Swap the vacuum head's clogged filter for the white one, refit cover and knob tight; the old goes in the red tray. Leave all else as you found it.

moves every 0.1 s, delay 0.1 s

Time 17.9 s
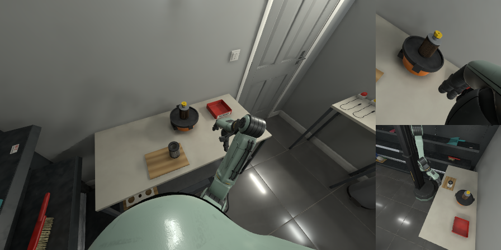C549 R543652359500600500473500596115t519487648i527625649m505626650r484626645e523657282 E484549

hold
B500500498
B500500493
B500500486
B500500479
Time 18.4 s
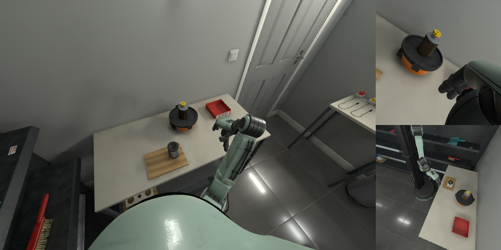C549 R543652359500600500473500596115t519487648i527625649m505626650r484626645e523657282 E484549

B500500473
R501500500 B500500467
B500500461
B500500455
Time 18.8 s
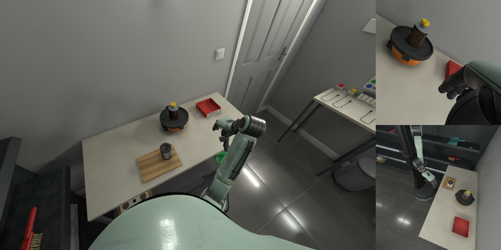C549 R543652359500600500473500596115t519487648i527625649m505626650r484626645e522657283 E484549

R501500499 B500500451
B500500447
B500500443
B500500439
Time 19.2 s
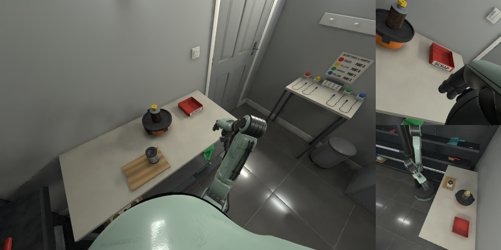C549 R543652359500600500473500596115t519487648i527625649m505626650r484626645e522657283 E484549

B500500436
B500500435
B500500434
B500500434
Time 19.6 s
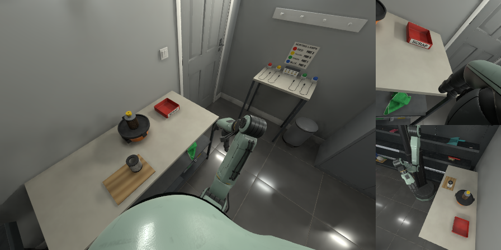C549 R543652359500600500473500596115t519487648i527625649m505626650r484626645e521657283 E484549

B500500433
B500500434
B500500436
B500500438
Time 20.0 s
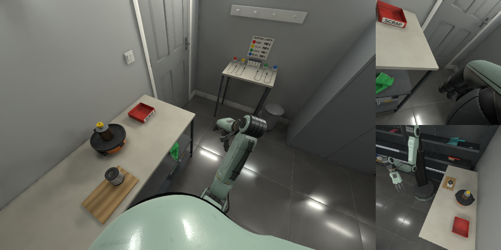C549 R543652359500600500473500596115t519487648i527625649m505626650r484626645e521657283 E484549

B500500441
B500500445
B500500449
B500500454
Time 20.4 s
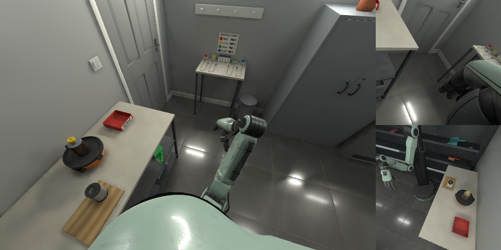C549 R543652359500600500473500596115t519487648i527625649m505626650r484626645e523657282 E484549

B500500459
B500500465
R499500500 B500500470
B500500477
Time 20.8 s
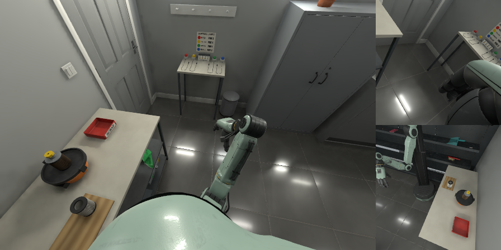C549 R543652359500600500473500596115t519487648i527625649m505626650r484626645e522657283 E484549

B500500483
R498500501 B500500490
B501500497
B508500505
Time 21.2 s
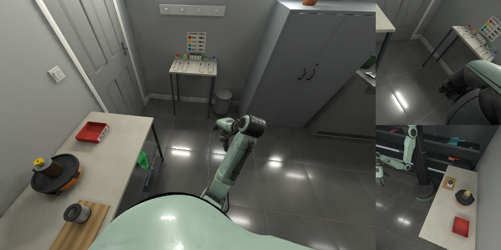C549 R542652359500600500473500596115t519487648i527625649m505626650r484626645e523657282 E484549

R500500500 B519500515
B531501524
B541501531
B548501535
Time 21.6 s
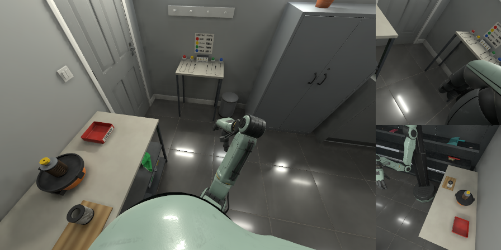C549 R542652359500600500473500596115t519487648i527625649m505626650r484626645e523657281 E484549

R498500501 B552502539
B553502540
B551502536
R500500500 B545501532
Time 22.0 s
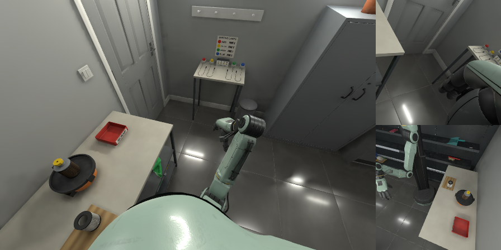C549 R542652359500600500473500596115t519487648i527625649m505626650r484626645e524657279 E484549

B537501527
B527501520
B514500510
R502498496
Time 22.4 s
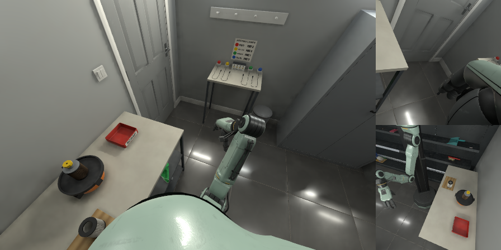C550 R543652359500600499473501596115t519487648i527625649m505626650r484626645e523657281 E484549

hold
hold
hold
hold
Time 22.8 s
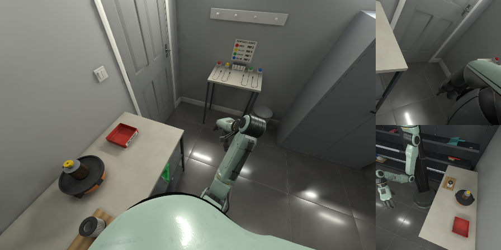C549 R543652359500600500473500596115t519487648i527625649m505626650r484626645e523657283 E484549

hold
hold
hold
hold
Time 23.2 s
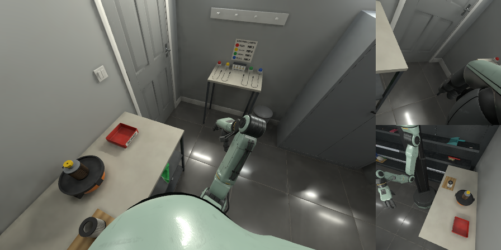C549 R543652359500600500473500596115t519487648i527625649m505626650r484626645e523657283 E484549

hold
E508500
E530500
E561500
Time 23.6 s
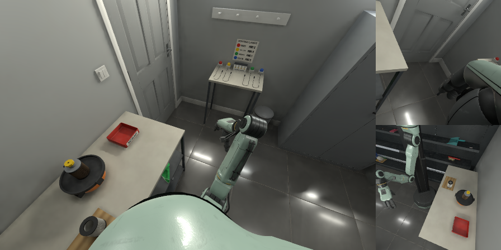C549 R545652358500600500475500597115t519487648i527625649m505626650r484626645e524657282 E485549

E594500
E618500
E629500
E626500
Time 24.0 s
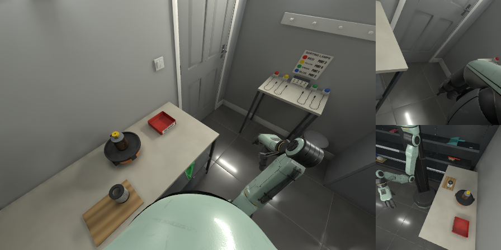C549 R592652329500600500516500599115t519487648i527625649m505626650r484626645e542657268 E509549

E608500
E578500
hold
hold
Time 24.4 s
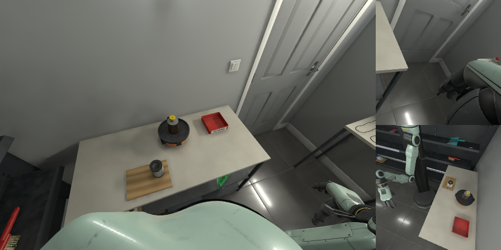C549 R625652279500600500557500582115t519487648i527625649m505626650r484626645e553657246 E535549

hold
hold
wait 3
R500501500
R500506500e500506500
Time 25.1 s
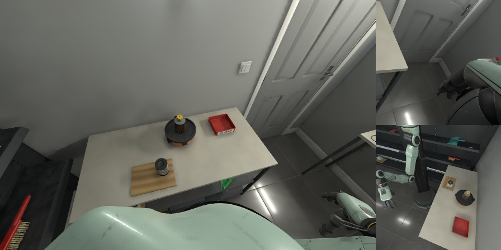C549 R627652274500600500560500580115t519487648i527625649m505626650r484626645e554657244 E537549

R500512500e500513500
R500519500e500518500
R500524500e497521500
R500524500e497521500
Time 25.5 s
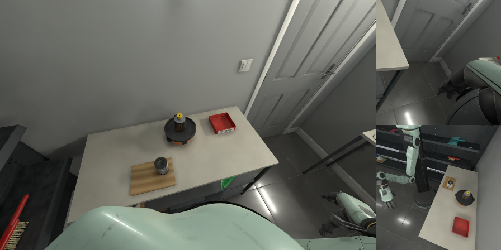C549 R627652274500600500560500580115t519487648i527625649m505626650r484626645e554657244 E537549

R500520500e499520500
R500519500e500520500
R500519500e500520500
R500519500e501519500
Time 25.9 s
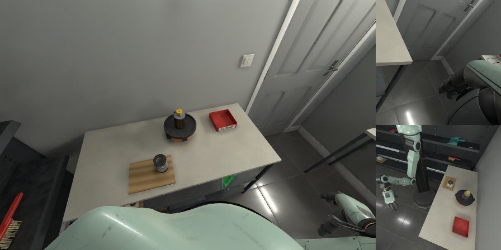C549 R627654274500600500560500580115t519487648i527625649m505626650r484626645e553657244 E537549

R500519500e500520500
R500520500e500520500
R500519500e500520500
R500517500e501519500
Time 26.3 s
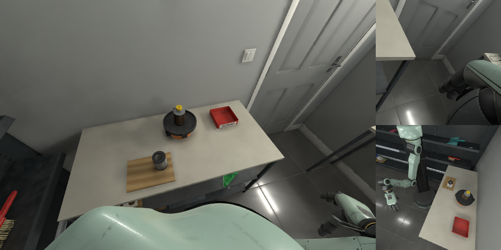C549 R627654274500600500560500580115t519487648i527625649m505626650r484626645e553657244 E537549

R500512500e505517500
R500506500
hold
R499500500
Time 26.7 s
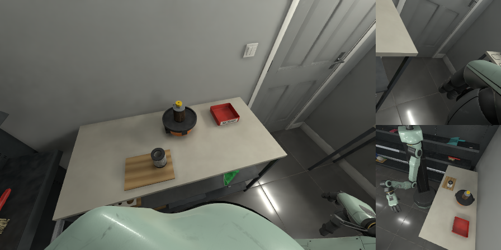C549 R627652274500600500561500580115t519487648i527625649m505626650r484626645e554657244 E537549

hold
hold
hold
Ri499500500m500494500r500499500
Ri496500500m500466495r500479501
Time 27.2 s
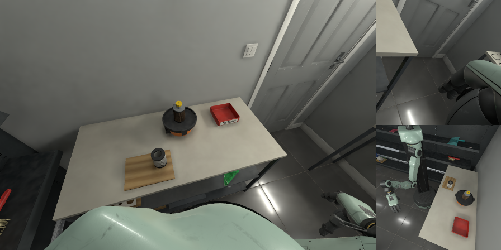C549 R627652274500600500560500580115t519487648i527625649m505624650r484626645e554657244 E537549

Ri494500500m501437471r500444487
Ri494500499m502441450r502428452
Rm503467450r503452441
Rm502490470r502482456
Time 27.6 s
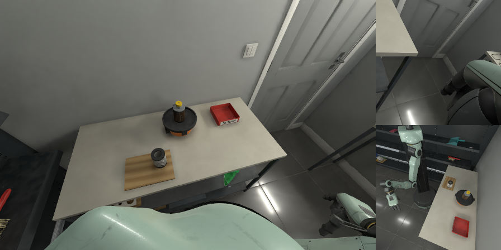C549 R627652274500600500561500580083t519487647i521622649m507557609r485555613e554657244 E537549

hold
Rr500499492
R500500501t500501500i499500500
R500499506501500499500t500504501i500497500
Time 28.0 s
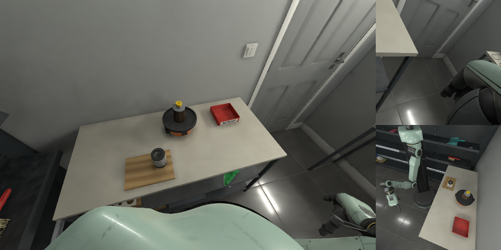C549 R627652274500600500560500580080t520487648i520620650m508552590r486548582e554657244 E537549

R499498513502500497500t500508501i500494500
R497496526504501494500t500510501i500491500
R496494539507502491500t500510500i500491499
R495492546509502489500t500510500i500490500
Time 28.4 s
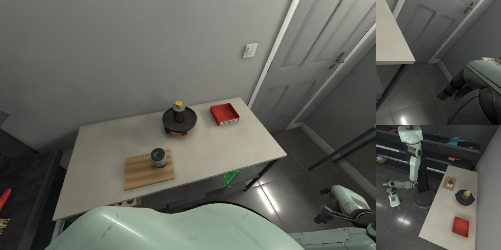C549 R626651283507600505561492579065t520497649i520611650m508552590r486548580e551658246 E537549

R494492550509501488500t500510500i500490500
R493492552509501488500t500511500i500490500
R492492552510502487500t500511500i500489500
R489493551511502487500t500510500i500495500
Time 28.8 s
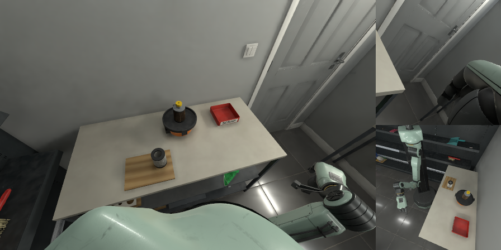C549 R624646309527595519559469574043t520512649i520596650m508552590r486548580e538663253 E537549

R485493551510502488500t500510500i500495500
R482492550508501492500t500506499i500492499m500500499r500501499
R481492549507500498500t500498500i500499500
R479492549506500502500t500499500i499500500
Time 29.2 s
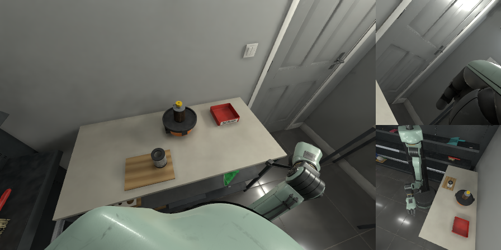C549 R619643329537589528557455569030t520521648i520589650m508552589r486549580e531664255 E537549

R476491547505500504500t500504500i500497500
R473491545505500504500t501517498i502484498m500500497r500500498
R471491544504500504500t500501500i500501500m500500501r500500501
R468492542504500504500t499496501
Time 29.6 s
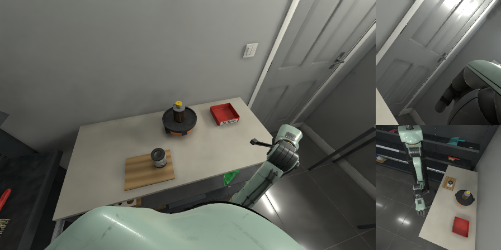C549 R607639350532588534560453565019t520529648i521581649m508552587r486549578e531663263 E537549

R466492540505500504500t499493501
R464492539504500504500
R463491538504500504500
R461492536503500505500
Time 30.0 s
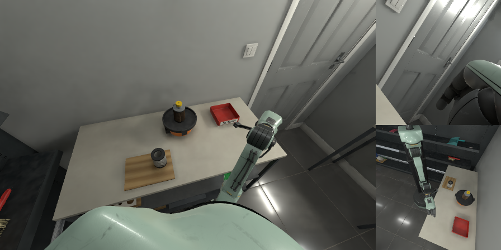C549 R591635369527588539563453562030t519522649i519590650m508552590r486549580e528661273 E537549

R460493534502499505500
R459492531503499505500
R457492530503500505500
R455492528502500505500
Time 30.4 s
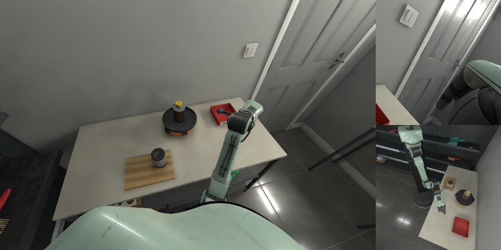C549 R573632384520588543566456560030t519522649i519590650m508552590r486549580e524658282 E537549

R454493527502500505500
R454494525502500505500
R453495524502500505500
R452496522498500505500
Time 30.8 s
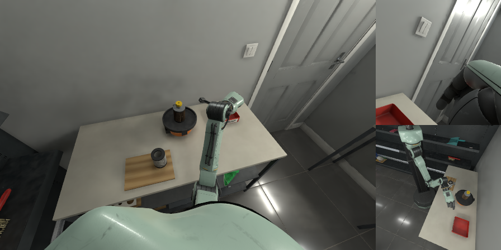C549 R549629397513588546570459558030t519522649i519590650m508552590r486549580e515654292 E537549

R450496521492501504500
R449497520489501504500
R449498519488501504500
R449499516487501504500
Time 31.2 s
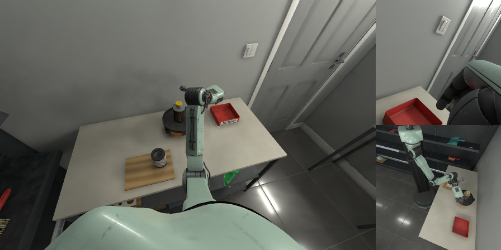C549 R526628406508594532574473562030t519522649i519590650m508552590r486549580e505645306 E537549

R448499514487501504500
R448499514488501503500
R448500514488501503500
R451500513488501504500
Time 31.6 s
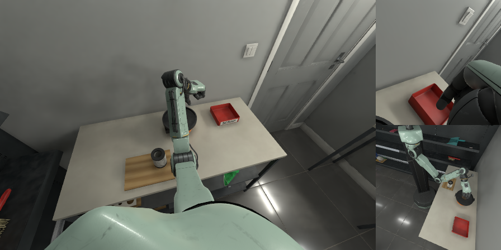C549 R506628411505599515576487564030t519522649i519590650m508552590r486549580e495636315 E537549

R457500511489501504500
R469500508493500503500
R480500505496500502500
R491499502498500501500
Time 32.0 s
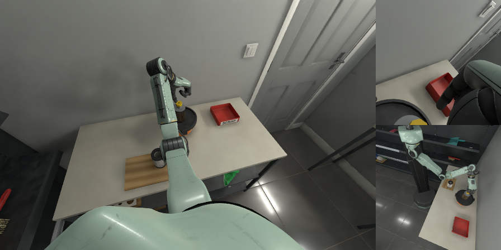C549 R489629414500600501577499563030t519522649i519590650m508552590r486549580e486623324 E537549

R498499501
hold
hold
R499505499
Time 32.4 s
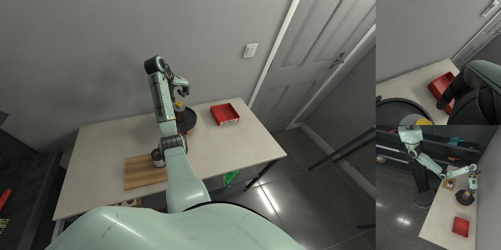C549 R487629415500600500577500563030t519522649i519590650m508552590r486549580e485621325 E537549

R498511499
R498517500
R498520500
R499518499
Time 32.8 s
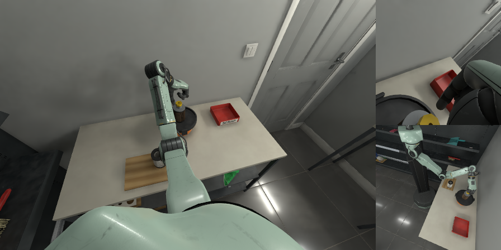C549 R486636415500600500577500564030t519522649i519590650m508552590r486549580e485624322 E537549

R500511500
R501504500
hold
hold
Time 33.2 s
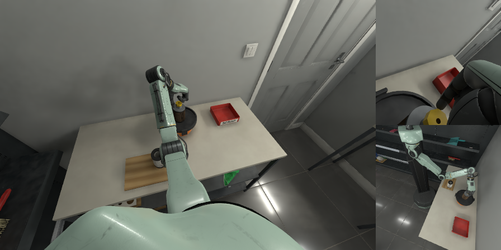C549 R486639415500600500577500564030t519522649i519590650m508552590r486549580e485626321 E537549

R500500500t500503500i500499500
Rt500506500i500495500
Rt500509500i500492500
Rt500505500i501490500
Rt500504500i500495500
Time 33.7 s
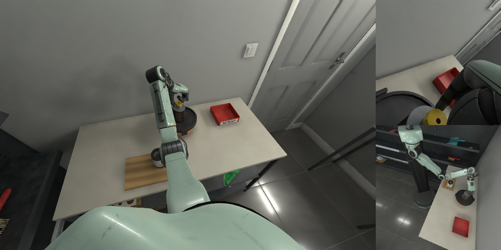C549 R486639415500600500577500563019t519529649i520583650m508552590r486549580e485626321 E537549

Rt500500499i500499500
Rt501514497i502487497m500500498r500500498
Rt503528491i505473491m500499496r500500496
Rt504537487i507464486
Rt504535487i506466486m500500496r500500496
Ri506465487m500500496r500500497
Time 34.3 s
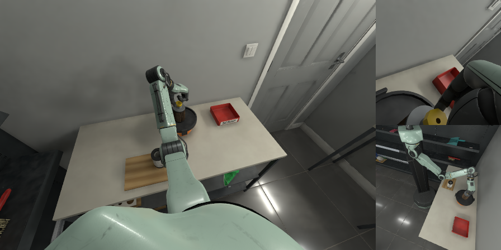C549 R486639415500600500577500563015t520532648i520581650m508552586r486549576e485626321 E537549

Rt503534488i505467487m500500496r500500497
Rt502532489i496467487m500500496r500501497
Rt505529490i495469488m500500496r500501497
Rt511526492i504472491m500500496r500501497
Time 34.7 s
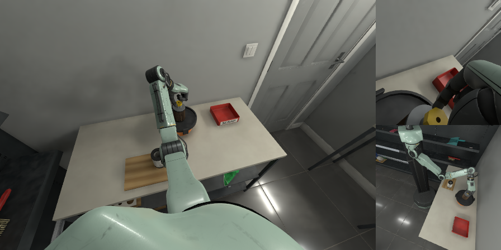C549 R486639415500600500577500563014t514533647i520582650m508552581r486550572e485626321 E537549

R499499496500499500500t511522494i504476493r500501497
R499499497500494500500t510520495i503477494m500501498r500501497
R498500498500488500500t509519495i503478494m500501498r500501498
R498500499500476500500t508518495i503479494m500502498
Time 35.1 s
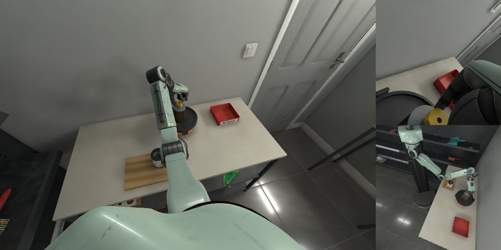C549 R486639415500600500574500567015t517533648i520583650m508552577r486551569e486627320 E537549

R498500499499464501500
R497500500500459501500t503521494i504475492
R496500500500458501500t498524492i505470490
R496500499500457501500t496525492i505468489
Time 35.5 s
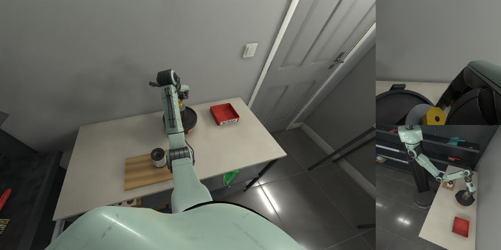C549 R487639415501600500528500596016t526534648i520583650m508554575r486551568e495634317 E537549

R496500499500457501500t498526492i505467489
R497499498500457501500t502526492
R498499499500458501500i505470490
R498500499500458501500t505524493i505472491
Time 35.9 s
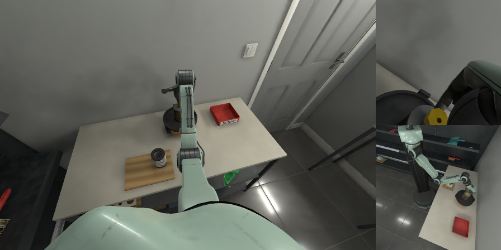C549 R486639415501600500471500596016t519533648i520583650m508554575r486551568e503633319 E537549

R497499499499458502500t505524493i505473492
R497499499499459501500t505523493i504474492
R497500499500460501500t505523493i504476492
R497500498500464501500t504523494i503477493
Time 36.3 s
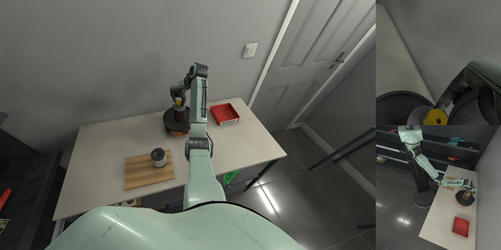C549 R486639415501600500415501553017t520531648i520581650m508554575r486551568e511619328 E537549

R497499498499468501500
R497499498499471501500t503520495i503482495
R497500498500477501500t501508498i501493498
R497499498500483501500t500501500i500501500
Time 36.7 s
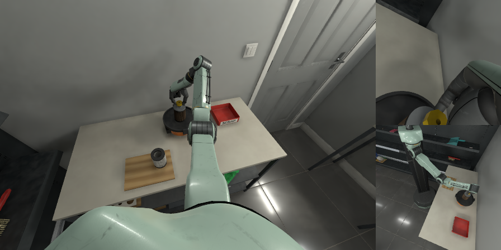C549 R487639415500600500400500508018t520530649i520580650m508554575r486551568e512605336 E537549

R497499498499490500500t500501500i500501500
Rt500501500i500502500
R498501500500500500500t501501499
R499501500t501500499i500503500
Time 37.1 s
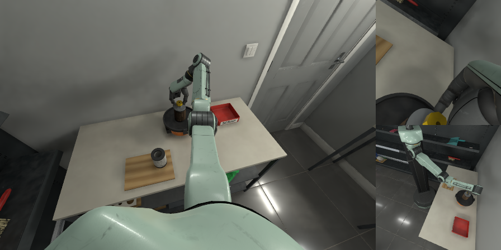C549 R486638415500600500400500496022t519526649i520581650m508554575r486551568e512600338 E537549

Rt500497499i499506500m500499503r500499503
Rm500499507r500499506
R499500500500501500500t500498500m500500507r500499506
R500500500500510500500m500500507r500499506
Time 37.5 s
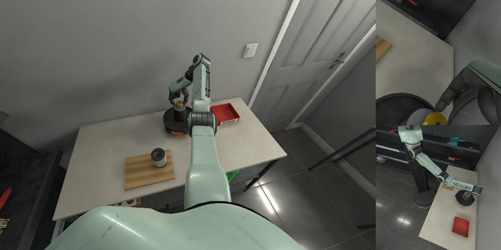C549 R486639415500600500400500496027t519523648i519587650m508553579r486550571e512601338 E537549

R501500500500520500500t500501500i500501500m500500506r500499505
R501500500500526500500m500500503r500499505
R500500499500530500500m499500503
R500500499500531500500
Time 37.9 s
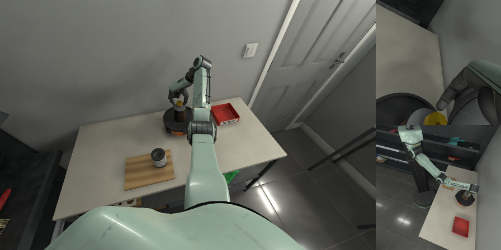C549 R486639415500600500402500522028t519523648i519589650m508553587r486549578e513611333 E537549

R500501500500532500500
R500501500500536500500m500500502
R500500500500540500500
R499500500500541500500m500500501
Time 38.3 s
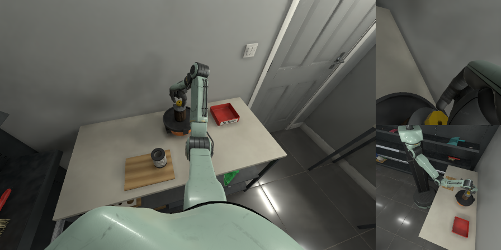C549 R486639415500600500432500574028t519524648i519589650m508553589r486549580e508629322 E537549

R499500500500542499500
R500500500500543499500
R500500500500544499500
R499501500500544499500
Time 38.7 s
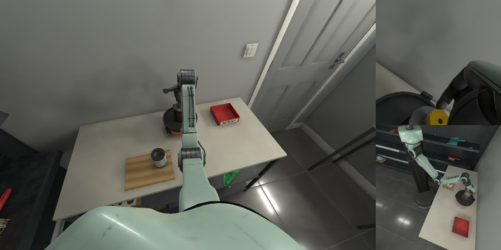C549 R486639415499600500492500600028t519524648i519589650m508553590r486549580e499634317 E537549

R499500500500544498500t500503500i500496500
R499500500499543498500t500504500
R499500500499541499500i500496500
R500500500499536499500t500503500i500501500
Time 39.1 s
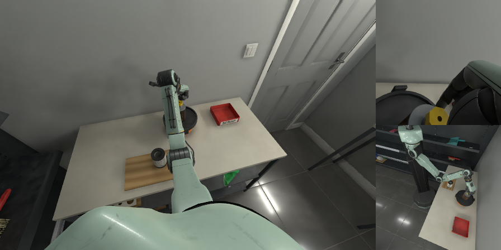C549 R486639415499600501549500587025t520526648i520588650m508553590r486549580e491632318 E537549

R501500499499523498500t500503501
R500500498499499498500
R500500499499478499500t500503500
R501500500499465500500t500505499i500493499m500500499r500500499
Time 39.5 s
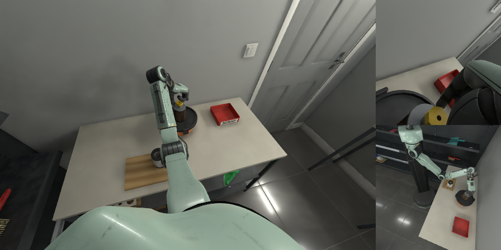C549 R486639415500600500570500572023t520530649i520591650m508553590r486549580e488629319 E537549

R500500500500458500500t501517495i502479496m500500496r500500497
R500500500500456501500t503529490i505468491r500500496
R500500499500455501500t503533487i506464487m500500496
R500500500500455501500i506466488m500500496r500500497
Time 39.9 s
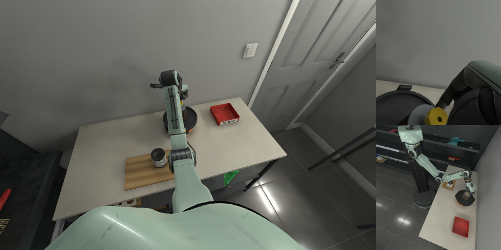C549 R486639415501600500522500598015t520535648i520585649m508553586r486549577e495633317 E537549

R499500500500456501500i506466489m500500496r500500497
R499500500500457501500t504530489i506468490m500500496r500501497
R498500501500458501500t504528490i504471491m500500496r500501497
R497500501499458501500t504525492i502475493m500500496r500501497
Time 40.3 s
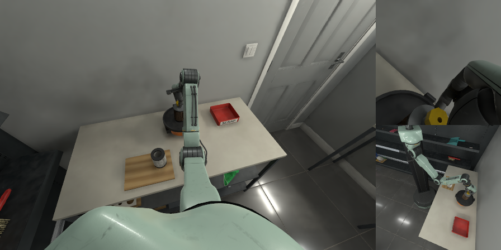C549 R486639415501600500448500585015t518534648i522583650m508553581r486549573e507629322 E537549

R497500500499460501500t504522493i501480494m500500497r500501497
R497500500500463501500t504520495i502483496m500501497r500501497
R497500500500466501500t503518496i502486497
R497500500499468501500t502515497i501489498r500501499
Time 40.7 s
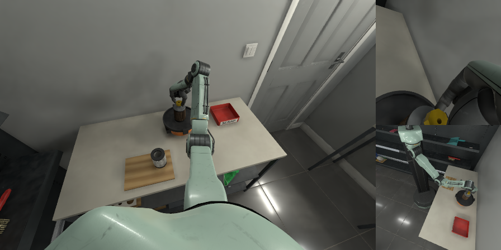C549 R486639415501600501412501547016t519532648i520582649m508553577r486551569e511620328 E537549

R497500500499470501500t500506498i500496499m500500501r500500501
R497500499499473501500t499501500i500501500m500499501
R497501499499488500500i500502500
R497501500500509500500t499502499
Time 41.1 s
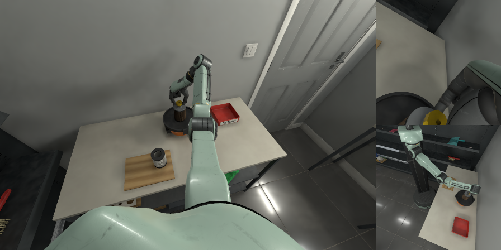C549 R486638415499600500400499501020t520528649i520582649m508553577r486551569e513603337 E537549

R498501500500523500500t499502499i500502500
R499501499499529500500t500502499i500503500
R499501499499531500500t501498499i500505500m500500503r500499503
R498501499500533500500t502497499m500500507r500498506
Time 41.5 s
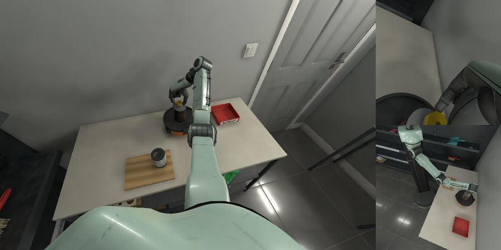C549 R486638415500600500404499529023t518527649i520584649m508553577r486551569e513614332 E537549

R498501499500537499500t501497500m500500507r500499506
R500501500499540499500m500500507r500499506
R501501500500542500500t500500501m500500506r500499504
R500501500500543500500r500499503
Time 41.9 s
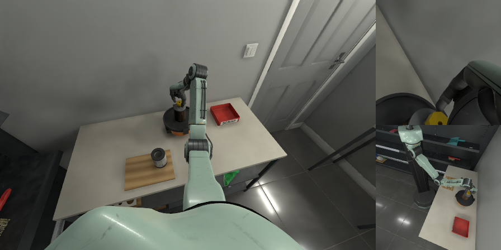C549 R486638415500600500434500575028t519523648i520588650m508552585r486549576e509627323 E537549

R500500500500544499500i499500500
R500500500500544499500m500500501
R499500500500545499500
R500500500500545499500t500503500i500498500m500500501
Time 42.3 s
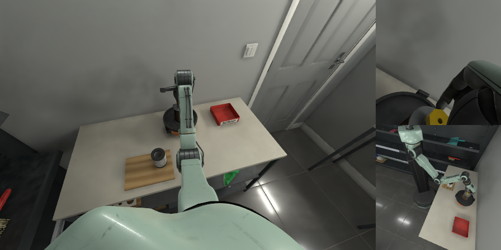C549 R486639415499600500503500600027t520524649i519589650m508552589r486548579e497634317 E537549

R500500500500544499500t500505500i500496501
R500500500499543498500t500505500
R500499500499538498500t500505500i500501500
R500500499500530499500t499500500i500496499
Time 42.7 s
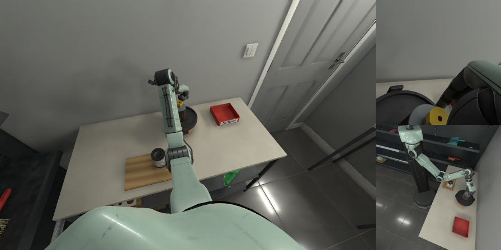C549 R486639415499600500558501582023t520528649i519588651m508552589r486548579e489630319 E537549

R501500498500508499500t500506499i501488498m500500499r500500499
R500499498500484499500t501518495i503475495m500500496r500501497
R500499498500468499500t503531490i506464489r500500496
R499499498500460499500t503530489i506463488m500500496
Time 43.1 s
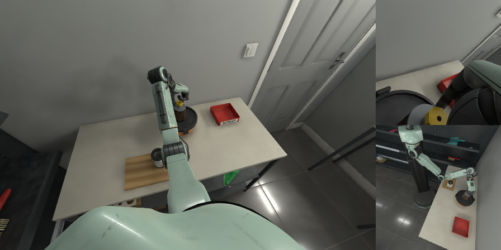C549 R486639415500600500563500578016t520534648i520586650m508552587r486549577e489630318 E537549

R499499499500456500500i505465488m500500496r500500497
R499499499500455501500t502526491i504467489m500500496r500500497
R500499499500455501500t502524492i505470491m500500496r500501497
R499499499500456501500t503521493i505473492m500500496r500501497
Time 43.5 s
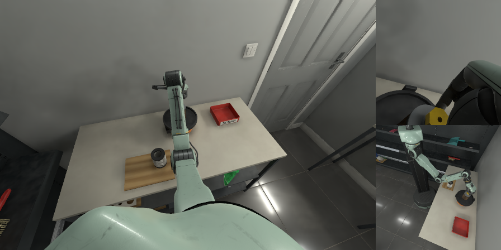C549 R486639415501600500509500600015t519534648i519585650m508552582r486549574e497634317 E537549

R499499500500457501500t503519495i504475494m500500496r500501497
R499499500500457501500t503517495i503479494r500501497
R499499500500458501500t503517496i502482496m500501498r500501497
R499499500500459501500t503515496i502486496m500501498r500501498
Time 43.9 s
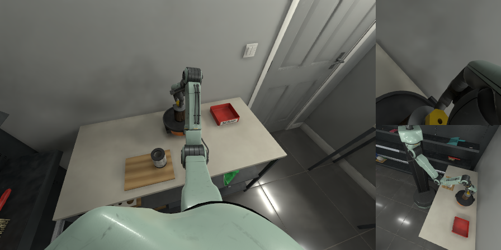C549 R486639415501600500444500583017t519531648i520582650m508552578r486550570e507630322 E537549

R499499500500463501500t503515497i502487497m500501498r500502499
R498499500499467501500i502488497m500501499
R498499500499468501500t502518495i502488497
R498500500500470501500t501510498i501494499
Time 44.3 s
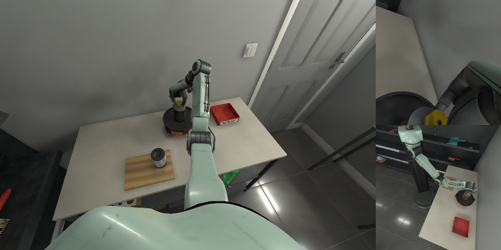C549 R486638415500600500408500539019t520529649i520581650m508554575r486552568e512617330 E537549

R498500500500473500500t499501500i500501500m500499500r500499500
R497499500500479500500t499500500
R497500500500489500500i500502500
Rt498501499
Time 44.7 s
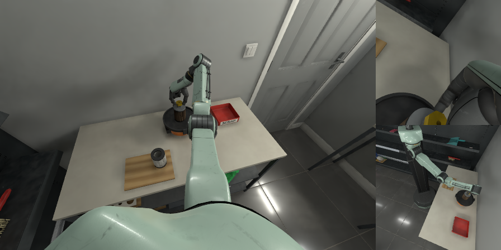C549 R486638415499600500400499497022t522526649i520581649m508553575r486551568e512601338 E537549

Ri500502500
Rt498498499i500505500m500500501r500500501
Rt497498499i499505500m500499507r500498505
R499501500500502500500m500498509r500499506
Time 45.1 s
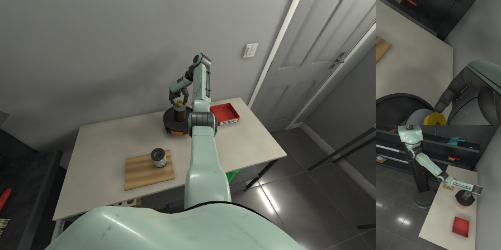C549 R486638415499600500400499496027t521523648i520585650m508553576r486551568e512601338 E537549

R500500500500509500500t498500500m500499509r500499507
R501500500500517499500t498501500i500501500m500501507r500499506
R500500500500524500500m500500503r500499505
R500501499500528500500t501501500m500501502
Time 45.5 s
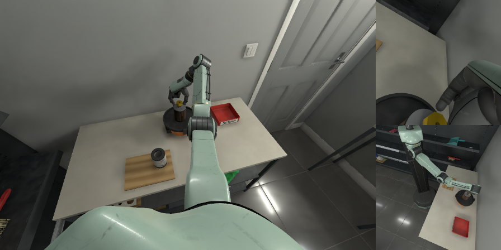C549 R486638415500600500400500510028t518522648i519588650m508552587r486549576e513607335 E537549

R500501499500530500500m500501502r500500502
R500500500500534500500
R500500500500538500500
R500501500500540500500
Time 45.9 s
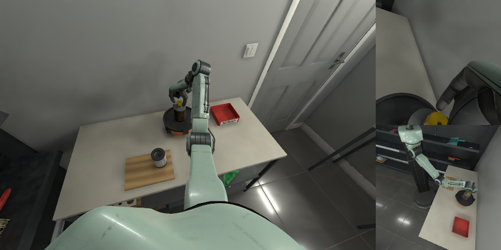C549 R486638415500600500416500555028t519523648i520589650m508553589r486549580e511622327 E537549

R500501500500541500500
R499500500500542499500
R499500500500543499500
R500500500500543499500i500501500
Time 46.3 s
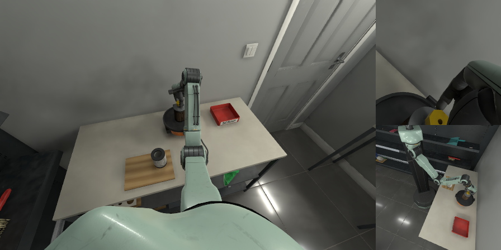C549 R486638415499600500466500594028t519523648i520589650m508553590r486549580e504632319 E537549

R500500500499544499500t500503500i500497500
R500500500499544499500t500504500i500496500
R499500500500540498500
R500500499500530498500t500503500i500501500
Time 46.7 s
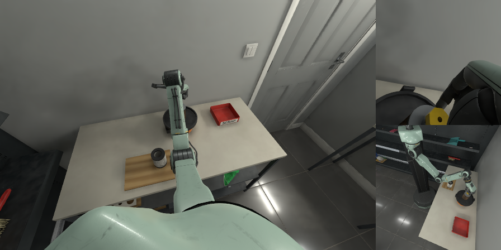C549 R486638415498600500533501595026t519525648i520588650m508553590r486549580e494633318 E537549

R500500499499515499500t500503500
R500500499499498499500
R500500500500482499500t500503500
R500500500500467499500t500503500
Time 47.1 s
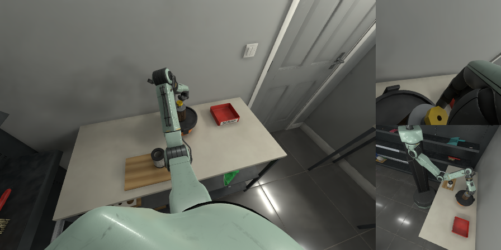C549 R486638415500600500551500586023t519529648i520590650m508553590r486549580e491632318 E537549

R500500500499458500500t500498500
R501500500500456501500t501507499i501490499m500499498r500500499
R501500500500455501500t502520495i503477495m500499496r500500496
R501500500500455501500t500498500i500501500m499500500r500499500
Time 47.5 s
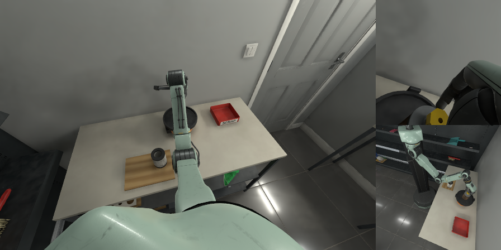C549 R486638415500600500500500600020t520531648i520587650m508553589r486549580e498634318 E537549

R501499500500457501500t500508498i501492498m500500501r501500500
R500499500500457501500t501523493i503479494m500500498r500500498
R500500501500458501500t503536487i506466488m500500496
R500499501500459501500t502536487i505467489m500500496r500500496
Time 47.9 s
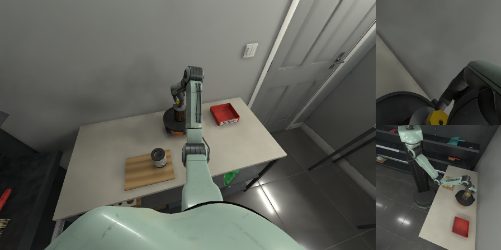C549 R486638414501600500438501578016t521532648i520583649m508552587r487549578e508628323 E537549

R500499501500462501500i504469489m500500496r500500497
R499499501500467501500t502535488i503471490m500500496r500500497
R499499502500469501500t501532489i504474492m500500496r500501497
R498500502500472501500t500518495i501486496m500500499r500500499
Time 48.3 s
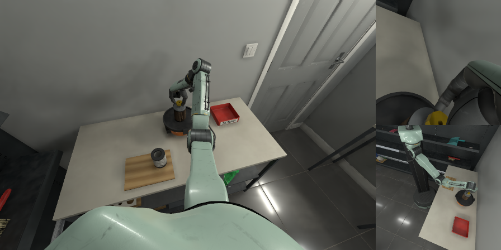C549 R486638414501600500404501527016t522531648i522580649m508552581r486549573e512612333 E537549

R498500502500477501500t500502500i500499500m500500502r500500502
Rt498500500i500501500
R497500501500506501500t498500500m500500502
R498500501500519500500t498501499i500501499
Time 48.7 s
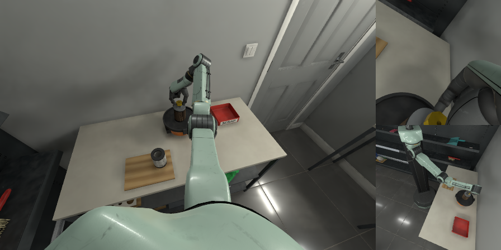C549 R486638415500600500400500501019t524529649i521581649m508552582r487549574e512603337 E537549

R499500500500526500500t498502499i500502500
R499500500500530501500t499499499i500505500
R499500500500532501500t499496500i499505501m500500503r500499502
R499500499500535500500t499496500m500500505r500499504
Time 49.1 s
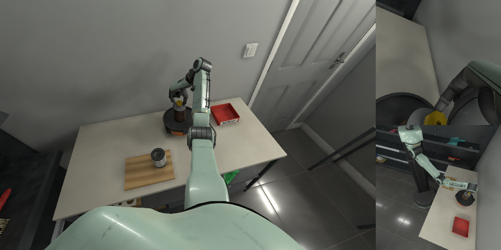C549 R486638415500600500410500543023t521526648i521585649m508552583r486549574e512620328 E537549

R499500499500538500500t499498500m500500505r500500504
R499501500500540500500i499501500r500500503
R500501500500542499500i500501500m500501502
R500500500500543499500i500501500r500500501
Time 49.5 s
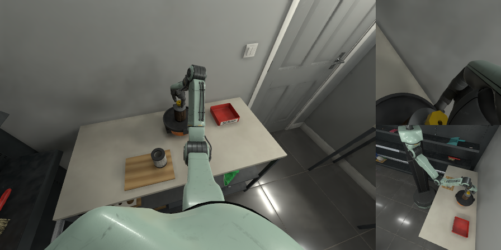C549 R486638415499600500443500582027t520523648i520588650m508552588r486548578e508629322 E537549

R499500500500543499500m500500501
R499500500500544499500
R500500500500544499500t500502500i500499500
R500500500500544499500t500504500i500496500
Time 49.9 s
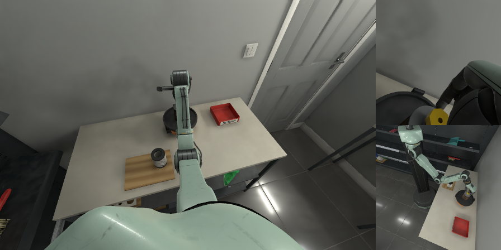C549 R486638415499600500507500600028t520523648i520589650m508552589r486548579e498634317 E537549

R500500500499543499500
R499500500499539498500t500504500i500501500
R500500499499533498500
R500499499500514499500t499503500
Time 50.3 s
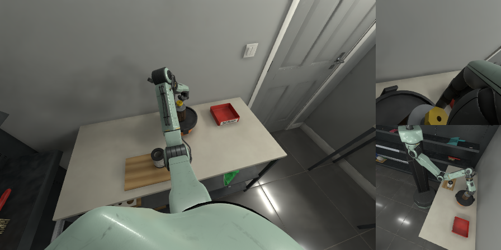C549 R486638415499600500566501575024t520527648i520588650m508552589r486548579e488629320 E537549

R500499499500490499500t499503500
R501500499499472499500i499500500
R500500500500461500500t500503499i500494499
R500500500500457500500t501515496i502482496m500500497r500501497
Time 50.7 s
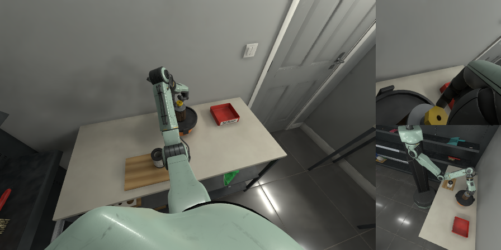C549 R486638415500600500560500580021t519531648i520590650m508552589r486548579e488630319 E537549

R501500500500456500500t503528491i505469492m500500496r500500496
R500499500500455501500t504533488i506464488m500500496
R499499499500455501500m500500496r500500497
R499499500500456501500t505534487m500500496r500500497
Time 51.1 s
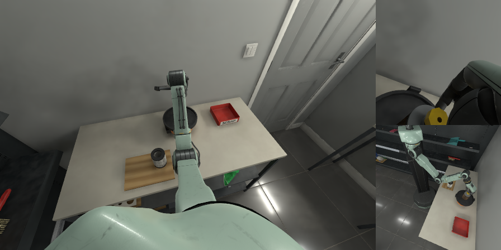C549 R486638415501600500497500600014t519535647i520584649m508552585r487548576e499634318 E537549

R499499500500458502500t505533487i506467489m500500496r500500497
R499500500500458502500t504531489i505470491m500500496r500501497
R498500500500458501500t504528490i504473492m500500496r500501497
R497500500500461501500t504526492i503476493m500500497r500501497
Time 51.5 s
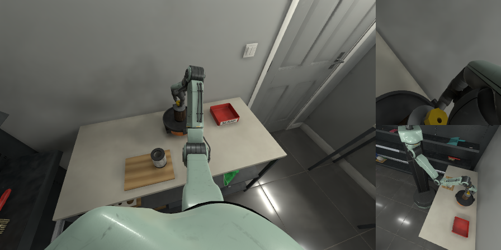C549 R486638415501600500435500576014t519534648i521583649m508552580r486549572e508628323 E537549

R497500501499466501500t504523493i503480494m500501497r500501497
R497500500499468501500t503521494i502483496
R496500500500469501500t501513497i501490498m500501499
R496500500500472501500t499504499i500498499m500499501r500500501
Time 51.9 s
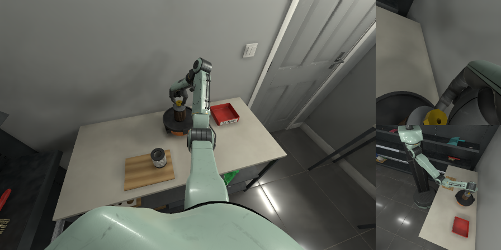C549 R487638415500600500403500525016t520532648i520583649m508553576r486550568e512611333 E537549

R496500499499476500500t499501500i500501500
R496500499499485500500t499501499i500502500r500499501
R497501500500495500500t499502499i500502500
Rt499503499i500502500
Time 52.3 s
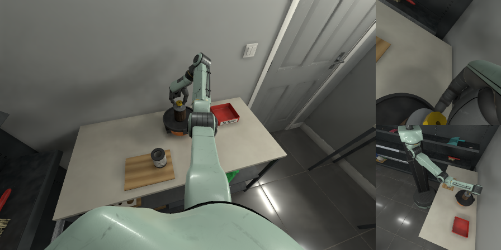C549 R486638415500600500400500496021t520528649i520583649m508552577r486550569e512601338 E537549

Rt498501499i500504500
Rt498497500i500505501m500500505r500499504
R498501500499502500500t498496500m500500507r500499507
R498501500499504499500t498497500m500500507r500499507
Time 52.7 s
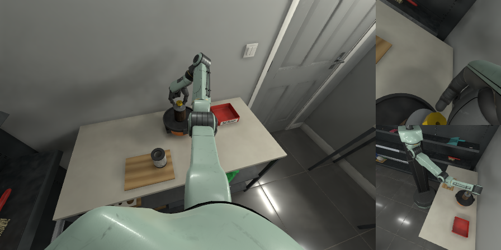C549 R486638415499600500400500496025t520525648i520587649m508552578r486549570e512601338 E537549

R499501500500512499500i499500500m500500507r500500506
R500501500500521500500
R501501499500526500500m500501504
R501500499500529500500t501501500r500500501
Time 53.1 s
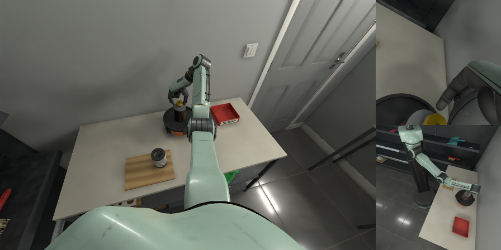C549 R486638415500600500402500519029t518522648i519589650m508552588r486548579e512612333 E537549

R500500500500532500500
R499500500500534500500
R499501500500537500500
R500501500500540500500
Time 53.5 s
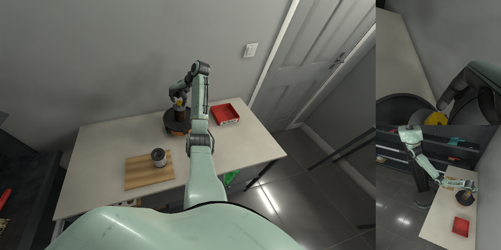C549 R486638415500600500420500559029t519523648i519589650m508553589r486548580e511623326 E537549

R500500499500541500500
R500500500500542499500
R500500500500543499500
R499500500500543499500
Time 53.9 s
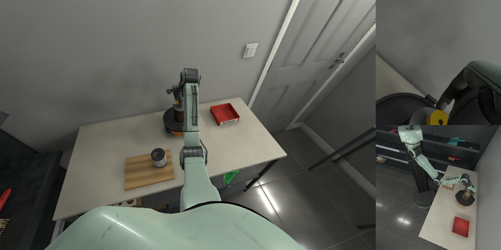C549 R486638415499600500471500596029t519523648i519589650m508553590r486548580e503633319 E537549

R499501500500544498500i500499500
R500500500499544498500t500504500i500495500
R500500500499543499500
R499500500499541499500t500504500i500499500
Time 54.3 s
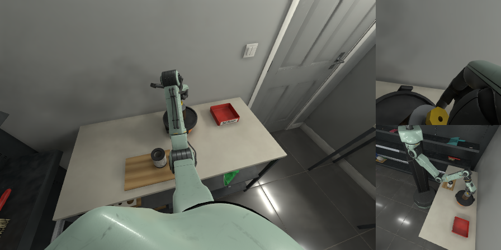C549 R486638415498600500545501589026t519525648i519588650m508553590r486548580e490631319 E537549

R500500499499536498500t500504500
R500500499499524498500
R499500499499499499500t500503500
R500500499499476499500t500499500i500497499
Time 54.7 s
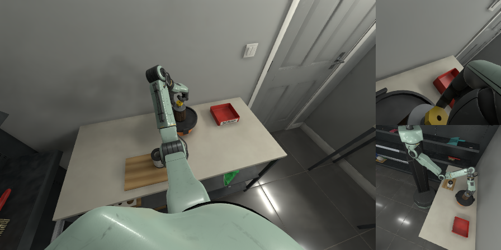C549 R486638415499600501579500562023t519529648i519589650m508553590r486548580e485625322 E537549

R501500499500463499500t501509498i502486498m500500498r500500499
R500500499500458500500t502522494i504474494m500499496r500500496
R500500499500456501500t503534488i506463488
R499500499500455501500t503531488i506464487m500500496r500500496
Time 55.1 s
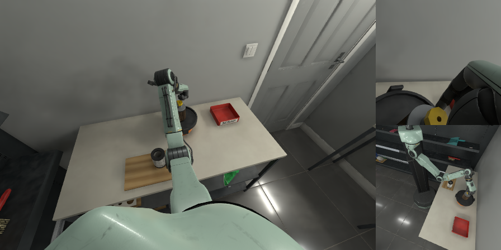C549 R486638415501600500540500592015t520535647i520585650m508553588r486548578e491632318 E537549

R498500499500455501500t504532488i506464487m500500496r500500497
R498500500499456501500t505530490i506467489m500500496r500500497
R498500500499457501500t505527491i505469490m500500496r500501497
R498500500500458501500t505524492i504473492m500500496r500501497
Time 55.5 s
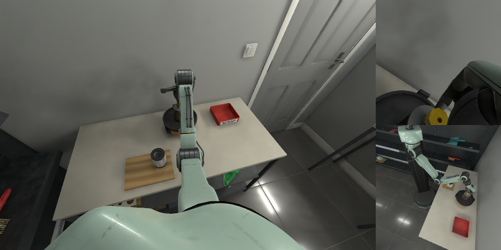C549 R486638415501600500473501596014t518534648i520584650m508552582r487548573e502633319 E537549

R497500500500458501500t504520494i503478494m500500496r500501497
R497500500499459501500t504517496i502483496r500501497
R497500500499463501500t504515497i502486497m500501498
R497500500500467502500t504515496i502488497r500501498
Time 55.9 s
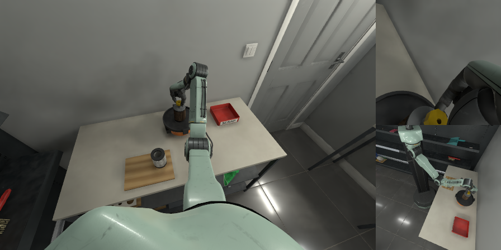C549 R486638415501600500420501560016t518532648i520582650m509552578r486550569e510623326 E537549

R497500499500468501500t503513497i501491498m500501499r500501499
R496501499499470500500t500505499i500497499
R496501499499473501500t499501500i500501500m500499501r500499501
R497501499499485501500t499501500
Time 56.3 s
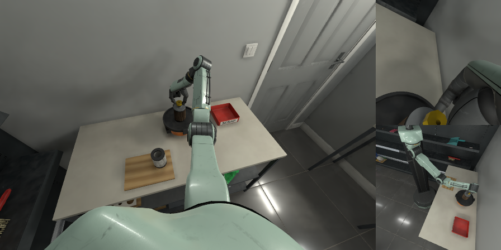C549 R486638415501600500401501515019t520529649i520581649m508554576r486551568e512609334 E537549

R498501500499506500500t498502499i500502500
R498501500500521500500t498502499i500502500
R499502500500528500500t499501499i500504500
R499502499499532500500t500498499i500506500m500500503r500499503
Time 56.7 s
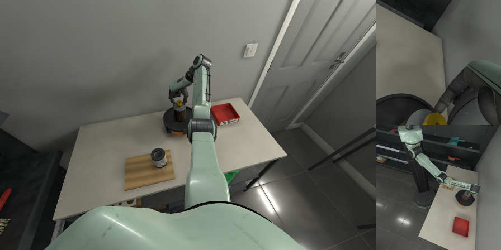C549 R486638415500600500401500516023t519525649i520583649m509552577r486550569e513609334 E537549

R499501499499533500500t501498500i499504500m500500507r500499507
R499501500500536499500t502498500m500500507
R500501500500540499500t501499501m499500507r500500506
R500500500500542500500t501500500i500501500m499500505r500500504
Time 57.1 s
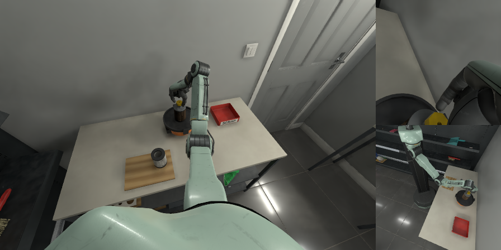C549 R486638415500600500422500562027t519523648i519588649m509552584r487549575e510624326 E537549

R500500500500542500500t500501500r500500503
R500500500500543499500m500501502r500500502
R500501500500544499500
R500500500500545499500
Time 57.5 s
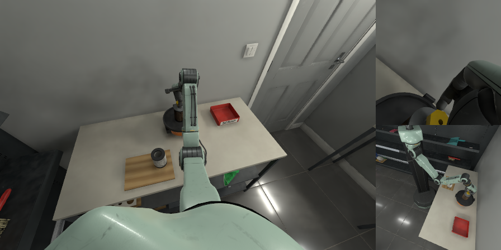C549 R486638415499600500476500597028t519523648i519589649m508552588r486549579e503633319 E537549

R500500500500545499500t500502500i500499500m500500501
R500500500500545498500t500504500i500495500
R500500500499544498500t500504500i501492500
R500499500500538499500t500504500i500501500
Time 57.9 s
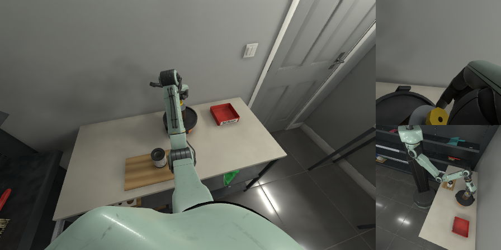C549 R486638415499600500543501590026t519525648i520588650m508552589r486549579e492632318 E537549

R500500499500531499500t500503500
R501499498499510498500t500503500
R501499498500486498500t500503500i500501500
R501500499500470500500t500505499i500492499m500500499r500500499
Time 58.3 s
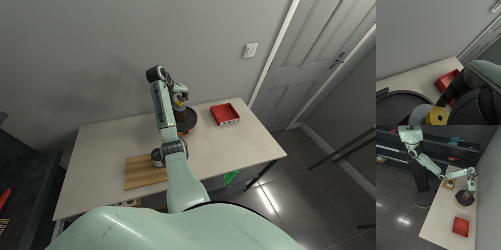C549 R486638415500600500572500570022t520530648i520591650m508552590r486549579e487628320 E537549

R500499500500461500500t501517495i502480496m500500496r500500497
R501500500500457500500t503529490i505468491r500500496
R500500499500455501500t503532488i506465489m500500496
R499500500500455501500t504533487i506465488m500500496r500500497
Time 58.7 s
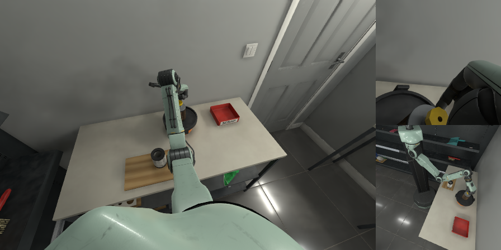C549 R486638415501600500519500598014t520535647i520585649m508552586r486549576e496634317 E537549

R499500500500456501500i505465488m500500496r500500497
R498500500500457501500t505533488i504467489m500500496r500500497
R498500501500457501500t505531489i504469490m500500496r500501497
R498500501499458501500t505529490i505472492m500500496r500501497
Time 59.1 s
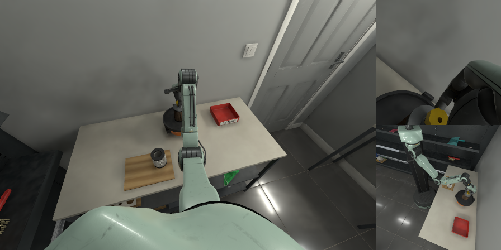C549 R486638415501600500453500588014t519534648i520584649m508553581r487549572e506630322 E537549

R497500501499459501500t504525492i504476494m500500497r500501497
R497500501499462502500t503521494i503481495m500501497r500501497
R496501500500466502500t502519495i502484496
R496501500500468501500t501517495i501488497m500501499r500501498
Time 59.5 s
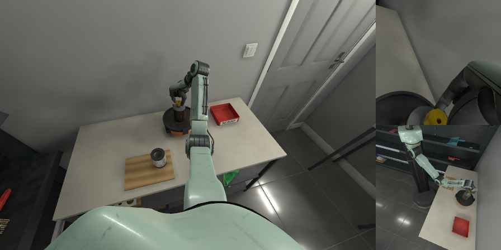C549 R486638415501600500414501551016t520533648i520583650m508553577r486550569e511621328 E537549

R496501500499470500500t500510498i501493499r500501500
R496501500499473500500t500502500i500499500m500499501r500500501
R496500499500477501500t500501500i500501500r500499501
R496501499500487500500t499502499i500502500
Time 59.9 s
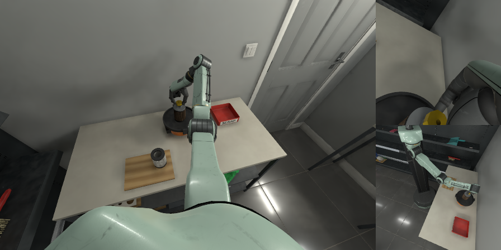C549 R486638415500600500400500508019t521529649i520581649m508553576r486551568e512606336 E537549

R497502500499496500500t498503499i500503500
Rt498503499i500503500
Rt498501499i500505500
Rt497497499i500505500m500500506r500499505
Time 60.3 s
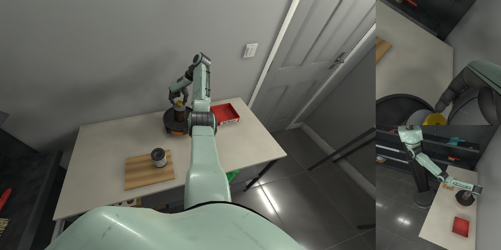C549 R486638415500600500400500496023t522526649i520585649m508553577r486550569e512601338 E537549

R498501500500503499500m500500507r500499506
R499500500500512499500t496498500i499501501m500500507r500498507
R500500500499521500500m500500507r500499506
R501501500500526500500i500499500
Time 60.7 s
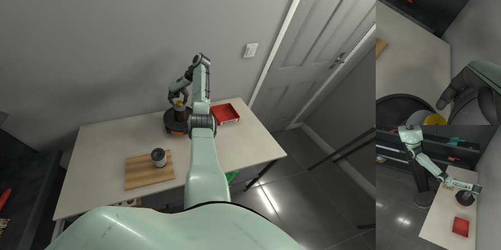C549 R486638415500600500400500504029t519522648i520589650m508552584r487549575e512605336 E537549

R501501500500530500500t501501500r500500503
R500500499500532500500m500500502
R499500499500534500500
R499501500500537500500t501501500
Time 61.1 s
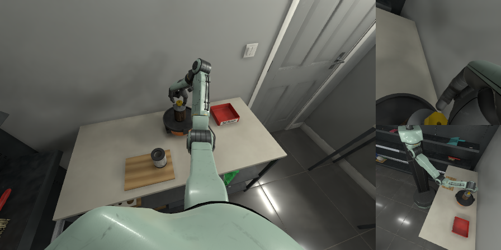C549 R486638415500600500412500547028t518523648i520589650m508552589r487548579e511620329 E537549

R500501500500540500500
R500500500500541500500
R500500500500542499500
R500500500500543499500
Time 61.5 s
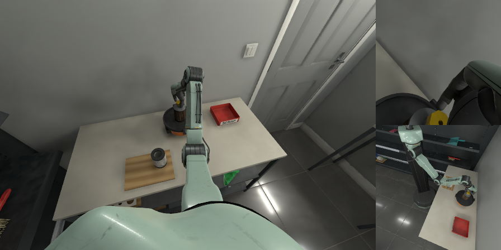C549 R486638415499600500463500593028t519523648i520589650m508552589r487548580e503633319 E537549

R499500500500544499500
R499501500499544499500
R500500500499544498500t500504500i500496500
R500500500500543498500
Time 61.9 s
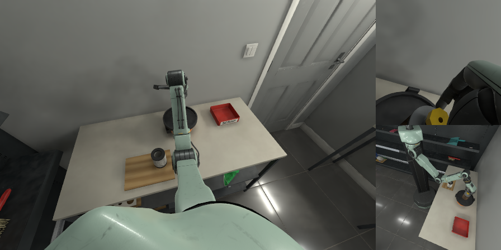C549 R486638415498600500530501595027t519524648i520589650m508552589r487548580e493632318 E537549

R499500500500541498500t500504500i500501500
R500500499499536499500t500504500
R500500499499522499500
R500500499499497499500t500503500
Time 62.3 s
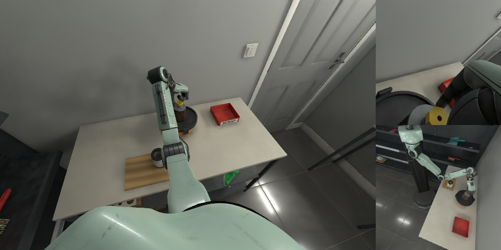C549 R486638415499600501577500564023t519529649i520591650m508552590r487548580e485626321 E537549

R500500499499475499500t500501500i500497500
R500500499499463499500t501511498i501486498m500500498r500501498
R500500500500458500500t502524493i503473494m500499496r500500496
R500500500500456501500t504534487i506463488
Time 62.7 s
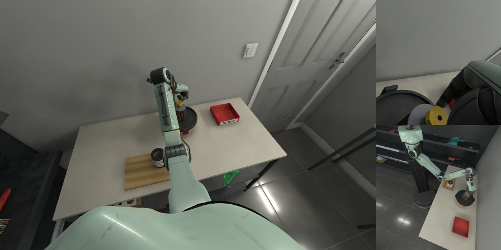C549 R486638415501600500553500585018t520533648i520588650m508552589r487548579e489630319 E537549

R499499500500455501500t503531488i506466489m500500496r500500496
R499499500500455501500t504533488i506465488m500500496r500500497
R498500500500456501500t504531488i505467489m500500496r500500497
R498500501500457501500t504529490i504470491m500500496r500501497
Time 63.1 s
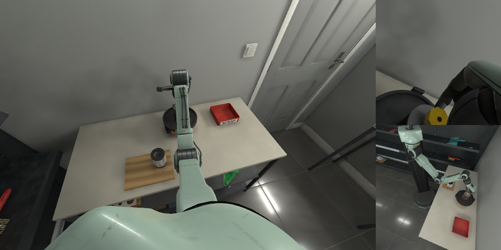C549 R486638415501600500479501598014t519535648i521585650m508551583r487548574e503633319 E537549

R497500501500458502500t504525491i502474492m500500496r500501497
R497500501499458502500t505523493i502478494m500500496r500501497
R497500501499460501500t504519495i502483496m500501497r500501497
R497500500500464501500t503518495i502485496
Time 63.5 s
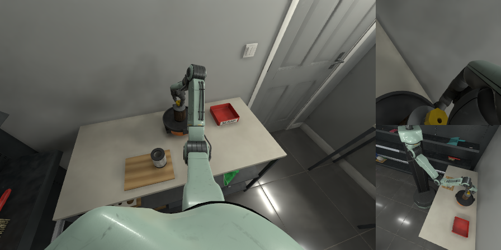C549 R486638415501600500429501570015t519533648i520583650m508552578r486549570e509626325 E537549

R496500499500466501500t502517495i502487497m500502499r500501498
R496500499499467501500t501513497i501491498r500501499
R496500500499471501500t500505499i500497499m500499500r500500501
R496501500499474501500t500501500i500501500
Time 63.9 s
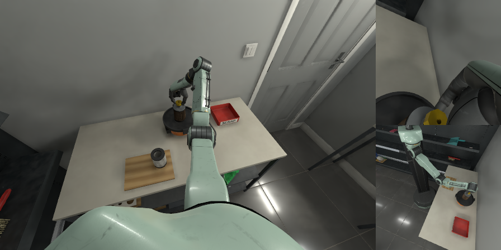C549 R486638415501600500403500524017t520532648i520582649m508554576r486551568e512612333 E537549

Rt499502500
R497501500500508500500t498502500i500503501
R498501500500523499500t498503499i500503500
R499502500499529500500t498502499i500504500
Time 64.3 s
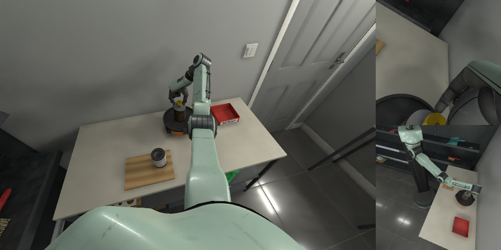C549 R486638415500600500400500508022t522526649i520583650m508552577r486550569e513606336 E537549

R498502500499532500500t499498499i499505500m500500504r500499503
R498501499499533500500t500497499m500500507r500499506
R499501499500536500500i500501500m500500507r500499507
R500501500500540500500m500500508r500499506
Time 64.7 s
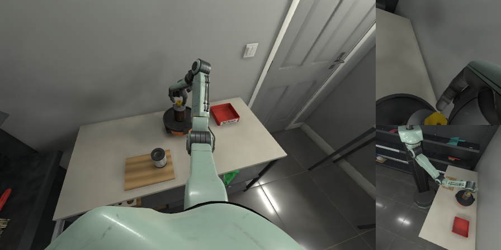C549 R486638415500600500414500552027t519524648i519589650m508552580r487549572e511621328 E537549

R500501500500542500500m500501506r500499504
R500500499500543499500r500500503
R500500499499543499500t500500501r500500502
R500500500500544499500m500500501
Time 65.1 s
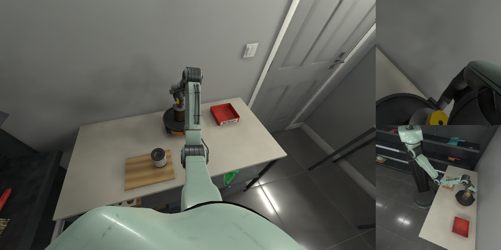C549 R486638415499600500461500592028t519523648i520589650m508552589r487548579e505632320 E537549

R500500501500545499500
R500501500500545499500t500503500i499498500
R500500500500545498500t501506500i500496501
R500500500499544498500t500506500
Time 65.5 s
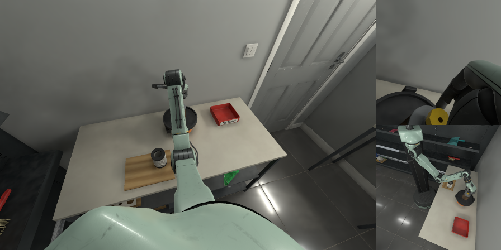C549 R486638415498600500528500596027t519524649i520588650m508552589r487548580e494633318 E537549

R500499500499538499500t500505500i500501500
R500500499500529499500t500502500i500495499
R501500498500508498500t501511497i502484496m500500498r500500498
R501499498500484499500t502523493i504471493m500499496r500500496
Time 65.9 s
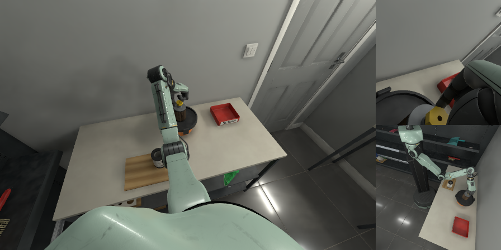C549 R486638415499600500575500566021t520530649i520589650m508552589r487548580e486627321 E537549

R500500498499468500500t503533487i506460486
R499499498500460500500t503532487i506461486m500500496r500500496
R500499498500457500500t503531488m500500496r500500497
R500499499500456500500t502529490i506464488m500500496r500500497
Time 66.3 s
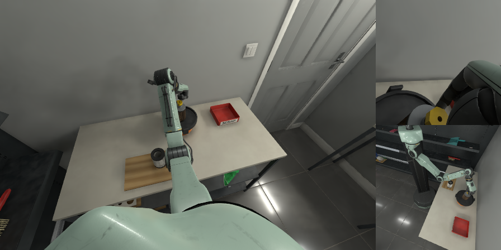C549 R486638415500600500534500594014t521535647i519585650m508552584r487548575e494633317 E537549

R499499500500455500500t502527491i506466489m500500496r500501497
R499499499500456501500t502524492i505470491m500500496r500501497
R499499500500457502500t502521494i504475493m500500496r500501497
R498499500500457501500t503518495i503478495m500501497r500501497
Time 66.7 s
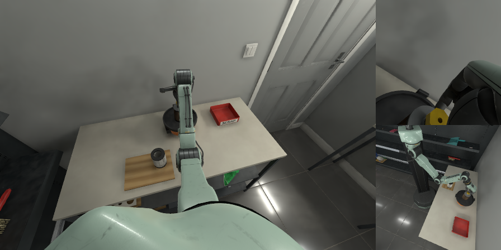C549 R486638415501600500475500597015t519534648i520584650m508552580r487549571e502633319 E537549

R498499500500458501500t504516496i503482496
R498500500499459501500t504514497i502487497m500502499r500501498
R498500500499463501500t503513497i501490498m500501499r500502499
R498500500500467501500t502513497i501492498
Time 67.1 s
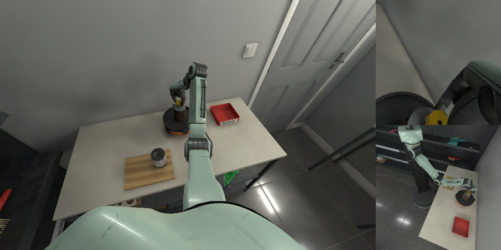C549 R486638415501600500421501562018t519530649i520581650m508553576r487550568e510623326 E537549

R498500500500468501500t500513497
R498500500500470501500t500507499i501497499
R498500501500473501500t499501500i500501500r500499500
R497500500499478500500t499501500
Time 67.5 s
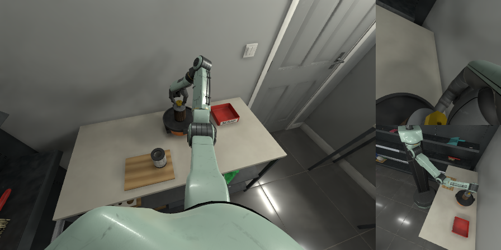C549 R486638415500600500401500511020t522528649i520580649m508554576r487552567e512605336 E537549

R497501500499488500500t498501499i499501500
R498501501500497500500t498501499i499502500
Ri500502500
Rt498499499i500505500m500500501r500500501
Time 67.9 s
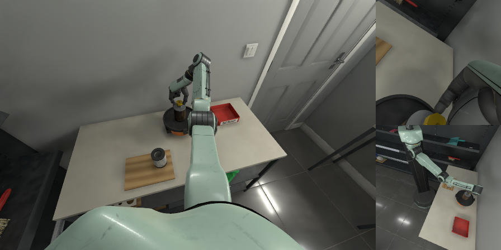C549 R486638415499600500400499496024t522524649i520582649m508554576r487551567e512600338 E537549

Rt497499500i499505501m500499506r500498506
R499501499500503499500t497499500i499505501m500498509r500499506
R500501500500511499500m500498509r500499507
R501500500500519500500t498501500m500500507r500499506
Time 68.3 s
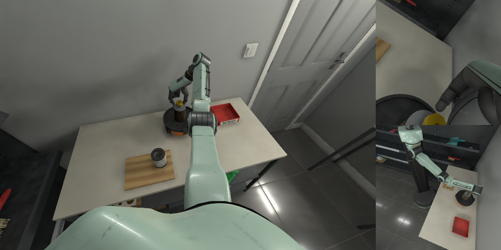C549 R486638415500600500400500498028t520522649i519587650m508552582r487550572e512601337 E537549

R501500500500525500500m500500503r500499505
R500501499500528500500t500502500m500501502r500499503
R499501499500529500500t501501500m499501502
R500500500500533500500r500500501
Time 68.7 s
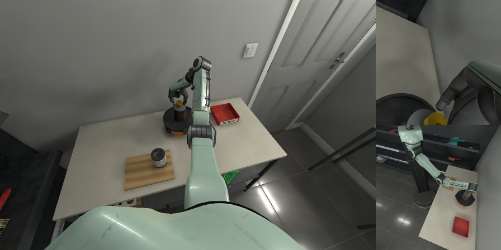C549 R486638415500600500406500533028t518523649i519589650m508552588r487549579e512615331 E537549

R500500500500538500500t501500500
R500500500500540500500t501500500
R500500500500541500500
R500500500500542499500
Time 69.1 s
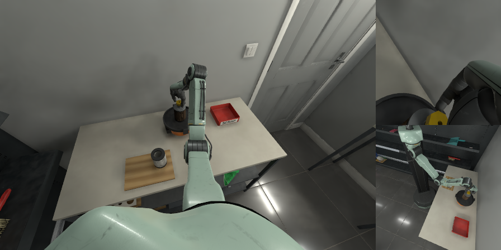C549 R486638415500600500438500579028t519523649i519589650m508552589r487548580e508628323 E537549

R499501500500543499500
R499501500500544499500
R500500500500545499500t500502500i500496500
R500500500499545499500t500505500i501493500
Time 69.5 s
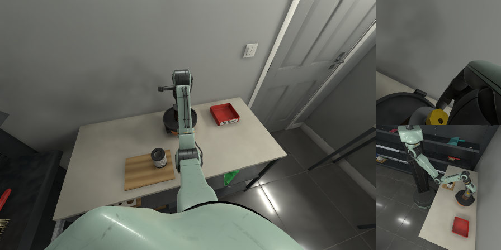C549 R486638415499600500510500600028t519524649i519589650m508552589r487549580e496634317 E537549

R499500500499544498500t500505500i501493500
R500500499499537498500t500505500i500498499
R500500498499527498500t500504500
R500500498499509499500t500504499i500490498r500500499
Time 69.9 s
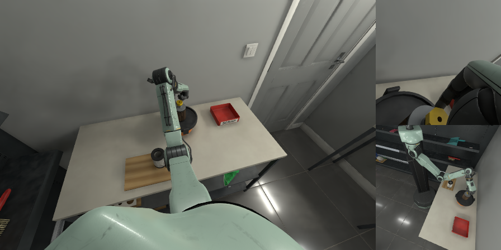C549 R486638415499600501561500579022t519529649i520587651m508553589r487549580e489629319 E537549

R500500499499491499500t501512497i502479496m500500497r500500497
R500500499499474499500t502524492i504467491m500500496r500500496
R499500498499461500500t503528490i506464488m500500496r500500496
R499500498500456500500t502526491i506467489m500500496r500500497
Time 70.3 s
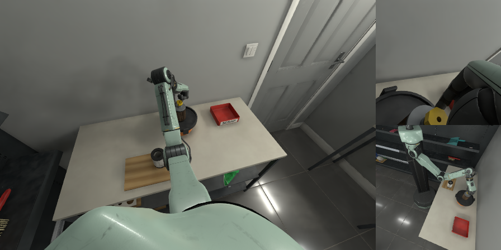C549 R486638415500600500547500588016t520534648i520585650m508553586r487549576e492632318 E537549

R499500499500454500500t502523492i505469490m500500496r500500497
R498500499500454500500t502521493i504471491m501500496r500500497
R498500499500455501500t502519494i503473492m501500496r500501497
R498499500499456501500t503518495i504475493m500500496r500501497
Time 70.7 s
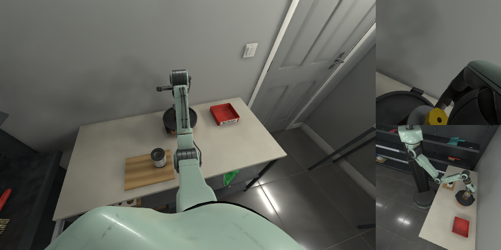C549 R486638415501600500488500599016t519533648i520584650m508553582r487549573e500633318 E537549

R498499500499457501500t504518496i503478494m500500497r500501497
R498500499499458501500t504518496i503480495m500501497r500501497
R498500499500459501500t504517496i503483496r500501498
R498500499500463502500t503517496i502485496r500502499
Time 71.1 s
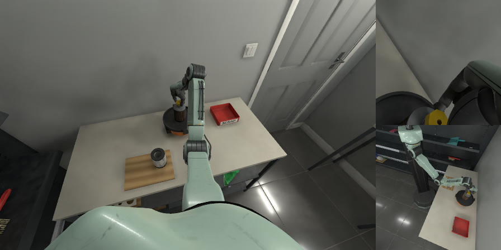C549 R486638415501600500423501564018t518530648i520581650m508553577r487550568e510623327 E537549

R498500499499467501500t503516496i502486496
R498500500499469501500i502488497
R497500500499471501500t501510498i501493498
R497500499500475500500t499502500i500499500r500499500
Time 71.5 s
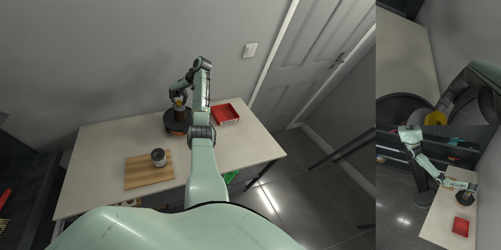C549 R486638415500600500403500524019t521529648i520580650m508554576r487552568e512612333 E537549

R497500499500486500500t499501500i500501500
R498500500500505500500t499501500i500502501
R499501501500520500500t498501499
R499501500500528500500i500502500
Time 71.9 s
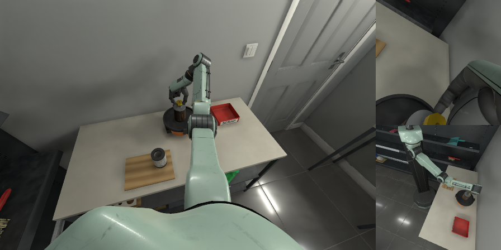C549 R486637415500600500400500505023t521525649i520580650m508554576r487551568e513605336 E537549

R499501499499531500500t499499499i499504499
R499501499499532500500t500498500i499506500m500499505r500499505
R500501500500535499500i499506500m500500507r500499506
R500501500500539499500t501500500m500500507r500499506
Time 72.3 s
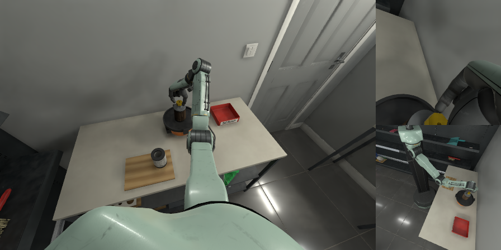C549 R486638415500600499416500554027t519523648i519586650m508553579r487550571e511623326 E537549

R500501500500541500500m499500507r500499506
R500500500500542500500m499499506r500499505
R500500500500543499500m500500503r500499504
R500500500500544499500m500500502
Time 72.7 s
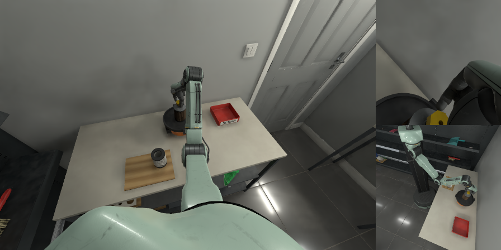C549 R486638415499600499457500590028t520524648i519589650m508552587r487549577e505631321 E537549

R500500500500544499500m500500502
R500500500500545498500t500501500i500498500
R500500500500545498500t500504500i501496500
R500500500500545498500
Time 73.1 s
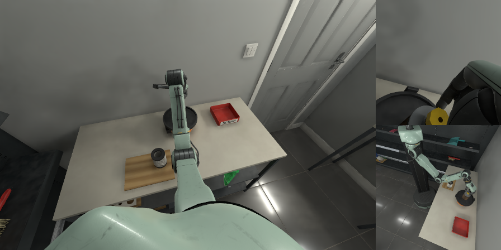C549 R486638415499600500524501597027t520524648i519589650m508552589r487548579e495633318 E537549

R500500500500540498500i499500500
R501500499500532499500t499503501i499500500
R501499498499512499500
R501499499499488499500t500503500i500499500
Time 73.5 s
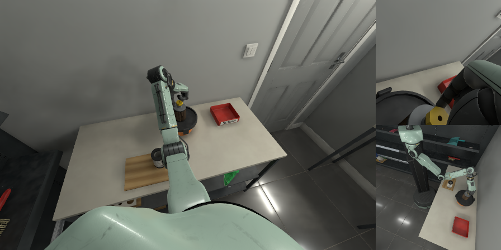C549 R486638415499600501574500567024t520528648i520590650m508552590r487548579e486627321 E537549

R501500499500471499500t501504499i501493499
R500500499500461500500t501516496i502481496m500500497r500500498
R500500500500457500500t502528491i504469491m500500496r500500496
R500500500500456501500t503532488i506463488m500500496
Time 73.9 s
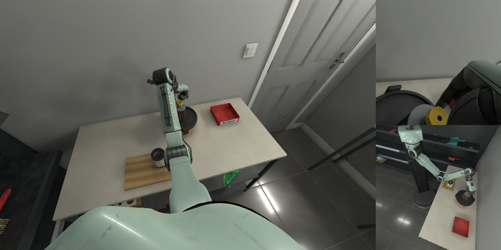C549 R486638415500600499537500593015t520535647i520586649m508552588r487548578e493633318 E537549

R499499499500456501500i506465488m500500496r500500496
R499499500500456501500t505533487i506465488m500500496r500500497
R499499500500456501500t505530488i505467489m500500496r500500497
R498499500500457501500t505528490i505471491m500500496r500501497
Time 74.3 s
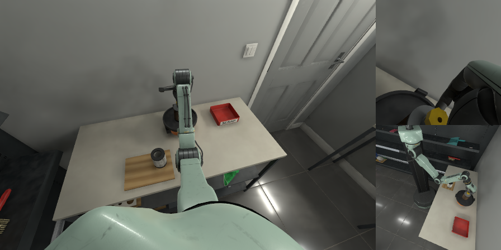C549 R486638415501600499478501598014t518535648i520584649m508552583r487548574e501633319 E537549

R497499501500458502500t504525492i504474493m500500496r500501497
R497499500500459502500t504523493i503477494m500500496r500501497
R497500500500462501500t504521494i503481495m500501497r500501497
R497500500500465501500t503519495i502483496
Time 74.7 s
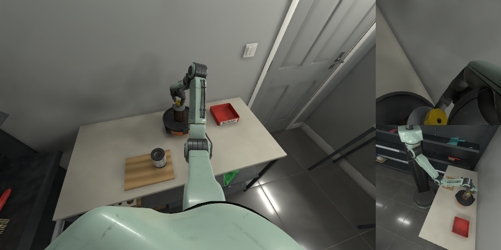C549 R486638415501600500423501564015t519533648i520583650m508552578r487550570e510624326 E537549

R497500500499466501500t503517496i502486497m500501499r500502499
R496500499499469501500t502517496i502487497r500502499
R496500499500473501500t502517495i502488497
R496500499500477500500t501517496i501490498
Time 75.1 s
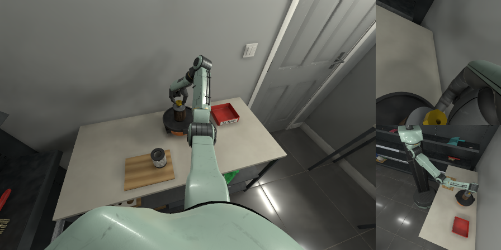C549 R486637415500600500402500518017t520531649i520582650m508554576r487552568e512609334 E537549

R496500499499487500500t501516496
R496500498499496500500t501519495i501489497
Ri502489497
R496501499t501518495
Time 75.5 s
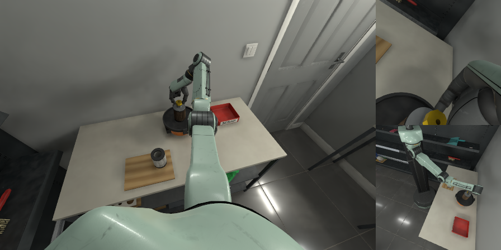C549 R486637415500600500400500496017t521531649i520582650m508554576r487552567e512600338 E537549

hold
Rt501519495
R496500498t502523494i502487497
R496498498t502524493
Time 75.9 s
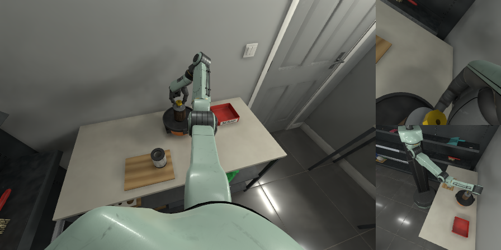C549 R486637415500600500400500496017t521531648i520581649m508554576r487552567e512600338 E537549

R496496499t501523494
R497494499t501521494i502486496
R497492499t501520495i502486496
R499500499t501518495i502487496
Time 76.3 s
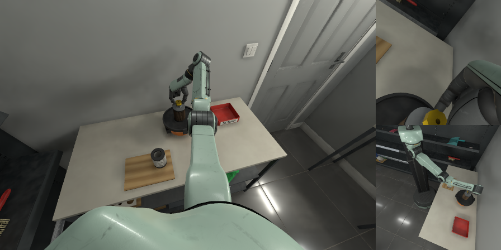C549 R486637415500600500400500496017t521532648i520582650m508554576r487552567e512600338 E537549

hold
hold
Ri502489497
R496498499
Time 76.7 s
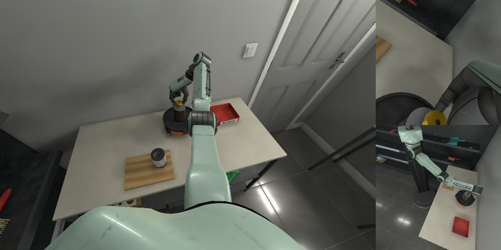C549 R487637415500600500400500496017t520531648i520581649m508554576r487552567e512600338 E537549

hold
R496498498t501526492i502485496
Ri502484496
Rt502526492
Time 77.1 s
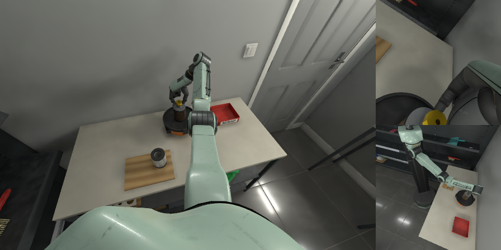C549 R486637415500600500400500496017t520531648i520581649m508554576r487552567e512600338 E537549

Rt502524493
Rt501523493
Ri502484496
hold
R499499499500500500500
hold
R498499499
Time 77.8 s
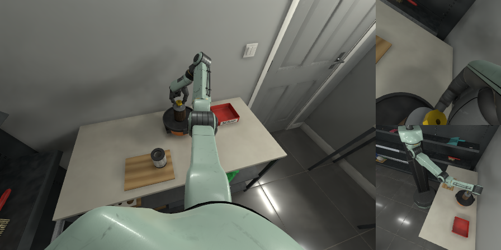C549 R487637415500600501400500496017t520532648i520582649m508554576r487552567e512600338 E537549

hold
Rt501520495i502487497
R496499499499501499500t501509498i501494499
R495498499499503500500t500499500i500501500
R495499498500509500500
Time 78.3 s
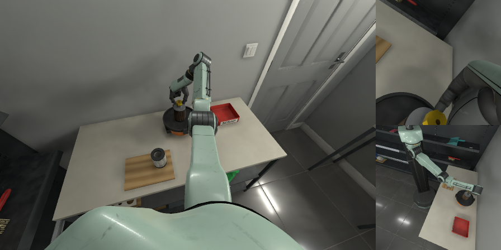C549 R486637415500600500400500498020t520529649i520581649m508554576r487552567e512601338 E537549

R496499498500516499500
R498499499499523499500t501503499i500502500
R499500499499529500500t501502499i500503500
R499501499500531500500t502500499i500504500
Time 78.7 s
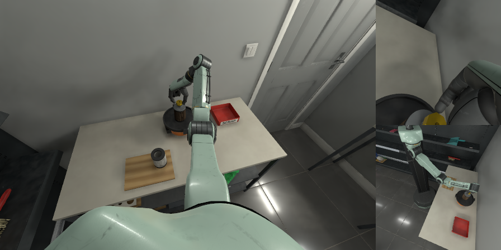C549 R486637415500600500403500524023t519526649i520583649m508554576r487552567e512610334 E537549

R499501499500533500500i500502500
R499500500499537500500
R499501500500541499500t500498500m500499503r500499502
R500501500500542499500i500501500m500499507r500497507
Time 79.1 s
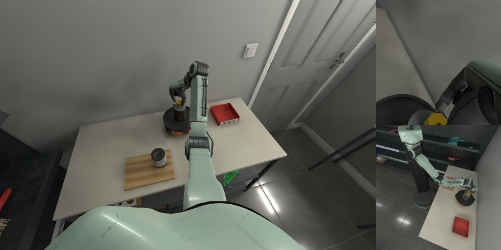C549 R486637415500600500429500571025t521526648i520586649m508554576r487552567e510624326 E537549

R500500499500543500500t499498501i500502501m500498509r500497508
R500500500500544499500m500500507r500498508
R500501500500544499500m500500506r500499505
R500500500500545499500t499501500i499499500m500501505r500500504
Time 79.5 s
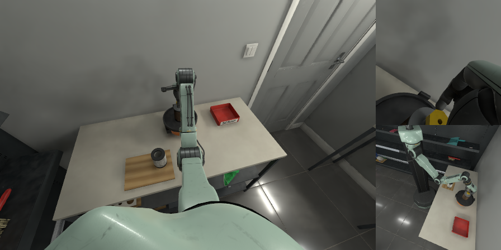C549 R486637415499600500488500599028t520523649i520588650m508552586r487549577e502632319 E537549

R500500500500546499500t500505500i500495500
R500500500500546498500t500506500i500498500
R500500499500541498500t500505500
R500499499500532498500t500505500
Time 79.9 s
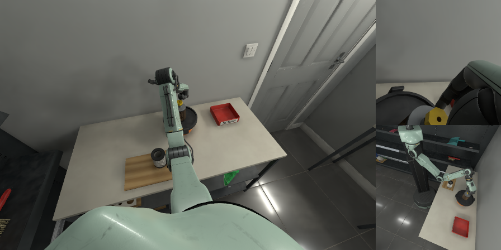C549 R486637415499600500553501585023t520528649i520588651m508553590r487549580e491631319 E537549

R500499499499518499500t500506499i501489498m500500499r500500499
R501499498499497499500t501517495i502476494m500500496r500500497
R501499498500479499500t503528490i505465489r500500496
R500499498500466500500t502525491m500500496
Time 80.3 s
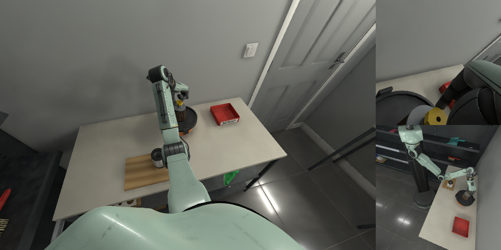C549 R486637415500600500559500581015t521535648i520586650m508553586r487549577e488629319 E537549

R500499498500458500500t501525492m500500496r500500497
R499499499500455500500m500500496r500500497
R499499499500455500500t501523492i504469490m500500496r500500497
R499499499500455501500t502522493i504472492m500500496r500501497
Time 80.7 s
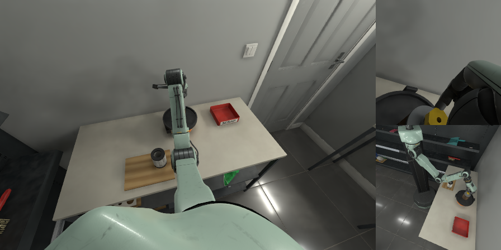C549 R486637415501600499496501600015t519534648i520585650m508553582r487549573e498633318 E537549

R499499500500456502500t503520494i504474493m500500496r500501497
R499499500500457502500t503519495i503477494m500500497r500501497
R499499500500458501500t504518495i503479495m500501497r500501497
R498499500500459501500t504517495i503482495
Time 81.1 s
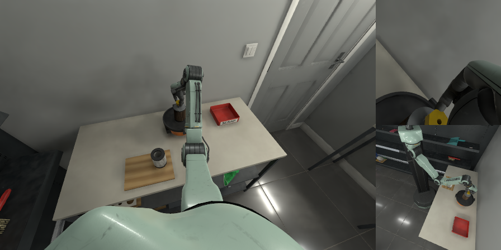C549 R486637415501600500435501576017t519531648i520582650m508553577r487550569e508627324 E537549

R498499500500461501500t503517496i502484496r500501498
R498499500500465501500t503516496i502487497
R498499500500468501500t502518496i502487497
R497499500499470501500
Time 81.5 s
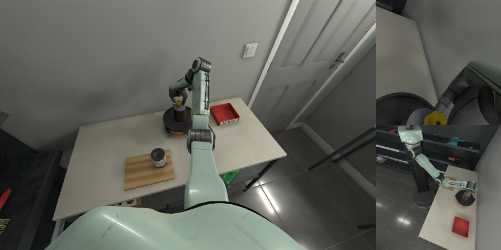C549 R486637415501600500404501529018t521529649i520580650m508554576r487551567e512614332 E537549

R497500499499473501500
R497500499500477500500t500518496i501489497
R497500499500486500500
Rt500517496i502490498
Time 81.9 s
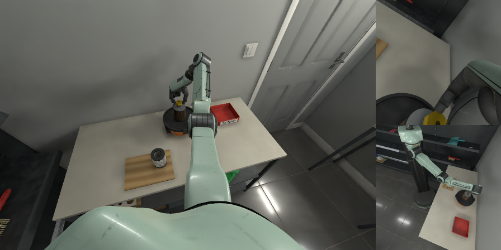C549 R486637415500600500400500498019t521529649i520580650m508554576r487551567e512602337 E537549

hold
R496500500i501491498
Rt500516496
Ri501492498
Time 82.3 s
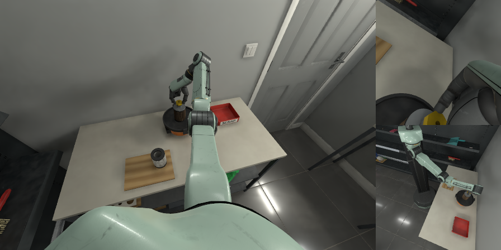C549 R486637415500600500400500496019t521529649i520580650m508554576r487551567e512600338 E537549

R497498500t499515497
R497496500
R497494500t500517496
R497492500
R499500499t500516496
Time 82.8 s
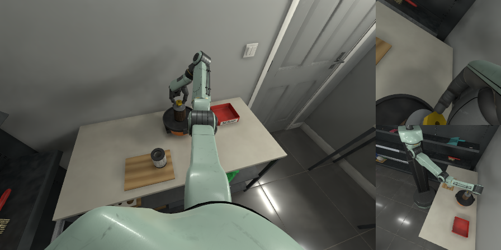C549 R486636414500600499400500496019t521529649i520580650m508554576r487551567e512599338 E537549

hold
Rt500515496i501493498
hold
R497499500
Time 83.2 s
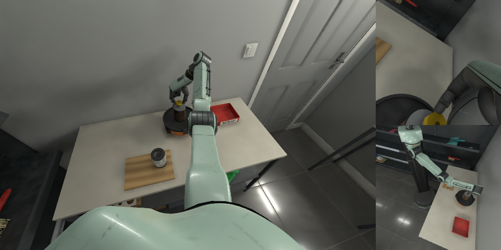C549 R486637415500600500400500496019t521528649i520580649m508554576r487551567e512600338 E537549

hold
R497499501t500511498i501495499
R497501502500502499500t500503500i500499500
R498503504500505499500t499500500i500501500
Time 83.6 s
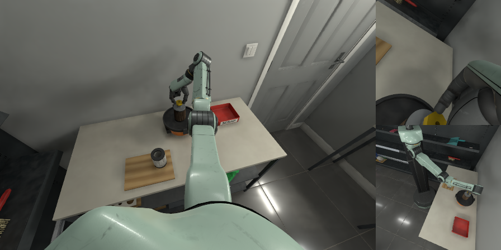C549 R486637415500600500400500496020t521528649i521580649m508554576r487551567e512600338 E537549

R499503503500511499500t499500500
R499503502500517499500t499500500i500501500
R499503501500523500500i499501500
R500502500500528500500t499499499i499504500
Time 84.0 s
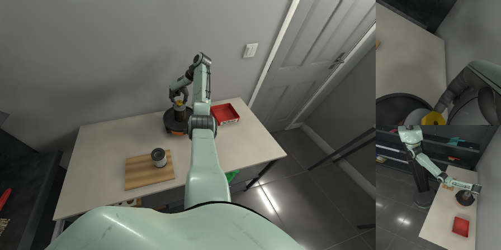C549 R486637416500600500401500516024t521524649i521581649m508554576r487551567e513609334 E537549

R500502499500531500500t500498499i500504500
R500501499500534500500i500503500
R500501500500538499500t500499500i500503500m500499505r500498504
R500500500500541499500t499500500m500500507r500497507
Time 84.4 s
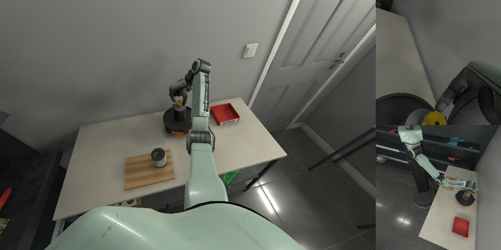C549 R486637416500600500417500555027t521523648i520585649m508554576r487551567e511621328 E537549

R500500500501543500500i499502500m500500507r500498509
R500500500501543500500t499501500m500500507r500499507
R500501499500543499500i500501500m500499506r500500505
R500501500500544499500m500499505r500500503
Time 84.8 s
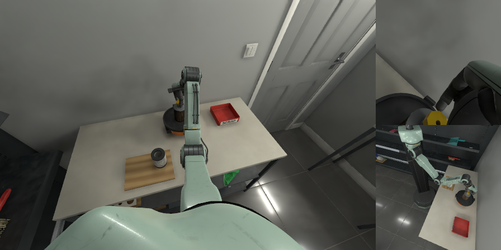C549 R486637416499600500475500597028t520523648i519588649m508553586r487548577e502632319 E537549

R499500500500544499500t500503500i500497500
R499500500500544498500t500504500
R500500500500538498500t500504500i500497500
R500499500500528498500t500504500i501496500
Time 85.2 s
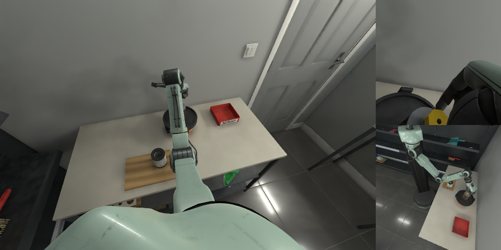C549 R486638416499600500540500592023t520526648i520586650m508552589r487548579e491631319 E537549

hold
R500500500500496499500t500503500i500501500
R500500499499481500500t500499500i500501500
R501500499499467500500t500508498i500491498m500500499r500500499
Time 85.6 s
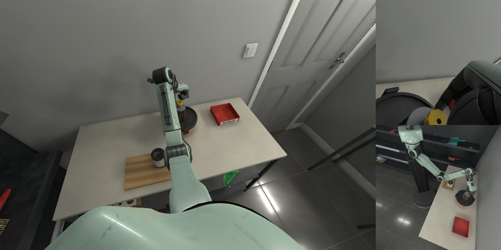C549 R486637416500600500553499585019t520530648i520585650m508552589r487548580e490630319 E537549

R501500500500458500500t502522494i503476494m500500497r500500497
R500500500500456500500t503534488i506464488m500500496r500500496
R500500500500456501500t503535487i506465487m500500496r500500496
R501499500500456501500t503535488i505467488m500500496r500500497
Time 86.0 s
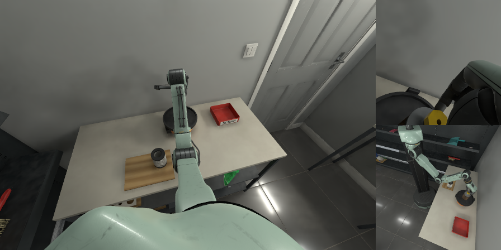C549 R486638416502600500497500600016t520532648i520582649m508552586r487548577e498633319 E537549

R501499500500457501500t502532489i505470489m500500496r500500497
R501500501499458501500t502529490i505473491m500500496r500501497
R501500501499458501500t501526492i504477493m500500496r500501497
R500499502500459501500t500523493i503479494m500500496r500501497
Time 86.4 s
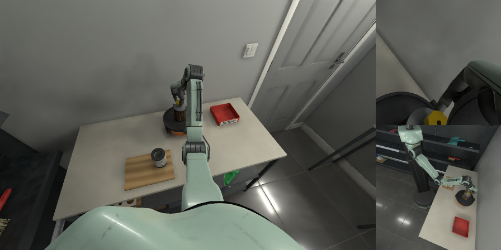C549 R486637416502600500436501577016t521531648i520581649m508552581r487549573e508627324 E537549

R500499502500464501500t500521494i502481495r500501497
R500500502500469501500t499521495i502483496m500501498
R499500502500471501500t498520495m500501498r500501498
R499500502500473501500t498511498i501491498m500501499r500501500
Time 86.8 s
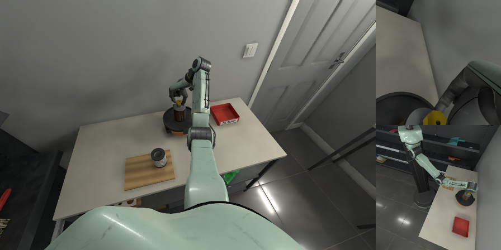C549 R486637416501600500403501526018t522530648i520581649m508553577r487550569e512610334 E537549

R499500502500477501500t500502500i500499500m500499501r500500501
R499500502t500501500i500501500r500499501
R499500502500506500500t499500500i500501500
R499500501500519500500i500501499
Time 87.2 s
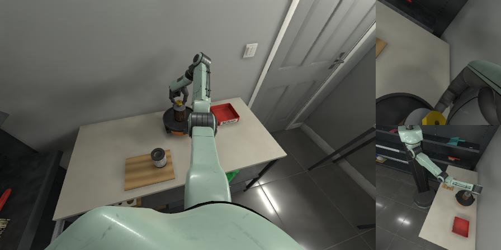C549 R486637416500600500400500500020t524528649i520581650m508552577r487550569e512601338 E537549

R500501500500526500500t498500499i500502500
R500501500500529500500t499498499i500505500
R499500500500530500500t498496499m500500505r500499505
R499500500500532500500t497496500i499504500m500500507r500499507
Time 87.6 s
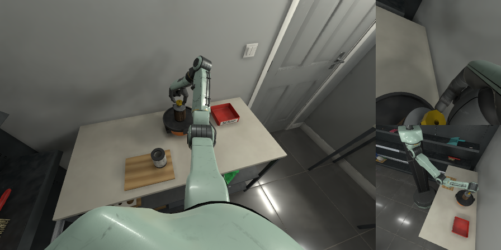C549 R486637416501600500409500542024t522526648i520585649m508552578r487550569e512618329 E537549

R500500499500537500500m500500507r500499507
R500501499500540500500t499500500m499500507r500500505
R499500500500541500500t500501500r500500503
R500500500501542499500r500500502
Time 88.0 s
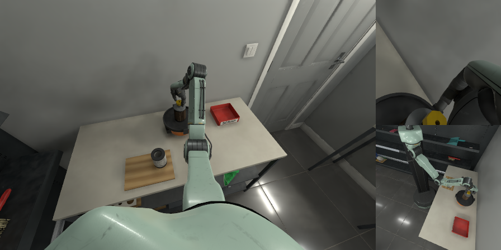C549 R486637416500600500441500580028t519522648i519588649m508552586r487548577e508628323 E537549

R500501500500543499500
R499501500500544499500m500501501r500500501
R499499500500545499500
R500500500500544498500t500504500i500496500
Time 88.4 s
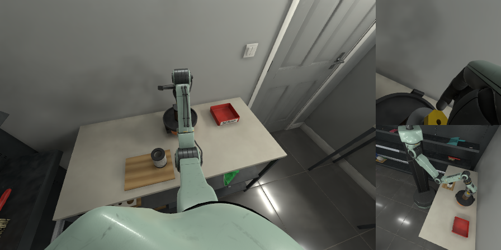C549 R486637416499600500512500599028t519523648i519589650m508552589r487548579e495633318 E537549

R500500500500543498500
R499500500500540499500t500504500
R499500500499534499500t500503500i501496500
R500500500499518498500t500503500i500501500
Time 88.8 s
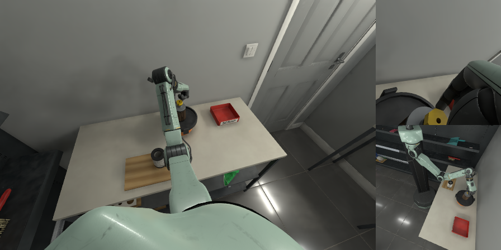C549 R486637416499600501569500573022t520528648i520586650m508552589r487548580e486626321 E537549

R500500499499494498500t500503500
R500500499499475499500t500503500
R501499499499463500500t500505499i500492499m500500499r500500499
R501499500500458501500t501518495i502479495m500500497r500500497
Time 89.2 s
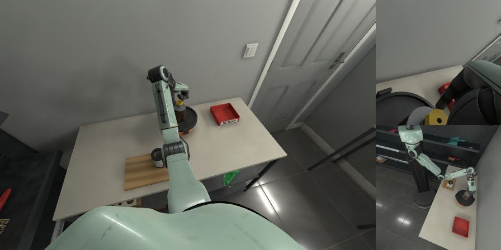C549 R486637416501600500563500578020t520530648i520587650m508552589r487548580e488628320 E537549

R501500500500456501500t503531490i505467490m500500496r500500496
R501500500500455500500t503535487i506466488m500500496r500500496
R501500501500455501500m500500496r500500497
R500500501500456501500t502533488i505470489m500500496r500500497
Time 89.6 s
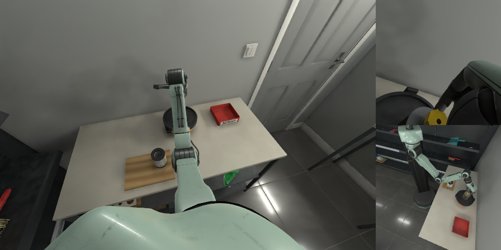C549 R486637416502600500501500600016t521532648i520581649m508552585r487549576e498633318 E537549

R500500501500456501500t502530490i504472491m500500496r500500497
R500500502499457501500t501527491i504475492m500500496r500501497
R500500502499458501500t501525493i504478494m500500496r500501497
R499500502500460502500t500521494i503483495r500501497
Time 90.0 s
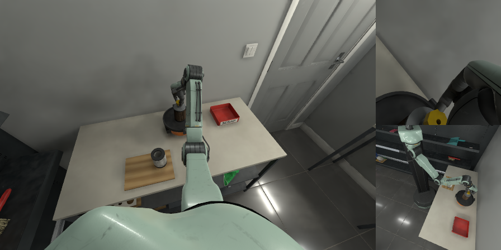C549 R486637416502600500432502574016t521531648i520581649m508552579r487549571e509624326 E537549

R499500502500464502500t499519495i502485496m500501498r500501497
R499500502500467501500t499519495i501487497
R498500502500468500500t499514497i501490498m500501499r500501499
R498500502500471501500t500505499i501496499m500499500r500500501
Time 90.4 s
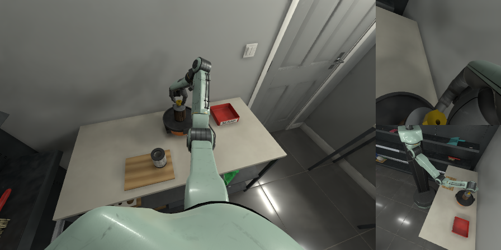C549 R486637416501600500406501534017t522531649i520581649m508553577r487550568e512614332 E537549

R498500502499475501500t499500500i501500500m500499501r500499501
R498500501500482500500i500501500
R498500501500492500500t498500500i500501500
Ri500502500
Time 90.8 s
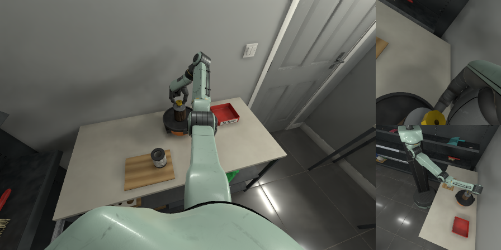C549 R486637416501600500400501498020t523528649i521581649m508553577r487550569e512600338 E537549

Rt499499499i500504500
Rt498496499i500505500m500500504r500499503
Rt497496499i499504500m500500507r500499507
Rt496497500m500500507r500499507
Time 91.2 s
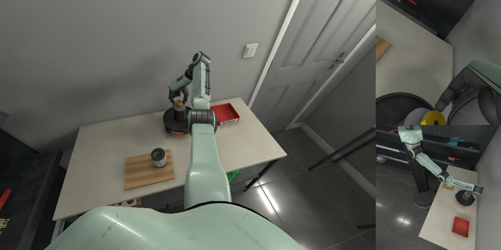C549 R486637416501600500400501496026t522524648i521586649m508552580r487549571e512598338 E537549

R501499499500501500500t498500500m500500507r500500506
R502500499500503500500i500501501m500500505r500500504
R502501500500507500500
R501500500500512501500m500500502
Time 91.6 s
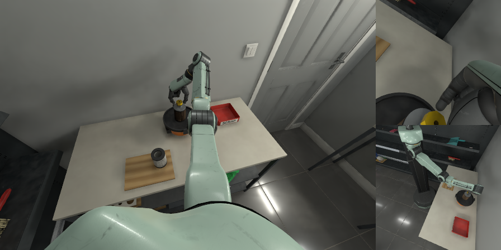C549 R486637416501600500400501498028t519523648i520588650m508552588r487548578e512600338 E537549

R500500500500519500500r500500501
R500500500500525500500
R500501499500528500500
R500501499500531500500
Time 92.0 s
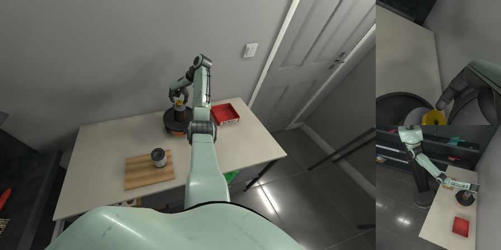C549 R487637416500600500404501526028t519523648i520589650m508552589r487548580e513611333 E537549

R499500500501535500500
R499500500501539500500
R500500500500541500500
R500500500500542500500i499498500
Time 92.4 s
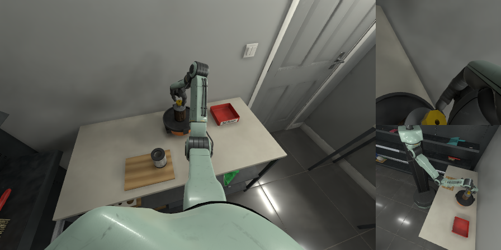C549 R487637416500600500437500578028t519523648i520589650m508552589r487548580e508628323 E537549

R500500500500543499500t501504501i500494500
R499501500500543499500
R499500500500534499500t500504500i500494500
R500500500500521499500t500505500i500496500
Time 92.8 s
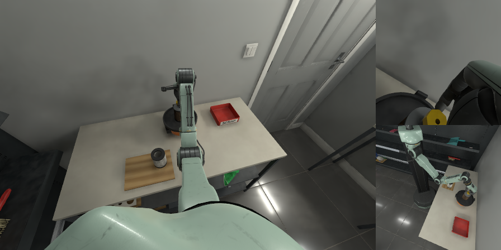C549 R487637416499600500491500600023t520526649i520584650m508552589r487548580e501633319 E537549

R500500500500506499500t500505499i501494499
R501500500500491499500t501511498i502487497m500500497r500500497
R501500500499475499500t501514496i502484495m500500496r500500496
R500500500499463499500t500513497i502486496m500500496
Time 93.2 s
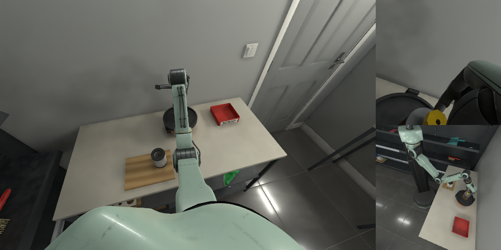C549 R487637416500600500497500600017t520530649i520581650m508552588r487548578e500633319 E537549

R500500500500457500500t500514497i502485496m500500496r500500497
R501500499500456501500t500517496i503483496m500500496r500500497
R501500500500457501500t500519495i503482495m500500496r500500497
R501500500499459501500m500500496r500501497
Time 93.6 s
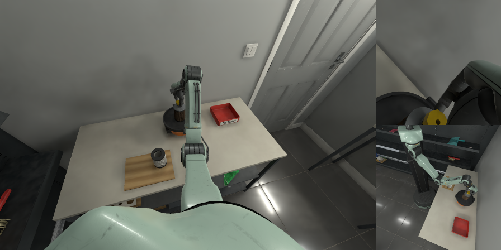C549 R486637416501600500445501583017t520530648i520581650m508552583r487548574e507628323 E537549

R500500501499461501500t500517496i502483496m500500496r500501497
R500500501500465501500t500516496i502484496m500500496r500501497
R500499501500469501500i502485496m500501497r500501497
R500499501500471501500t499515497i502486497
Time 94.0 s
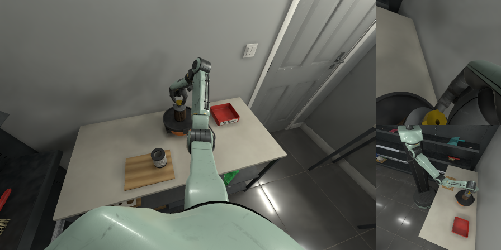C549 R486637416501600500408501538017t521530649i520580650m508552578r487550570e512616331 E537549

R500500501500475500500t499514497i502487497m500502499r500501498
R500500501500480500500t499513497i502488497r500502499
R500500501500487500500t498512497i502489497
R499500501500494500500t498510498i501490498
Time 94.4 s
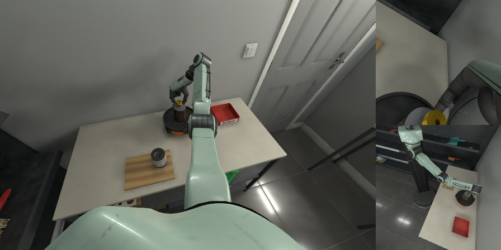C549 R487637416500600500400500501018t521530649i520580650m508554576r487551568e513601338 E537549

hold
R500500501500500500500t498512498i501489498
Rt499511498i502490498
R500499501t499510498
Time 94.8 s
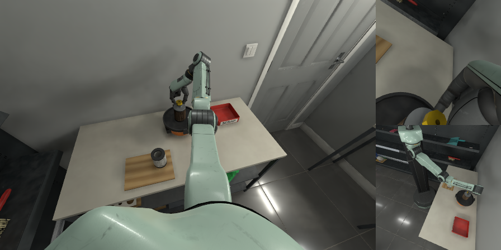C549 R487637416500600500400500496019t520529649i520580650m508554576r487552568e513599339 E537549

R499497501t499508498i501492498
R499495501t499507498i500493498
R500493501t499507499i500494499m500499501r500499501
R500493500t500508499i501494499
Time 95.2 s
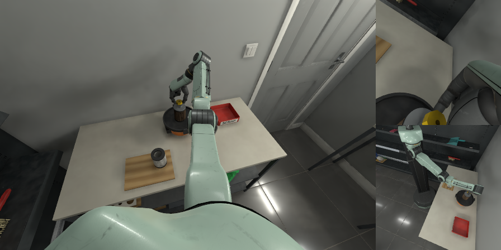C549 R487636416500600500400500496019t520529649i520580650m508554576r487552568e512598338 E537549

R500495500t501512498i502490498
R500497500t501511498
Rt501508498i501491498r500500499
Rt501507499i501492498
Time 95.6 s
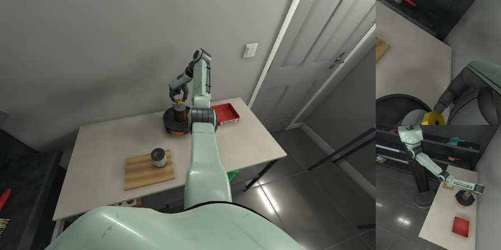C549 R487634416500600500400500496018t519530649i521581650m508553577r487551568e513597339 E537549

Rt501506499i501494498r499500500
Rt501506499m500500501r500500501
R501497500500501500500t501507499i500494499r500500502
R503493500500502500500t501511498i501490498r500500501
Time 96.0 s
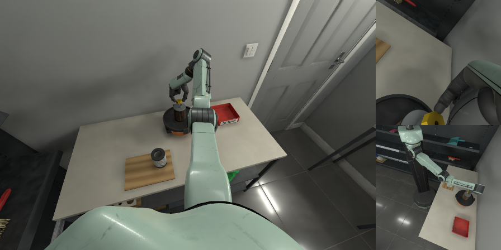C549 R487634416500600500400500496019t519529649i521581650m508553577r486551568e513597339 E537549

R512493500500505500500t502515497i502486497
R523496501500511500500t502514497i502486497m500500499r500500499
R532499502500515500500t501512497i501487497
R536500503500517500500t501511498i501489498r500501498
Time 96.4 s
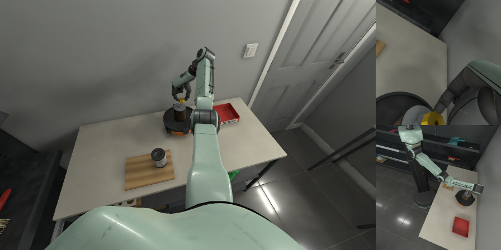C549 R494631416501600500400501509018t520530649i521581650m508553577r486551569e518601337 E537549

R537500503500518500500t501510498i501490498
R536500503500518500500t501509498i501491498m500501499
R534502501500518500500t501507498i501492498
R533505500500518500500t501506499i501494499m500500501r500499501
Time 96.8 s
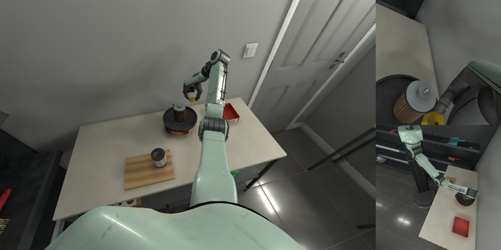C549 R508631417500600500405500532018t520530649i520581650m508554576r486552567e524606334 E537549

R529508499500518500500t501506499m500499503r500499503
R526511498500518500500t501509498i501492498r500499502
R523515495500518499500i501491498m499500500
R519518494501518499500m500501498r500500499
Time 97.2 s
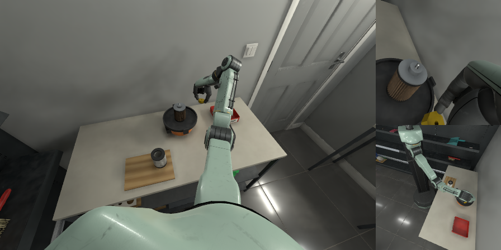C549 R522635417500600500418500558018t520529649i520581650m508553578r486551569e530614329 E537549

R515521492501518500500t500510498i501490498
R512524491500518500500t501511498i502489497r500501498
R510528490500518500500t501512498
R507531488500518500500
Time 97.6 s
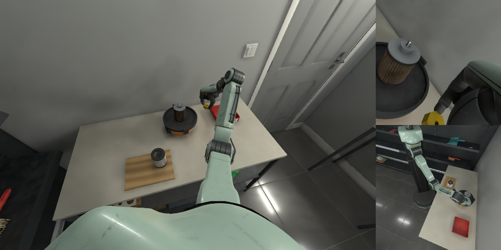C549 R529644414500600500438500579019t520530648i520581650m508554576r486551568e530627320 E537549

R505533486500518499500t501513497i501488497
R504534486500518499500t501513497
R503534486500518500500
R503534486500518500500
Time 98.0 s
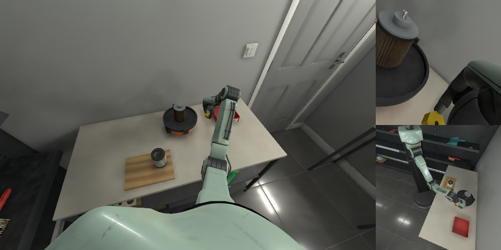C549 R532659408500600500463500593018t520530648i520581650m508554576r486552567e527641308 E537549

R504534486500518499500
R504534486500518499500
R503533487500517500500
R503532489500515500500
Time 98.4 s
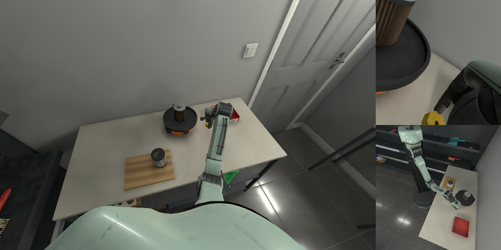C549 R533674402500600500491500600018t520530648i520581650m508554576r486552567e521651296 E537549

R502530492500511499500
R501526496
R500519499
R500511500t501512498
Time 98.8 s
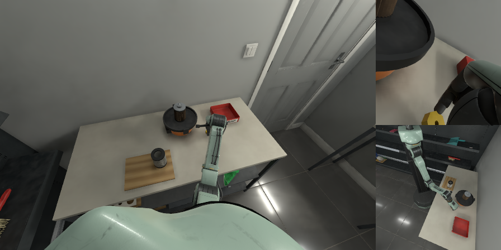C549 R534687398500600500507500600018t520530648i520581650m508554576r486552567e518656288 E537549

R500505500t501506499i501494499
R500501500500500500500t500500499i500501500
Rt500499500
hold
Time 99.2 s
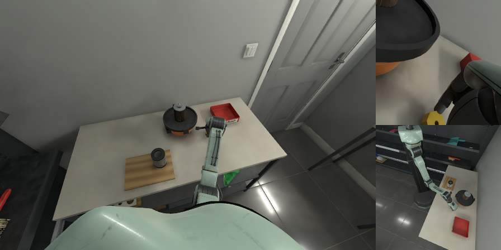C549 R534690398501600500507500600020t520529648i520582650m508554576r486552567e518657287 E537549

Rt500499500i500501500
Rt500499500
Rt500495500i499506500m500500501r500499501
Rt500493500i500508500m500499506r500498506
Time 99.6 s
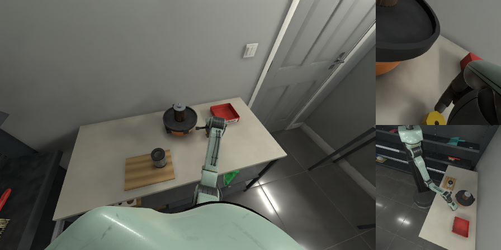C549 R534690398501600500507500600022t520527648i520583650m508554576r486552567e518657287 E537549

Rt500495500i500506500m500500507r500497508
Rm500500507r500498508
Rm500500506r500499506
R500496500m500499505r500500504
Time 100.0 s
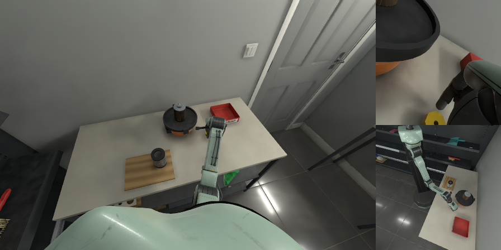C549 R534690398500600500507500600031t520521649i520590650m508554583r486549575e518657287 E537549

R500490500m500499504
R499481500500502501500r500500501
R496471500501504502500i500499500
R492465501503508504500t500501500
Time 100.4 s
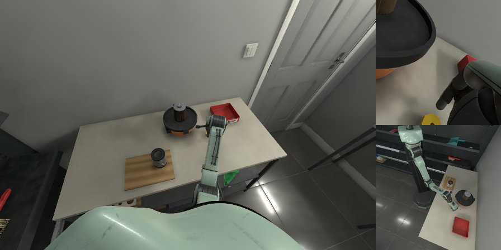C549 R534686398500600500508500600031t520521649i520590650m508553589r486549579e518656288 E537549

R488463502504513506500t500506499i500493499m500500499r500500499
R485463503504515507500t500502500i500498500m499500500r500500501
R485463503504515507500t500503500i500497500
R485463502504515507500t500499500i500502500m500500501r500500501
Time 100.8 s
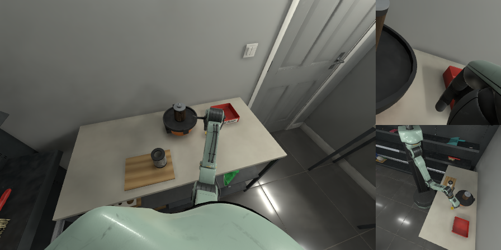C549 R529669399492599507526495596025t520525648i520586650m508552589r486548579e516655291 E537549

R485463502504515507500
R485463502504514507500t500499500
R484464502504514506500
R482466503504515506500
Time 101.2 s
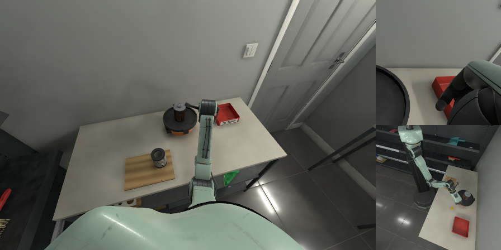C549 R521651401483597518551493586027t520524648i520588650m508552590r486548580e512652297 E537549

R480470503504515507500
R478474504504515507500
R476478504504515507500
R472482505504515507500
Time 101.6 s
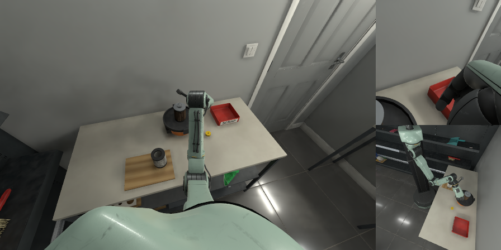C549 R513639402479594528568493573027t520524648i520588650m508552590r486548580e507649301 E537549

R469487506504515506500
R469491506504514506500
R470494505504512506500
R475497504503510505500
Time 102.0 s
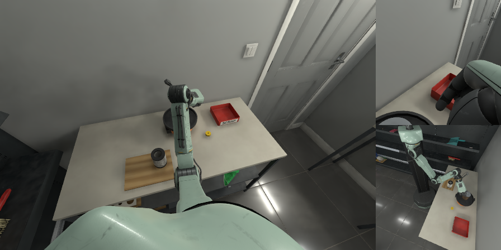C549 R500632405478589539584497554027t520524648i520588650m508552590r486548580e498646304 E537549

R483499503502506503500
R491500501501503501500
hold
hold
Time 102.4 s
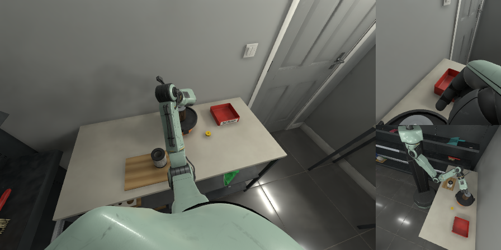C549 R491631407478587545589499545027t520524648i520588650m508552590r486548580e492645305 E537549

R501501501
R499504503
R497508505
R495514510
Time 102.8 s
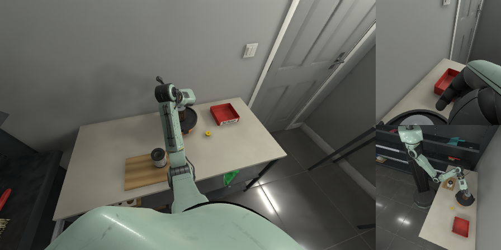C549 R491632408478587545589500545027t520524648i520588650m508552590r486548580e492645305 E537549

R493518514t500501500i500499500
R493518513t500504500i500496500
R495515510
R497511507t500504500i500496500
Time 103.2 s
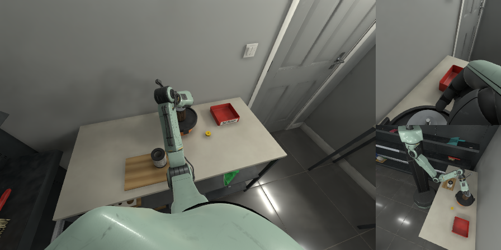C549 R488640413478587544589500545024t520526648i520586650m508552590r486548580e492645304 E537549

R498507505t500503500i500496500
Rt500503500i500496500
Rt500503500i500496500
Ri500496500
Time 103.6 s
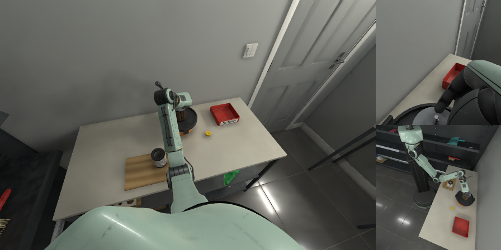C549 R487643415478587545589500545018t520529648i520582650m508552590r486548580e492645305 E537549

R500500500t499503500i500496500
Ri500496500
Rt500501500i500499500
Rt501505499i501494498m500500498r500500498
Rt501510498i502490497m500499496r500500496
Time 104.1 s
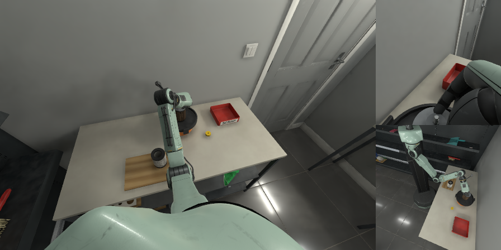C549 R487643415478587545589500545015t519531649i520579650m508552590r486548580e492645305 E537549

R500499500t501512497i502488497
R500495500t501512497m500500496r500500496
R500490500m500500496r500500497
R500482499m500500496r500500497
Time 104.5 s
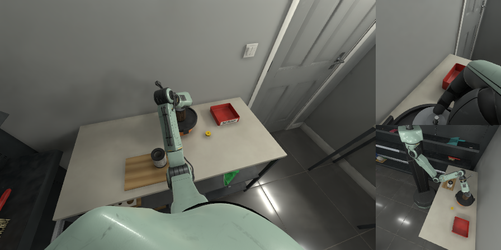C549 R487642415478587545589500545013t520533648i521577650m508552585r486548576e491645305 E537549

R500476499m500500496r500501497
R500479500
R500487500m500500496r500501497
R500494500
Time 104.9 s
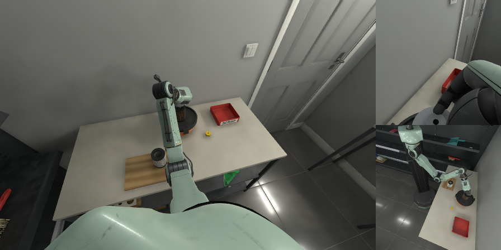C549 R487633415478587545589499545013t520533648i521577650m508552580r486549572e490641309 E537549

R500498500m500501497r500501497
hold
hold
R505499496m500501499r500501499
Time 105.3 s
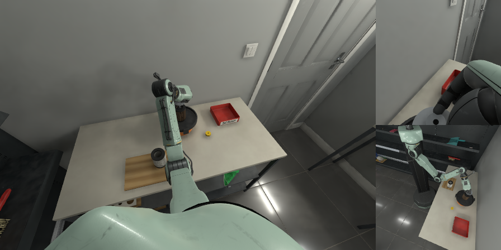C549 R487632415478587545589500545013t520533648i521577650m508553576r486551568e490640309 E537549

R511497490
R521493480500501500500
R529491472
R534493466500502501500
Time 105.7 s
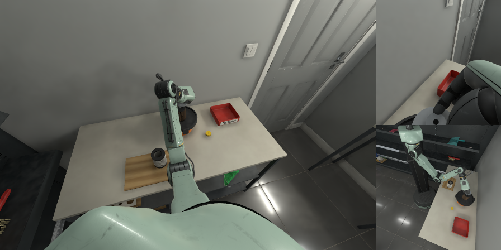C549 R494629409478587545590499544013t520533648i521577650m508554576r486551567e494644306 E537549

R537496462
R534505460499502500500
R530515460499502499500
R522527462499503499500
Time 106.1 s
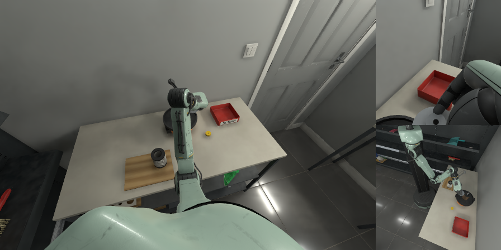C549 R508629394479586546591500542013t520533648i521577650m508554576r486551567e500650299 E537549

R514537466499503500500
R505545472500502500500
R499549477500502500500
R494551481499502500500
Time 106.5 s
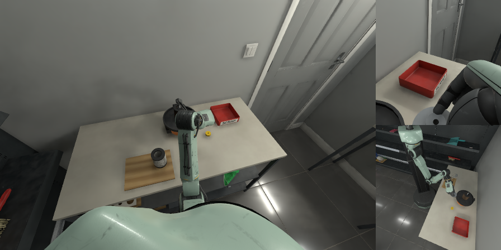C549 R514647378481586547592500539013t520533648i521577650m508554576r486551567e504663274 E537549

R491551483499502500500
R491551484500502500500
R491550484500502500500
R492548485
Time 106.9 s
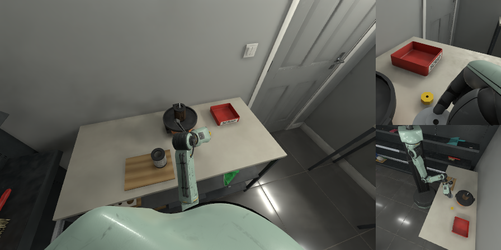C549 R511667371482587547593500536013t520533648i521577650m508554576r486551567e505667258 E537549

R493545488500501500500
R496536493
R499525497
R500515499
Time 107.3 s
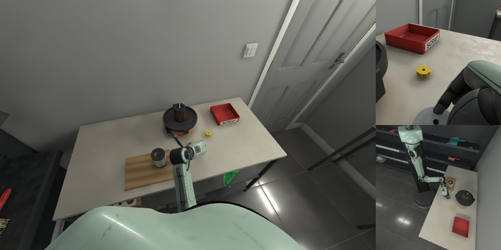C549 R508687366483587547594500534013t520533648i521577650m508554576r486551567e507668246 E537549

R500509500t501508498i501491498
Rt500503499i500497499
Rt500499500i500501500
hold
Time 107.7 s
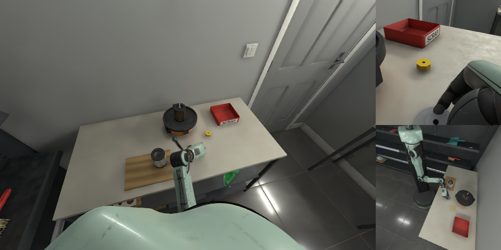C549 R508691366483587547594500534015t520532648i521578650m508554576r486551567e507668244 E537549

Ri500501500
Rt500499500i500501500
Rt500497500i500503500
Rt500492500i499508500m500499504r500499503
Rt500493500m500499507r500497507
Rt500496500i499505500m500500507r500497508
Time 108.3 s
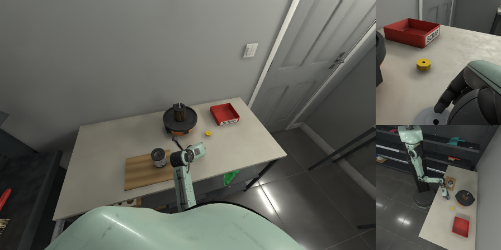C549 R508691366483587547594500534024t520526648i520585650m508553578r486551569e507668244 E537549

R500499500m500500507r500499507
R500493500m500500507r500500505
R500485501t500499500i500502500m500500503
R498474505t500496500i500505500m499500502r500500502
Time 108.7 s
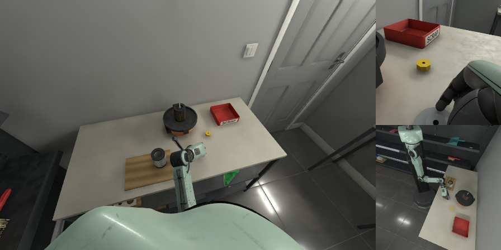C549 R508690366483587547594500534027t520524648i520588650m508553586r486548578e507668245 E537549

R495464511500499500500t500492500i500508500m499500502
R493457518501498500500t500490500i500510500m500500502
R491454523500497500500t500489500i500511500
R490454525500497500500t500489500i500511500
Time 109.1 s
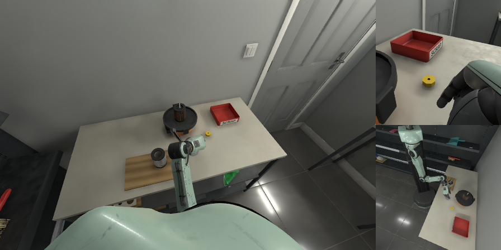C549 R506675371482586547593500536039t520516648i520596650m508553589r486548579e505667254 E537549

R489455526500497500500t500489500i500510500
R488457529500497500500t500491500i500508500
R487459532
R486463535500498500500
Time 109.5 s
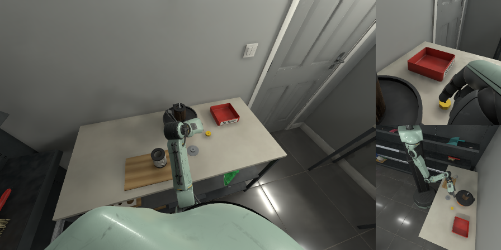C549 R501655383480586546592500540059t520503648i519610650m508553589r486549579e500662275 E537549

R485466537501497501500
R485471537501497501500
R486477534501497500500
R490485525
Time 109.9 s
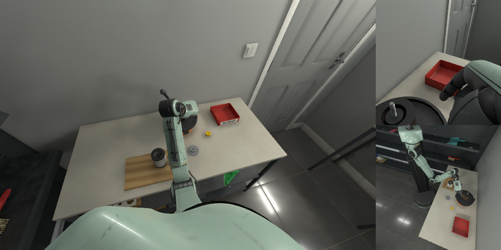C549 R495640399478586546590500543062t519501648i519612650m508553589r486548579e495652295 E537549

R493492515
R497497507
hold
hold
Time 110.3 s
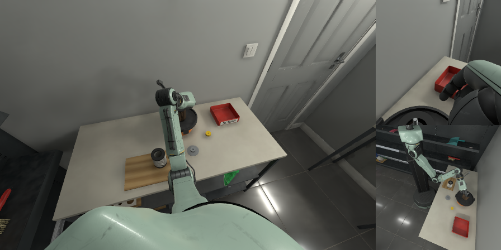C549 R491635407478586546589500545062t520501648i519612650m508553589r486548579e493647302 E537549

R500500499
R500501500
R499505502
R497511505
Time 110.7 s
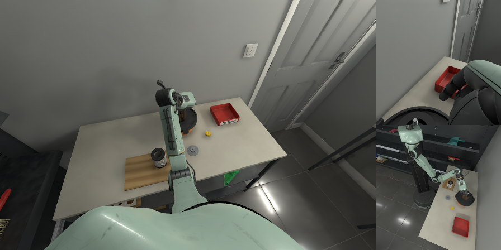C549 R491635407477586546590500545062t520501648i519612650m508553589r486548579e493647302 E537549

R495519510
R493525513t500504500i500499500
R493525512t500507500i500496500
R495521510t500507500i500496500
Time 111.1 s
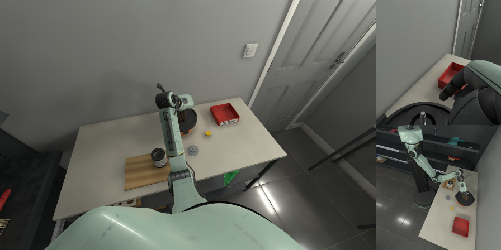C549 R489643411477586546589500545061t520501648i519611650m508553589r486549580e493648301 E537549

R497514507t500506500i500496500
R498509504t500506500i500496500
R499505502t500505500i500496500
Rt500505500i500496500
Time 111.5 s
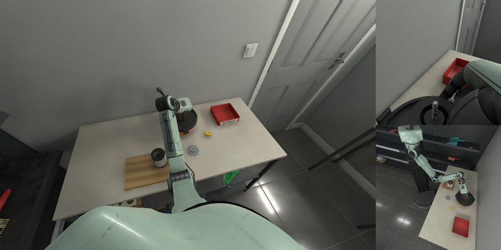C549 R487651414477586546590500545049t520511648i520605650m508553589r486549580e493649300 E537549

Rt500505500i500496500
Rt500500501i500500499
Rt500507500i500493500m500500499r500500499
Rt500514499i501486500m500499496r500500496
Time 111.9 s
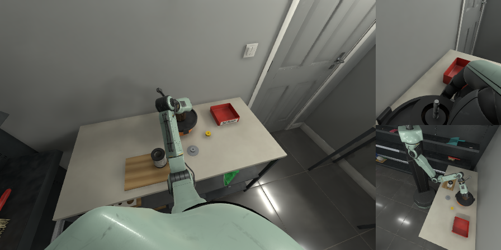C549 R487651415477586546590500545047t520512649i519604650m508553589r486548579e493649300 E537549

Rt501520498i502480500
Ri502481499m500500496r500500496
R500499500t502521497i502480498m500500496r500500497
R500495500m500500496r500500497
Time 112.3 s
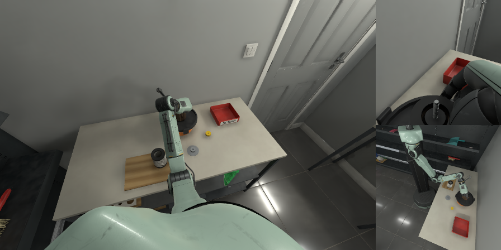C549 R487651415477586546590500545043t519514649i520601650m508552585r486549575e493649300 E537549

R500488500m500500496r500501497
R500478500
R500470500t500520498m500500496r500501497
R500465500
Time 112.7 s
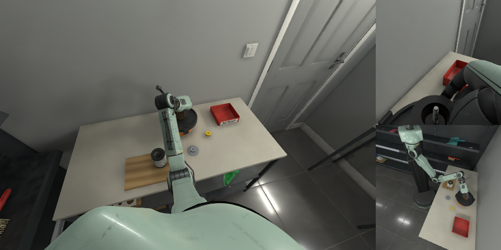C549 R487646415477586546590500545043t520515649i520602650m508552580r486549571e492647302 E537549

R500463500t501520498m500501497r500501497
R500462500
R500462500
R500464500
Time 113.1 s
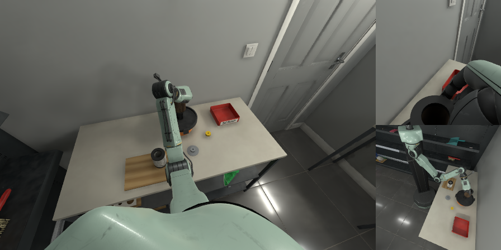C549 R487630415477586546590500544044t519514649i520601650m508553576r486551568e490641309 E537549

R500468500
R501477499
R501486499
R500493500
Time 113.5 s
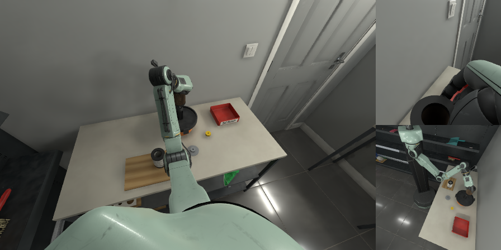C549 R487616414477586546590500545044t519514649i520601650m508553576r486551568e489634316 E537549

hold
hold
R504495501
R510489503500501500500
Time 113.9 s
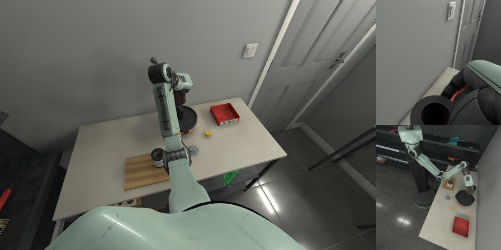C549 R487614414477586546590500545044t519514649i520601650m508553576r486551568e488633317 E537549

R521485507500504500500
R532488511500506500500
R540501513500506500500
R544516514500506500500
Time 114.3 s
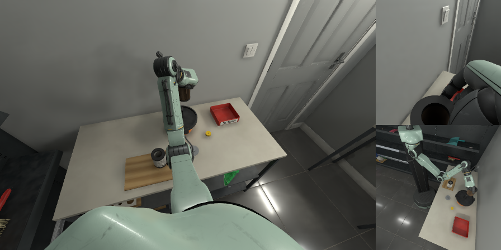C549 R496609418480586547592500540044t519514649i520601650m508553576r486551568e492628321 E537549

R544525514500506500500
R542528514501506500500
R541528513501507500500
R542528513500507500500
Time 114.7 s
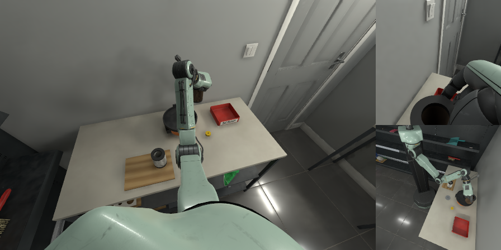C549 R516619424484586548595500531044t519514649i520601650m508553576r486551568e502630321 E537549

R542528514500506500500
R542528514501506500500
R542528513501506500500
R541528513501506499500
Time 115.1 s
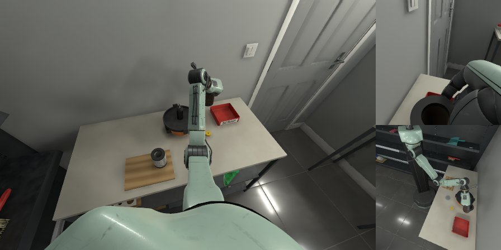C549 R535632431488586549598501522044t519514649i520601650m508553576r486551568e510631320 E537549

R541528514501506499500
R542528514501506500500
R542528514501506500500
R540528513501506499500
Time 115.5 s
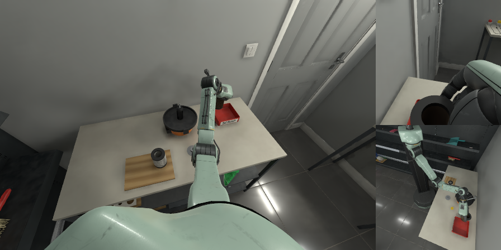C549 R557646438493586551599501512044t519514649i520601650m508553576r486551568e520628322 E537549

R532530510500505499500
R523531508501504500500t503521498i501480499m500501499r500501499
R511534504
R503534501
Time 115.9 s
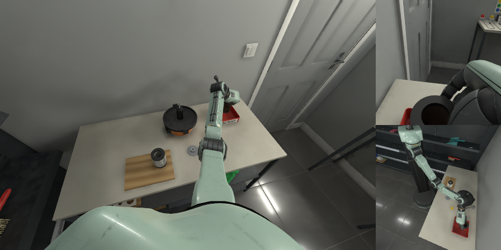C549 R569658442496586551600501506044t520514649i520601650m508554576r486551568e524624324 E537549

R499530500
R499522500
R499514500
R500508499t500515498i502484499
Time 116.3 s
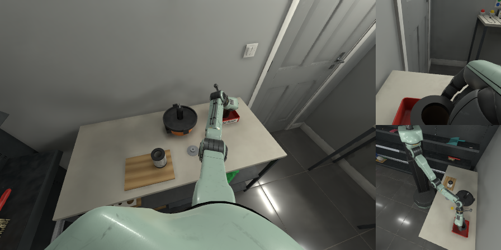C549 R570671442497586551600500505044t521515649i519602650m508554575r486552567e524625323 E537549

R500503500t500505500i501495500
Rt500499500i500501500
hold
hold
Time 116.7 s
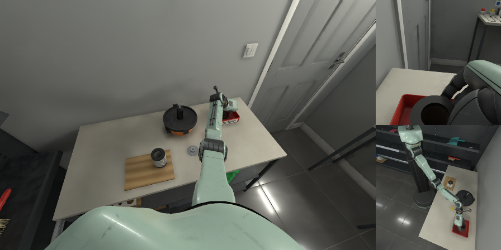C549 R570674442497586552600500505047t521513649i519604650m508554575r486552567e524625323 E537549

Rt500499500i500501500
Rt500497500i500503500
Rt500491500i500507500m500499504r500499504
Rt499489500i500509500m500498508r500499506
Rm500498509r500499506
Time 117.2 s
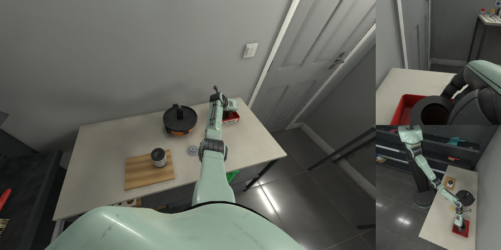C549 R570674442497586552600500505055t521507649i519609650m508554578r486551569e524625323 E537549

Ri500502500m500499508r500499506
R500498499i501499500m500500506r500499506
R500493499r500498505
R499486499i500499500r500499503
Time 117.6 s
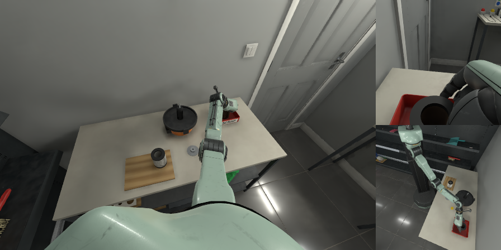C549 R570673442497586551600500505062t520500649i519612650m508552588r486549577e524625323 E537549

R495476495
R490471490499498500500m500500501
R483478483499496499500
R476488477499495499500
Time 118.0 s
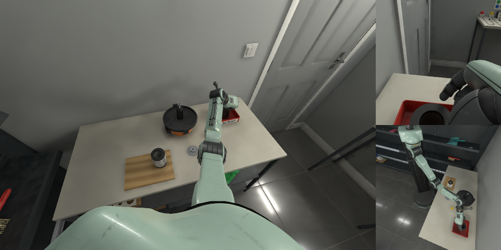C549 R568664440497586551600500506062t520500649i519612650m508552589r486548579e523628321 E537549

R472494473499494500500
R469494469499493500500
R466494465499493500500
R464495464499492500500
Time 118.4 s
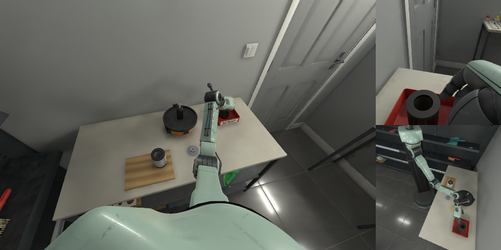C549 R554659426493586550599499516062t520500649i519612650m508552590r486548579e516644307 E537549

R463496463499492500500
R462498463499492501500
R462499463499492501500
R462500463499492500500
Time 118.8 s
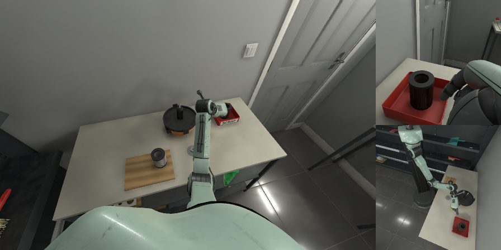C549 R537657409487586549596499527062t520500649i519612650m508552590r486548579e510654293 E537549

R463500463498491500500
R463500463498491500500
R462501463499492500500
R462501462499492500500
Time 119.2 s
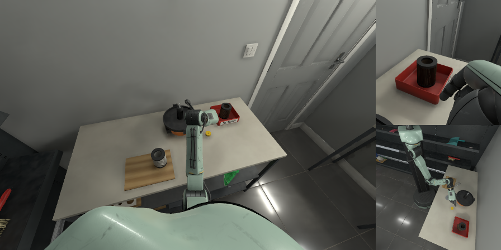C549 R520657392482587546592498539062t520500649i519612650m508552590r486548579e506661280 E537549

R462501463498492501500
R462501463498492501500
R462501463499492500500
R463500463499492500500
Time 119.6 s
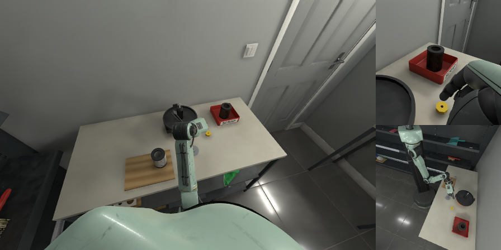C549 R505657378478588543588499548062t520500649i519612650m508552590r486548579e503664270 E537549

R462501462498491500500
R462501463498491500500
R463501463498492500500
R462500463499492501500
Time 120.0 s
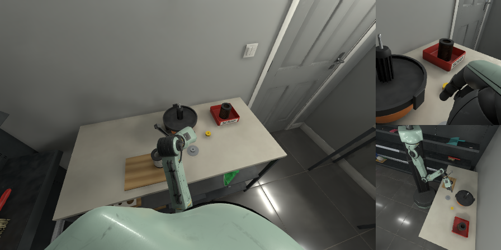C549 R489657361474588539581499558062t520500649i519612650m508552590r486548579e502667258 E537549

R462500463499492501500
R465501466498492500500
R470501471498493500500
R479501479499495501500
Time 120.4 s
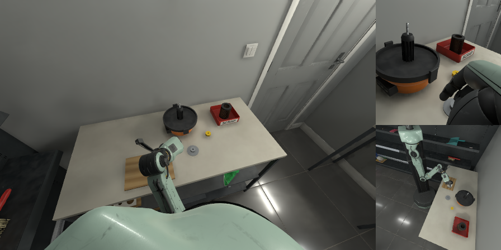C549 R472657345470589535574499567062t520500649i519612650m508552590r486548579e503668249 E537549

R487500488499496501500
R494500494
hold
hold
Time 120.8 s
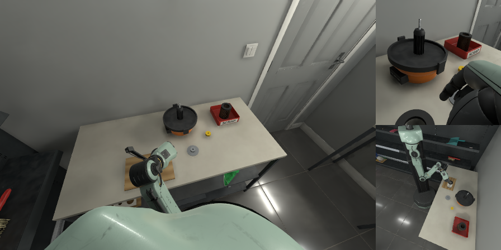C549 R466657338468589533570500571062t520500649i519612650m508552590r486548579e504668247 E537549

R500501501
R498505503
R496511505
R493520509
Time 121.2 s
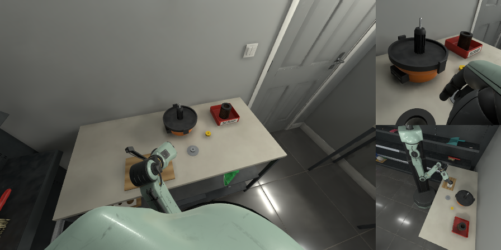C549 R465658339467589532570500571062t520500649i519612650m508552590r486548579e504668247 E537549

R490526512t500501500i500499500
R490525511t500504500i500495500
R492521509
R494515506t500504500i500495500
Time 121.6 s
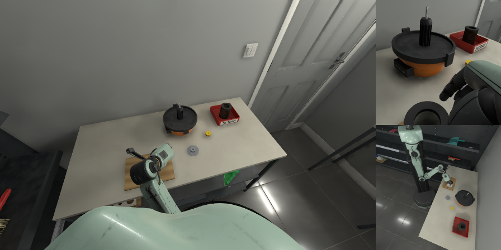C549 R461669344468589532570500571058t520503649i519609650m508552590r486548579e505668245 E537549

R496509503t499504500i500495500
R498505501t499504500i500495500
Rt500504500i500495500
R501500500t500504500i500495500
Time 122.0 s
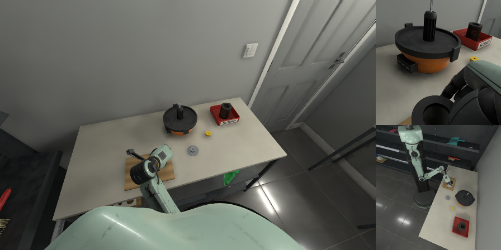C549 R460673345467589532570500571052t519507649i519603650m508552590r486548579e505668244 E537549

Rt500504500i500495500
Rt500503500i500497500
Rt501510500i501490500m500500497r500500498
Rt501518499i502483499m500499496r500500496
Rt501519499i502481498
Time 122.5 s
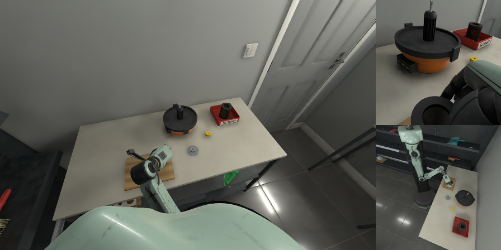C549 R460673345467589532570500571048t519509649i519600650m508552589r486549579e505668244 E537549

R500499500t501521498i502480498m500500496r500500497
R500494500i502479498m500500496r500500497
R500487501i502480498m500500496r500500497
R500477504m500500496r500501497
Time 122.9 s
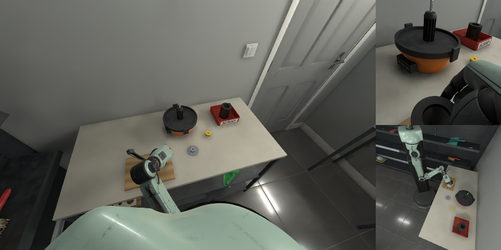C549 R460672345467589532570500571046t520510649i519599650m508552583r486549574e505668245 E537549

R501468509500501500500m500500496r500501497
R502465521500503500500
R504466532500504500500m500501497r500501497
R505468537500504500500
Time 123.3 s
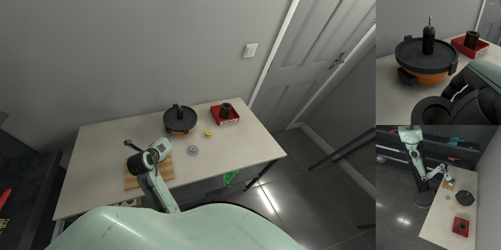C549 R460659350468589533572500570046t520510649i519599650m508552579r486550570e498667255 E537549

R505468538500504499500
R505467537500504499500m500502499r500501499
R505467537500504500500
R505468537500504500500
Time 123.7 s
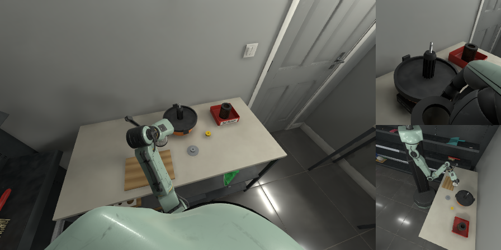C549 R463645367470589534576500565046t520510649i519599650m508553576r486551568e488660275 E537549

R505468538501504500500
R505467538501505500500
R505468537501505500500
R505468537501504500500
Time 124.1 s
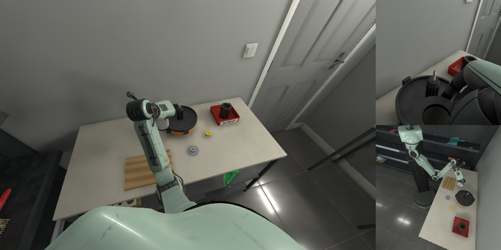C549 R465629386473589536581500559047t520510649i519599650m508554576r486551568e480646299 E537549

R505468537501504500500
R506468537501504500500
R510470537501504500500
R520478535501506500500
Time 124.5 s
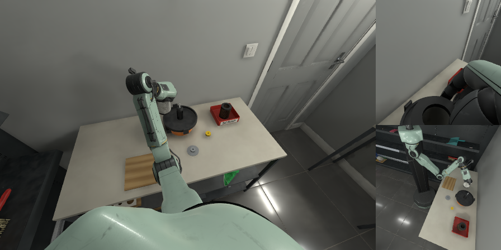C549 R468615403475589538584500554047t520510649i519599650m508554576r486551568e479631315 E537549

R530488529501506500500
R536500518501505500500
R535509509501504500500
R526510502501503500500
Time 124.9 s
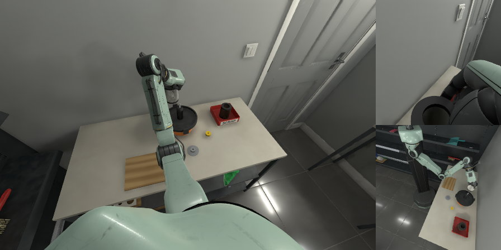C549 R480611414478589540588500548047t520510649i519599650m508554576r486551568e483627320 E537549

R515507499501502500500
R506504499
hold
hold
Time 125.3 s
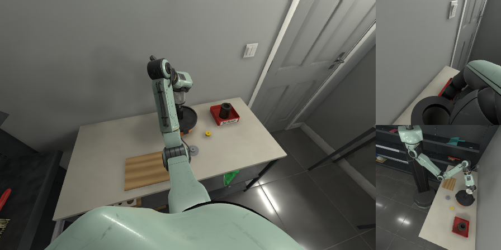C549 R488614415479589541589500545047t520510649i519599650m508554576r486551568e488630319 E537549

R500505500
R500511500
R501520500
R501527501
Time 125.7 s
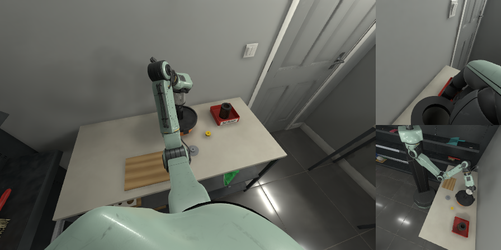C549 R488617415479589541589500545047t520510649i519599650m508554576r486551568e488633317 E537549

R501527501
R501525500
R501524500
R500523500
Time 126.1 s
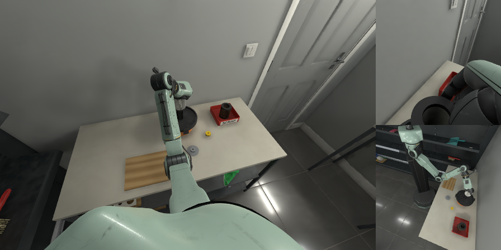C549 R488628415479589541589500545047t520510649i519599650m508554576r486551568e490637313 E537549

R500525500
R500527500t499521499
R500528500
R500528500
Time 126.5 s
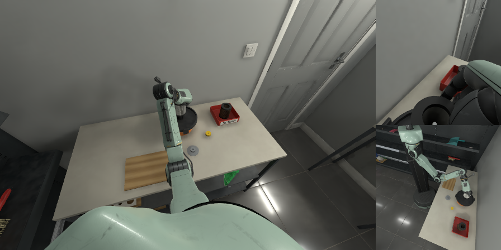C549 R488640415480589541589500545047t519510649i519599650m508554576r486551568e491642308 E537549

R500523499
R500515499
R500509500t502521498
R500506500
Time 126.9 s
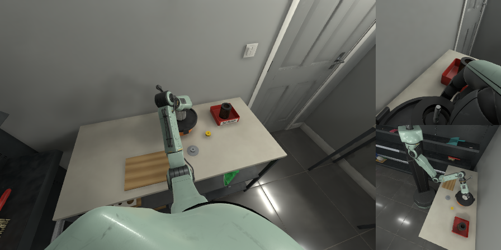C549 R488650415479589541589500545047t518510649i520599650m508554576r486551568e492646303 E537549

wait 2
Rt500515499i501484499
Rt500505500i500495500
Rt500499500i500501500
R500499500
R500495500
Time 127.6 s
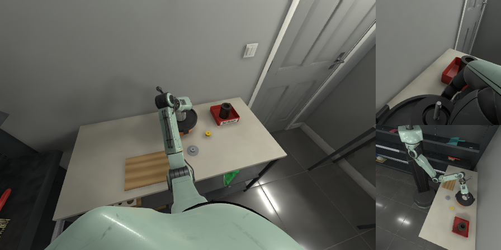C549 R488651415479589541589500545049t519509649i519601650m508554576r486551568e492646303 E537549

R500487500t500499500i500501500
R501476498t500497500i500503500
R502469495t500503500i500497500m500498514r500497512
R507477483500501500500t501512500i501489500m500498511r500497510
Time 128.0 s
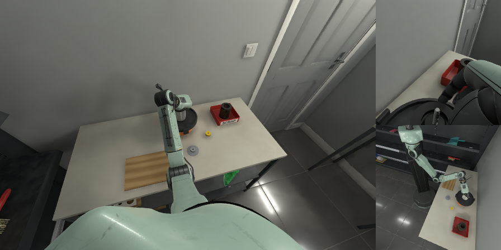C549 R488644415479589541589500545052t519507649i519603650m508554576r486551568e491644306 E537549

R513491470500502500500t500501500i500499500m500499510r500499509
R516506462500502500500t500501500i500501500r500500503
R517517459500502501500t500501500i500499500
R517523458501502501500t500507500i500493500
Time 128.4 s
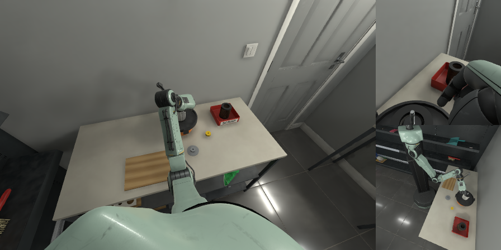C549 R493641403480588542590500543044t520512649i519599650m508552589r486548579e493649300 E537549

R517525458501502500500t500510500i500495500
R516527459500502500500t500504500i500495500
R516528461500503500500t500504500i500495500
R515531462500503500500t500499500i500499500
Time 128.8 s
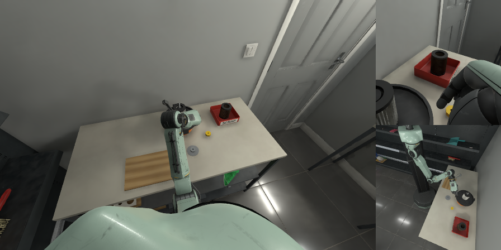C549 R500651385481587544591500541032t520520649i520592650m508552589r486548580e499660281 E537549

R515533464500502500500t501508499i501493499m500500499r500500499
R514534466500502500500t500501500i500499500m499500500r501500500
R513535468500502501500t500501500i500499500r500500501
R511535472501502500500t499499500i499502500m500500501r500500501
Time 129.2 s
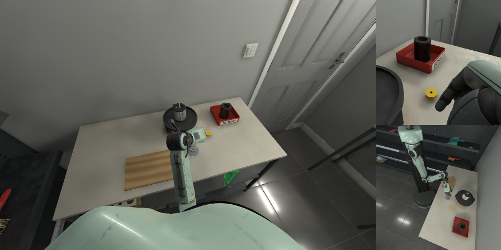C549 R507665369482587546593500537025t520525649i520586650m508552589r487548579e504667259 E537549

R509531477501502500500
R506522485t500501500
R503514491500501500500
R501507496
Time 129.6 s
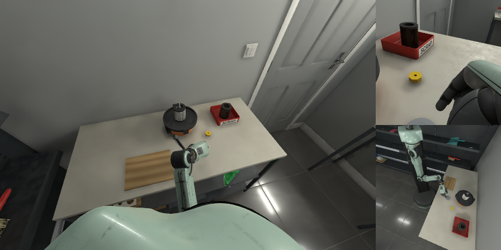C549 R511679358483586547594500535027t519524649i519588650m508552590r487548580e508668240 E537549

hold
R500500500
hold
hold
R499503503
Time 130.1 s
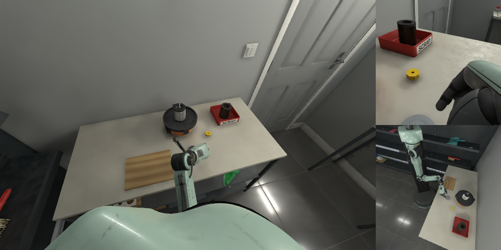C549 R511680358483586547594500534027t519524649i519588650m508552590r487548580e508668240 E537549

R498508506
R497514510
R496518513t500502500i500499500
R496518513t500505500i500496500
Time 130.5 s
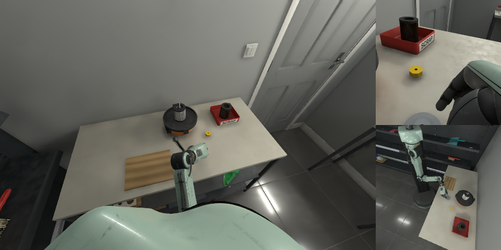C549 R510686362483587547594500534026t520525649i519588650m508552590r487548580e507668242 E537549

R496515511
R497511508t500504500i500496500
R498506505t500504500i501496500
R499503502t500504500i501496500
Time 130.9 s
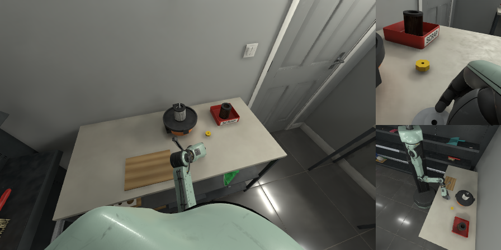C549 R508691365483587547594500534019t520530649i520584650m508552590r487548580e507668244 E537549

Rt500504500i500496500
Rt500504500i500496500
Rt500504500i500496500
Rt500502499i500498499r500500499
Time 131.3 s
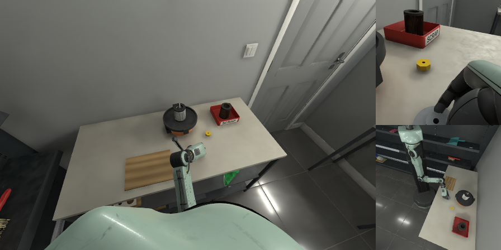C549 R508691366483586547594500534014t520533649i520581650m508552590r487548580e507668244 E537549

Rt500507498i501493498m500500497r500500497
Rt500512497i501489497m500499496r500500496
Rm500500496r500500496
R500499500t501512497i502489498m500500496r500500496
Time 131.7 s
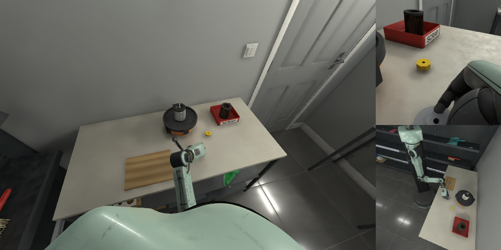C549 R508691366483587547594500534012t520535648i520579649m508552586r487548577e507668244 E537549

R500494500m500500496r500500497
R500486501t500508498i501492498m500500496r500500497
R500474501t500504499i500495499m500500496r500501497
R499464501m500500497r500501497
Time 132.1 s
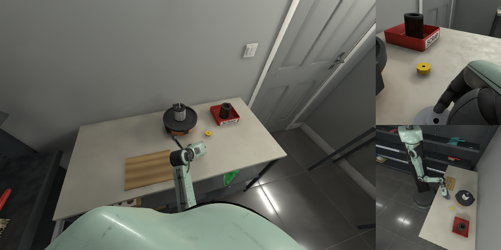C549 R508687366483586547594500534012t520535648i521579650m508552581r487548572e507668245 E537549

R499456503499499500500t500505499m500501498r500501498
R498451505499498500500t500507498i501493498m500501498r500501498
R498449506500498500500t500508498i501492498m500501498r500501498
R497450507500498500500t501510498i502491498m500501498r500501498
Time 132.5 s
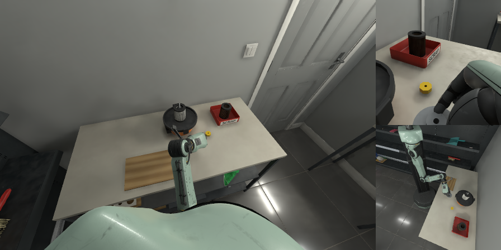C549 R508664368482586547593500536013t520534648i520579650m508553578r487550569e504667258 E537549

R495451512500498500500t501511498i502490498m500501498r500501499
R493453518500498500500t501512497i501489497
R490459526499497500500t501510498i501490498
R486465533499497500500t500505499i500494499
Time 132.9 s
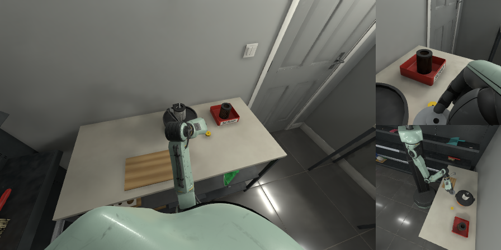C549 R505645374481586546592500539012t520535649i520579650m508554576r487551568e501663273 E537549

R483473539500498500500t500504499i500496499m500500501
R482481542500498500500t501505499i501495499r500500501
R482486544501498500500t501507498i501493498
R482488545501498500500t500508498i501492498
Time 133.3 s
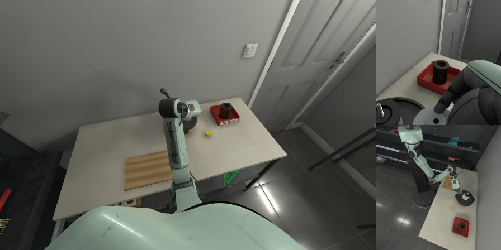C549 R496634394479587545591500542013t520534649i520580650m508554577r487551569e495651297 E537549

R482489544t500509498i501491498m500500499r500500499
R482491541501498500500t500511497i501490497
R486496532t501512497i502489497r500501499
R491501522
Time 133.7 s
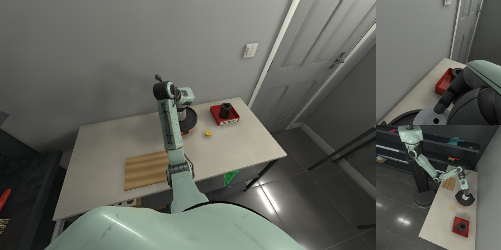C549 R489630410478587544589500545012t520535648i520579649m508554576r487551568e492643307 E537549

R496506511
R499509504
R500507501t501510498i501491498
R500503500t500506499i500495499
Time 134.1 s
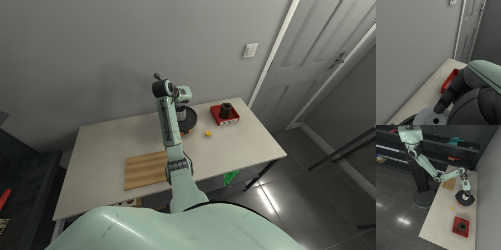C549 R487633415478587544589500545012t520535648i521579649m508554576r487552567e490641309 E537549

Rt500504499i500496499m500500501r500499501
Rm500500502
Rt500505499r500499502
R500502499
R499504499
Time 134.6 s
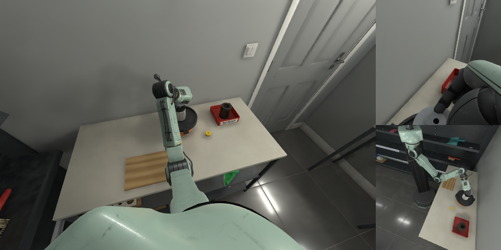C549 R487633415478587545589500545013t520534649i520580650m508554577r487551569e491641309 E537549

R499504500
R500505500
R500505500
R500505500
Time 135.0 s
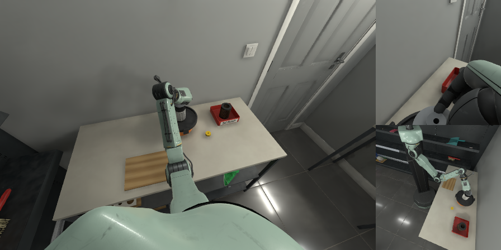C549 R487635415478587545589500545013t520534649i520580650m508554578r487551570e491642308 E537549

R500505500
R500506500
R500505499
R500505499
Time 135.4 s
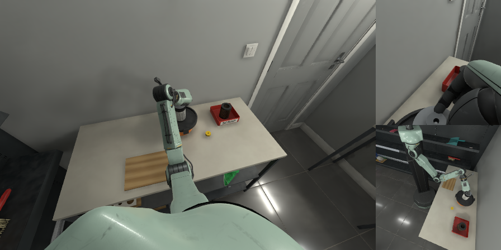C549 R487638415478587545589500545013t520534649i520580650m508554578r487551570e491643307 E537549

R500505500
R500505500
R501505500
R501505500
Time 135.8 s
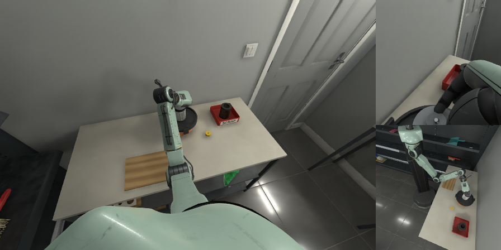C549 R487641415478587545589500545013t520534649i520580650m508554578r487551570e491644305 E537549

R500505500
R500505500
hold
hold
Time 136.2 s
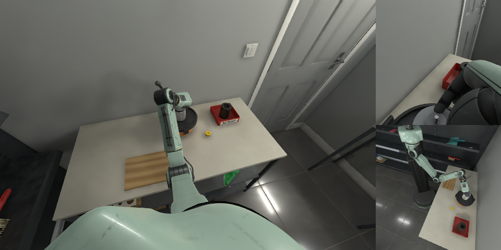C549 R487643415478587545589500545013t520534649i520580650m508554578r487551570e491645304 E537549

hold
Rt500502500i500498500
Rt501500500i500499500
Rt500499500i500501500
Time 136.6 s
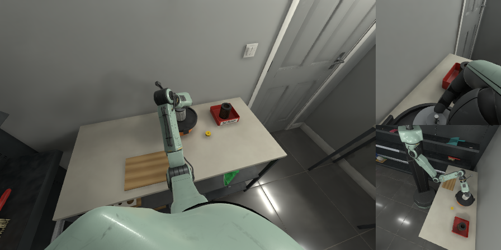C549 R487643415478587545589500545014t520534649i520580650m508554578r487551570e492645304 E537549

R500498500
R500493500t500499500i500501500
R501487498500499500500t500499500i500501500
R505479493499497499500t500493500i500505500m500500502r500499502
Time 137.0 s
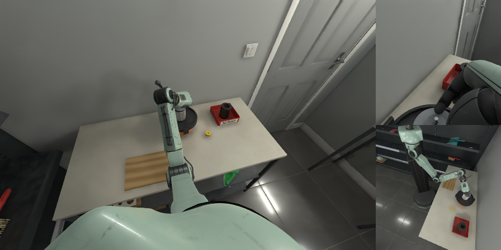C549 R487640415478587545589500545016t520533649i520581650m508554578r487551570e491644305 E537549

R510473487498495498500t499490500i499509500m500499506r500498506
R519475476497491496500t499491500i499509500m500500507r500499507
R526481466496486494500t500495500i500505500m500500507r500499506
R528488465495484493500i500501500m500499506r500499504
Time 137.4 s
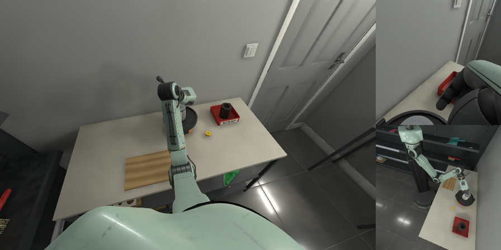C549 R494630406477589540584497555030t519523649i519591650m508553584r487549576e494644306 E537549

R528494468495484493500
R527504476495485493500
R526515484494485493500r500500501
R525526493494484493500
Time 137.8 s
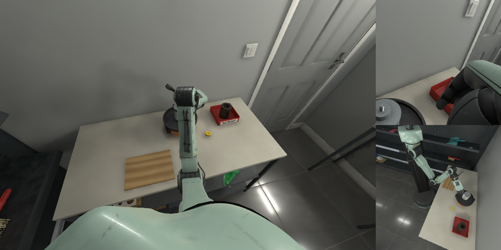C549 R507631393480594526565493575030t520522649i520591650m508552589r487548579e505649301 E537549

R525535500495484493500
R524541504495485493500
R523545507496485493500
R522546508496485493500
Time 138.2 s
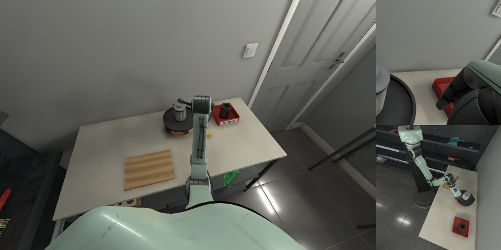C549 R517646393485598515547494588030t520522649i519591650m508552589r487548580e510653296 E537549

R522545507496485494500
R523546507496485494500
R523546507496486493500
R520542506497487493500
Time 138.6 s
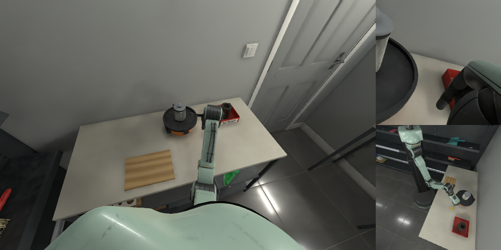C549 R527667396492600505524497597030t520522649i519591650m508552589r487548580e516655291 E537549

R517537506497488494500
R513526504498491496500
R508516502499495498500
R504507501500498499500
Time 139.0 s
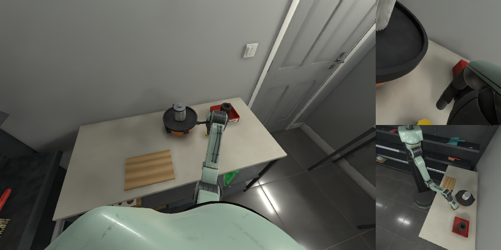C549 R534681398499600500508500600030t520522649i519591650m508552589r487548580e519655290 E537549

hold
hold
hold
R499505500
R500511500t500502500i500499500
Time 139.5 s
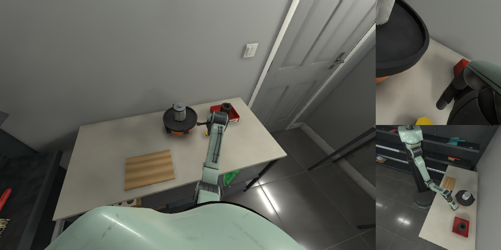C549 R535682398500600500507500600030t520522649i519591650m508552589r487548580e519655290 E537549

R500518500t500506500i500495500
R500521500
R500518500t500505500i500495500
R500511500t500505500i501495500
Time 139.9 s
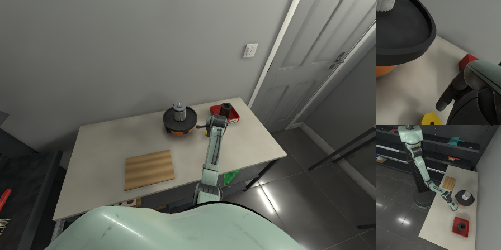C549 R535689398500600499507501600024t520526649i520587650m508552589r487548580e519656288 E537549

R500505500t500505500
Rt499505500i500495500
Rt500503499i500497499
Rt501508498i501492498m500500498r500501498
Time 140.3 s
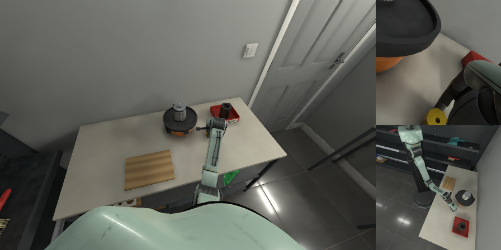C549 R535692398500600500507500600018t519530649i520583650m508552589r487548580e518657287 E537549

Rt502514496i502486497m500500496r500500496
Rt502515496i502486497
Rt501515496i502485496m500500496r500500496
Rm500500496r500500497
R500499500m500500496r500500497
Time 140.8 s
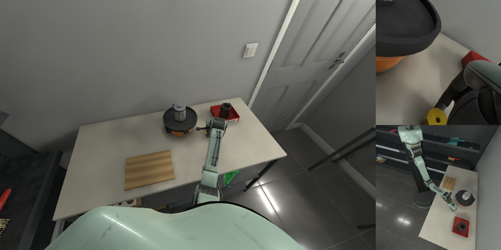C549 R535692398500600500507500600016t520532648i520582650m508552584r487548575e518657287 E537549

R500493500m500500496r500501497
R500485500
R499476503500496500500i502486497m500500496r500501497
R498470507500492500500
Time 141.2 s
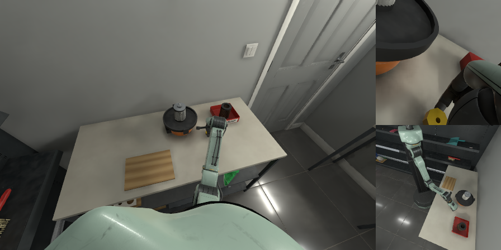C549 R535689398500600500507500600016t520531648i520582649m508552580r487549571e518656288 E537549

R497467511500487500500m500501498r500501497
R496468513500483500500
R496468514500482500500
R496468515500482500500m500501499r500501499
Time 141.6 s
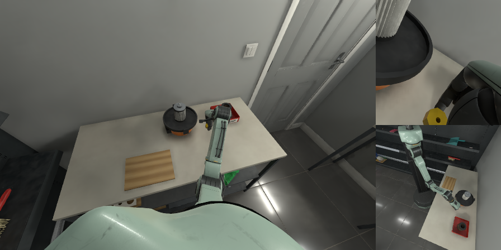C549 R533675403500600500488500599017t520532648i520582650m508553577r487550568e522651296 E537549

R496468515500482500500
R496469514499482501500
R495469514499482501500
R494470513500482500500
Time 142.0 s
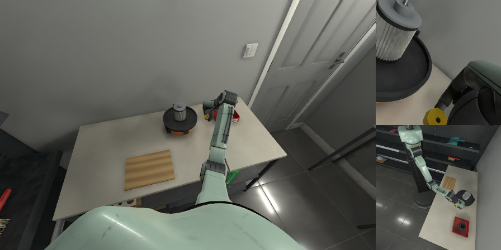C549 R531659410500600500457500590017t520532648i520582650m508554576r487551567e528637312 E537549

R492472511500482500500
R489474510500482501500
R486476509500483501500
R484478508500483500500
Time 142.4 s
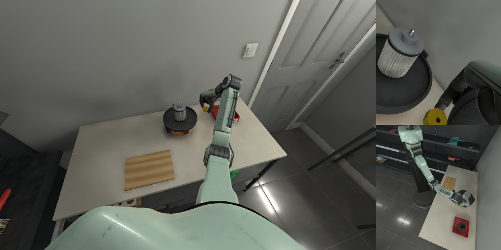C549 R528648415500600500436500577017t520532648i520582650m508554576r487551567e530628320 E537549

R481481506500482500500
R478482504500482501500
R475484502500482501500
R473487501500482500500
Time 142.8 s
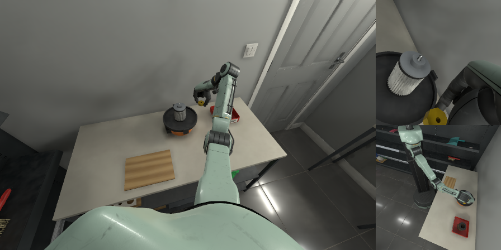C549 R519640417500600500417500556017t520532648i520582650m508554576r487551567e529616328 E537549

R471489499500483500500
R468490498500482500500
R467491497500482500500
R467492497500482500500
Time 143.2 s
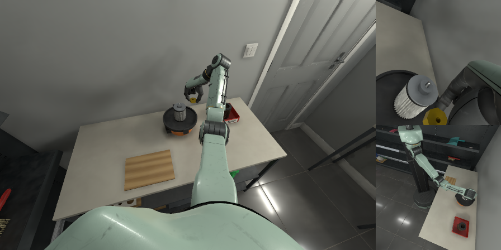C549 R506634417500600500405500531017t520532648i520582650m508554576r487551567e523608334 E537549

R467492497500483500500
R469492498500484501500
R477497498499487501500
R485501498500491500500
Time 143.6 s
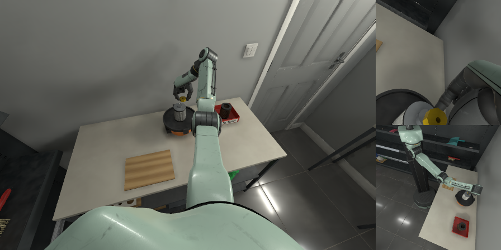C549 R491631416500600500400500504017t520532648i520582650m508554576r487551567e515599338 E537549

R492506499
R497509500500499500500
R499506500
hold
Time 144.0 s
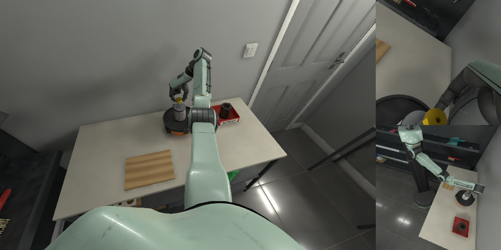C549 R487633416500600500400500496017t520532648i520582650m508554576r487551567e513597339 E537549

hold
hold
R501501500
R501503500
R501505500
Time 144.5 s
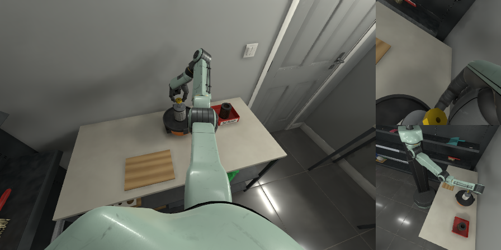C549 R487634416500600500400500496017t520532648i520582650m508554576r487551567e513597339 E537549

R501505500
R500505499
R500505499
R500505500
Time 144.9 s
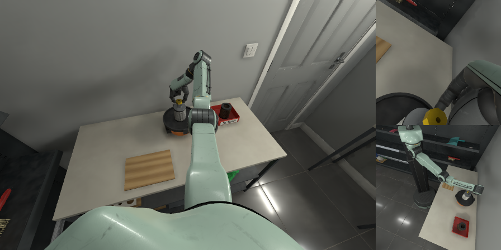C549 R487636416500600500400500496017t520532648i520582650m508554576r487551567e513598339 E537549

R500505500
R500505500
R500500500
hold
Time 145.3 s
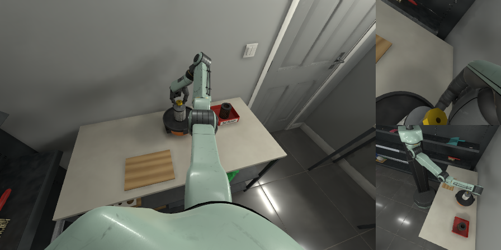C549 R487638416500600500400500496017t519532648i520582650m508554576r487551567e513599339 E537549

hold
hold
hold
hold
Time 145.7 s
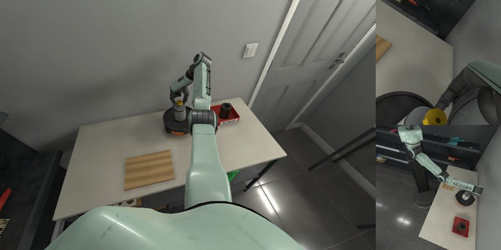C549 R487638416500600500400500496017t519531648i520582650m508554576r487551567e513599338 E537549

R499500500500507500500
R499500500500515500500
R500501500500522500500t503515497
R500501500500527500500
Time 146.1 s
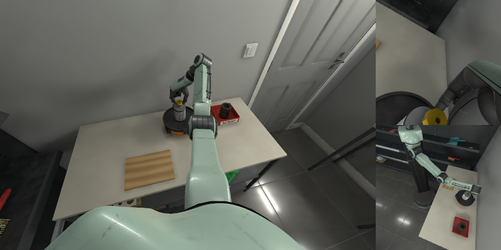C549 R487638416500600500401500512017t519531648i520582650m508554576r487551567e513604336 E537549

R500501500500528500500
R500501500500532500500
R500501500500537500500
R499501500500540500500
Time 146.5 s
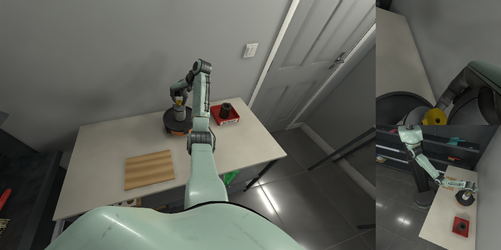C549 R487638416500600500417500556017t520531649i520582650m508554576r487551567e512619329 E537549

R500501500500541500500
R500501500500542500500
R500501500500543499500
R500501500500544499500
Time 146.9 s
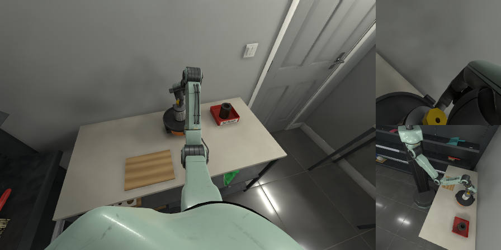C549 R487638416499600500467500594017t520531649i520582650m508554576r487551567e506631321 E537549

R500501500500544499500
R500501500500545499500
R500501500499545499500
R500501500499544499500
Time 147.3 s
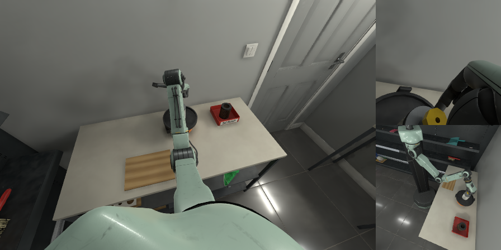C549 R487638416498600500542501591017t521531649i520582650m508554576r487551567e493632319 E537549

R500501500500540498500t501509498i501491498
R500501500500530498500t500502500i500498500
R500501500499518499500t500499500i500501500
R500501500499508499500
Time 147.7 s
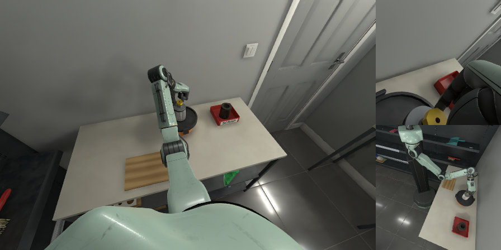C549 R487638416499600501577500564019t520530649i520583650m508554576r487551567e487626321 E537549

Rt501499500i500501500
Ri500501500
Rt501496500i500504500
Rt500494500i500506500m500499506r500498505
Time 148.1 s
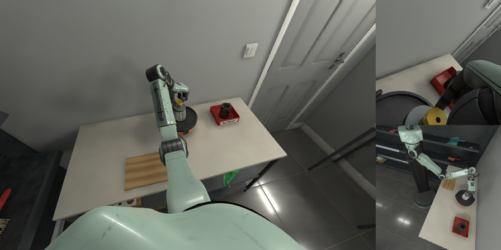C549 R487638416500600500579500561022t521528649i520585650m508554576r487551567e485625322 E537549

Rt499495500i499504500m500499507r500499506
Ri499501500m500500507r500499506
R501499500500499500500m499500507r500499507
R501498500500498500500m499499506r500499506
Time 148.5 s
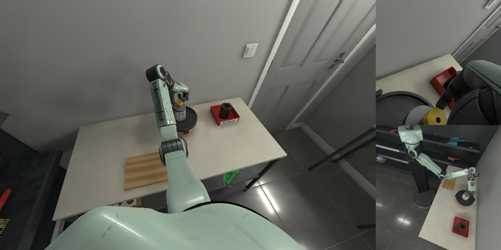C549 R487638416500600500579500561028t520524649i519589650m508553583r487550574e485625322 E537549

R500498499500494500500
R500499499500485500500m500500502r500500502
R500500500500475500500
R500500500500466501500m500500501
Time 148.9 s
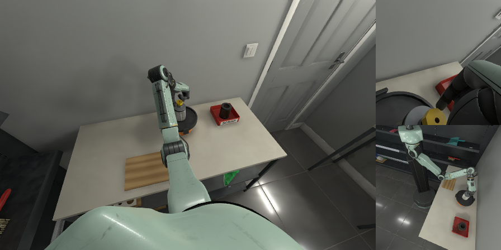C549 R487638416501600500567500574028t520523649i519589650m508552588r487549579e487627321 E537549

R501500500500460501500m500500501
R501500500500457500500
R501500500500455501500
R500499500500455501500
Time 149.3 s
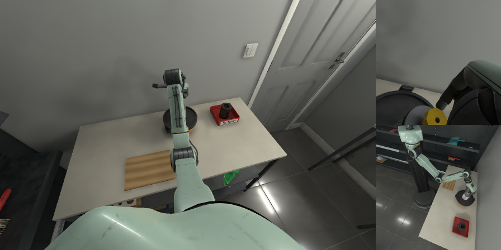C549 R487638416501600499502500600028t520523649i519589650m508552589r487549579e498633318 E537549

R501500500500456501500
R501500500500457502500
R501499500500458502500
R500500500500458501500
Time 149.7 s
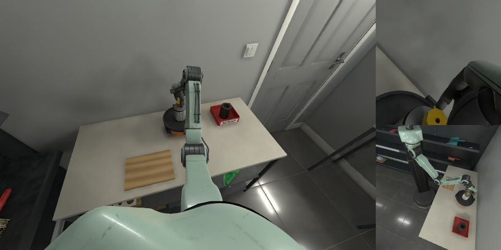C549 R487638416501600500446501584028t520523649i519589650m508552589r487549579e506630321 E537549

R500500500499460501500t499503500i500497500
R500499500499464501500t499506500i500495500
R501499500500467501500i500495500
R501499500500469501500t500505500i500495500
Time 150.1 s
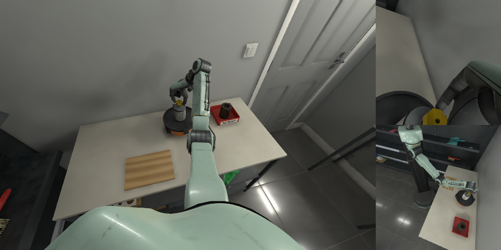C549 R487638416501600501406501534021t519528649i520585650m508552589r487549580e513615331 E537549

R500499500499472501500t501504499i501495499
R500499499499477500500t502518495i503482495m500500498r500500498
R500499499500495500500t503529491i505471491m500500496r500500496
R500499499500515500500t502529491i505471491
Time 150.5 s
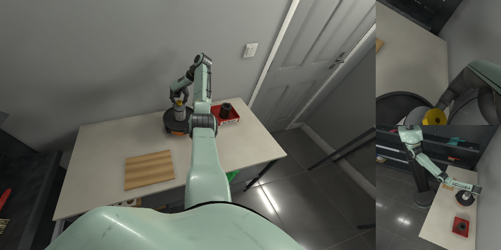C549 R487638415500600500400500506016t520532648i521581649m508552587r487549577e513604336 E537549

R500499499500526500500t502528491i504473491m500500496r500500497
R500499499500530500500t503525492i503476492m500500496r500500497
R500499500500531500500t504522494i502478494m500500496r500500497
R500499500500534500500t504520495i501480495m500500496r500500497
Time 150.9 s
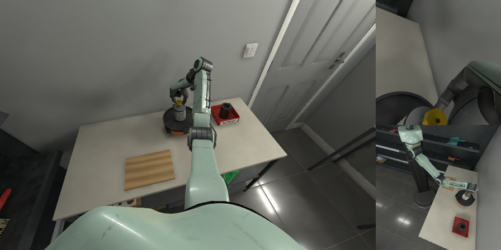C549 R487638416500600500409500542016t518532648i521581650m508552582r487549574e513615331 E537549

R500500500501538500500t503518495i501482495m500500496r500501497
R500500500501540500500t503515496i502486496m500500496r500501497
R500500500500541499500t502512497i502488497m500501497r500501497
R500500500499542499500i502489497
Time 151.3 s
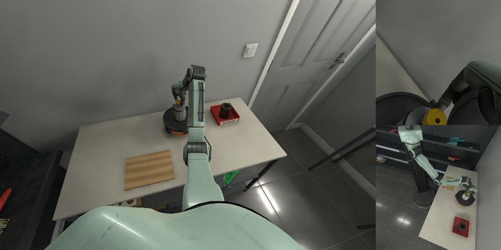C549 R487638416499600500449499586016t520531648i520582650m508552577r487550570e508628323 E537549

R500500500500543500500t501513497i501487497m500502499r500501498
R500500500500544499500t502515496i502485496r500502499
R500500500499544499500t502517496i502484496
R500500500499544499500
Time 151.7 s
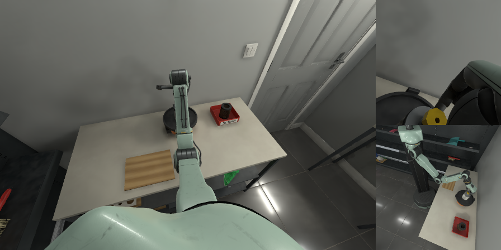C549 R487638416499600500514500599018t520531648i520582650m508554576r487552568e499633318 E537549

R500500500500544498500
R500499500500540498500t501510498i501491498
R500499500499532499500t500501500i500499500
R500500500499516499500t500499500i500501500
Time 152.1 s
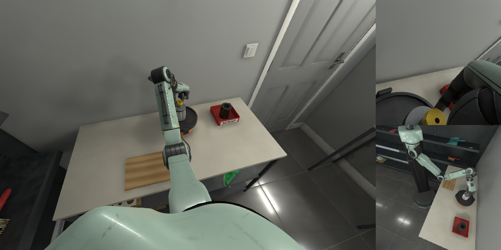C549 R487638416499600501570500572018t520531648i520582650m508554576r487552568e488629320 E537549

R500500499499493499500i500501500
R500500499499474500500i500501500
R500500499500463500500t500499500i500501500
R501500500500458500500t500496500i500504500
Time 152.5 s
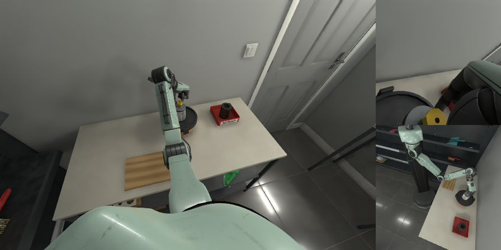C549 R487638416500600500556500583021t520529649i520584650m508554576r487552568e489629320 E537549

R500500500500456500500t500494500i500505500m500499506r500498505
R500500500500455501500t499494500m500498509r500497508
R500500500500455501500t499498500i499501500m500498509r500497508
R501500500500456501500m500500507r500499506
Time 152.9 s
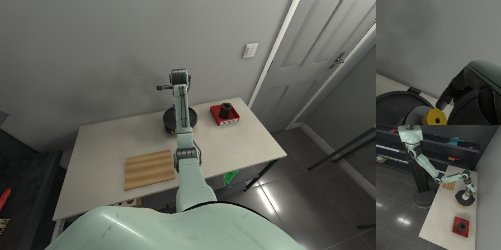C549 R487638416501600500492500600029t520523649i520589650m508553583r487549574e499633318 E537549

R501500500500457502500t500501500r500500504
R501499500500458502500m500500503
R501499500499458501500m500500502
R500500500499460501500t500503500i500496500
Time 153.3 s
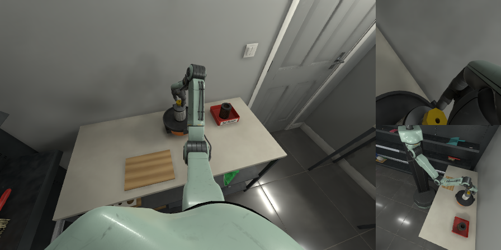C549 R487638416501600500432501573028t519523649i519589650m508552589r487549579e508628323 E537549

R500500500500465502500t500505500i500495500
R501499499500468501500i501495500
R500499499500469501500t500504500i501495500
R500499500499472501500t500504500i500499500
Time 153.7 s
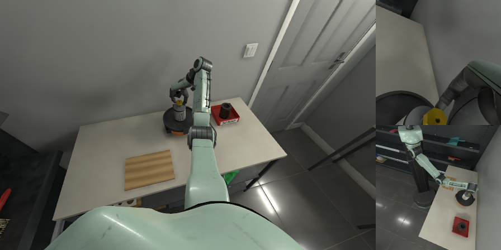C549 R487638416500600501402500522021t520528649i520584650m508552589r487549579e513611333 E537549

R500499500499476500500t500504499i500495499
R500499500500488500500t501517496i502481495m500500497r500500498
R500499500500507500500t502528491i505470490m500500496r500500496
R500499500500521500500t502528491m500500496
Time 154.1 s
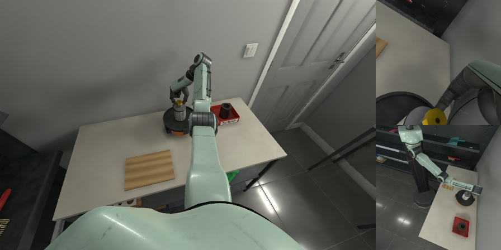C549 R487638416500600500400500503017t520531648i520581650m508552588r487549578e513601337 E537549

R500499499501527500500m500500496r500500497
R500499499501530500500t502525492i503475492m500500496r500500497
R500499500500530500500t502523494i503477493m500500496r500500497
R500499500500533500500t502520494i503479494m500500496r500501497
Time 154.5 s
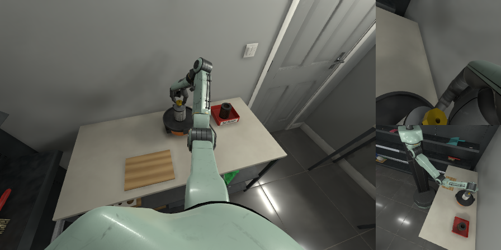C549 R487638416500600500413500549016t519531648i520581650m508553582r487549573e512619329 E537549

R500499500500538500500t502519495i503481495m500500496r500501497
R500499500500540500500t502516496i503483496m500500497r500501497
R500499500500542500500t502515496i503484496m500501497r500501497
R500499500500543499500i502485496
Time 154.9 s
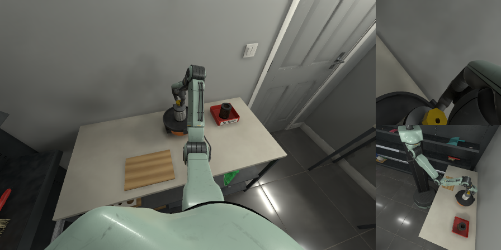C549 R487638416499600500457500590017t519531648i521581650m508553577r487550569e506631321 E537549

R500500500500543499500t501514497i501486496r500501498
R500500499500544499500t501513497
R500499499500544499500t502514497
R500500500499544499500i502485496
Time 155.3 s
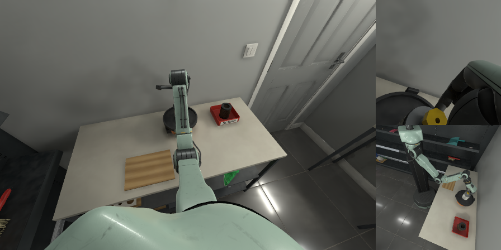C549 R487638416499600500515500599017t520531648i520581650m508554576r487551567e499633318 E537549

R500500500499543499500t501515496
R500499499499539499500t500507499i501493499
R500499499499533499500t500501500i500501500
R500499499499521498500t500499500
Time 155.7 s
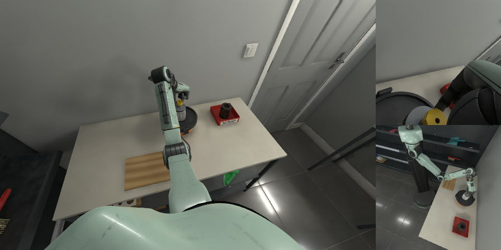C549 R487638416499600500574501567019t519530649i520582650m508554576r487551567e487626321 E537549

R500499499499509499500i500501500
Rt501500500i500501500
Rt500499500
R500500500500499499500t500494500i499505500m500500501r500499501
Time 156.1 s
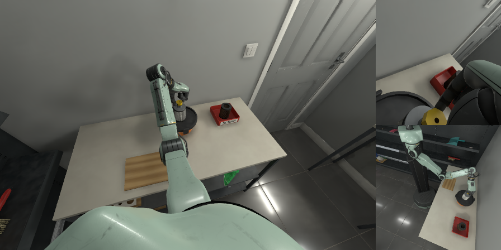C549 R487638416500600500579500561021t520528649i520584650m508554576r487551567e485624323 E537549

Ri499505500m500499506r500498506
Rt500496500m500498509r500499507
Rt500499500i500501500m500499509r500500508
R500500500500492501500m500500507r500499506
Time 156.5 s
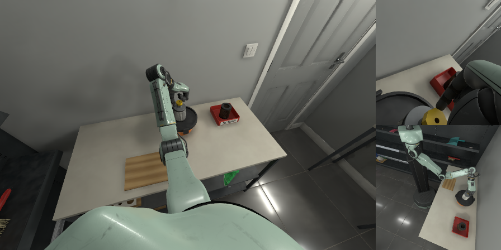C549 R487638416500600500579500561028t519523649i519589650m508552585r487550574e485624322 E537549

R500500500500479501500r500499505
R501500499500468500500r500499503
R501500499500461500500
R501500500500458500500m500500501
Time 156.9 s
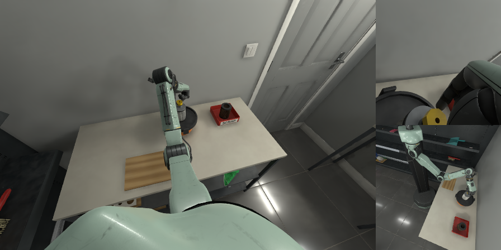C549 R487638416500600500551500586028t519523649i519589650m508552589r487549579e489629320 E537549

R501500500500456501500
R500501500500455501500
R500500500500456501500
R501500500500457501500
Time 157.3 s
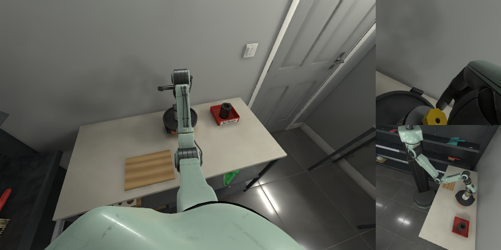C549 R487638416501600500486501599028t519523649i519589650m508552589r487549580e500633318 E537549

R501499500500457502500
R501499500500457502500
R501499500500458501500
R501500500499462501500t500504500i500496500
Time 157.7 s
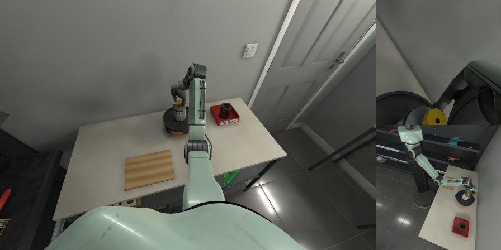C549 R487638416501600500428500569028t519523649i519589650m508552589r487549580e509627324 E537549

R500500500499466501500t500505500i500495500
R500499500500469501500i500495500
R500499500500471501500t500504500i501495500
R500499500499475500500t500504500i501495500
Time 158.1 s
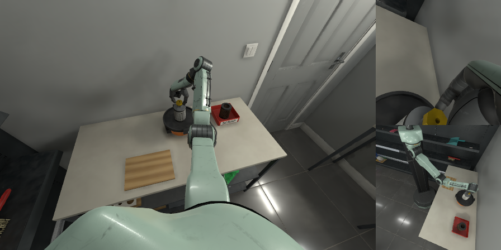C549 R487638416500600501403500524021t520528649i520584650m508552589r487549580e513613332 E537549

R500499499500478500500t500504500i500499500
R500499499500484500500t501512497i502486496m500500498r500500498
R500499500500500500500t502524493i504475492m500500496r500500496
R500499500500515500500t501525492i504473491
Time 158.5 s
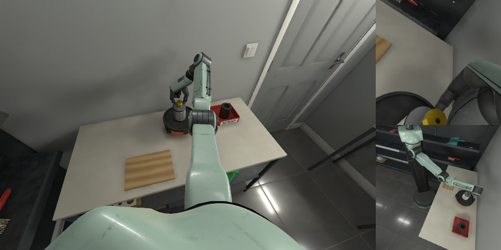C549 R487638415500600500400500496017t520531648i520581650m508552588r487549578e513599338 E537549

R500499500500523500500t501523493i503476493m500500496r500500496
R500499500500527500500i503477494m500500496r500500497
R501499500500529500500t502521494i504478494m500500496r500500497
R501499500500530500500t502518495i503480494m500500496r500501497
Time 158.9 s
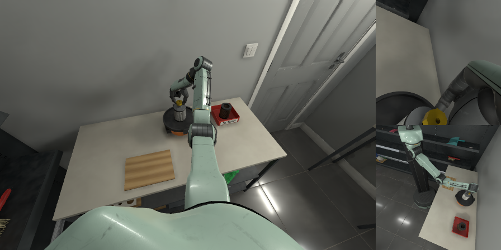C549 R487638416500600500405500532016t519531648i520581650m509552583r487549574e513612333 E537549

R500500500500533500500t501515496i502483495m500500496r500501497
R500500500500538500500t501513497i501485496m500500496r500501497
R501499500500541499500t501513497i502487497m500501497r500501497
R501499500500541499500
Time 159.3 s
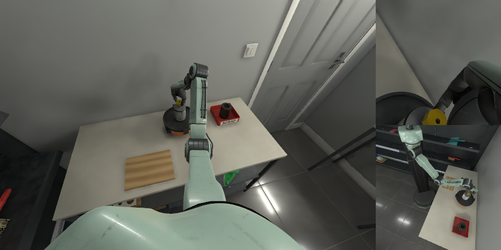C549 R487638416500600499437500577017t520531648i520581650m509552578r487550570e510626325 E537549

R501500499500542500500m500502498r500501498
R500500499500543500500r499501499
R500500499500544499500
R500500499500544498500
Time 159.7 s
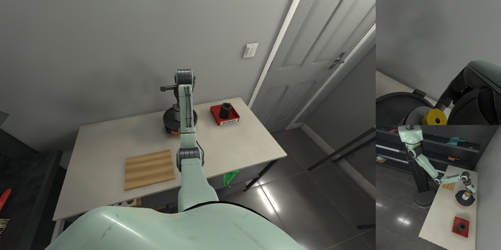C549 R487638416499600500498500600018t520531648i521581650m509554575r486551567e501633318 E537549

R500500499499544499500
R500500499499543499500t501511498i501488497
R500499499499539499500t500505499i500494499
R500499499499533499500t500500499i500501500
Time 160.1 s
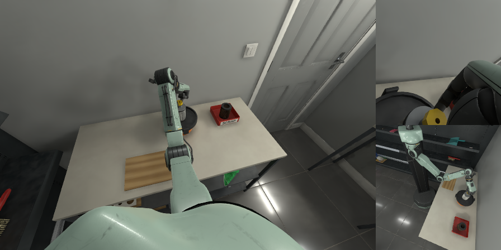C549 R487638416499600501560500580018t520530648i520581650m509554575r486551567e490630319 E537549

R500500499499513499500t500499500
R500500499499488499500i500501500
R501500499499470499500t500499500
R500500500500460500500t500498500i500501500
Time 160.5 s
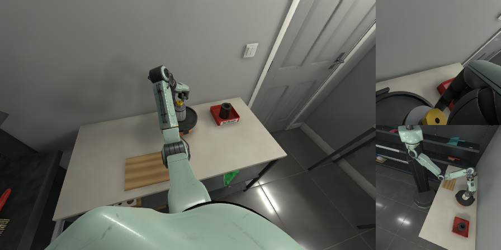C549 R487638416500600500564500576021t520529648i520584650m509554575r486551567e487627321 E537549

R500500500500457501500t500495500i500505500m500499502r500499502
R500500500500456501500t500495500i500505499m500498507r500498506
R500500500500455501500t500497500m500498509r501499506
R501500499500455501500m499499509r501499507
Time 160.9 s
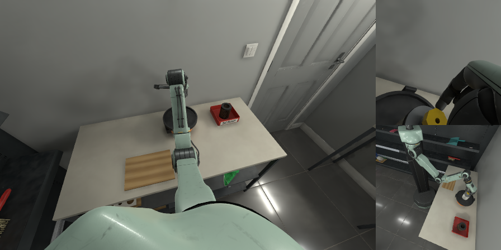C549 R487638416501600500504500600027t520524648i520588650m509553580r486550571e497633318 E537549

R501500500500456501500i499500500m499500507r500499506
R501499500500457502500r500499505
R500499500500458502500
R500500500500458501500i500501500m500501501
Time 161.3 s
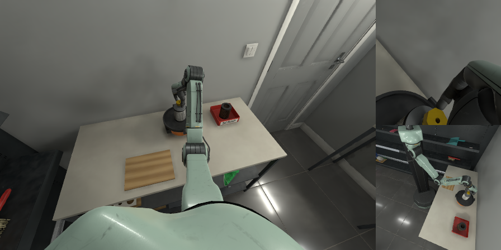C549 R487638416501600500441501581028t520523648i519590649m508552588r486548579e507629322 E537549

R501500500499461501500t500504500i500497500r500500501
R501499500499466501500i501493500m500500501
R500499500500469501500t500504500i501490500m500500501
R499499499500470501500t500503500i500497500
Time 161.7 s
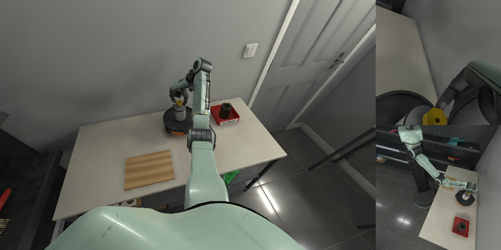C549 R487638416501600500407501536023t520527648i520586650m508552589r487548580e512617330 E537549

R500499500499473501500t499503500i499503500
R501499500499478500500
R500499499500494500500t500503500
R499499500501512500500t501508498i501490498m500500499r500500499
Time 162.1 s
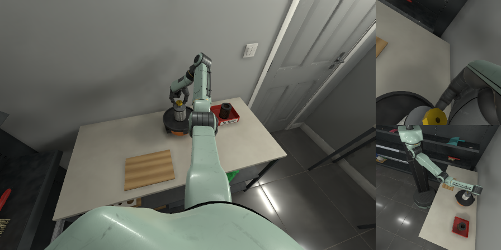C549 R487638416500600500400500500021t519529648i520587650m508553590r487548580e513601337 E537549

R500500500500523500500t502523494i503475494m500500496r500500496
R500500499500528500500t504535488i506465488
R500500499500531500500t505535487i506467488m500500496r500500496
R500500499500531500500m500500496r500500497
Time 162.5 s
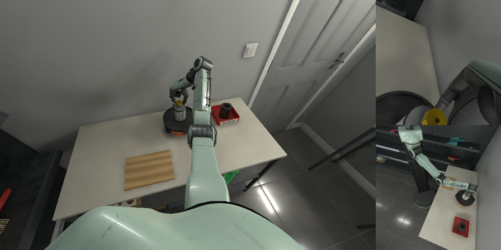C549 R487638416500600500409500542015t518532648i522581649m508553585r487549576e513617330 E537549

R500500499500534500500t505532489i504469489m500500496r500500497
R499500499500539500500t506529490i503471490m500500496r500501497
R499500499500542500500t506525492i502475492m500500496r500501497
R499500500500542499500t506522494i502478494m500500496r500501497
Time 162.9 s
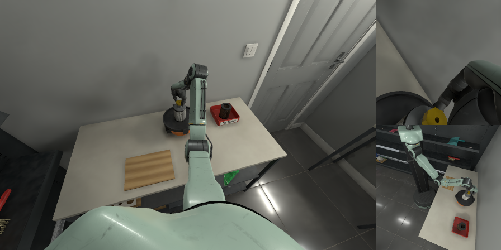C549 R487638416499600500447500585016t518532648i522582649m508553580r487549572e508629322 E537549

R499500500500542499500t505520495i501481495m500500497r500501497
R499500500500544499500t504518495i502482495m500501497r500501497
R499500500500545499500t503517496i502484496r500501498
R499500500500545499500r500501499
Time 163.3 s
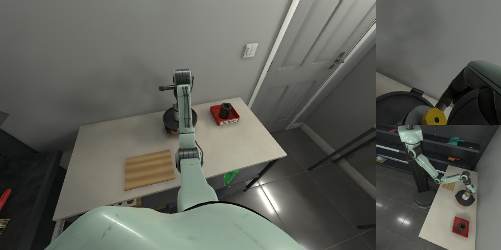C549 R487638416499600500503500600017t520532648i520582649m508553576r487551568e500633318 E537549

R499500500500544499500t503519495i503482496
R499500500499542499500t502515496i502486497
R499500501499537498500t501506499i501494499
R499500501499530498500t500499500i499500500
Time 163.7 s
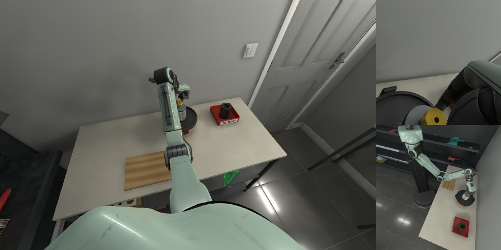C549 R487638416499600500563501577017t520531648i520582650m508554576r487551568e490630320 E537549

R500500500500518499500i500501500
Rt501500500i500501500
Rt501500500i500501500
Rt501498500i500503500
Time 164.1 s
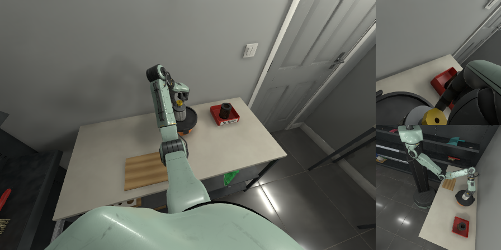C549 R487638416500600501579500561020t519529649i520584650m508554576r487551568e485625322 E537549

Rt501496500i500505500
Ri500503500
R500500500500499500500t500496500m500499505r500498504
R500500500500489500500m500499507r500497507
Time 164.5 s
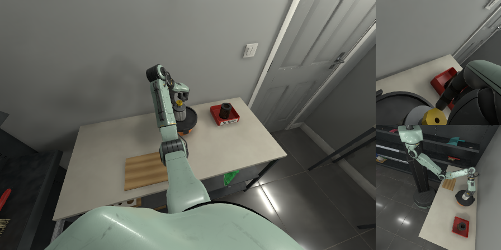C549 R487638416500600500579500562026t520526649i520588650m508554576r487551568e485625322 E537549

R500500500500476500500m500500507r500497508
R501500500500466500500m500500507r500499507
R501500500500460500500m500500506
R501500500500457501500i500501500m500499504r500501503
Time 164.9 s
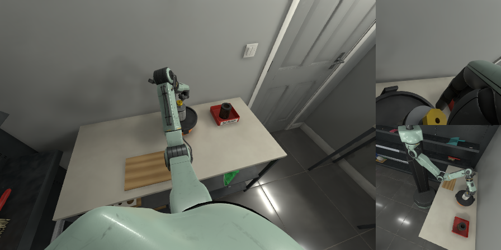C549 R487638416501600500548500588027t520524649i520588650m508553586r487548578e490630319 E537549

R501500500500455501500m500500503
R500499500500455501500r500500501
R500500499500456501500
R501500500500457501500
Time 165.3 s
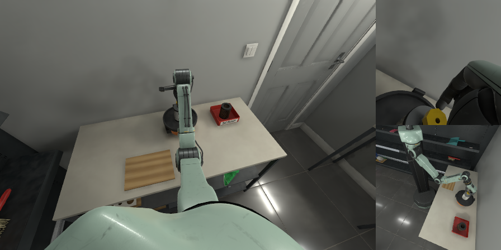C549 R487638416501600500481501598028t520524649i520589650m508552589r487548580e500633319 E537549

R501499500500457501500
R501499500500458502500
R500499500499459502500t500501500
R500499500499463501500t500505500i500496500
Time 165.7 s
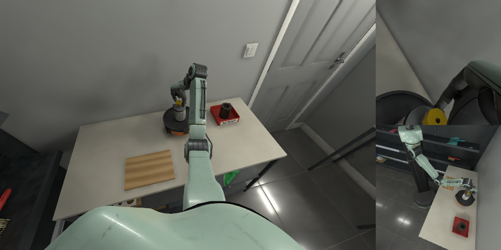C549 R487638416501600500425500566028t520524649i520589650m508552589r487548580e509626324 E537549

R501499500500467501500
R500500500500469501500t500504500i500496500
R500499500500471501500t500504500i500496500
R500499500500476500500t500499500i500496500
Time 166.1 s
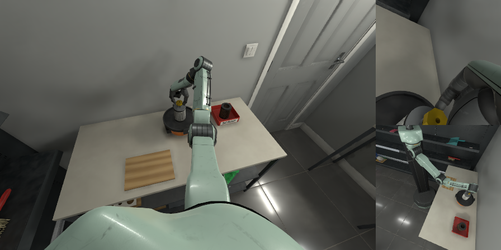C549 R487638416500600500401500515021t520529649i520585650m508552589r487548580e513608335 E537549

R500499500500479500500t499498500i500496500
Rt500511498i501489498m500500499r500500499
R500499500500507500500t502526493i504477493m500500496r500500496
R501500500500519500500t503532490i505471490
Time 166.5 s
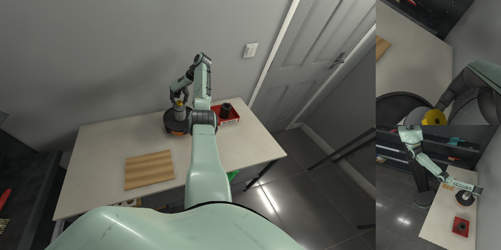C549 R487638416500600500400500502017t519530648i521581650m508552588r487548578e513602337 E537549

R501500499500524500500t503527491i504475491m500500496r500500496
R500500499500528500500t504526492i503476492m500500496r500500497
R500499500500530500500t504523494i502478493m500500496r500500497
R500500500500531500500t504521495i501480494m500500496r500501497
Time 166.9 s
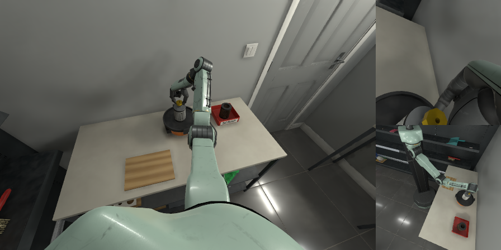C549 R487638416500600500407500537016t518531648i522581650m508552583r487548574e513614332 E537549

R500500499500535500500t504519495i502482495m500500496r500501497
R500500499500539500500t503518496i502484496m500500496r500501497
R500500500500541500500t503516496i502485496m500500497r500501497
R500500500500542499500t503515497i502486497m500501498
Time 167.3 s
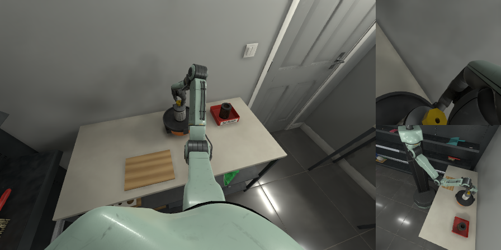C549 R487638416499600500441500581016t519531648i520581650m508553578r487550570e509627323 E537549

R500500500500543499500t503514497m500501498r500501498
R500500500500544499500m500501499r500502499
R500500500500544499500t502513497i501487497
R500500500499544499500i501488497
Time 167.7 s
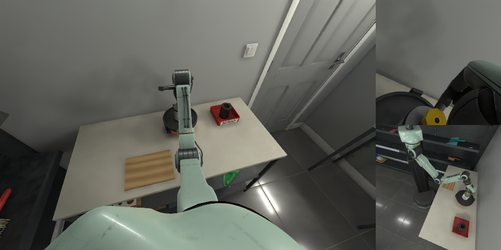C549 R487638416499600500513500599017t520531649i520582650m508554576r487552568e497634318 E537549

R500500500499544499500t502512497
R500500500499542498500t501508498i501492498
R500500500499537498500t500502500i500498500
R499500500500527499500t499500500i500501500
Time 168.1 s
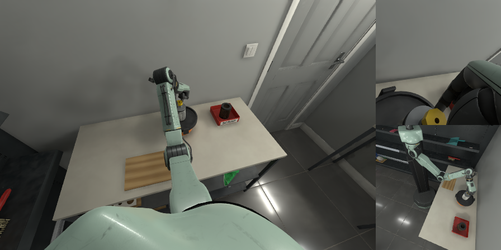C549 R487638416499600500565500576018t520530648i520582650m508554576r487552568e490630320 E537549

R500500499500503499500t501500500
R500500499499479499500t501500500i500501500
R501500500499466500500t501499500i500501500
R501500500500459500500t500497500i500503500
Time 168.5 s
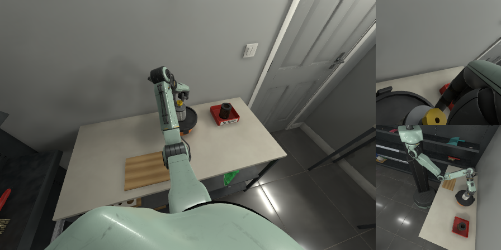C549 R487638416500600500560500580021t520529649i520584650m508554576r487552568e488628320 E537549

R500500500500456500500t499494500i500505500m500499504r500498504
R500500500500455501500t499494500i500505500m500500507r500499506
R501500500500455501500t499497500i500502500m500500507r500499506
R501500499500456501500m500500507r500499506
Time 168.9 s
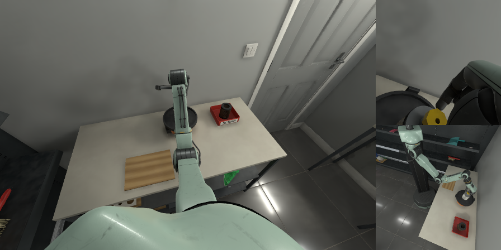C549 R487638416501600500497500600029t520523649i520590650m508553581r487551572e498633318 E537549

R500500500500457502500t500501500m500499506r500498505
R500500500500457502500t500501500m500499505r500498504
R501500500500458501500m500500502
R501499500500459501500t500502500i500497500m500500502r500500502
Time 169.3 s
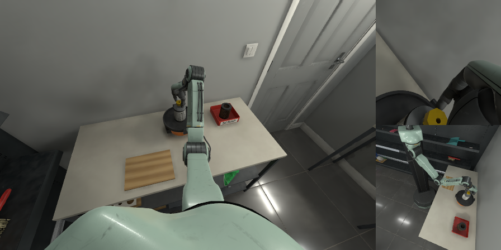C549 R487638416501600500430501571028t520523649i520589650m508552589r487548579e509626324 E537549

R501499500499463501500t500505500i500495500m500500501r500500501
R501499500499468501500i500495500
R500499500499469501500t499505500i500494500
R500499500500471501500t499504500i500495500
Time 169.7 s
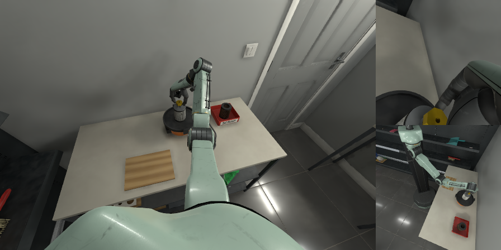C549 R487638416500600500403500525021t520528649i520584650m508552590r487548580e513612333 E537549

R500499500500475501500t500507498i501492498m500500499r500500499
R500499499500483500500t502520495i503480494m500500497r500500497
R500499499500501500500t502527492i504473491m500500496r500500496
R500498499500517500500t502523493i504476493m500500496r500500496
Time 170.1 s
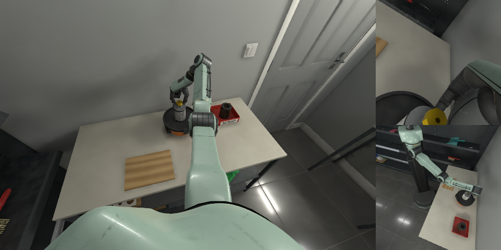C549 R487638415500600500400500501017t520531648i520581650m508552587r487548578e513601337 E537549

R500498499500526500500m500500496r500500497
R500499500500530500500t503521494i503479494m500500496r500500497
R500499500500530500500t503519495i503480495m500500496r500500497
R500499499500532500500t503518496i503482495m500500496r500501497
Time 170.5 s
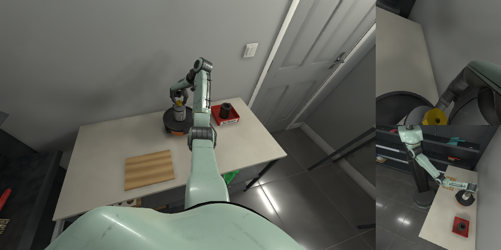C549 R487638416500600500411500546016t519531648i520581650m508552582r487548573e512618329 E537549

R500499500500537500500t502517496i502483496m500500496r500501497
R500499499500540499500t502514497i501485496m500500497r500501497
R500499499500541499500t502513497i501487497m500501497r500501497
R500499500500542500500t502511497i502487497r500501498
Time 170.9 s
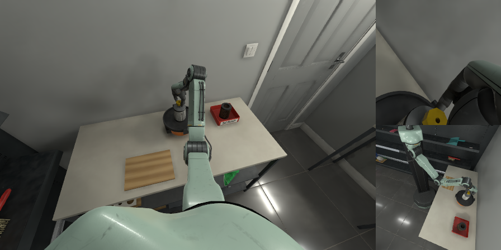C549 R487638416500600500453500588017t519531648i520581650m508553577r487550569e507630321 E537549

R500499500500543499500i501488497m500501499r500502499
R500499499500544499500t502511498i501489498
R500499499500544499500i502488497r500501499
R500499500500544498500t502512498
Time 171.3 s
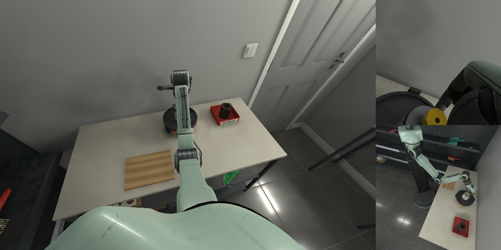C549 R487638416498600500510500599018t520531648i520582650m508554576r487552568e499634318 E537549

R500500500499543498500
R499499499499540499500t501507499i501493499
R499499499499535499500t500501500i500499500
R500499500499526499500t500499500i500501500
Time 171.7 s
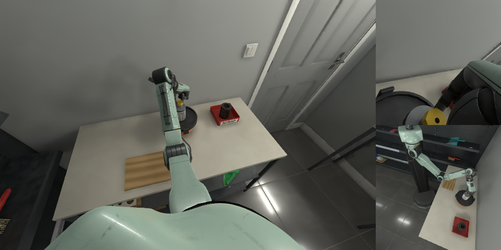C549 R487638416499600501568500574018t520530649i520582650m508554576r487552567e489629320 E537549

R500499500499512499500
R499500499500503499500i499501500
R500500499t500499500i499501500
Rt500496500i499504500
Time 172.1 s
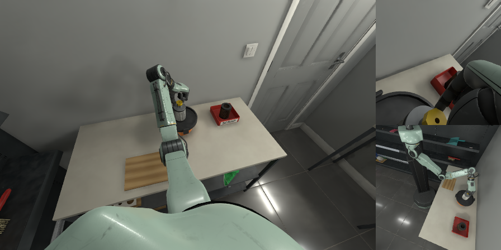C549 R487638416500600501579500561021t519529649i520584650m508554576r487552567e485625322 E537549

Rt500495500i499506500m500499505r500498505
Ri500504500m500500507r500498506
Rm500500507r500499508
R500500500499496500500m500500507r500499507
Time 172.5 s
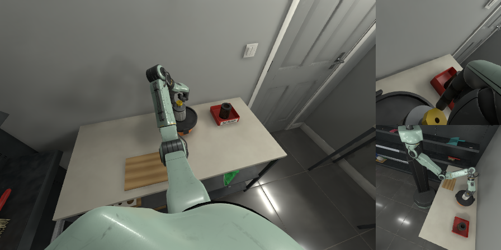C549 R487638416500600501579500561028t519524649i519589650m508553583r487550573e485625322 E537549

R500500500499484500500m499499506r500499506
R501500500500472500500
R501500500500464500500m500500502
R501500500500459501500
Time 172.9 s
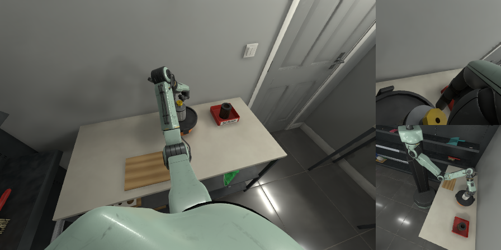C549 R487638416501600499550500586028t519524649i520589650m508552588r487549579e490630319 E537549

R500500500501456501500
R500500499501456501500m500500501
R501499499500456501500
R501500500500456501500
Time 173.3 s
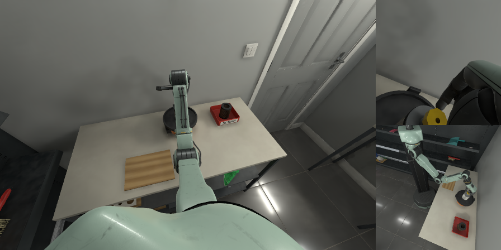C549 R487638415501600500493500600028t519524649i520589650m508552589r487549579e498633318 E537549

R501500501500456501500
R501499500500457501500
R500499500499458502500
R500500500499460502500t500503500i500496500
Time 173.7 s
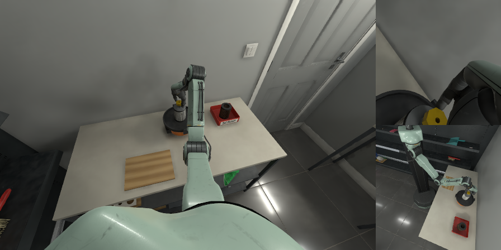C549 R487638416501600500433501574028t519524649i520589650m508552589r487549579e508628323 E537549

R501499500500464501500t500505500i500494500
R501499500500468501500t500505500i500494500
R500499500500470501500t500505500i500494500
R500499499500473501500t500501499i500496499
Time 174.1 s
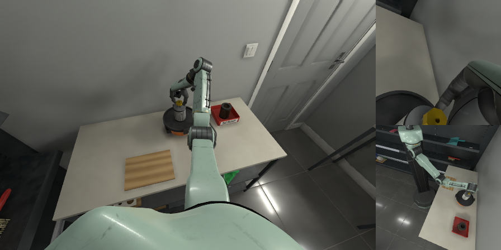C549 R487638416500600500404500528021t519528649i520585651m508552589r487549579e513615331 E537549

R500499499499477500500t501513497i502485496m500500498r500500498
R500499500500480500500t502523494i504476493m500499496r500500496
R500499500500494500500t502523494i504476493
R500499500500512500500m500500496r500500497
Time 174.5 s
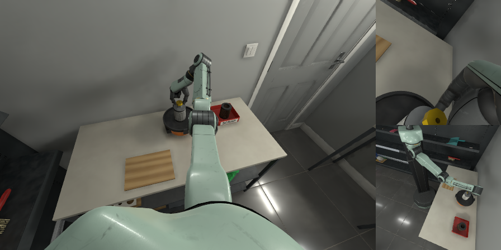C549 R487638415500600500400500496016t520531648i520581650m508552587r487549576e513599338 E537549

R501499499500521500500t501521494i503479494m500500496r500500497
R501499499500525500500t501519495i502481495m500500496r500500497
R500499500500529500500t502517496i502482495m500500496r500501497
R500499500500530500500t502516496i502483495m500500496r500501497
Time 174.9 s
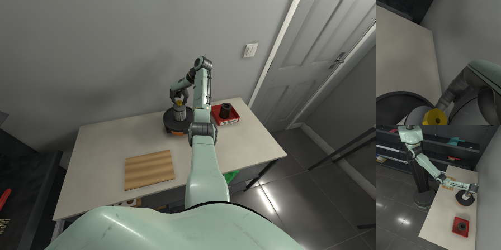C549 R487638415500600500404500529016t519531648i520581650m508552582r487549573e513611333 E537549

R500499500500532500500t502514497i502485496m500500496r500501497
R500500500500536500500t502513497i502486496m500501497r500501497
R500500500500540500500t502512497i502487497
R500499499500542499500m500502499r500501498
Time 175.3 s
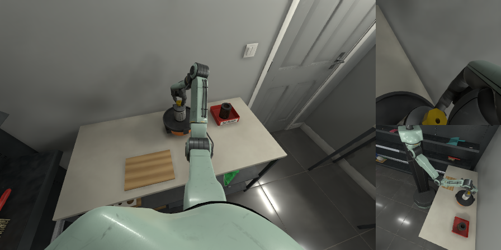C549 R487639416500600499433500574017t520531648i520581650m508552577r487550569e510625325 E537549

R500499499500542499500t501513497i502486497m500502499
R500500500500543499500t501513497m500501499
R500500500500544499500
R500500499500544499500
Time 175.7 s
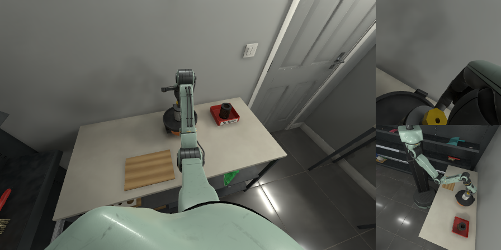C549 R487639416499600500493500600018t520531648i520581650m508554576r487551567e502633319 E537549

R500500500500544499500
R500500500499543499500t501512498i502487497
R500499499499540499500t501507499i501493499
R500500499499535499500t500501500i500499500
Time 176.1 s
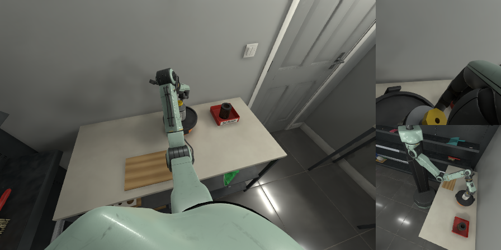C549 R487638416499600501563500578018t520530649i521581650m508554576r487551567e489629320 E537549

R500500499499520498500t500500499i500501500
R500500499499495499500
R500500500500475500500t500500499i500501500
R501500500500463500500t500499500
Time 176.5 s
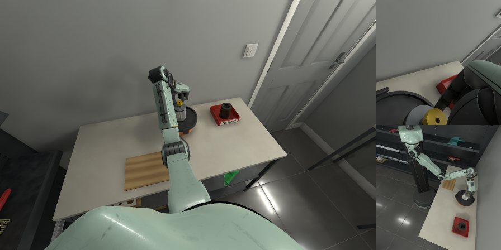C549 R487639416500600500567500574020t520529648i520584650m508554576r487551567e487627321 E537549

R501500499500458500500t500495500i499504499
R500500500500456500500t499494501i499506499m500499506r500498505
R500500500500455500500t499494501i499506500m500499507r500497508
R500500500500455501500t500498500i500502500m500500507r500498509
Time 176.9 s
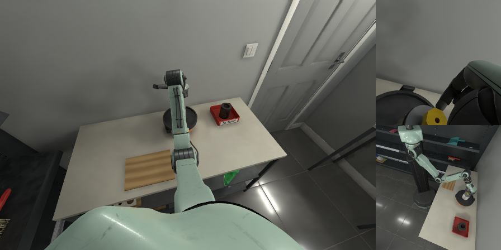C549 R487638416501600500509500600028t519524648i519589650m508553579r487550570e496633318 E537549

R500500500500456502500t500501500i500499500m500500507r500499507
R501499500500456502500m500499506r500500504
R501499500500457501500m500499505r500500502
R501500500500458501500
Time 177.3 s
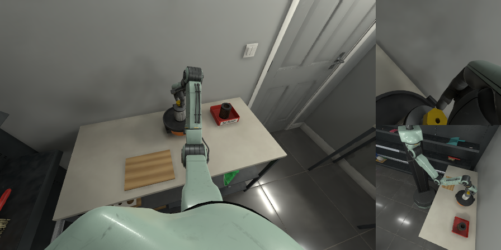C549 R487638416501600500445500583028t519523649i519589650m508552588r487548579e506630321 E537549

R500500500499460501500t500503500i500497500r500500501
R500499500499465501500t500505500i500495500
R501499500500468501500
R500499499500470501500t500504500i501495500
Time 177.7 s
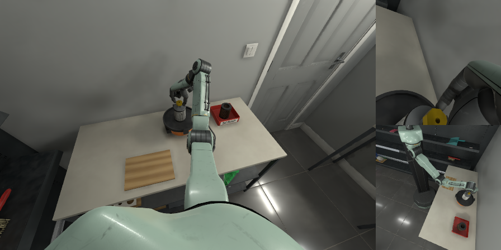C549 R487639416501600500406501533022t520528649i520585650m508552589r487548580e513615331 E537549

R500499499499473501500t500504500i500500501
R500499500500475501500t500504499i500495499
R500499500500487500500t501518495i502482495m500500497r500501497
R500499500500507500500t502529491i505470490m500499496r500500496
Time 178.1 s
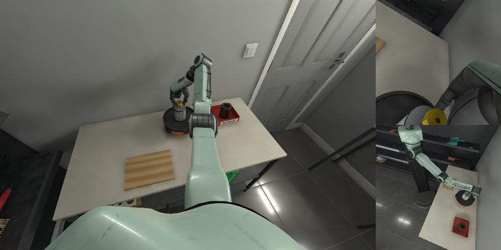C549 R487639415500600500400500500017t520531648i520582650m508552589r487549579e513601337 E537549

R500499500500521500500i504473491m500500496
R500499500500527500500t502528491i504473491m500500496r500500497
R500499500500530500500t503526492i504475492m500500496r500500497
R500499500500531500500t503524493i504476493m500500496r500500497
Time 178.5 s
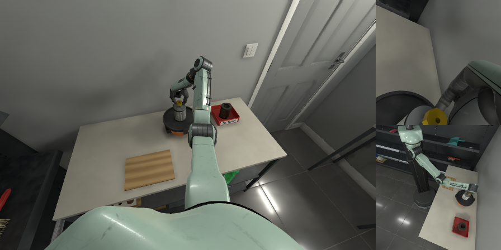C549 R487639416500600500405500532016t519532648i520581649m509552584r487549575e513612333 E537549

R500499500500533500500t503523494i504478494m500500496r500501497
R500499500501538500500t502521494i503479494m500500496r500501497
R500499500501541500500t502519495i502482495m500500497r500501497
R500500500500541500500t502517496i502483496m500501498r500501497
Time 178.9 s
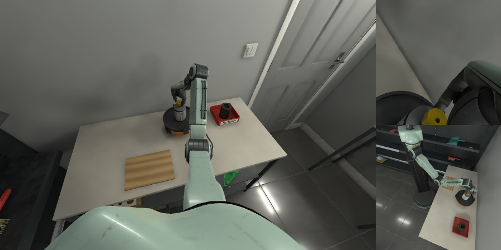C549 R487639416500600500437500578016t520532648i520581650m509552578r487550571e510626324 E537549

R500500500500542499500t501516496i502484496m500501498
R500500500500543499500i502485496m500502498r500501498
R500500500500544499500t501515497i502486497r500501499
R500500500499544499500t501514497i502487497
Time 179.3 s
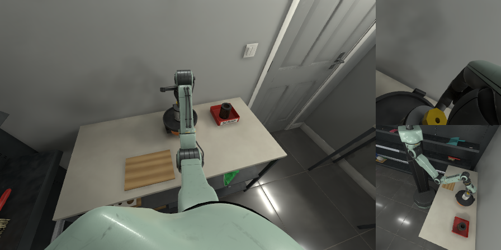C549 R487639416499600500498500600017t520531648i520582650m509554576r487551568e501634318 E537549

R500500500499544499500
R500500500499544499500t501512497i501488497
R500500500500539499500t501506499i501494499
R500500499500532498500t500501500i501500500
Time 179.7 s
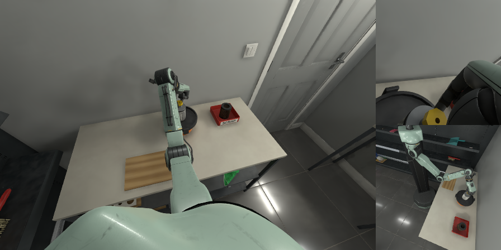C549 R487639416499600501566500575018t520530649i520582650m509554576r487551568e488629320 E537549

R500499499499521499500t501500500i500501500
R500500500499509499500t500499500
R500500500499502499500i499501500
R500500499t501499500i500502500
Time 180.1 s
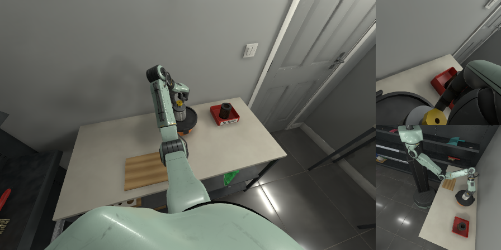C549 R487638416500600500579500561021t519528649i520584650m509554576r487551568e485625322 E537549

Rt501495500i500506500m500500501r500499501
Rt500494500m500499506r500498506
Rt499496500i499503500m500498509r500497508
Rm499498509r500498507
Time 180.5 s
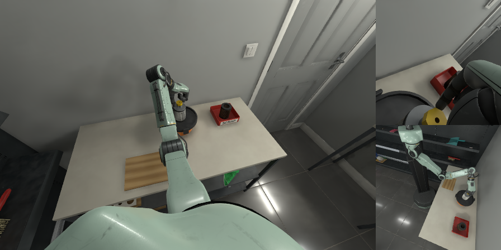C549 R487639416500600500579500561028t520524649i520589650m509553579r487549571e485625322 E537549

R500500500500493500500m499500507r500500506
R500500500500480500500m500501505
R501500500500468500500m500500503
R501500500500461501500m500500502r500500501
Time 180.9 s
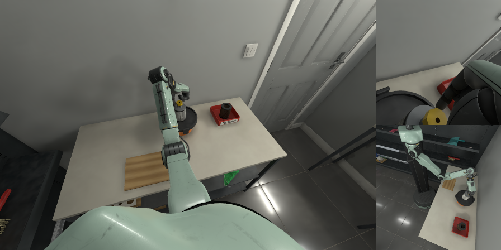C549 R487639416500600500564500576028t519523649i519589650m508552588r487549579e487627321 E537549

R501500499500458501500
R501500500500456500500
R501500500500455501500
R500500500500456501500
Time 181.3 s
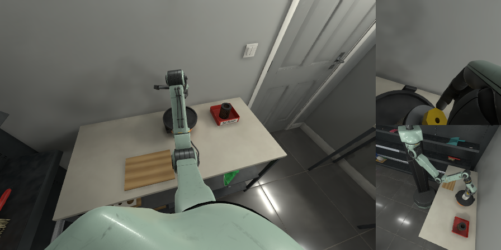C549 R487639416501600500504500600028t519523649i519589650m508552590r487549579e497633318 E537549

R501500500500457501500
R501499500500457502500
R501499500500457502500
R501500500500458501500
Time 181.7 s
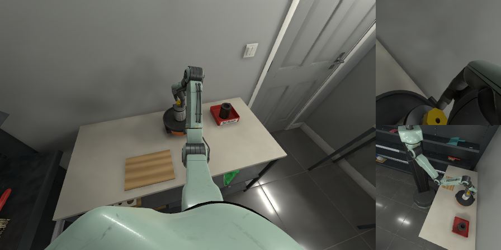C549 R487639416501600500441501581028t519523649i519589650m508552590r487549579e507630322 E537549

R500500500500461501500t500504500i500496500
R500499500499466501500t500506500i500494500
R501499500499469501500
R500499500500471501500t500505500i501494500
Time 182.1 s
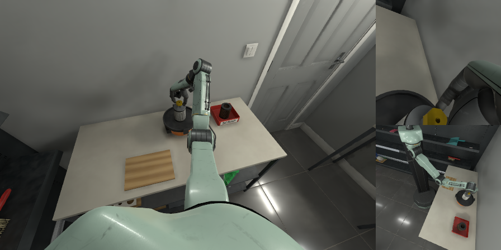C549 R487639416501600500407501536022t519527649i519585650m508552590r487549579e512617330 E537549

R500499500500475501500t500505499i501494499
R500499499500479500500t502518495i503481495m500500497r500500498
R500499500500481500500t503529491i505472491m500499496r500500496
R500499500499493500500t502525492i504475492m500500496
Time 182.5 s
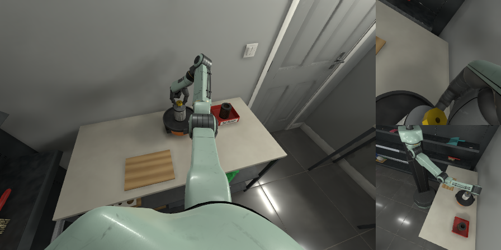C549 R487639416500600500400500495016t520532648i521582650m508552587r487549577e513599338 E537549

R500499499500510500500t501524493m500500496r500500497
R500498499501519500500t501522494i502477493m500500496r500500497
R500499499500524500500t502520494i503479494m500500496r500500497
R500499500500528500500t503519495i503481495m500500496r500501497
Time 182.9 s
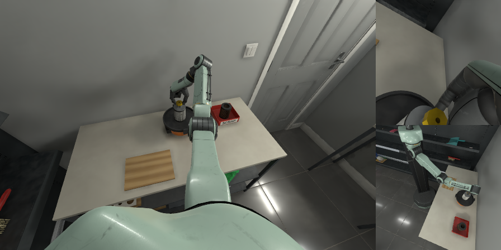C549 R487639416500600500401500514016t519531648i520581650m508552583r487549574e513606336 E537549

R500499500500530500500t502517496i502483496m500500496r500501497
R500499499500531500500t502516496i502484496m500500496r500501497
R500499499500535500500t502515496m500501497r500501497
R500499500500539500500t501513497i502485497
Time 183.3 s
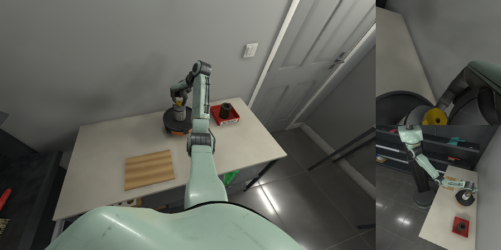C549 R487639416500600500419500558016t520531648i520582650m508552577r487550570e512621328 E537549

R500499500500541500500t502512497i502487497m500502499r500501498
R499499500500542499500r500501499
R500500500500543499500t501511498i501488497
R500500500500543499500i501489497
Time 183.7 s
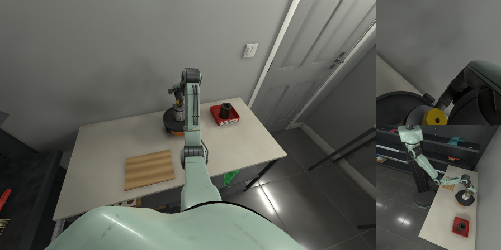C549 R487639416499600500479500598018t520531648i521581650m508554576r487551568e503633319 E537549

R500499499500544499500
R500500499499544499500
R500500500499544499500
R500499500499542498500t501508498i501492498
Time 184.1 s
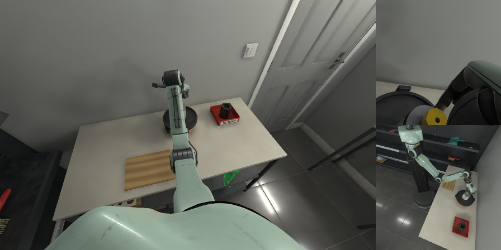C549 R487639416498600500537501593018t520531649i520582650m508554576r487551568e495633318 E537549

R500499500499537498500t500503500i500498500
R500499500500529499500t500499500i500501500
R500499499500509499500
R500500499499488499500t501500500i500501500
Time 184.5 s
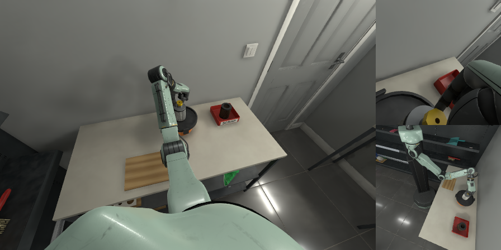C549 R487639416499600501576500564021t519529649i520583650m508554576r487551568e487626321 E537549

R500501500499472499500t501499500i500501500
R500500500500461500500t500497500i500503500
R501500499500457500500t500495500i500505500m500499504r500499504
R501500499500456500500m500498508r500499506
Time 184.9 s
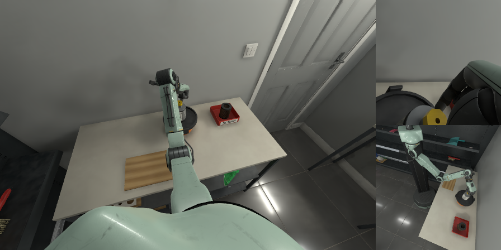C549 R487639416501600500539500592024t520527649i520586650m508554576r487551568e491631319 E537549

R501500500500456501500m500498509r500499506
R501501500500456501500t500499500m500500507r500499506
R501501500500456501500t500506500i500496500m500500506r500498507
R500500500499457502500i500495500
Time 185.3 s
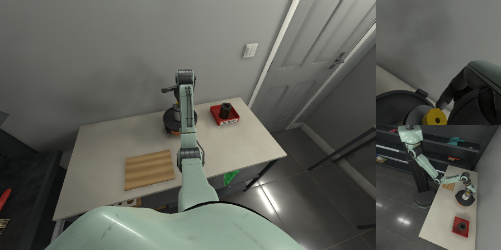C549 R487639416502600500473500596027t520524649i520589650m508552586r487549576e502633319 E537549

R501499500499461502500t500506500i500495500
R501499500500471501500t499500500i500495500
R500500500500485501500t500505499i500494499r500500499
R500500500500502501500t501515496i502486496m500500497r500500497
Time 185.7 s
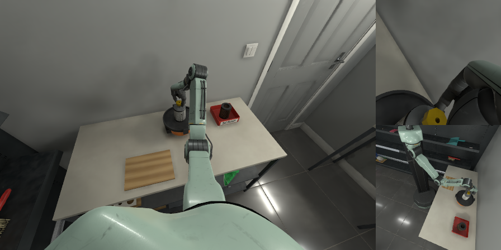C549 R487639416501600500429500571019t520529649i520583650m508552589r487548580e509626324 E537549

R500500499500517501500t502524493i503478493m500500496r500500496
R500500499500531500500t502522494i503480494m500500496r500500496
R500499500500540500500t502523494i503478494m500500496r500500496
R500499500500543500500m500500496r500500497
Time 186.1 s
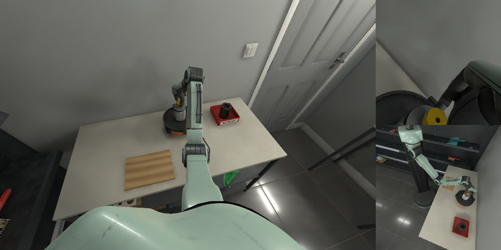C549 R487639416500600500456500590016t519532648i520582649m508552585r487548575e507630321 E537549

R500499500500544500500t502522494i503479494m500500496r500500497
R500500500500544499500t503520495i503481495m500500496r500501497
R500500500500544499500t503517496i503483496m500500496r500501497
R500499500500544499500t502516496i502484496m500500497r500501497
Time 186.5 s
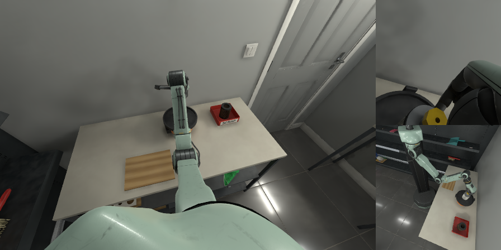C549 R487639416499600500522500598016t519531648i520582650m508552580r487549571e497634318 E537549

R500500500499544499500i502485496m500501498
R500499500499538499500t501508498i501492498
R500499500500526498500t500501500i501500500m500500501r500500502
R500499500500515498500t500499500m500499502
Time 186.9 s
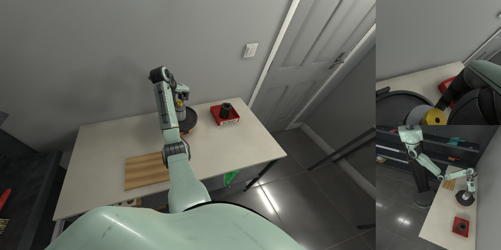C549 R487639416499600500573501568018t519531648i520582650m508553577r487550569e488628321 E537549

R500499500500506499500i500501500
Rt501500500i499501500
Rt501500500i499501500
Rt501496500i499505500
Rt501493500i500505500m500500505r500499504
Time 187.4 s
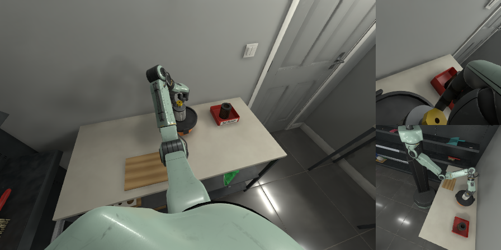C549 R487639416500600500579500561020t519529649i520584650m508552579r487550571e485625322 E537549

Rt501494500i500504500m500500507r500499506
Rt500498500i500501500m500500508r500499506
R500500499500497500500r500500504
R500500499500490500500m499501503r500500503
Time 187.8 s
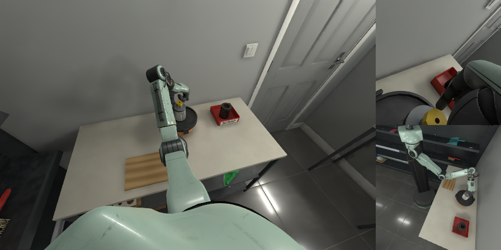C549 R487639416500600500579500562028t520523649i520589650m508552586r487548577e485625322 E537549

R501500500500479500500
R501500500500467501500m500501501
R500500500500460501500m500500501
R501500500500457500500
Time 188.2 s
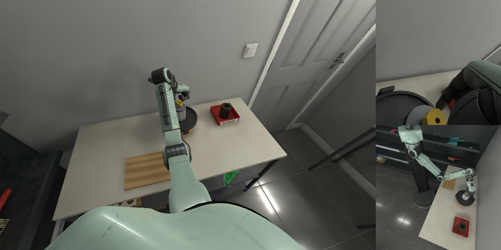C549 R487639416500600500549500587028t519523649i520589650m508553589r487548580e492632318 E537549

R501500500500456500500
R500500500500456501500
R500500500500456501500
R501500500500456502500
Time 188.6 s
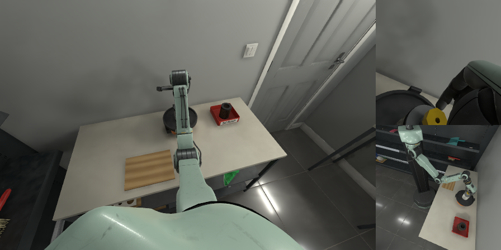C549 R487639416501600500492500600028t519523649i520589650m508552589r487548580e500633318 E537549

R501499500500456502500
R501499500500459501500t500502500i500499500
R500499500500468501500t500506500i500495500
R500499500499479501500t500509500i500492500
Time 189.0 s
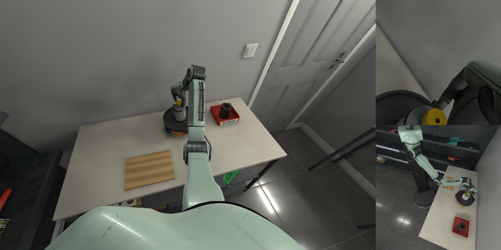C549 R487639416501600500432501573028t519524649i520589650m508552589r487548580e509627324 E537549

R500499499499489501500t500510500i501490500
Rt500503499i500497499
Rt501516495i502484495m500500497r500500498
R500500500500501500500t503530490i505470490m500500496r500500496
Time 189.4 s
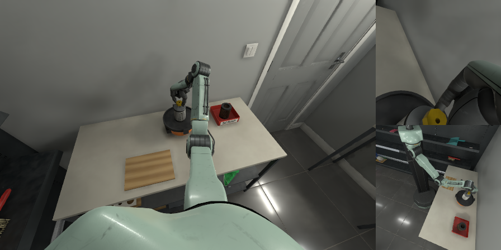C549 R487639416500600500418500558018t520530649i520583650m508552589r487548580e511622327 E537549

R500500500500504500500t503536487i506465487
R500499500500508500500t503535487m500500496r500500496
R500499500500514500500t504537486i506464486m500500496r500500497
R501499500500520500500m500500496r500500497
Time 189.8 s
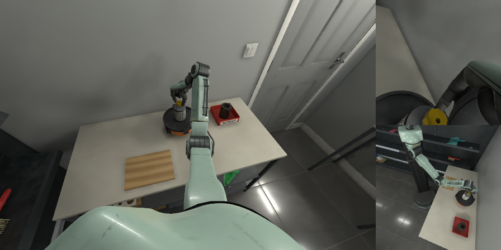C549 R487639416500600500424500565016t519532648i520581649m508552584r487548574e510625325 E537549

R500499500500523500500m500500496r500501497
R499499500500523500500
R500500500500523500500t509536487i501465486m500500496r500501497
R500499500500523499500t511535487i500467487m500501497r500501497
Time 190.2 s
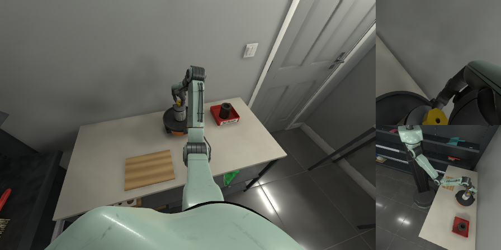C549 R487639416499600500447500585015t514532648i525580650m508552579r487549571e508630322 E537549

R500499500500523499500t512534488i498468487
R501500500500523499500t512533489i501470489m500501499r500501498
R501500500500523499500t508532489i505471490r500502499
R500500499500523499500i505472490
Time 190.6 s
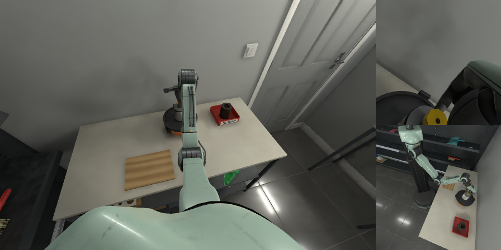C549 R487639416500600500481500598016t519531648i520581649m508554576r487550568e503633319 E537549

R500500499500523500500t506531490
R500500499500523500500t506530490i504472491
R500500500500523499500
R500500500500523499500
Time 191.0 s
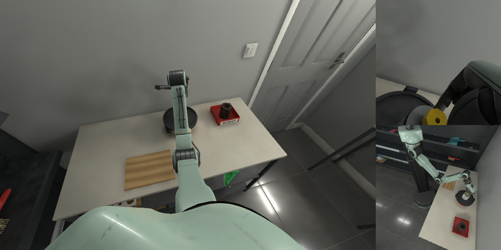C549 R487639416499600500516500599016t519532648i520581650m508554576r487552568e497634317 E537549

R501499499500524499500
R501499499500524499500
R501500499500523499500
R501499499500522500500
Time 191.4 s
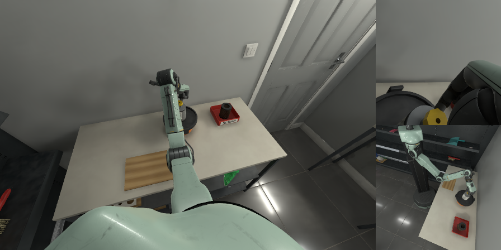C549 R487639416500600500550500587016t517532648i520581650m508554576r487552568e491631318 E537549

R501499499499518500500t510529491i504473491
R502499499499512499500
hold
R501499498500502500500
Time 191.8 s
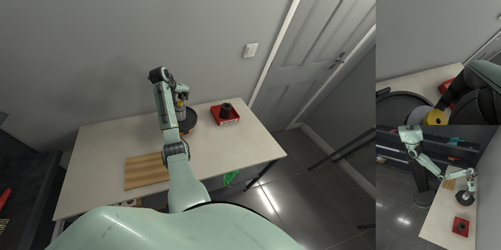C549 R487639416500600500570500571016t515532648i520581650m508554576r487552568e487627320 E537549

Rt514529491i504475492
hold
R500499499500500500500
hold
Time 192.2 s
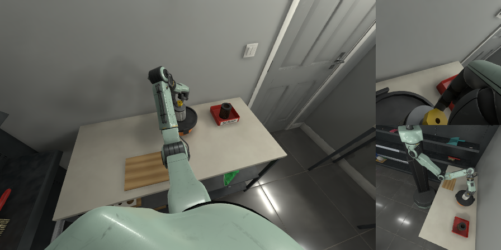C549 R487639416500600500571500570016t516532648i521581650m508554576r487552568e487628320 E537549

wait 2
Rt512525493i502478493
Rt505511498i500491498
R501499499500502500500t500499500i501500500
Ri500501500
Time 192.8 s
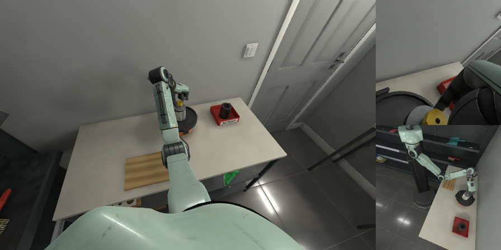C549 R487639416500600501570500571017t515531648i521581650m508554576r487552568e487628320 E537549

Rt501500500
Rt501500500i499500500
R500500500t501498500i500502500
Rt501493500i499506500m500499503r500499502
Rt502490500i499510500m500499507r500497507
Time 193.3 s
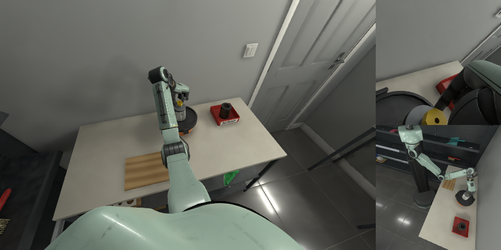C549 R487639416500600500572500570022t516528648i521584650m508554576r487552568e487627321 E537549

Rt502490500i499511500m500498509r500497508
Rt502491500i499511500m500500507r500498508
Rt502492500i500509500m500500506r500499505
Ri500504500r500500503
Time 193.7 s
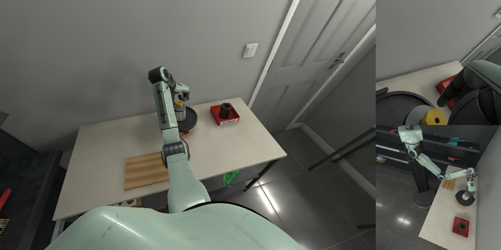C549 R487639416500600500572500570042t519515648i519600650m508552587r487548578e487627321 E537549

hold
Rr500500501
Rm500500501
hold
R500499500
hold
R500494500
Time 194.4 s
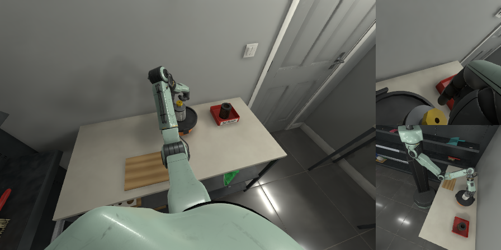C549 R487639416500600500572500570045t520512648i520601650m508552590r487548579e487627321 E537549

R500488499
R501481495501500502500
R502476491504501504500
R503478486508501507500
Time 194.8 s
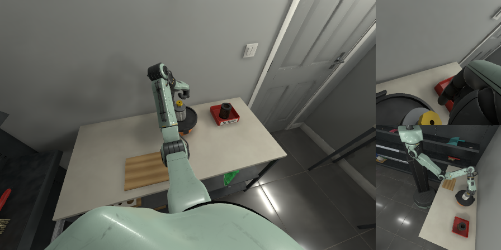C549 R487634415499600501572500570045t520512648i520601650m508552590r487548579e487626322 E537549

R504485482511502511500
R505489480512502512500
R505491480513502512500
R505492481512502512500
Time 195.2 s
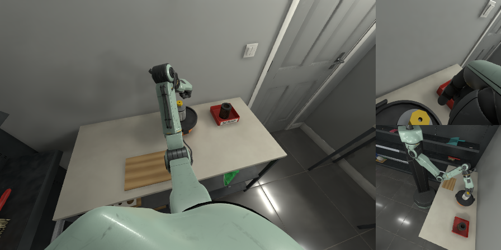C549 R488626408485597518573499568045t520512648i520601650m508552590r487548579e490633317 E537549

R504492482511502511500
R503494487508501508500
R502497492504500505500
R501499496502500503500
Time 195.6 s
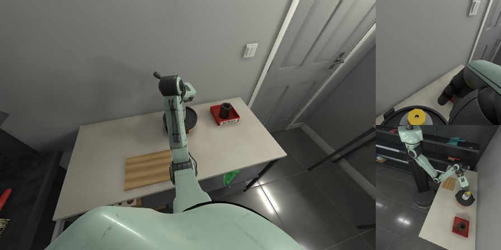C549 R489622401471589534575499566045t520512648i520601650m508552590r487548579e495642309 E537549

hold
hold
R500499500
hold
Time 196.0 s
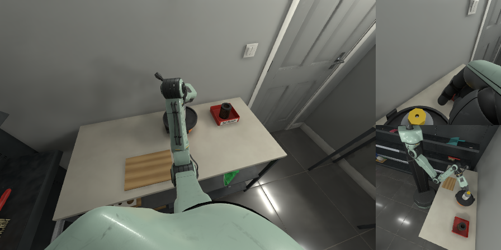C549 R489621400468588536575500566045t520512648i520601650m508552590r487548579e496643308 E537549

hold
hold
hold
hold
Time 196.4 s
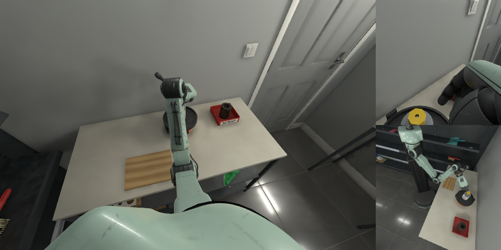C549 R489621400468588536575500566045t520512648i520601650m508552590r487548579e496643308 E537549

hold
hold
hold
hold
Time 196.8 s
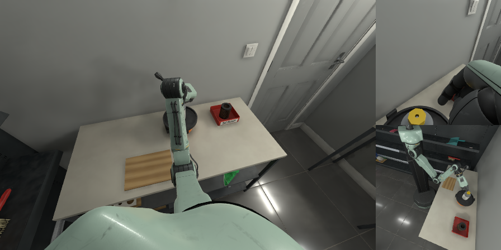C549 R489621400468588536575500566045t520512648i520601650m508552590r487548579e496643308 E537549

done
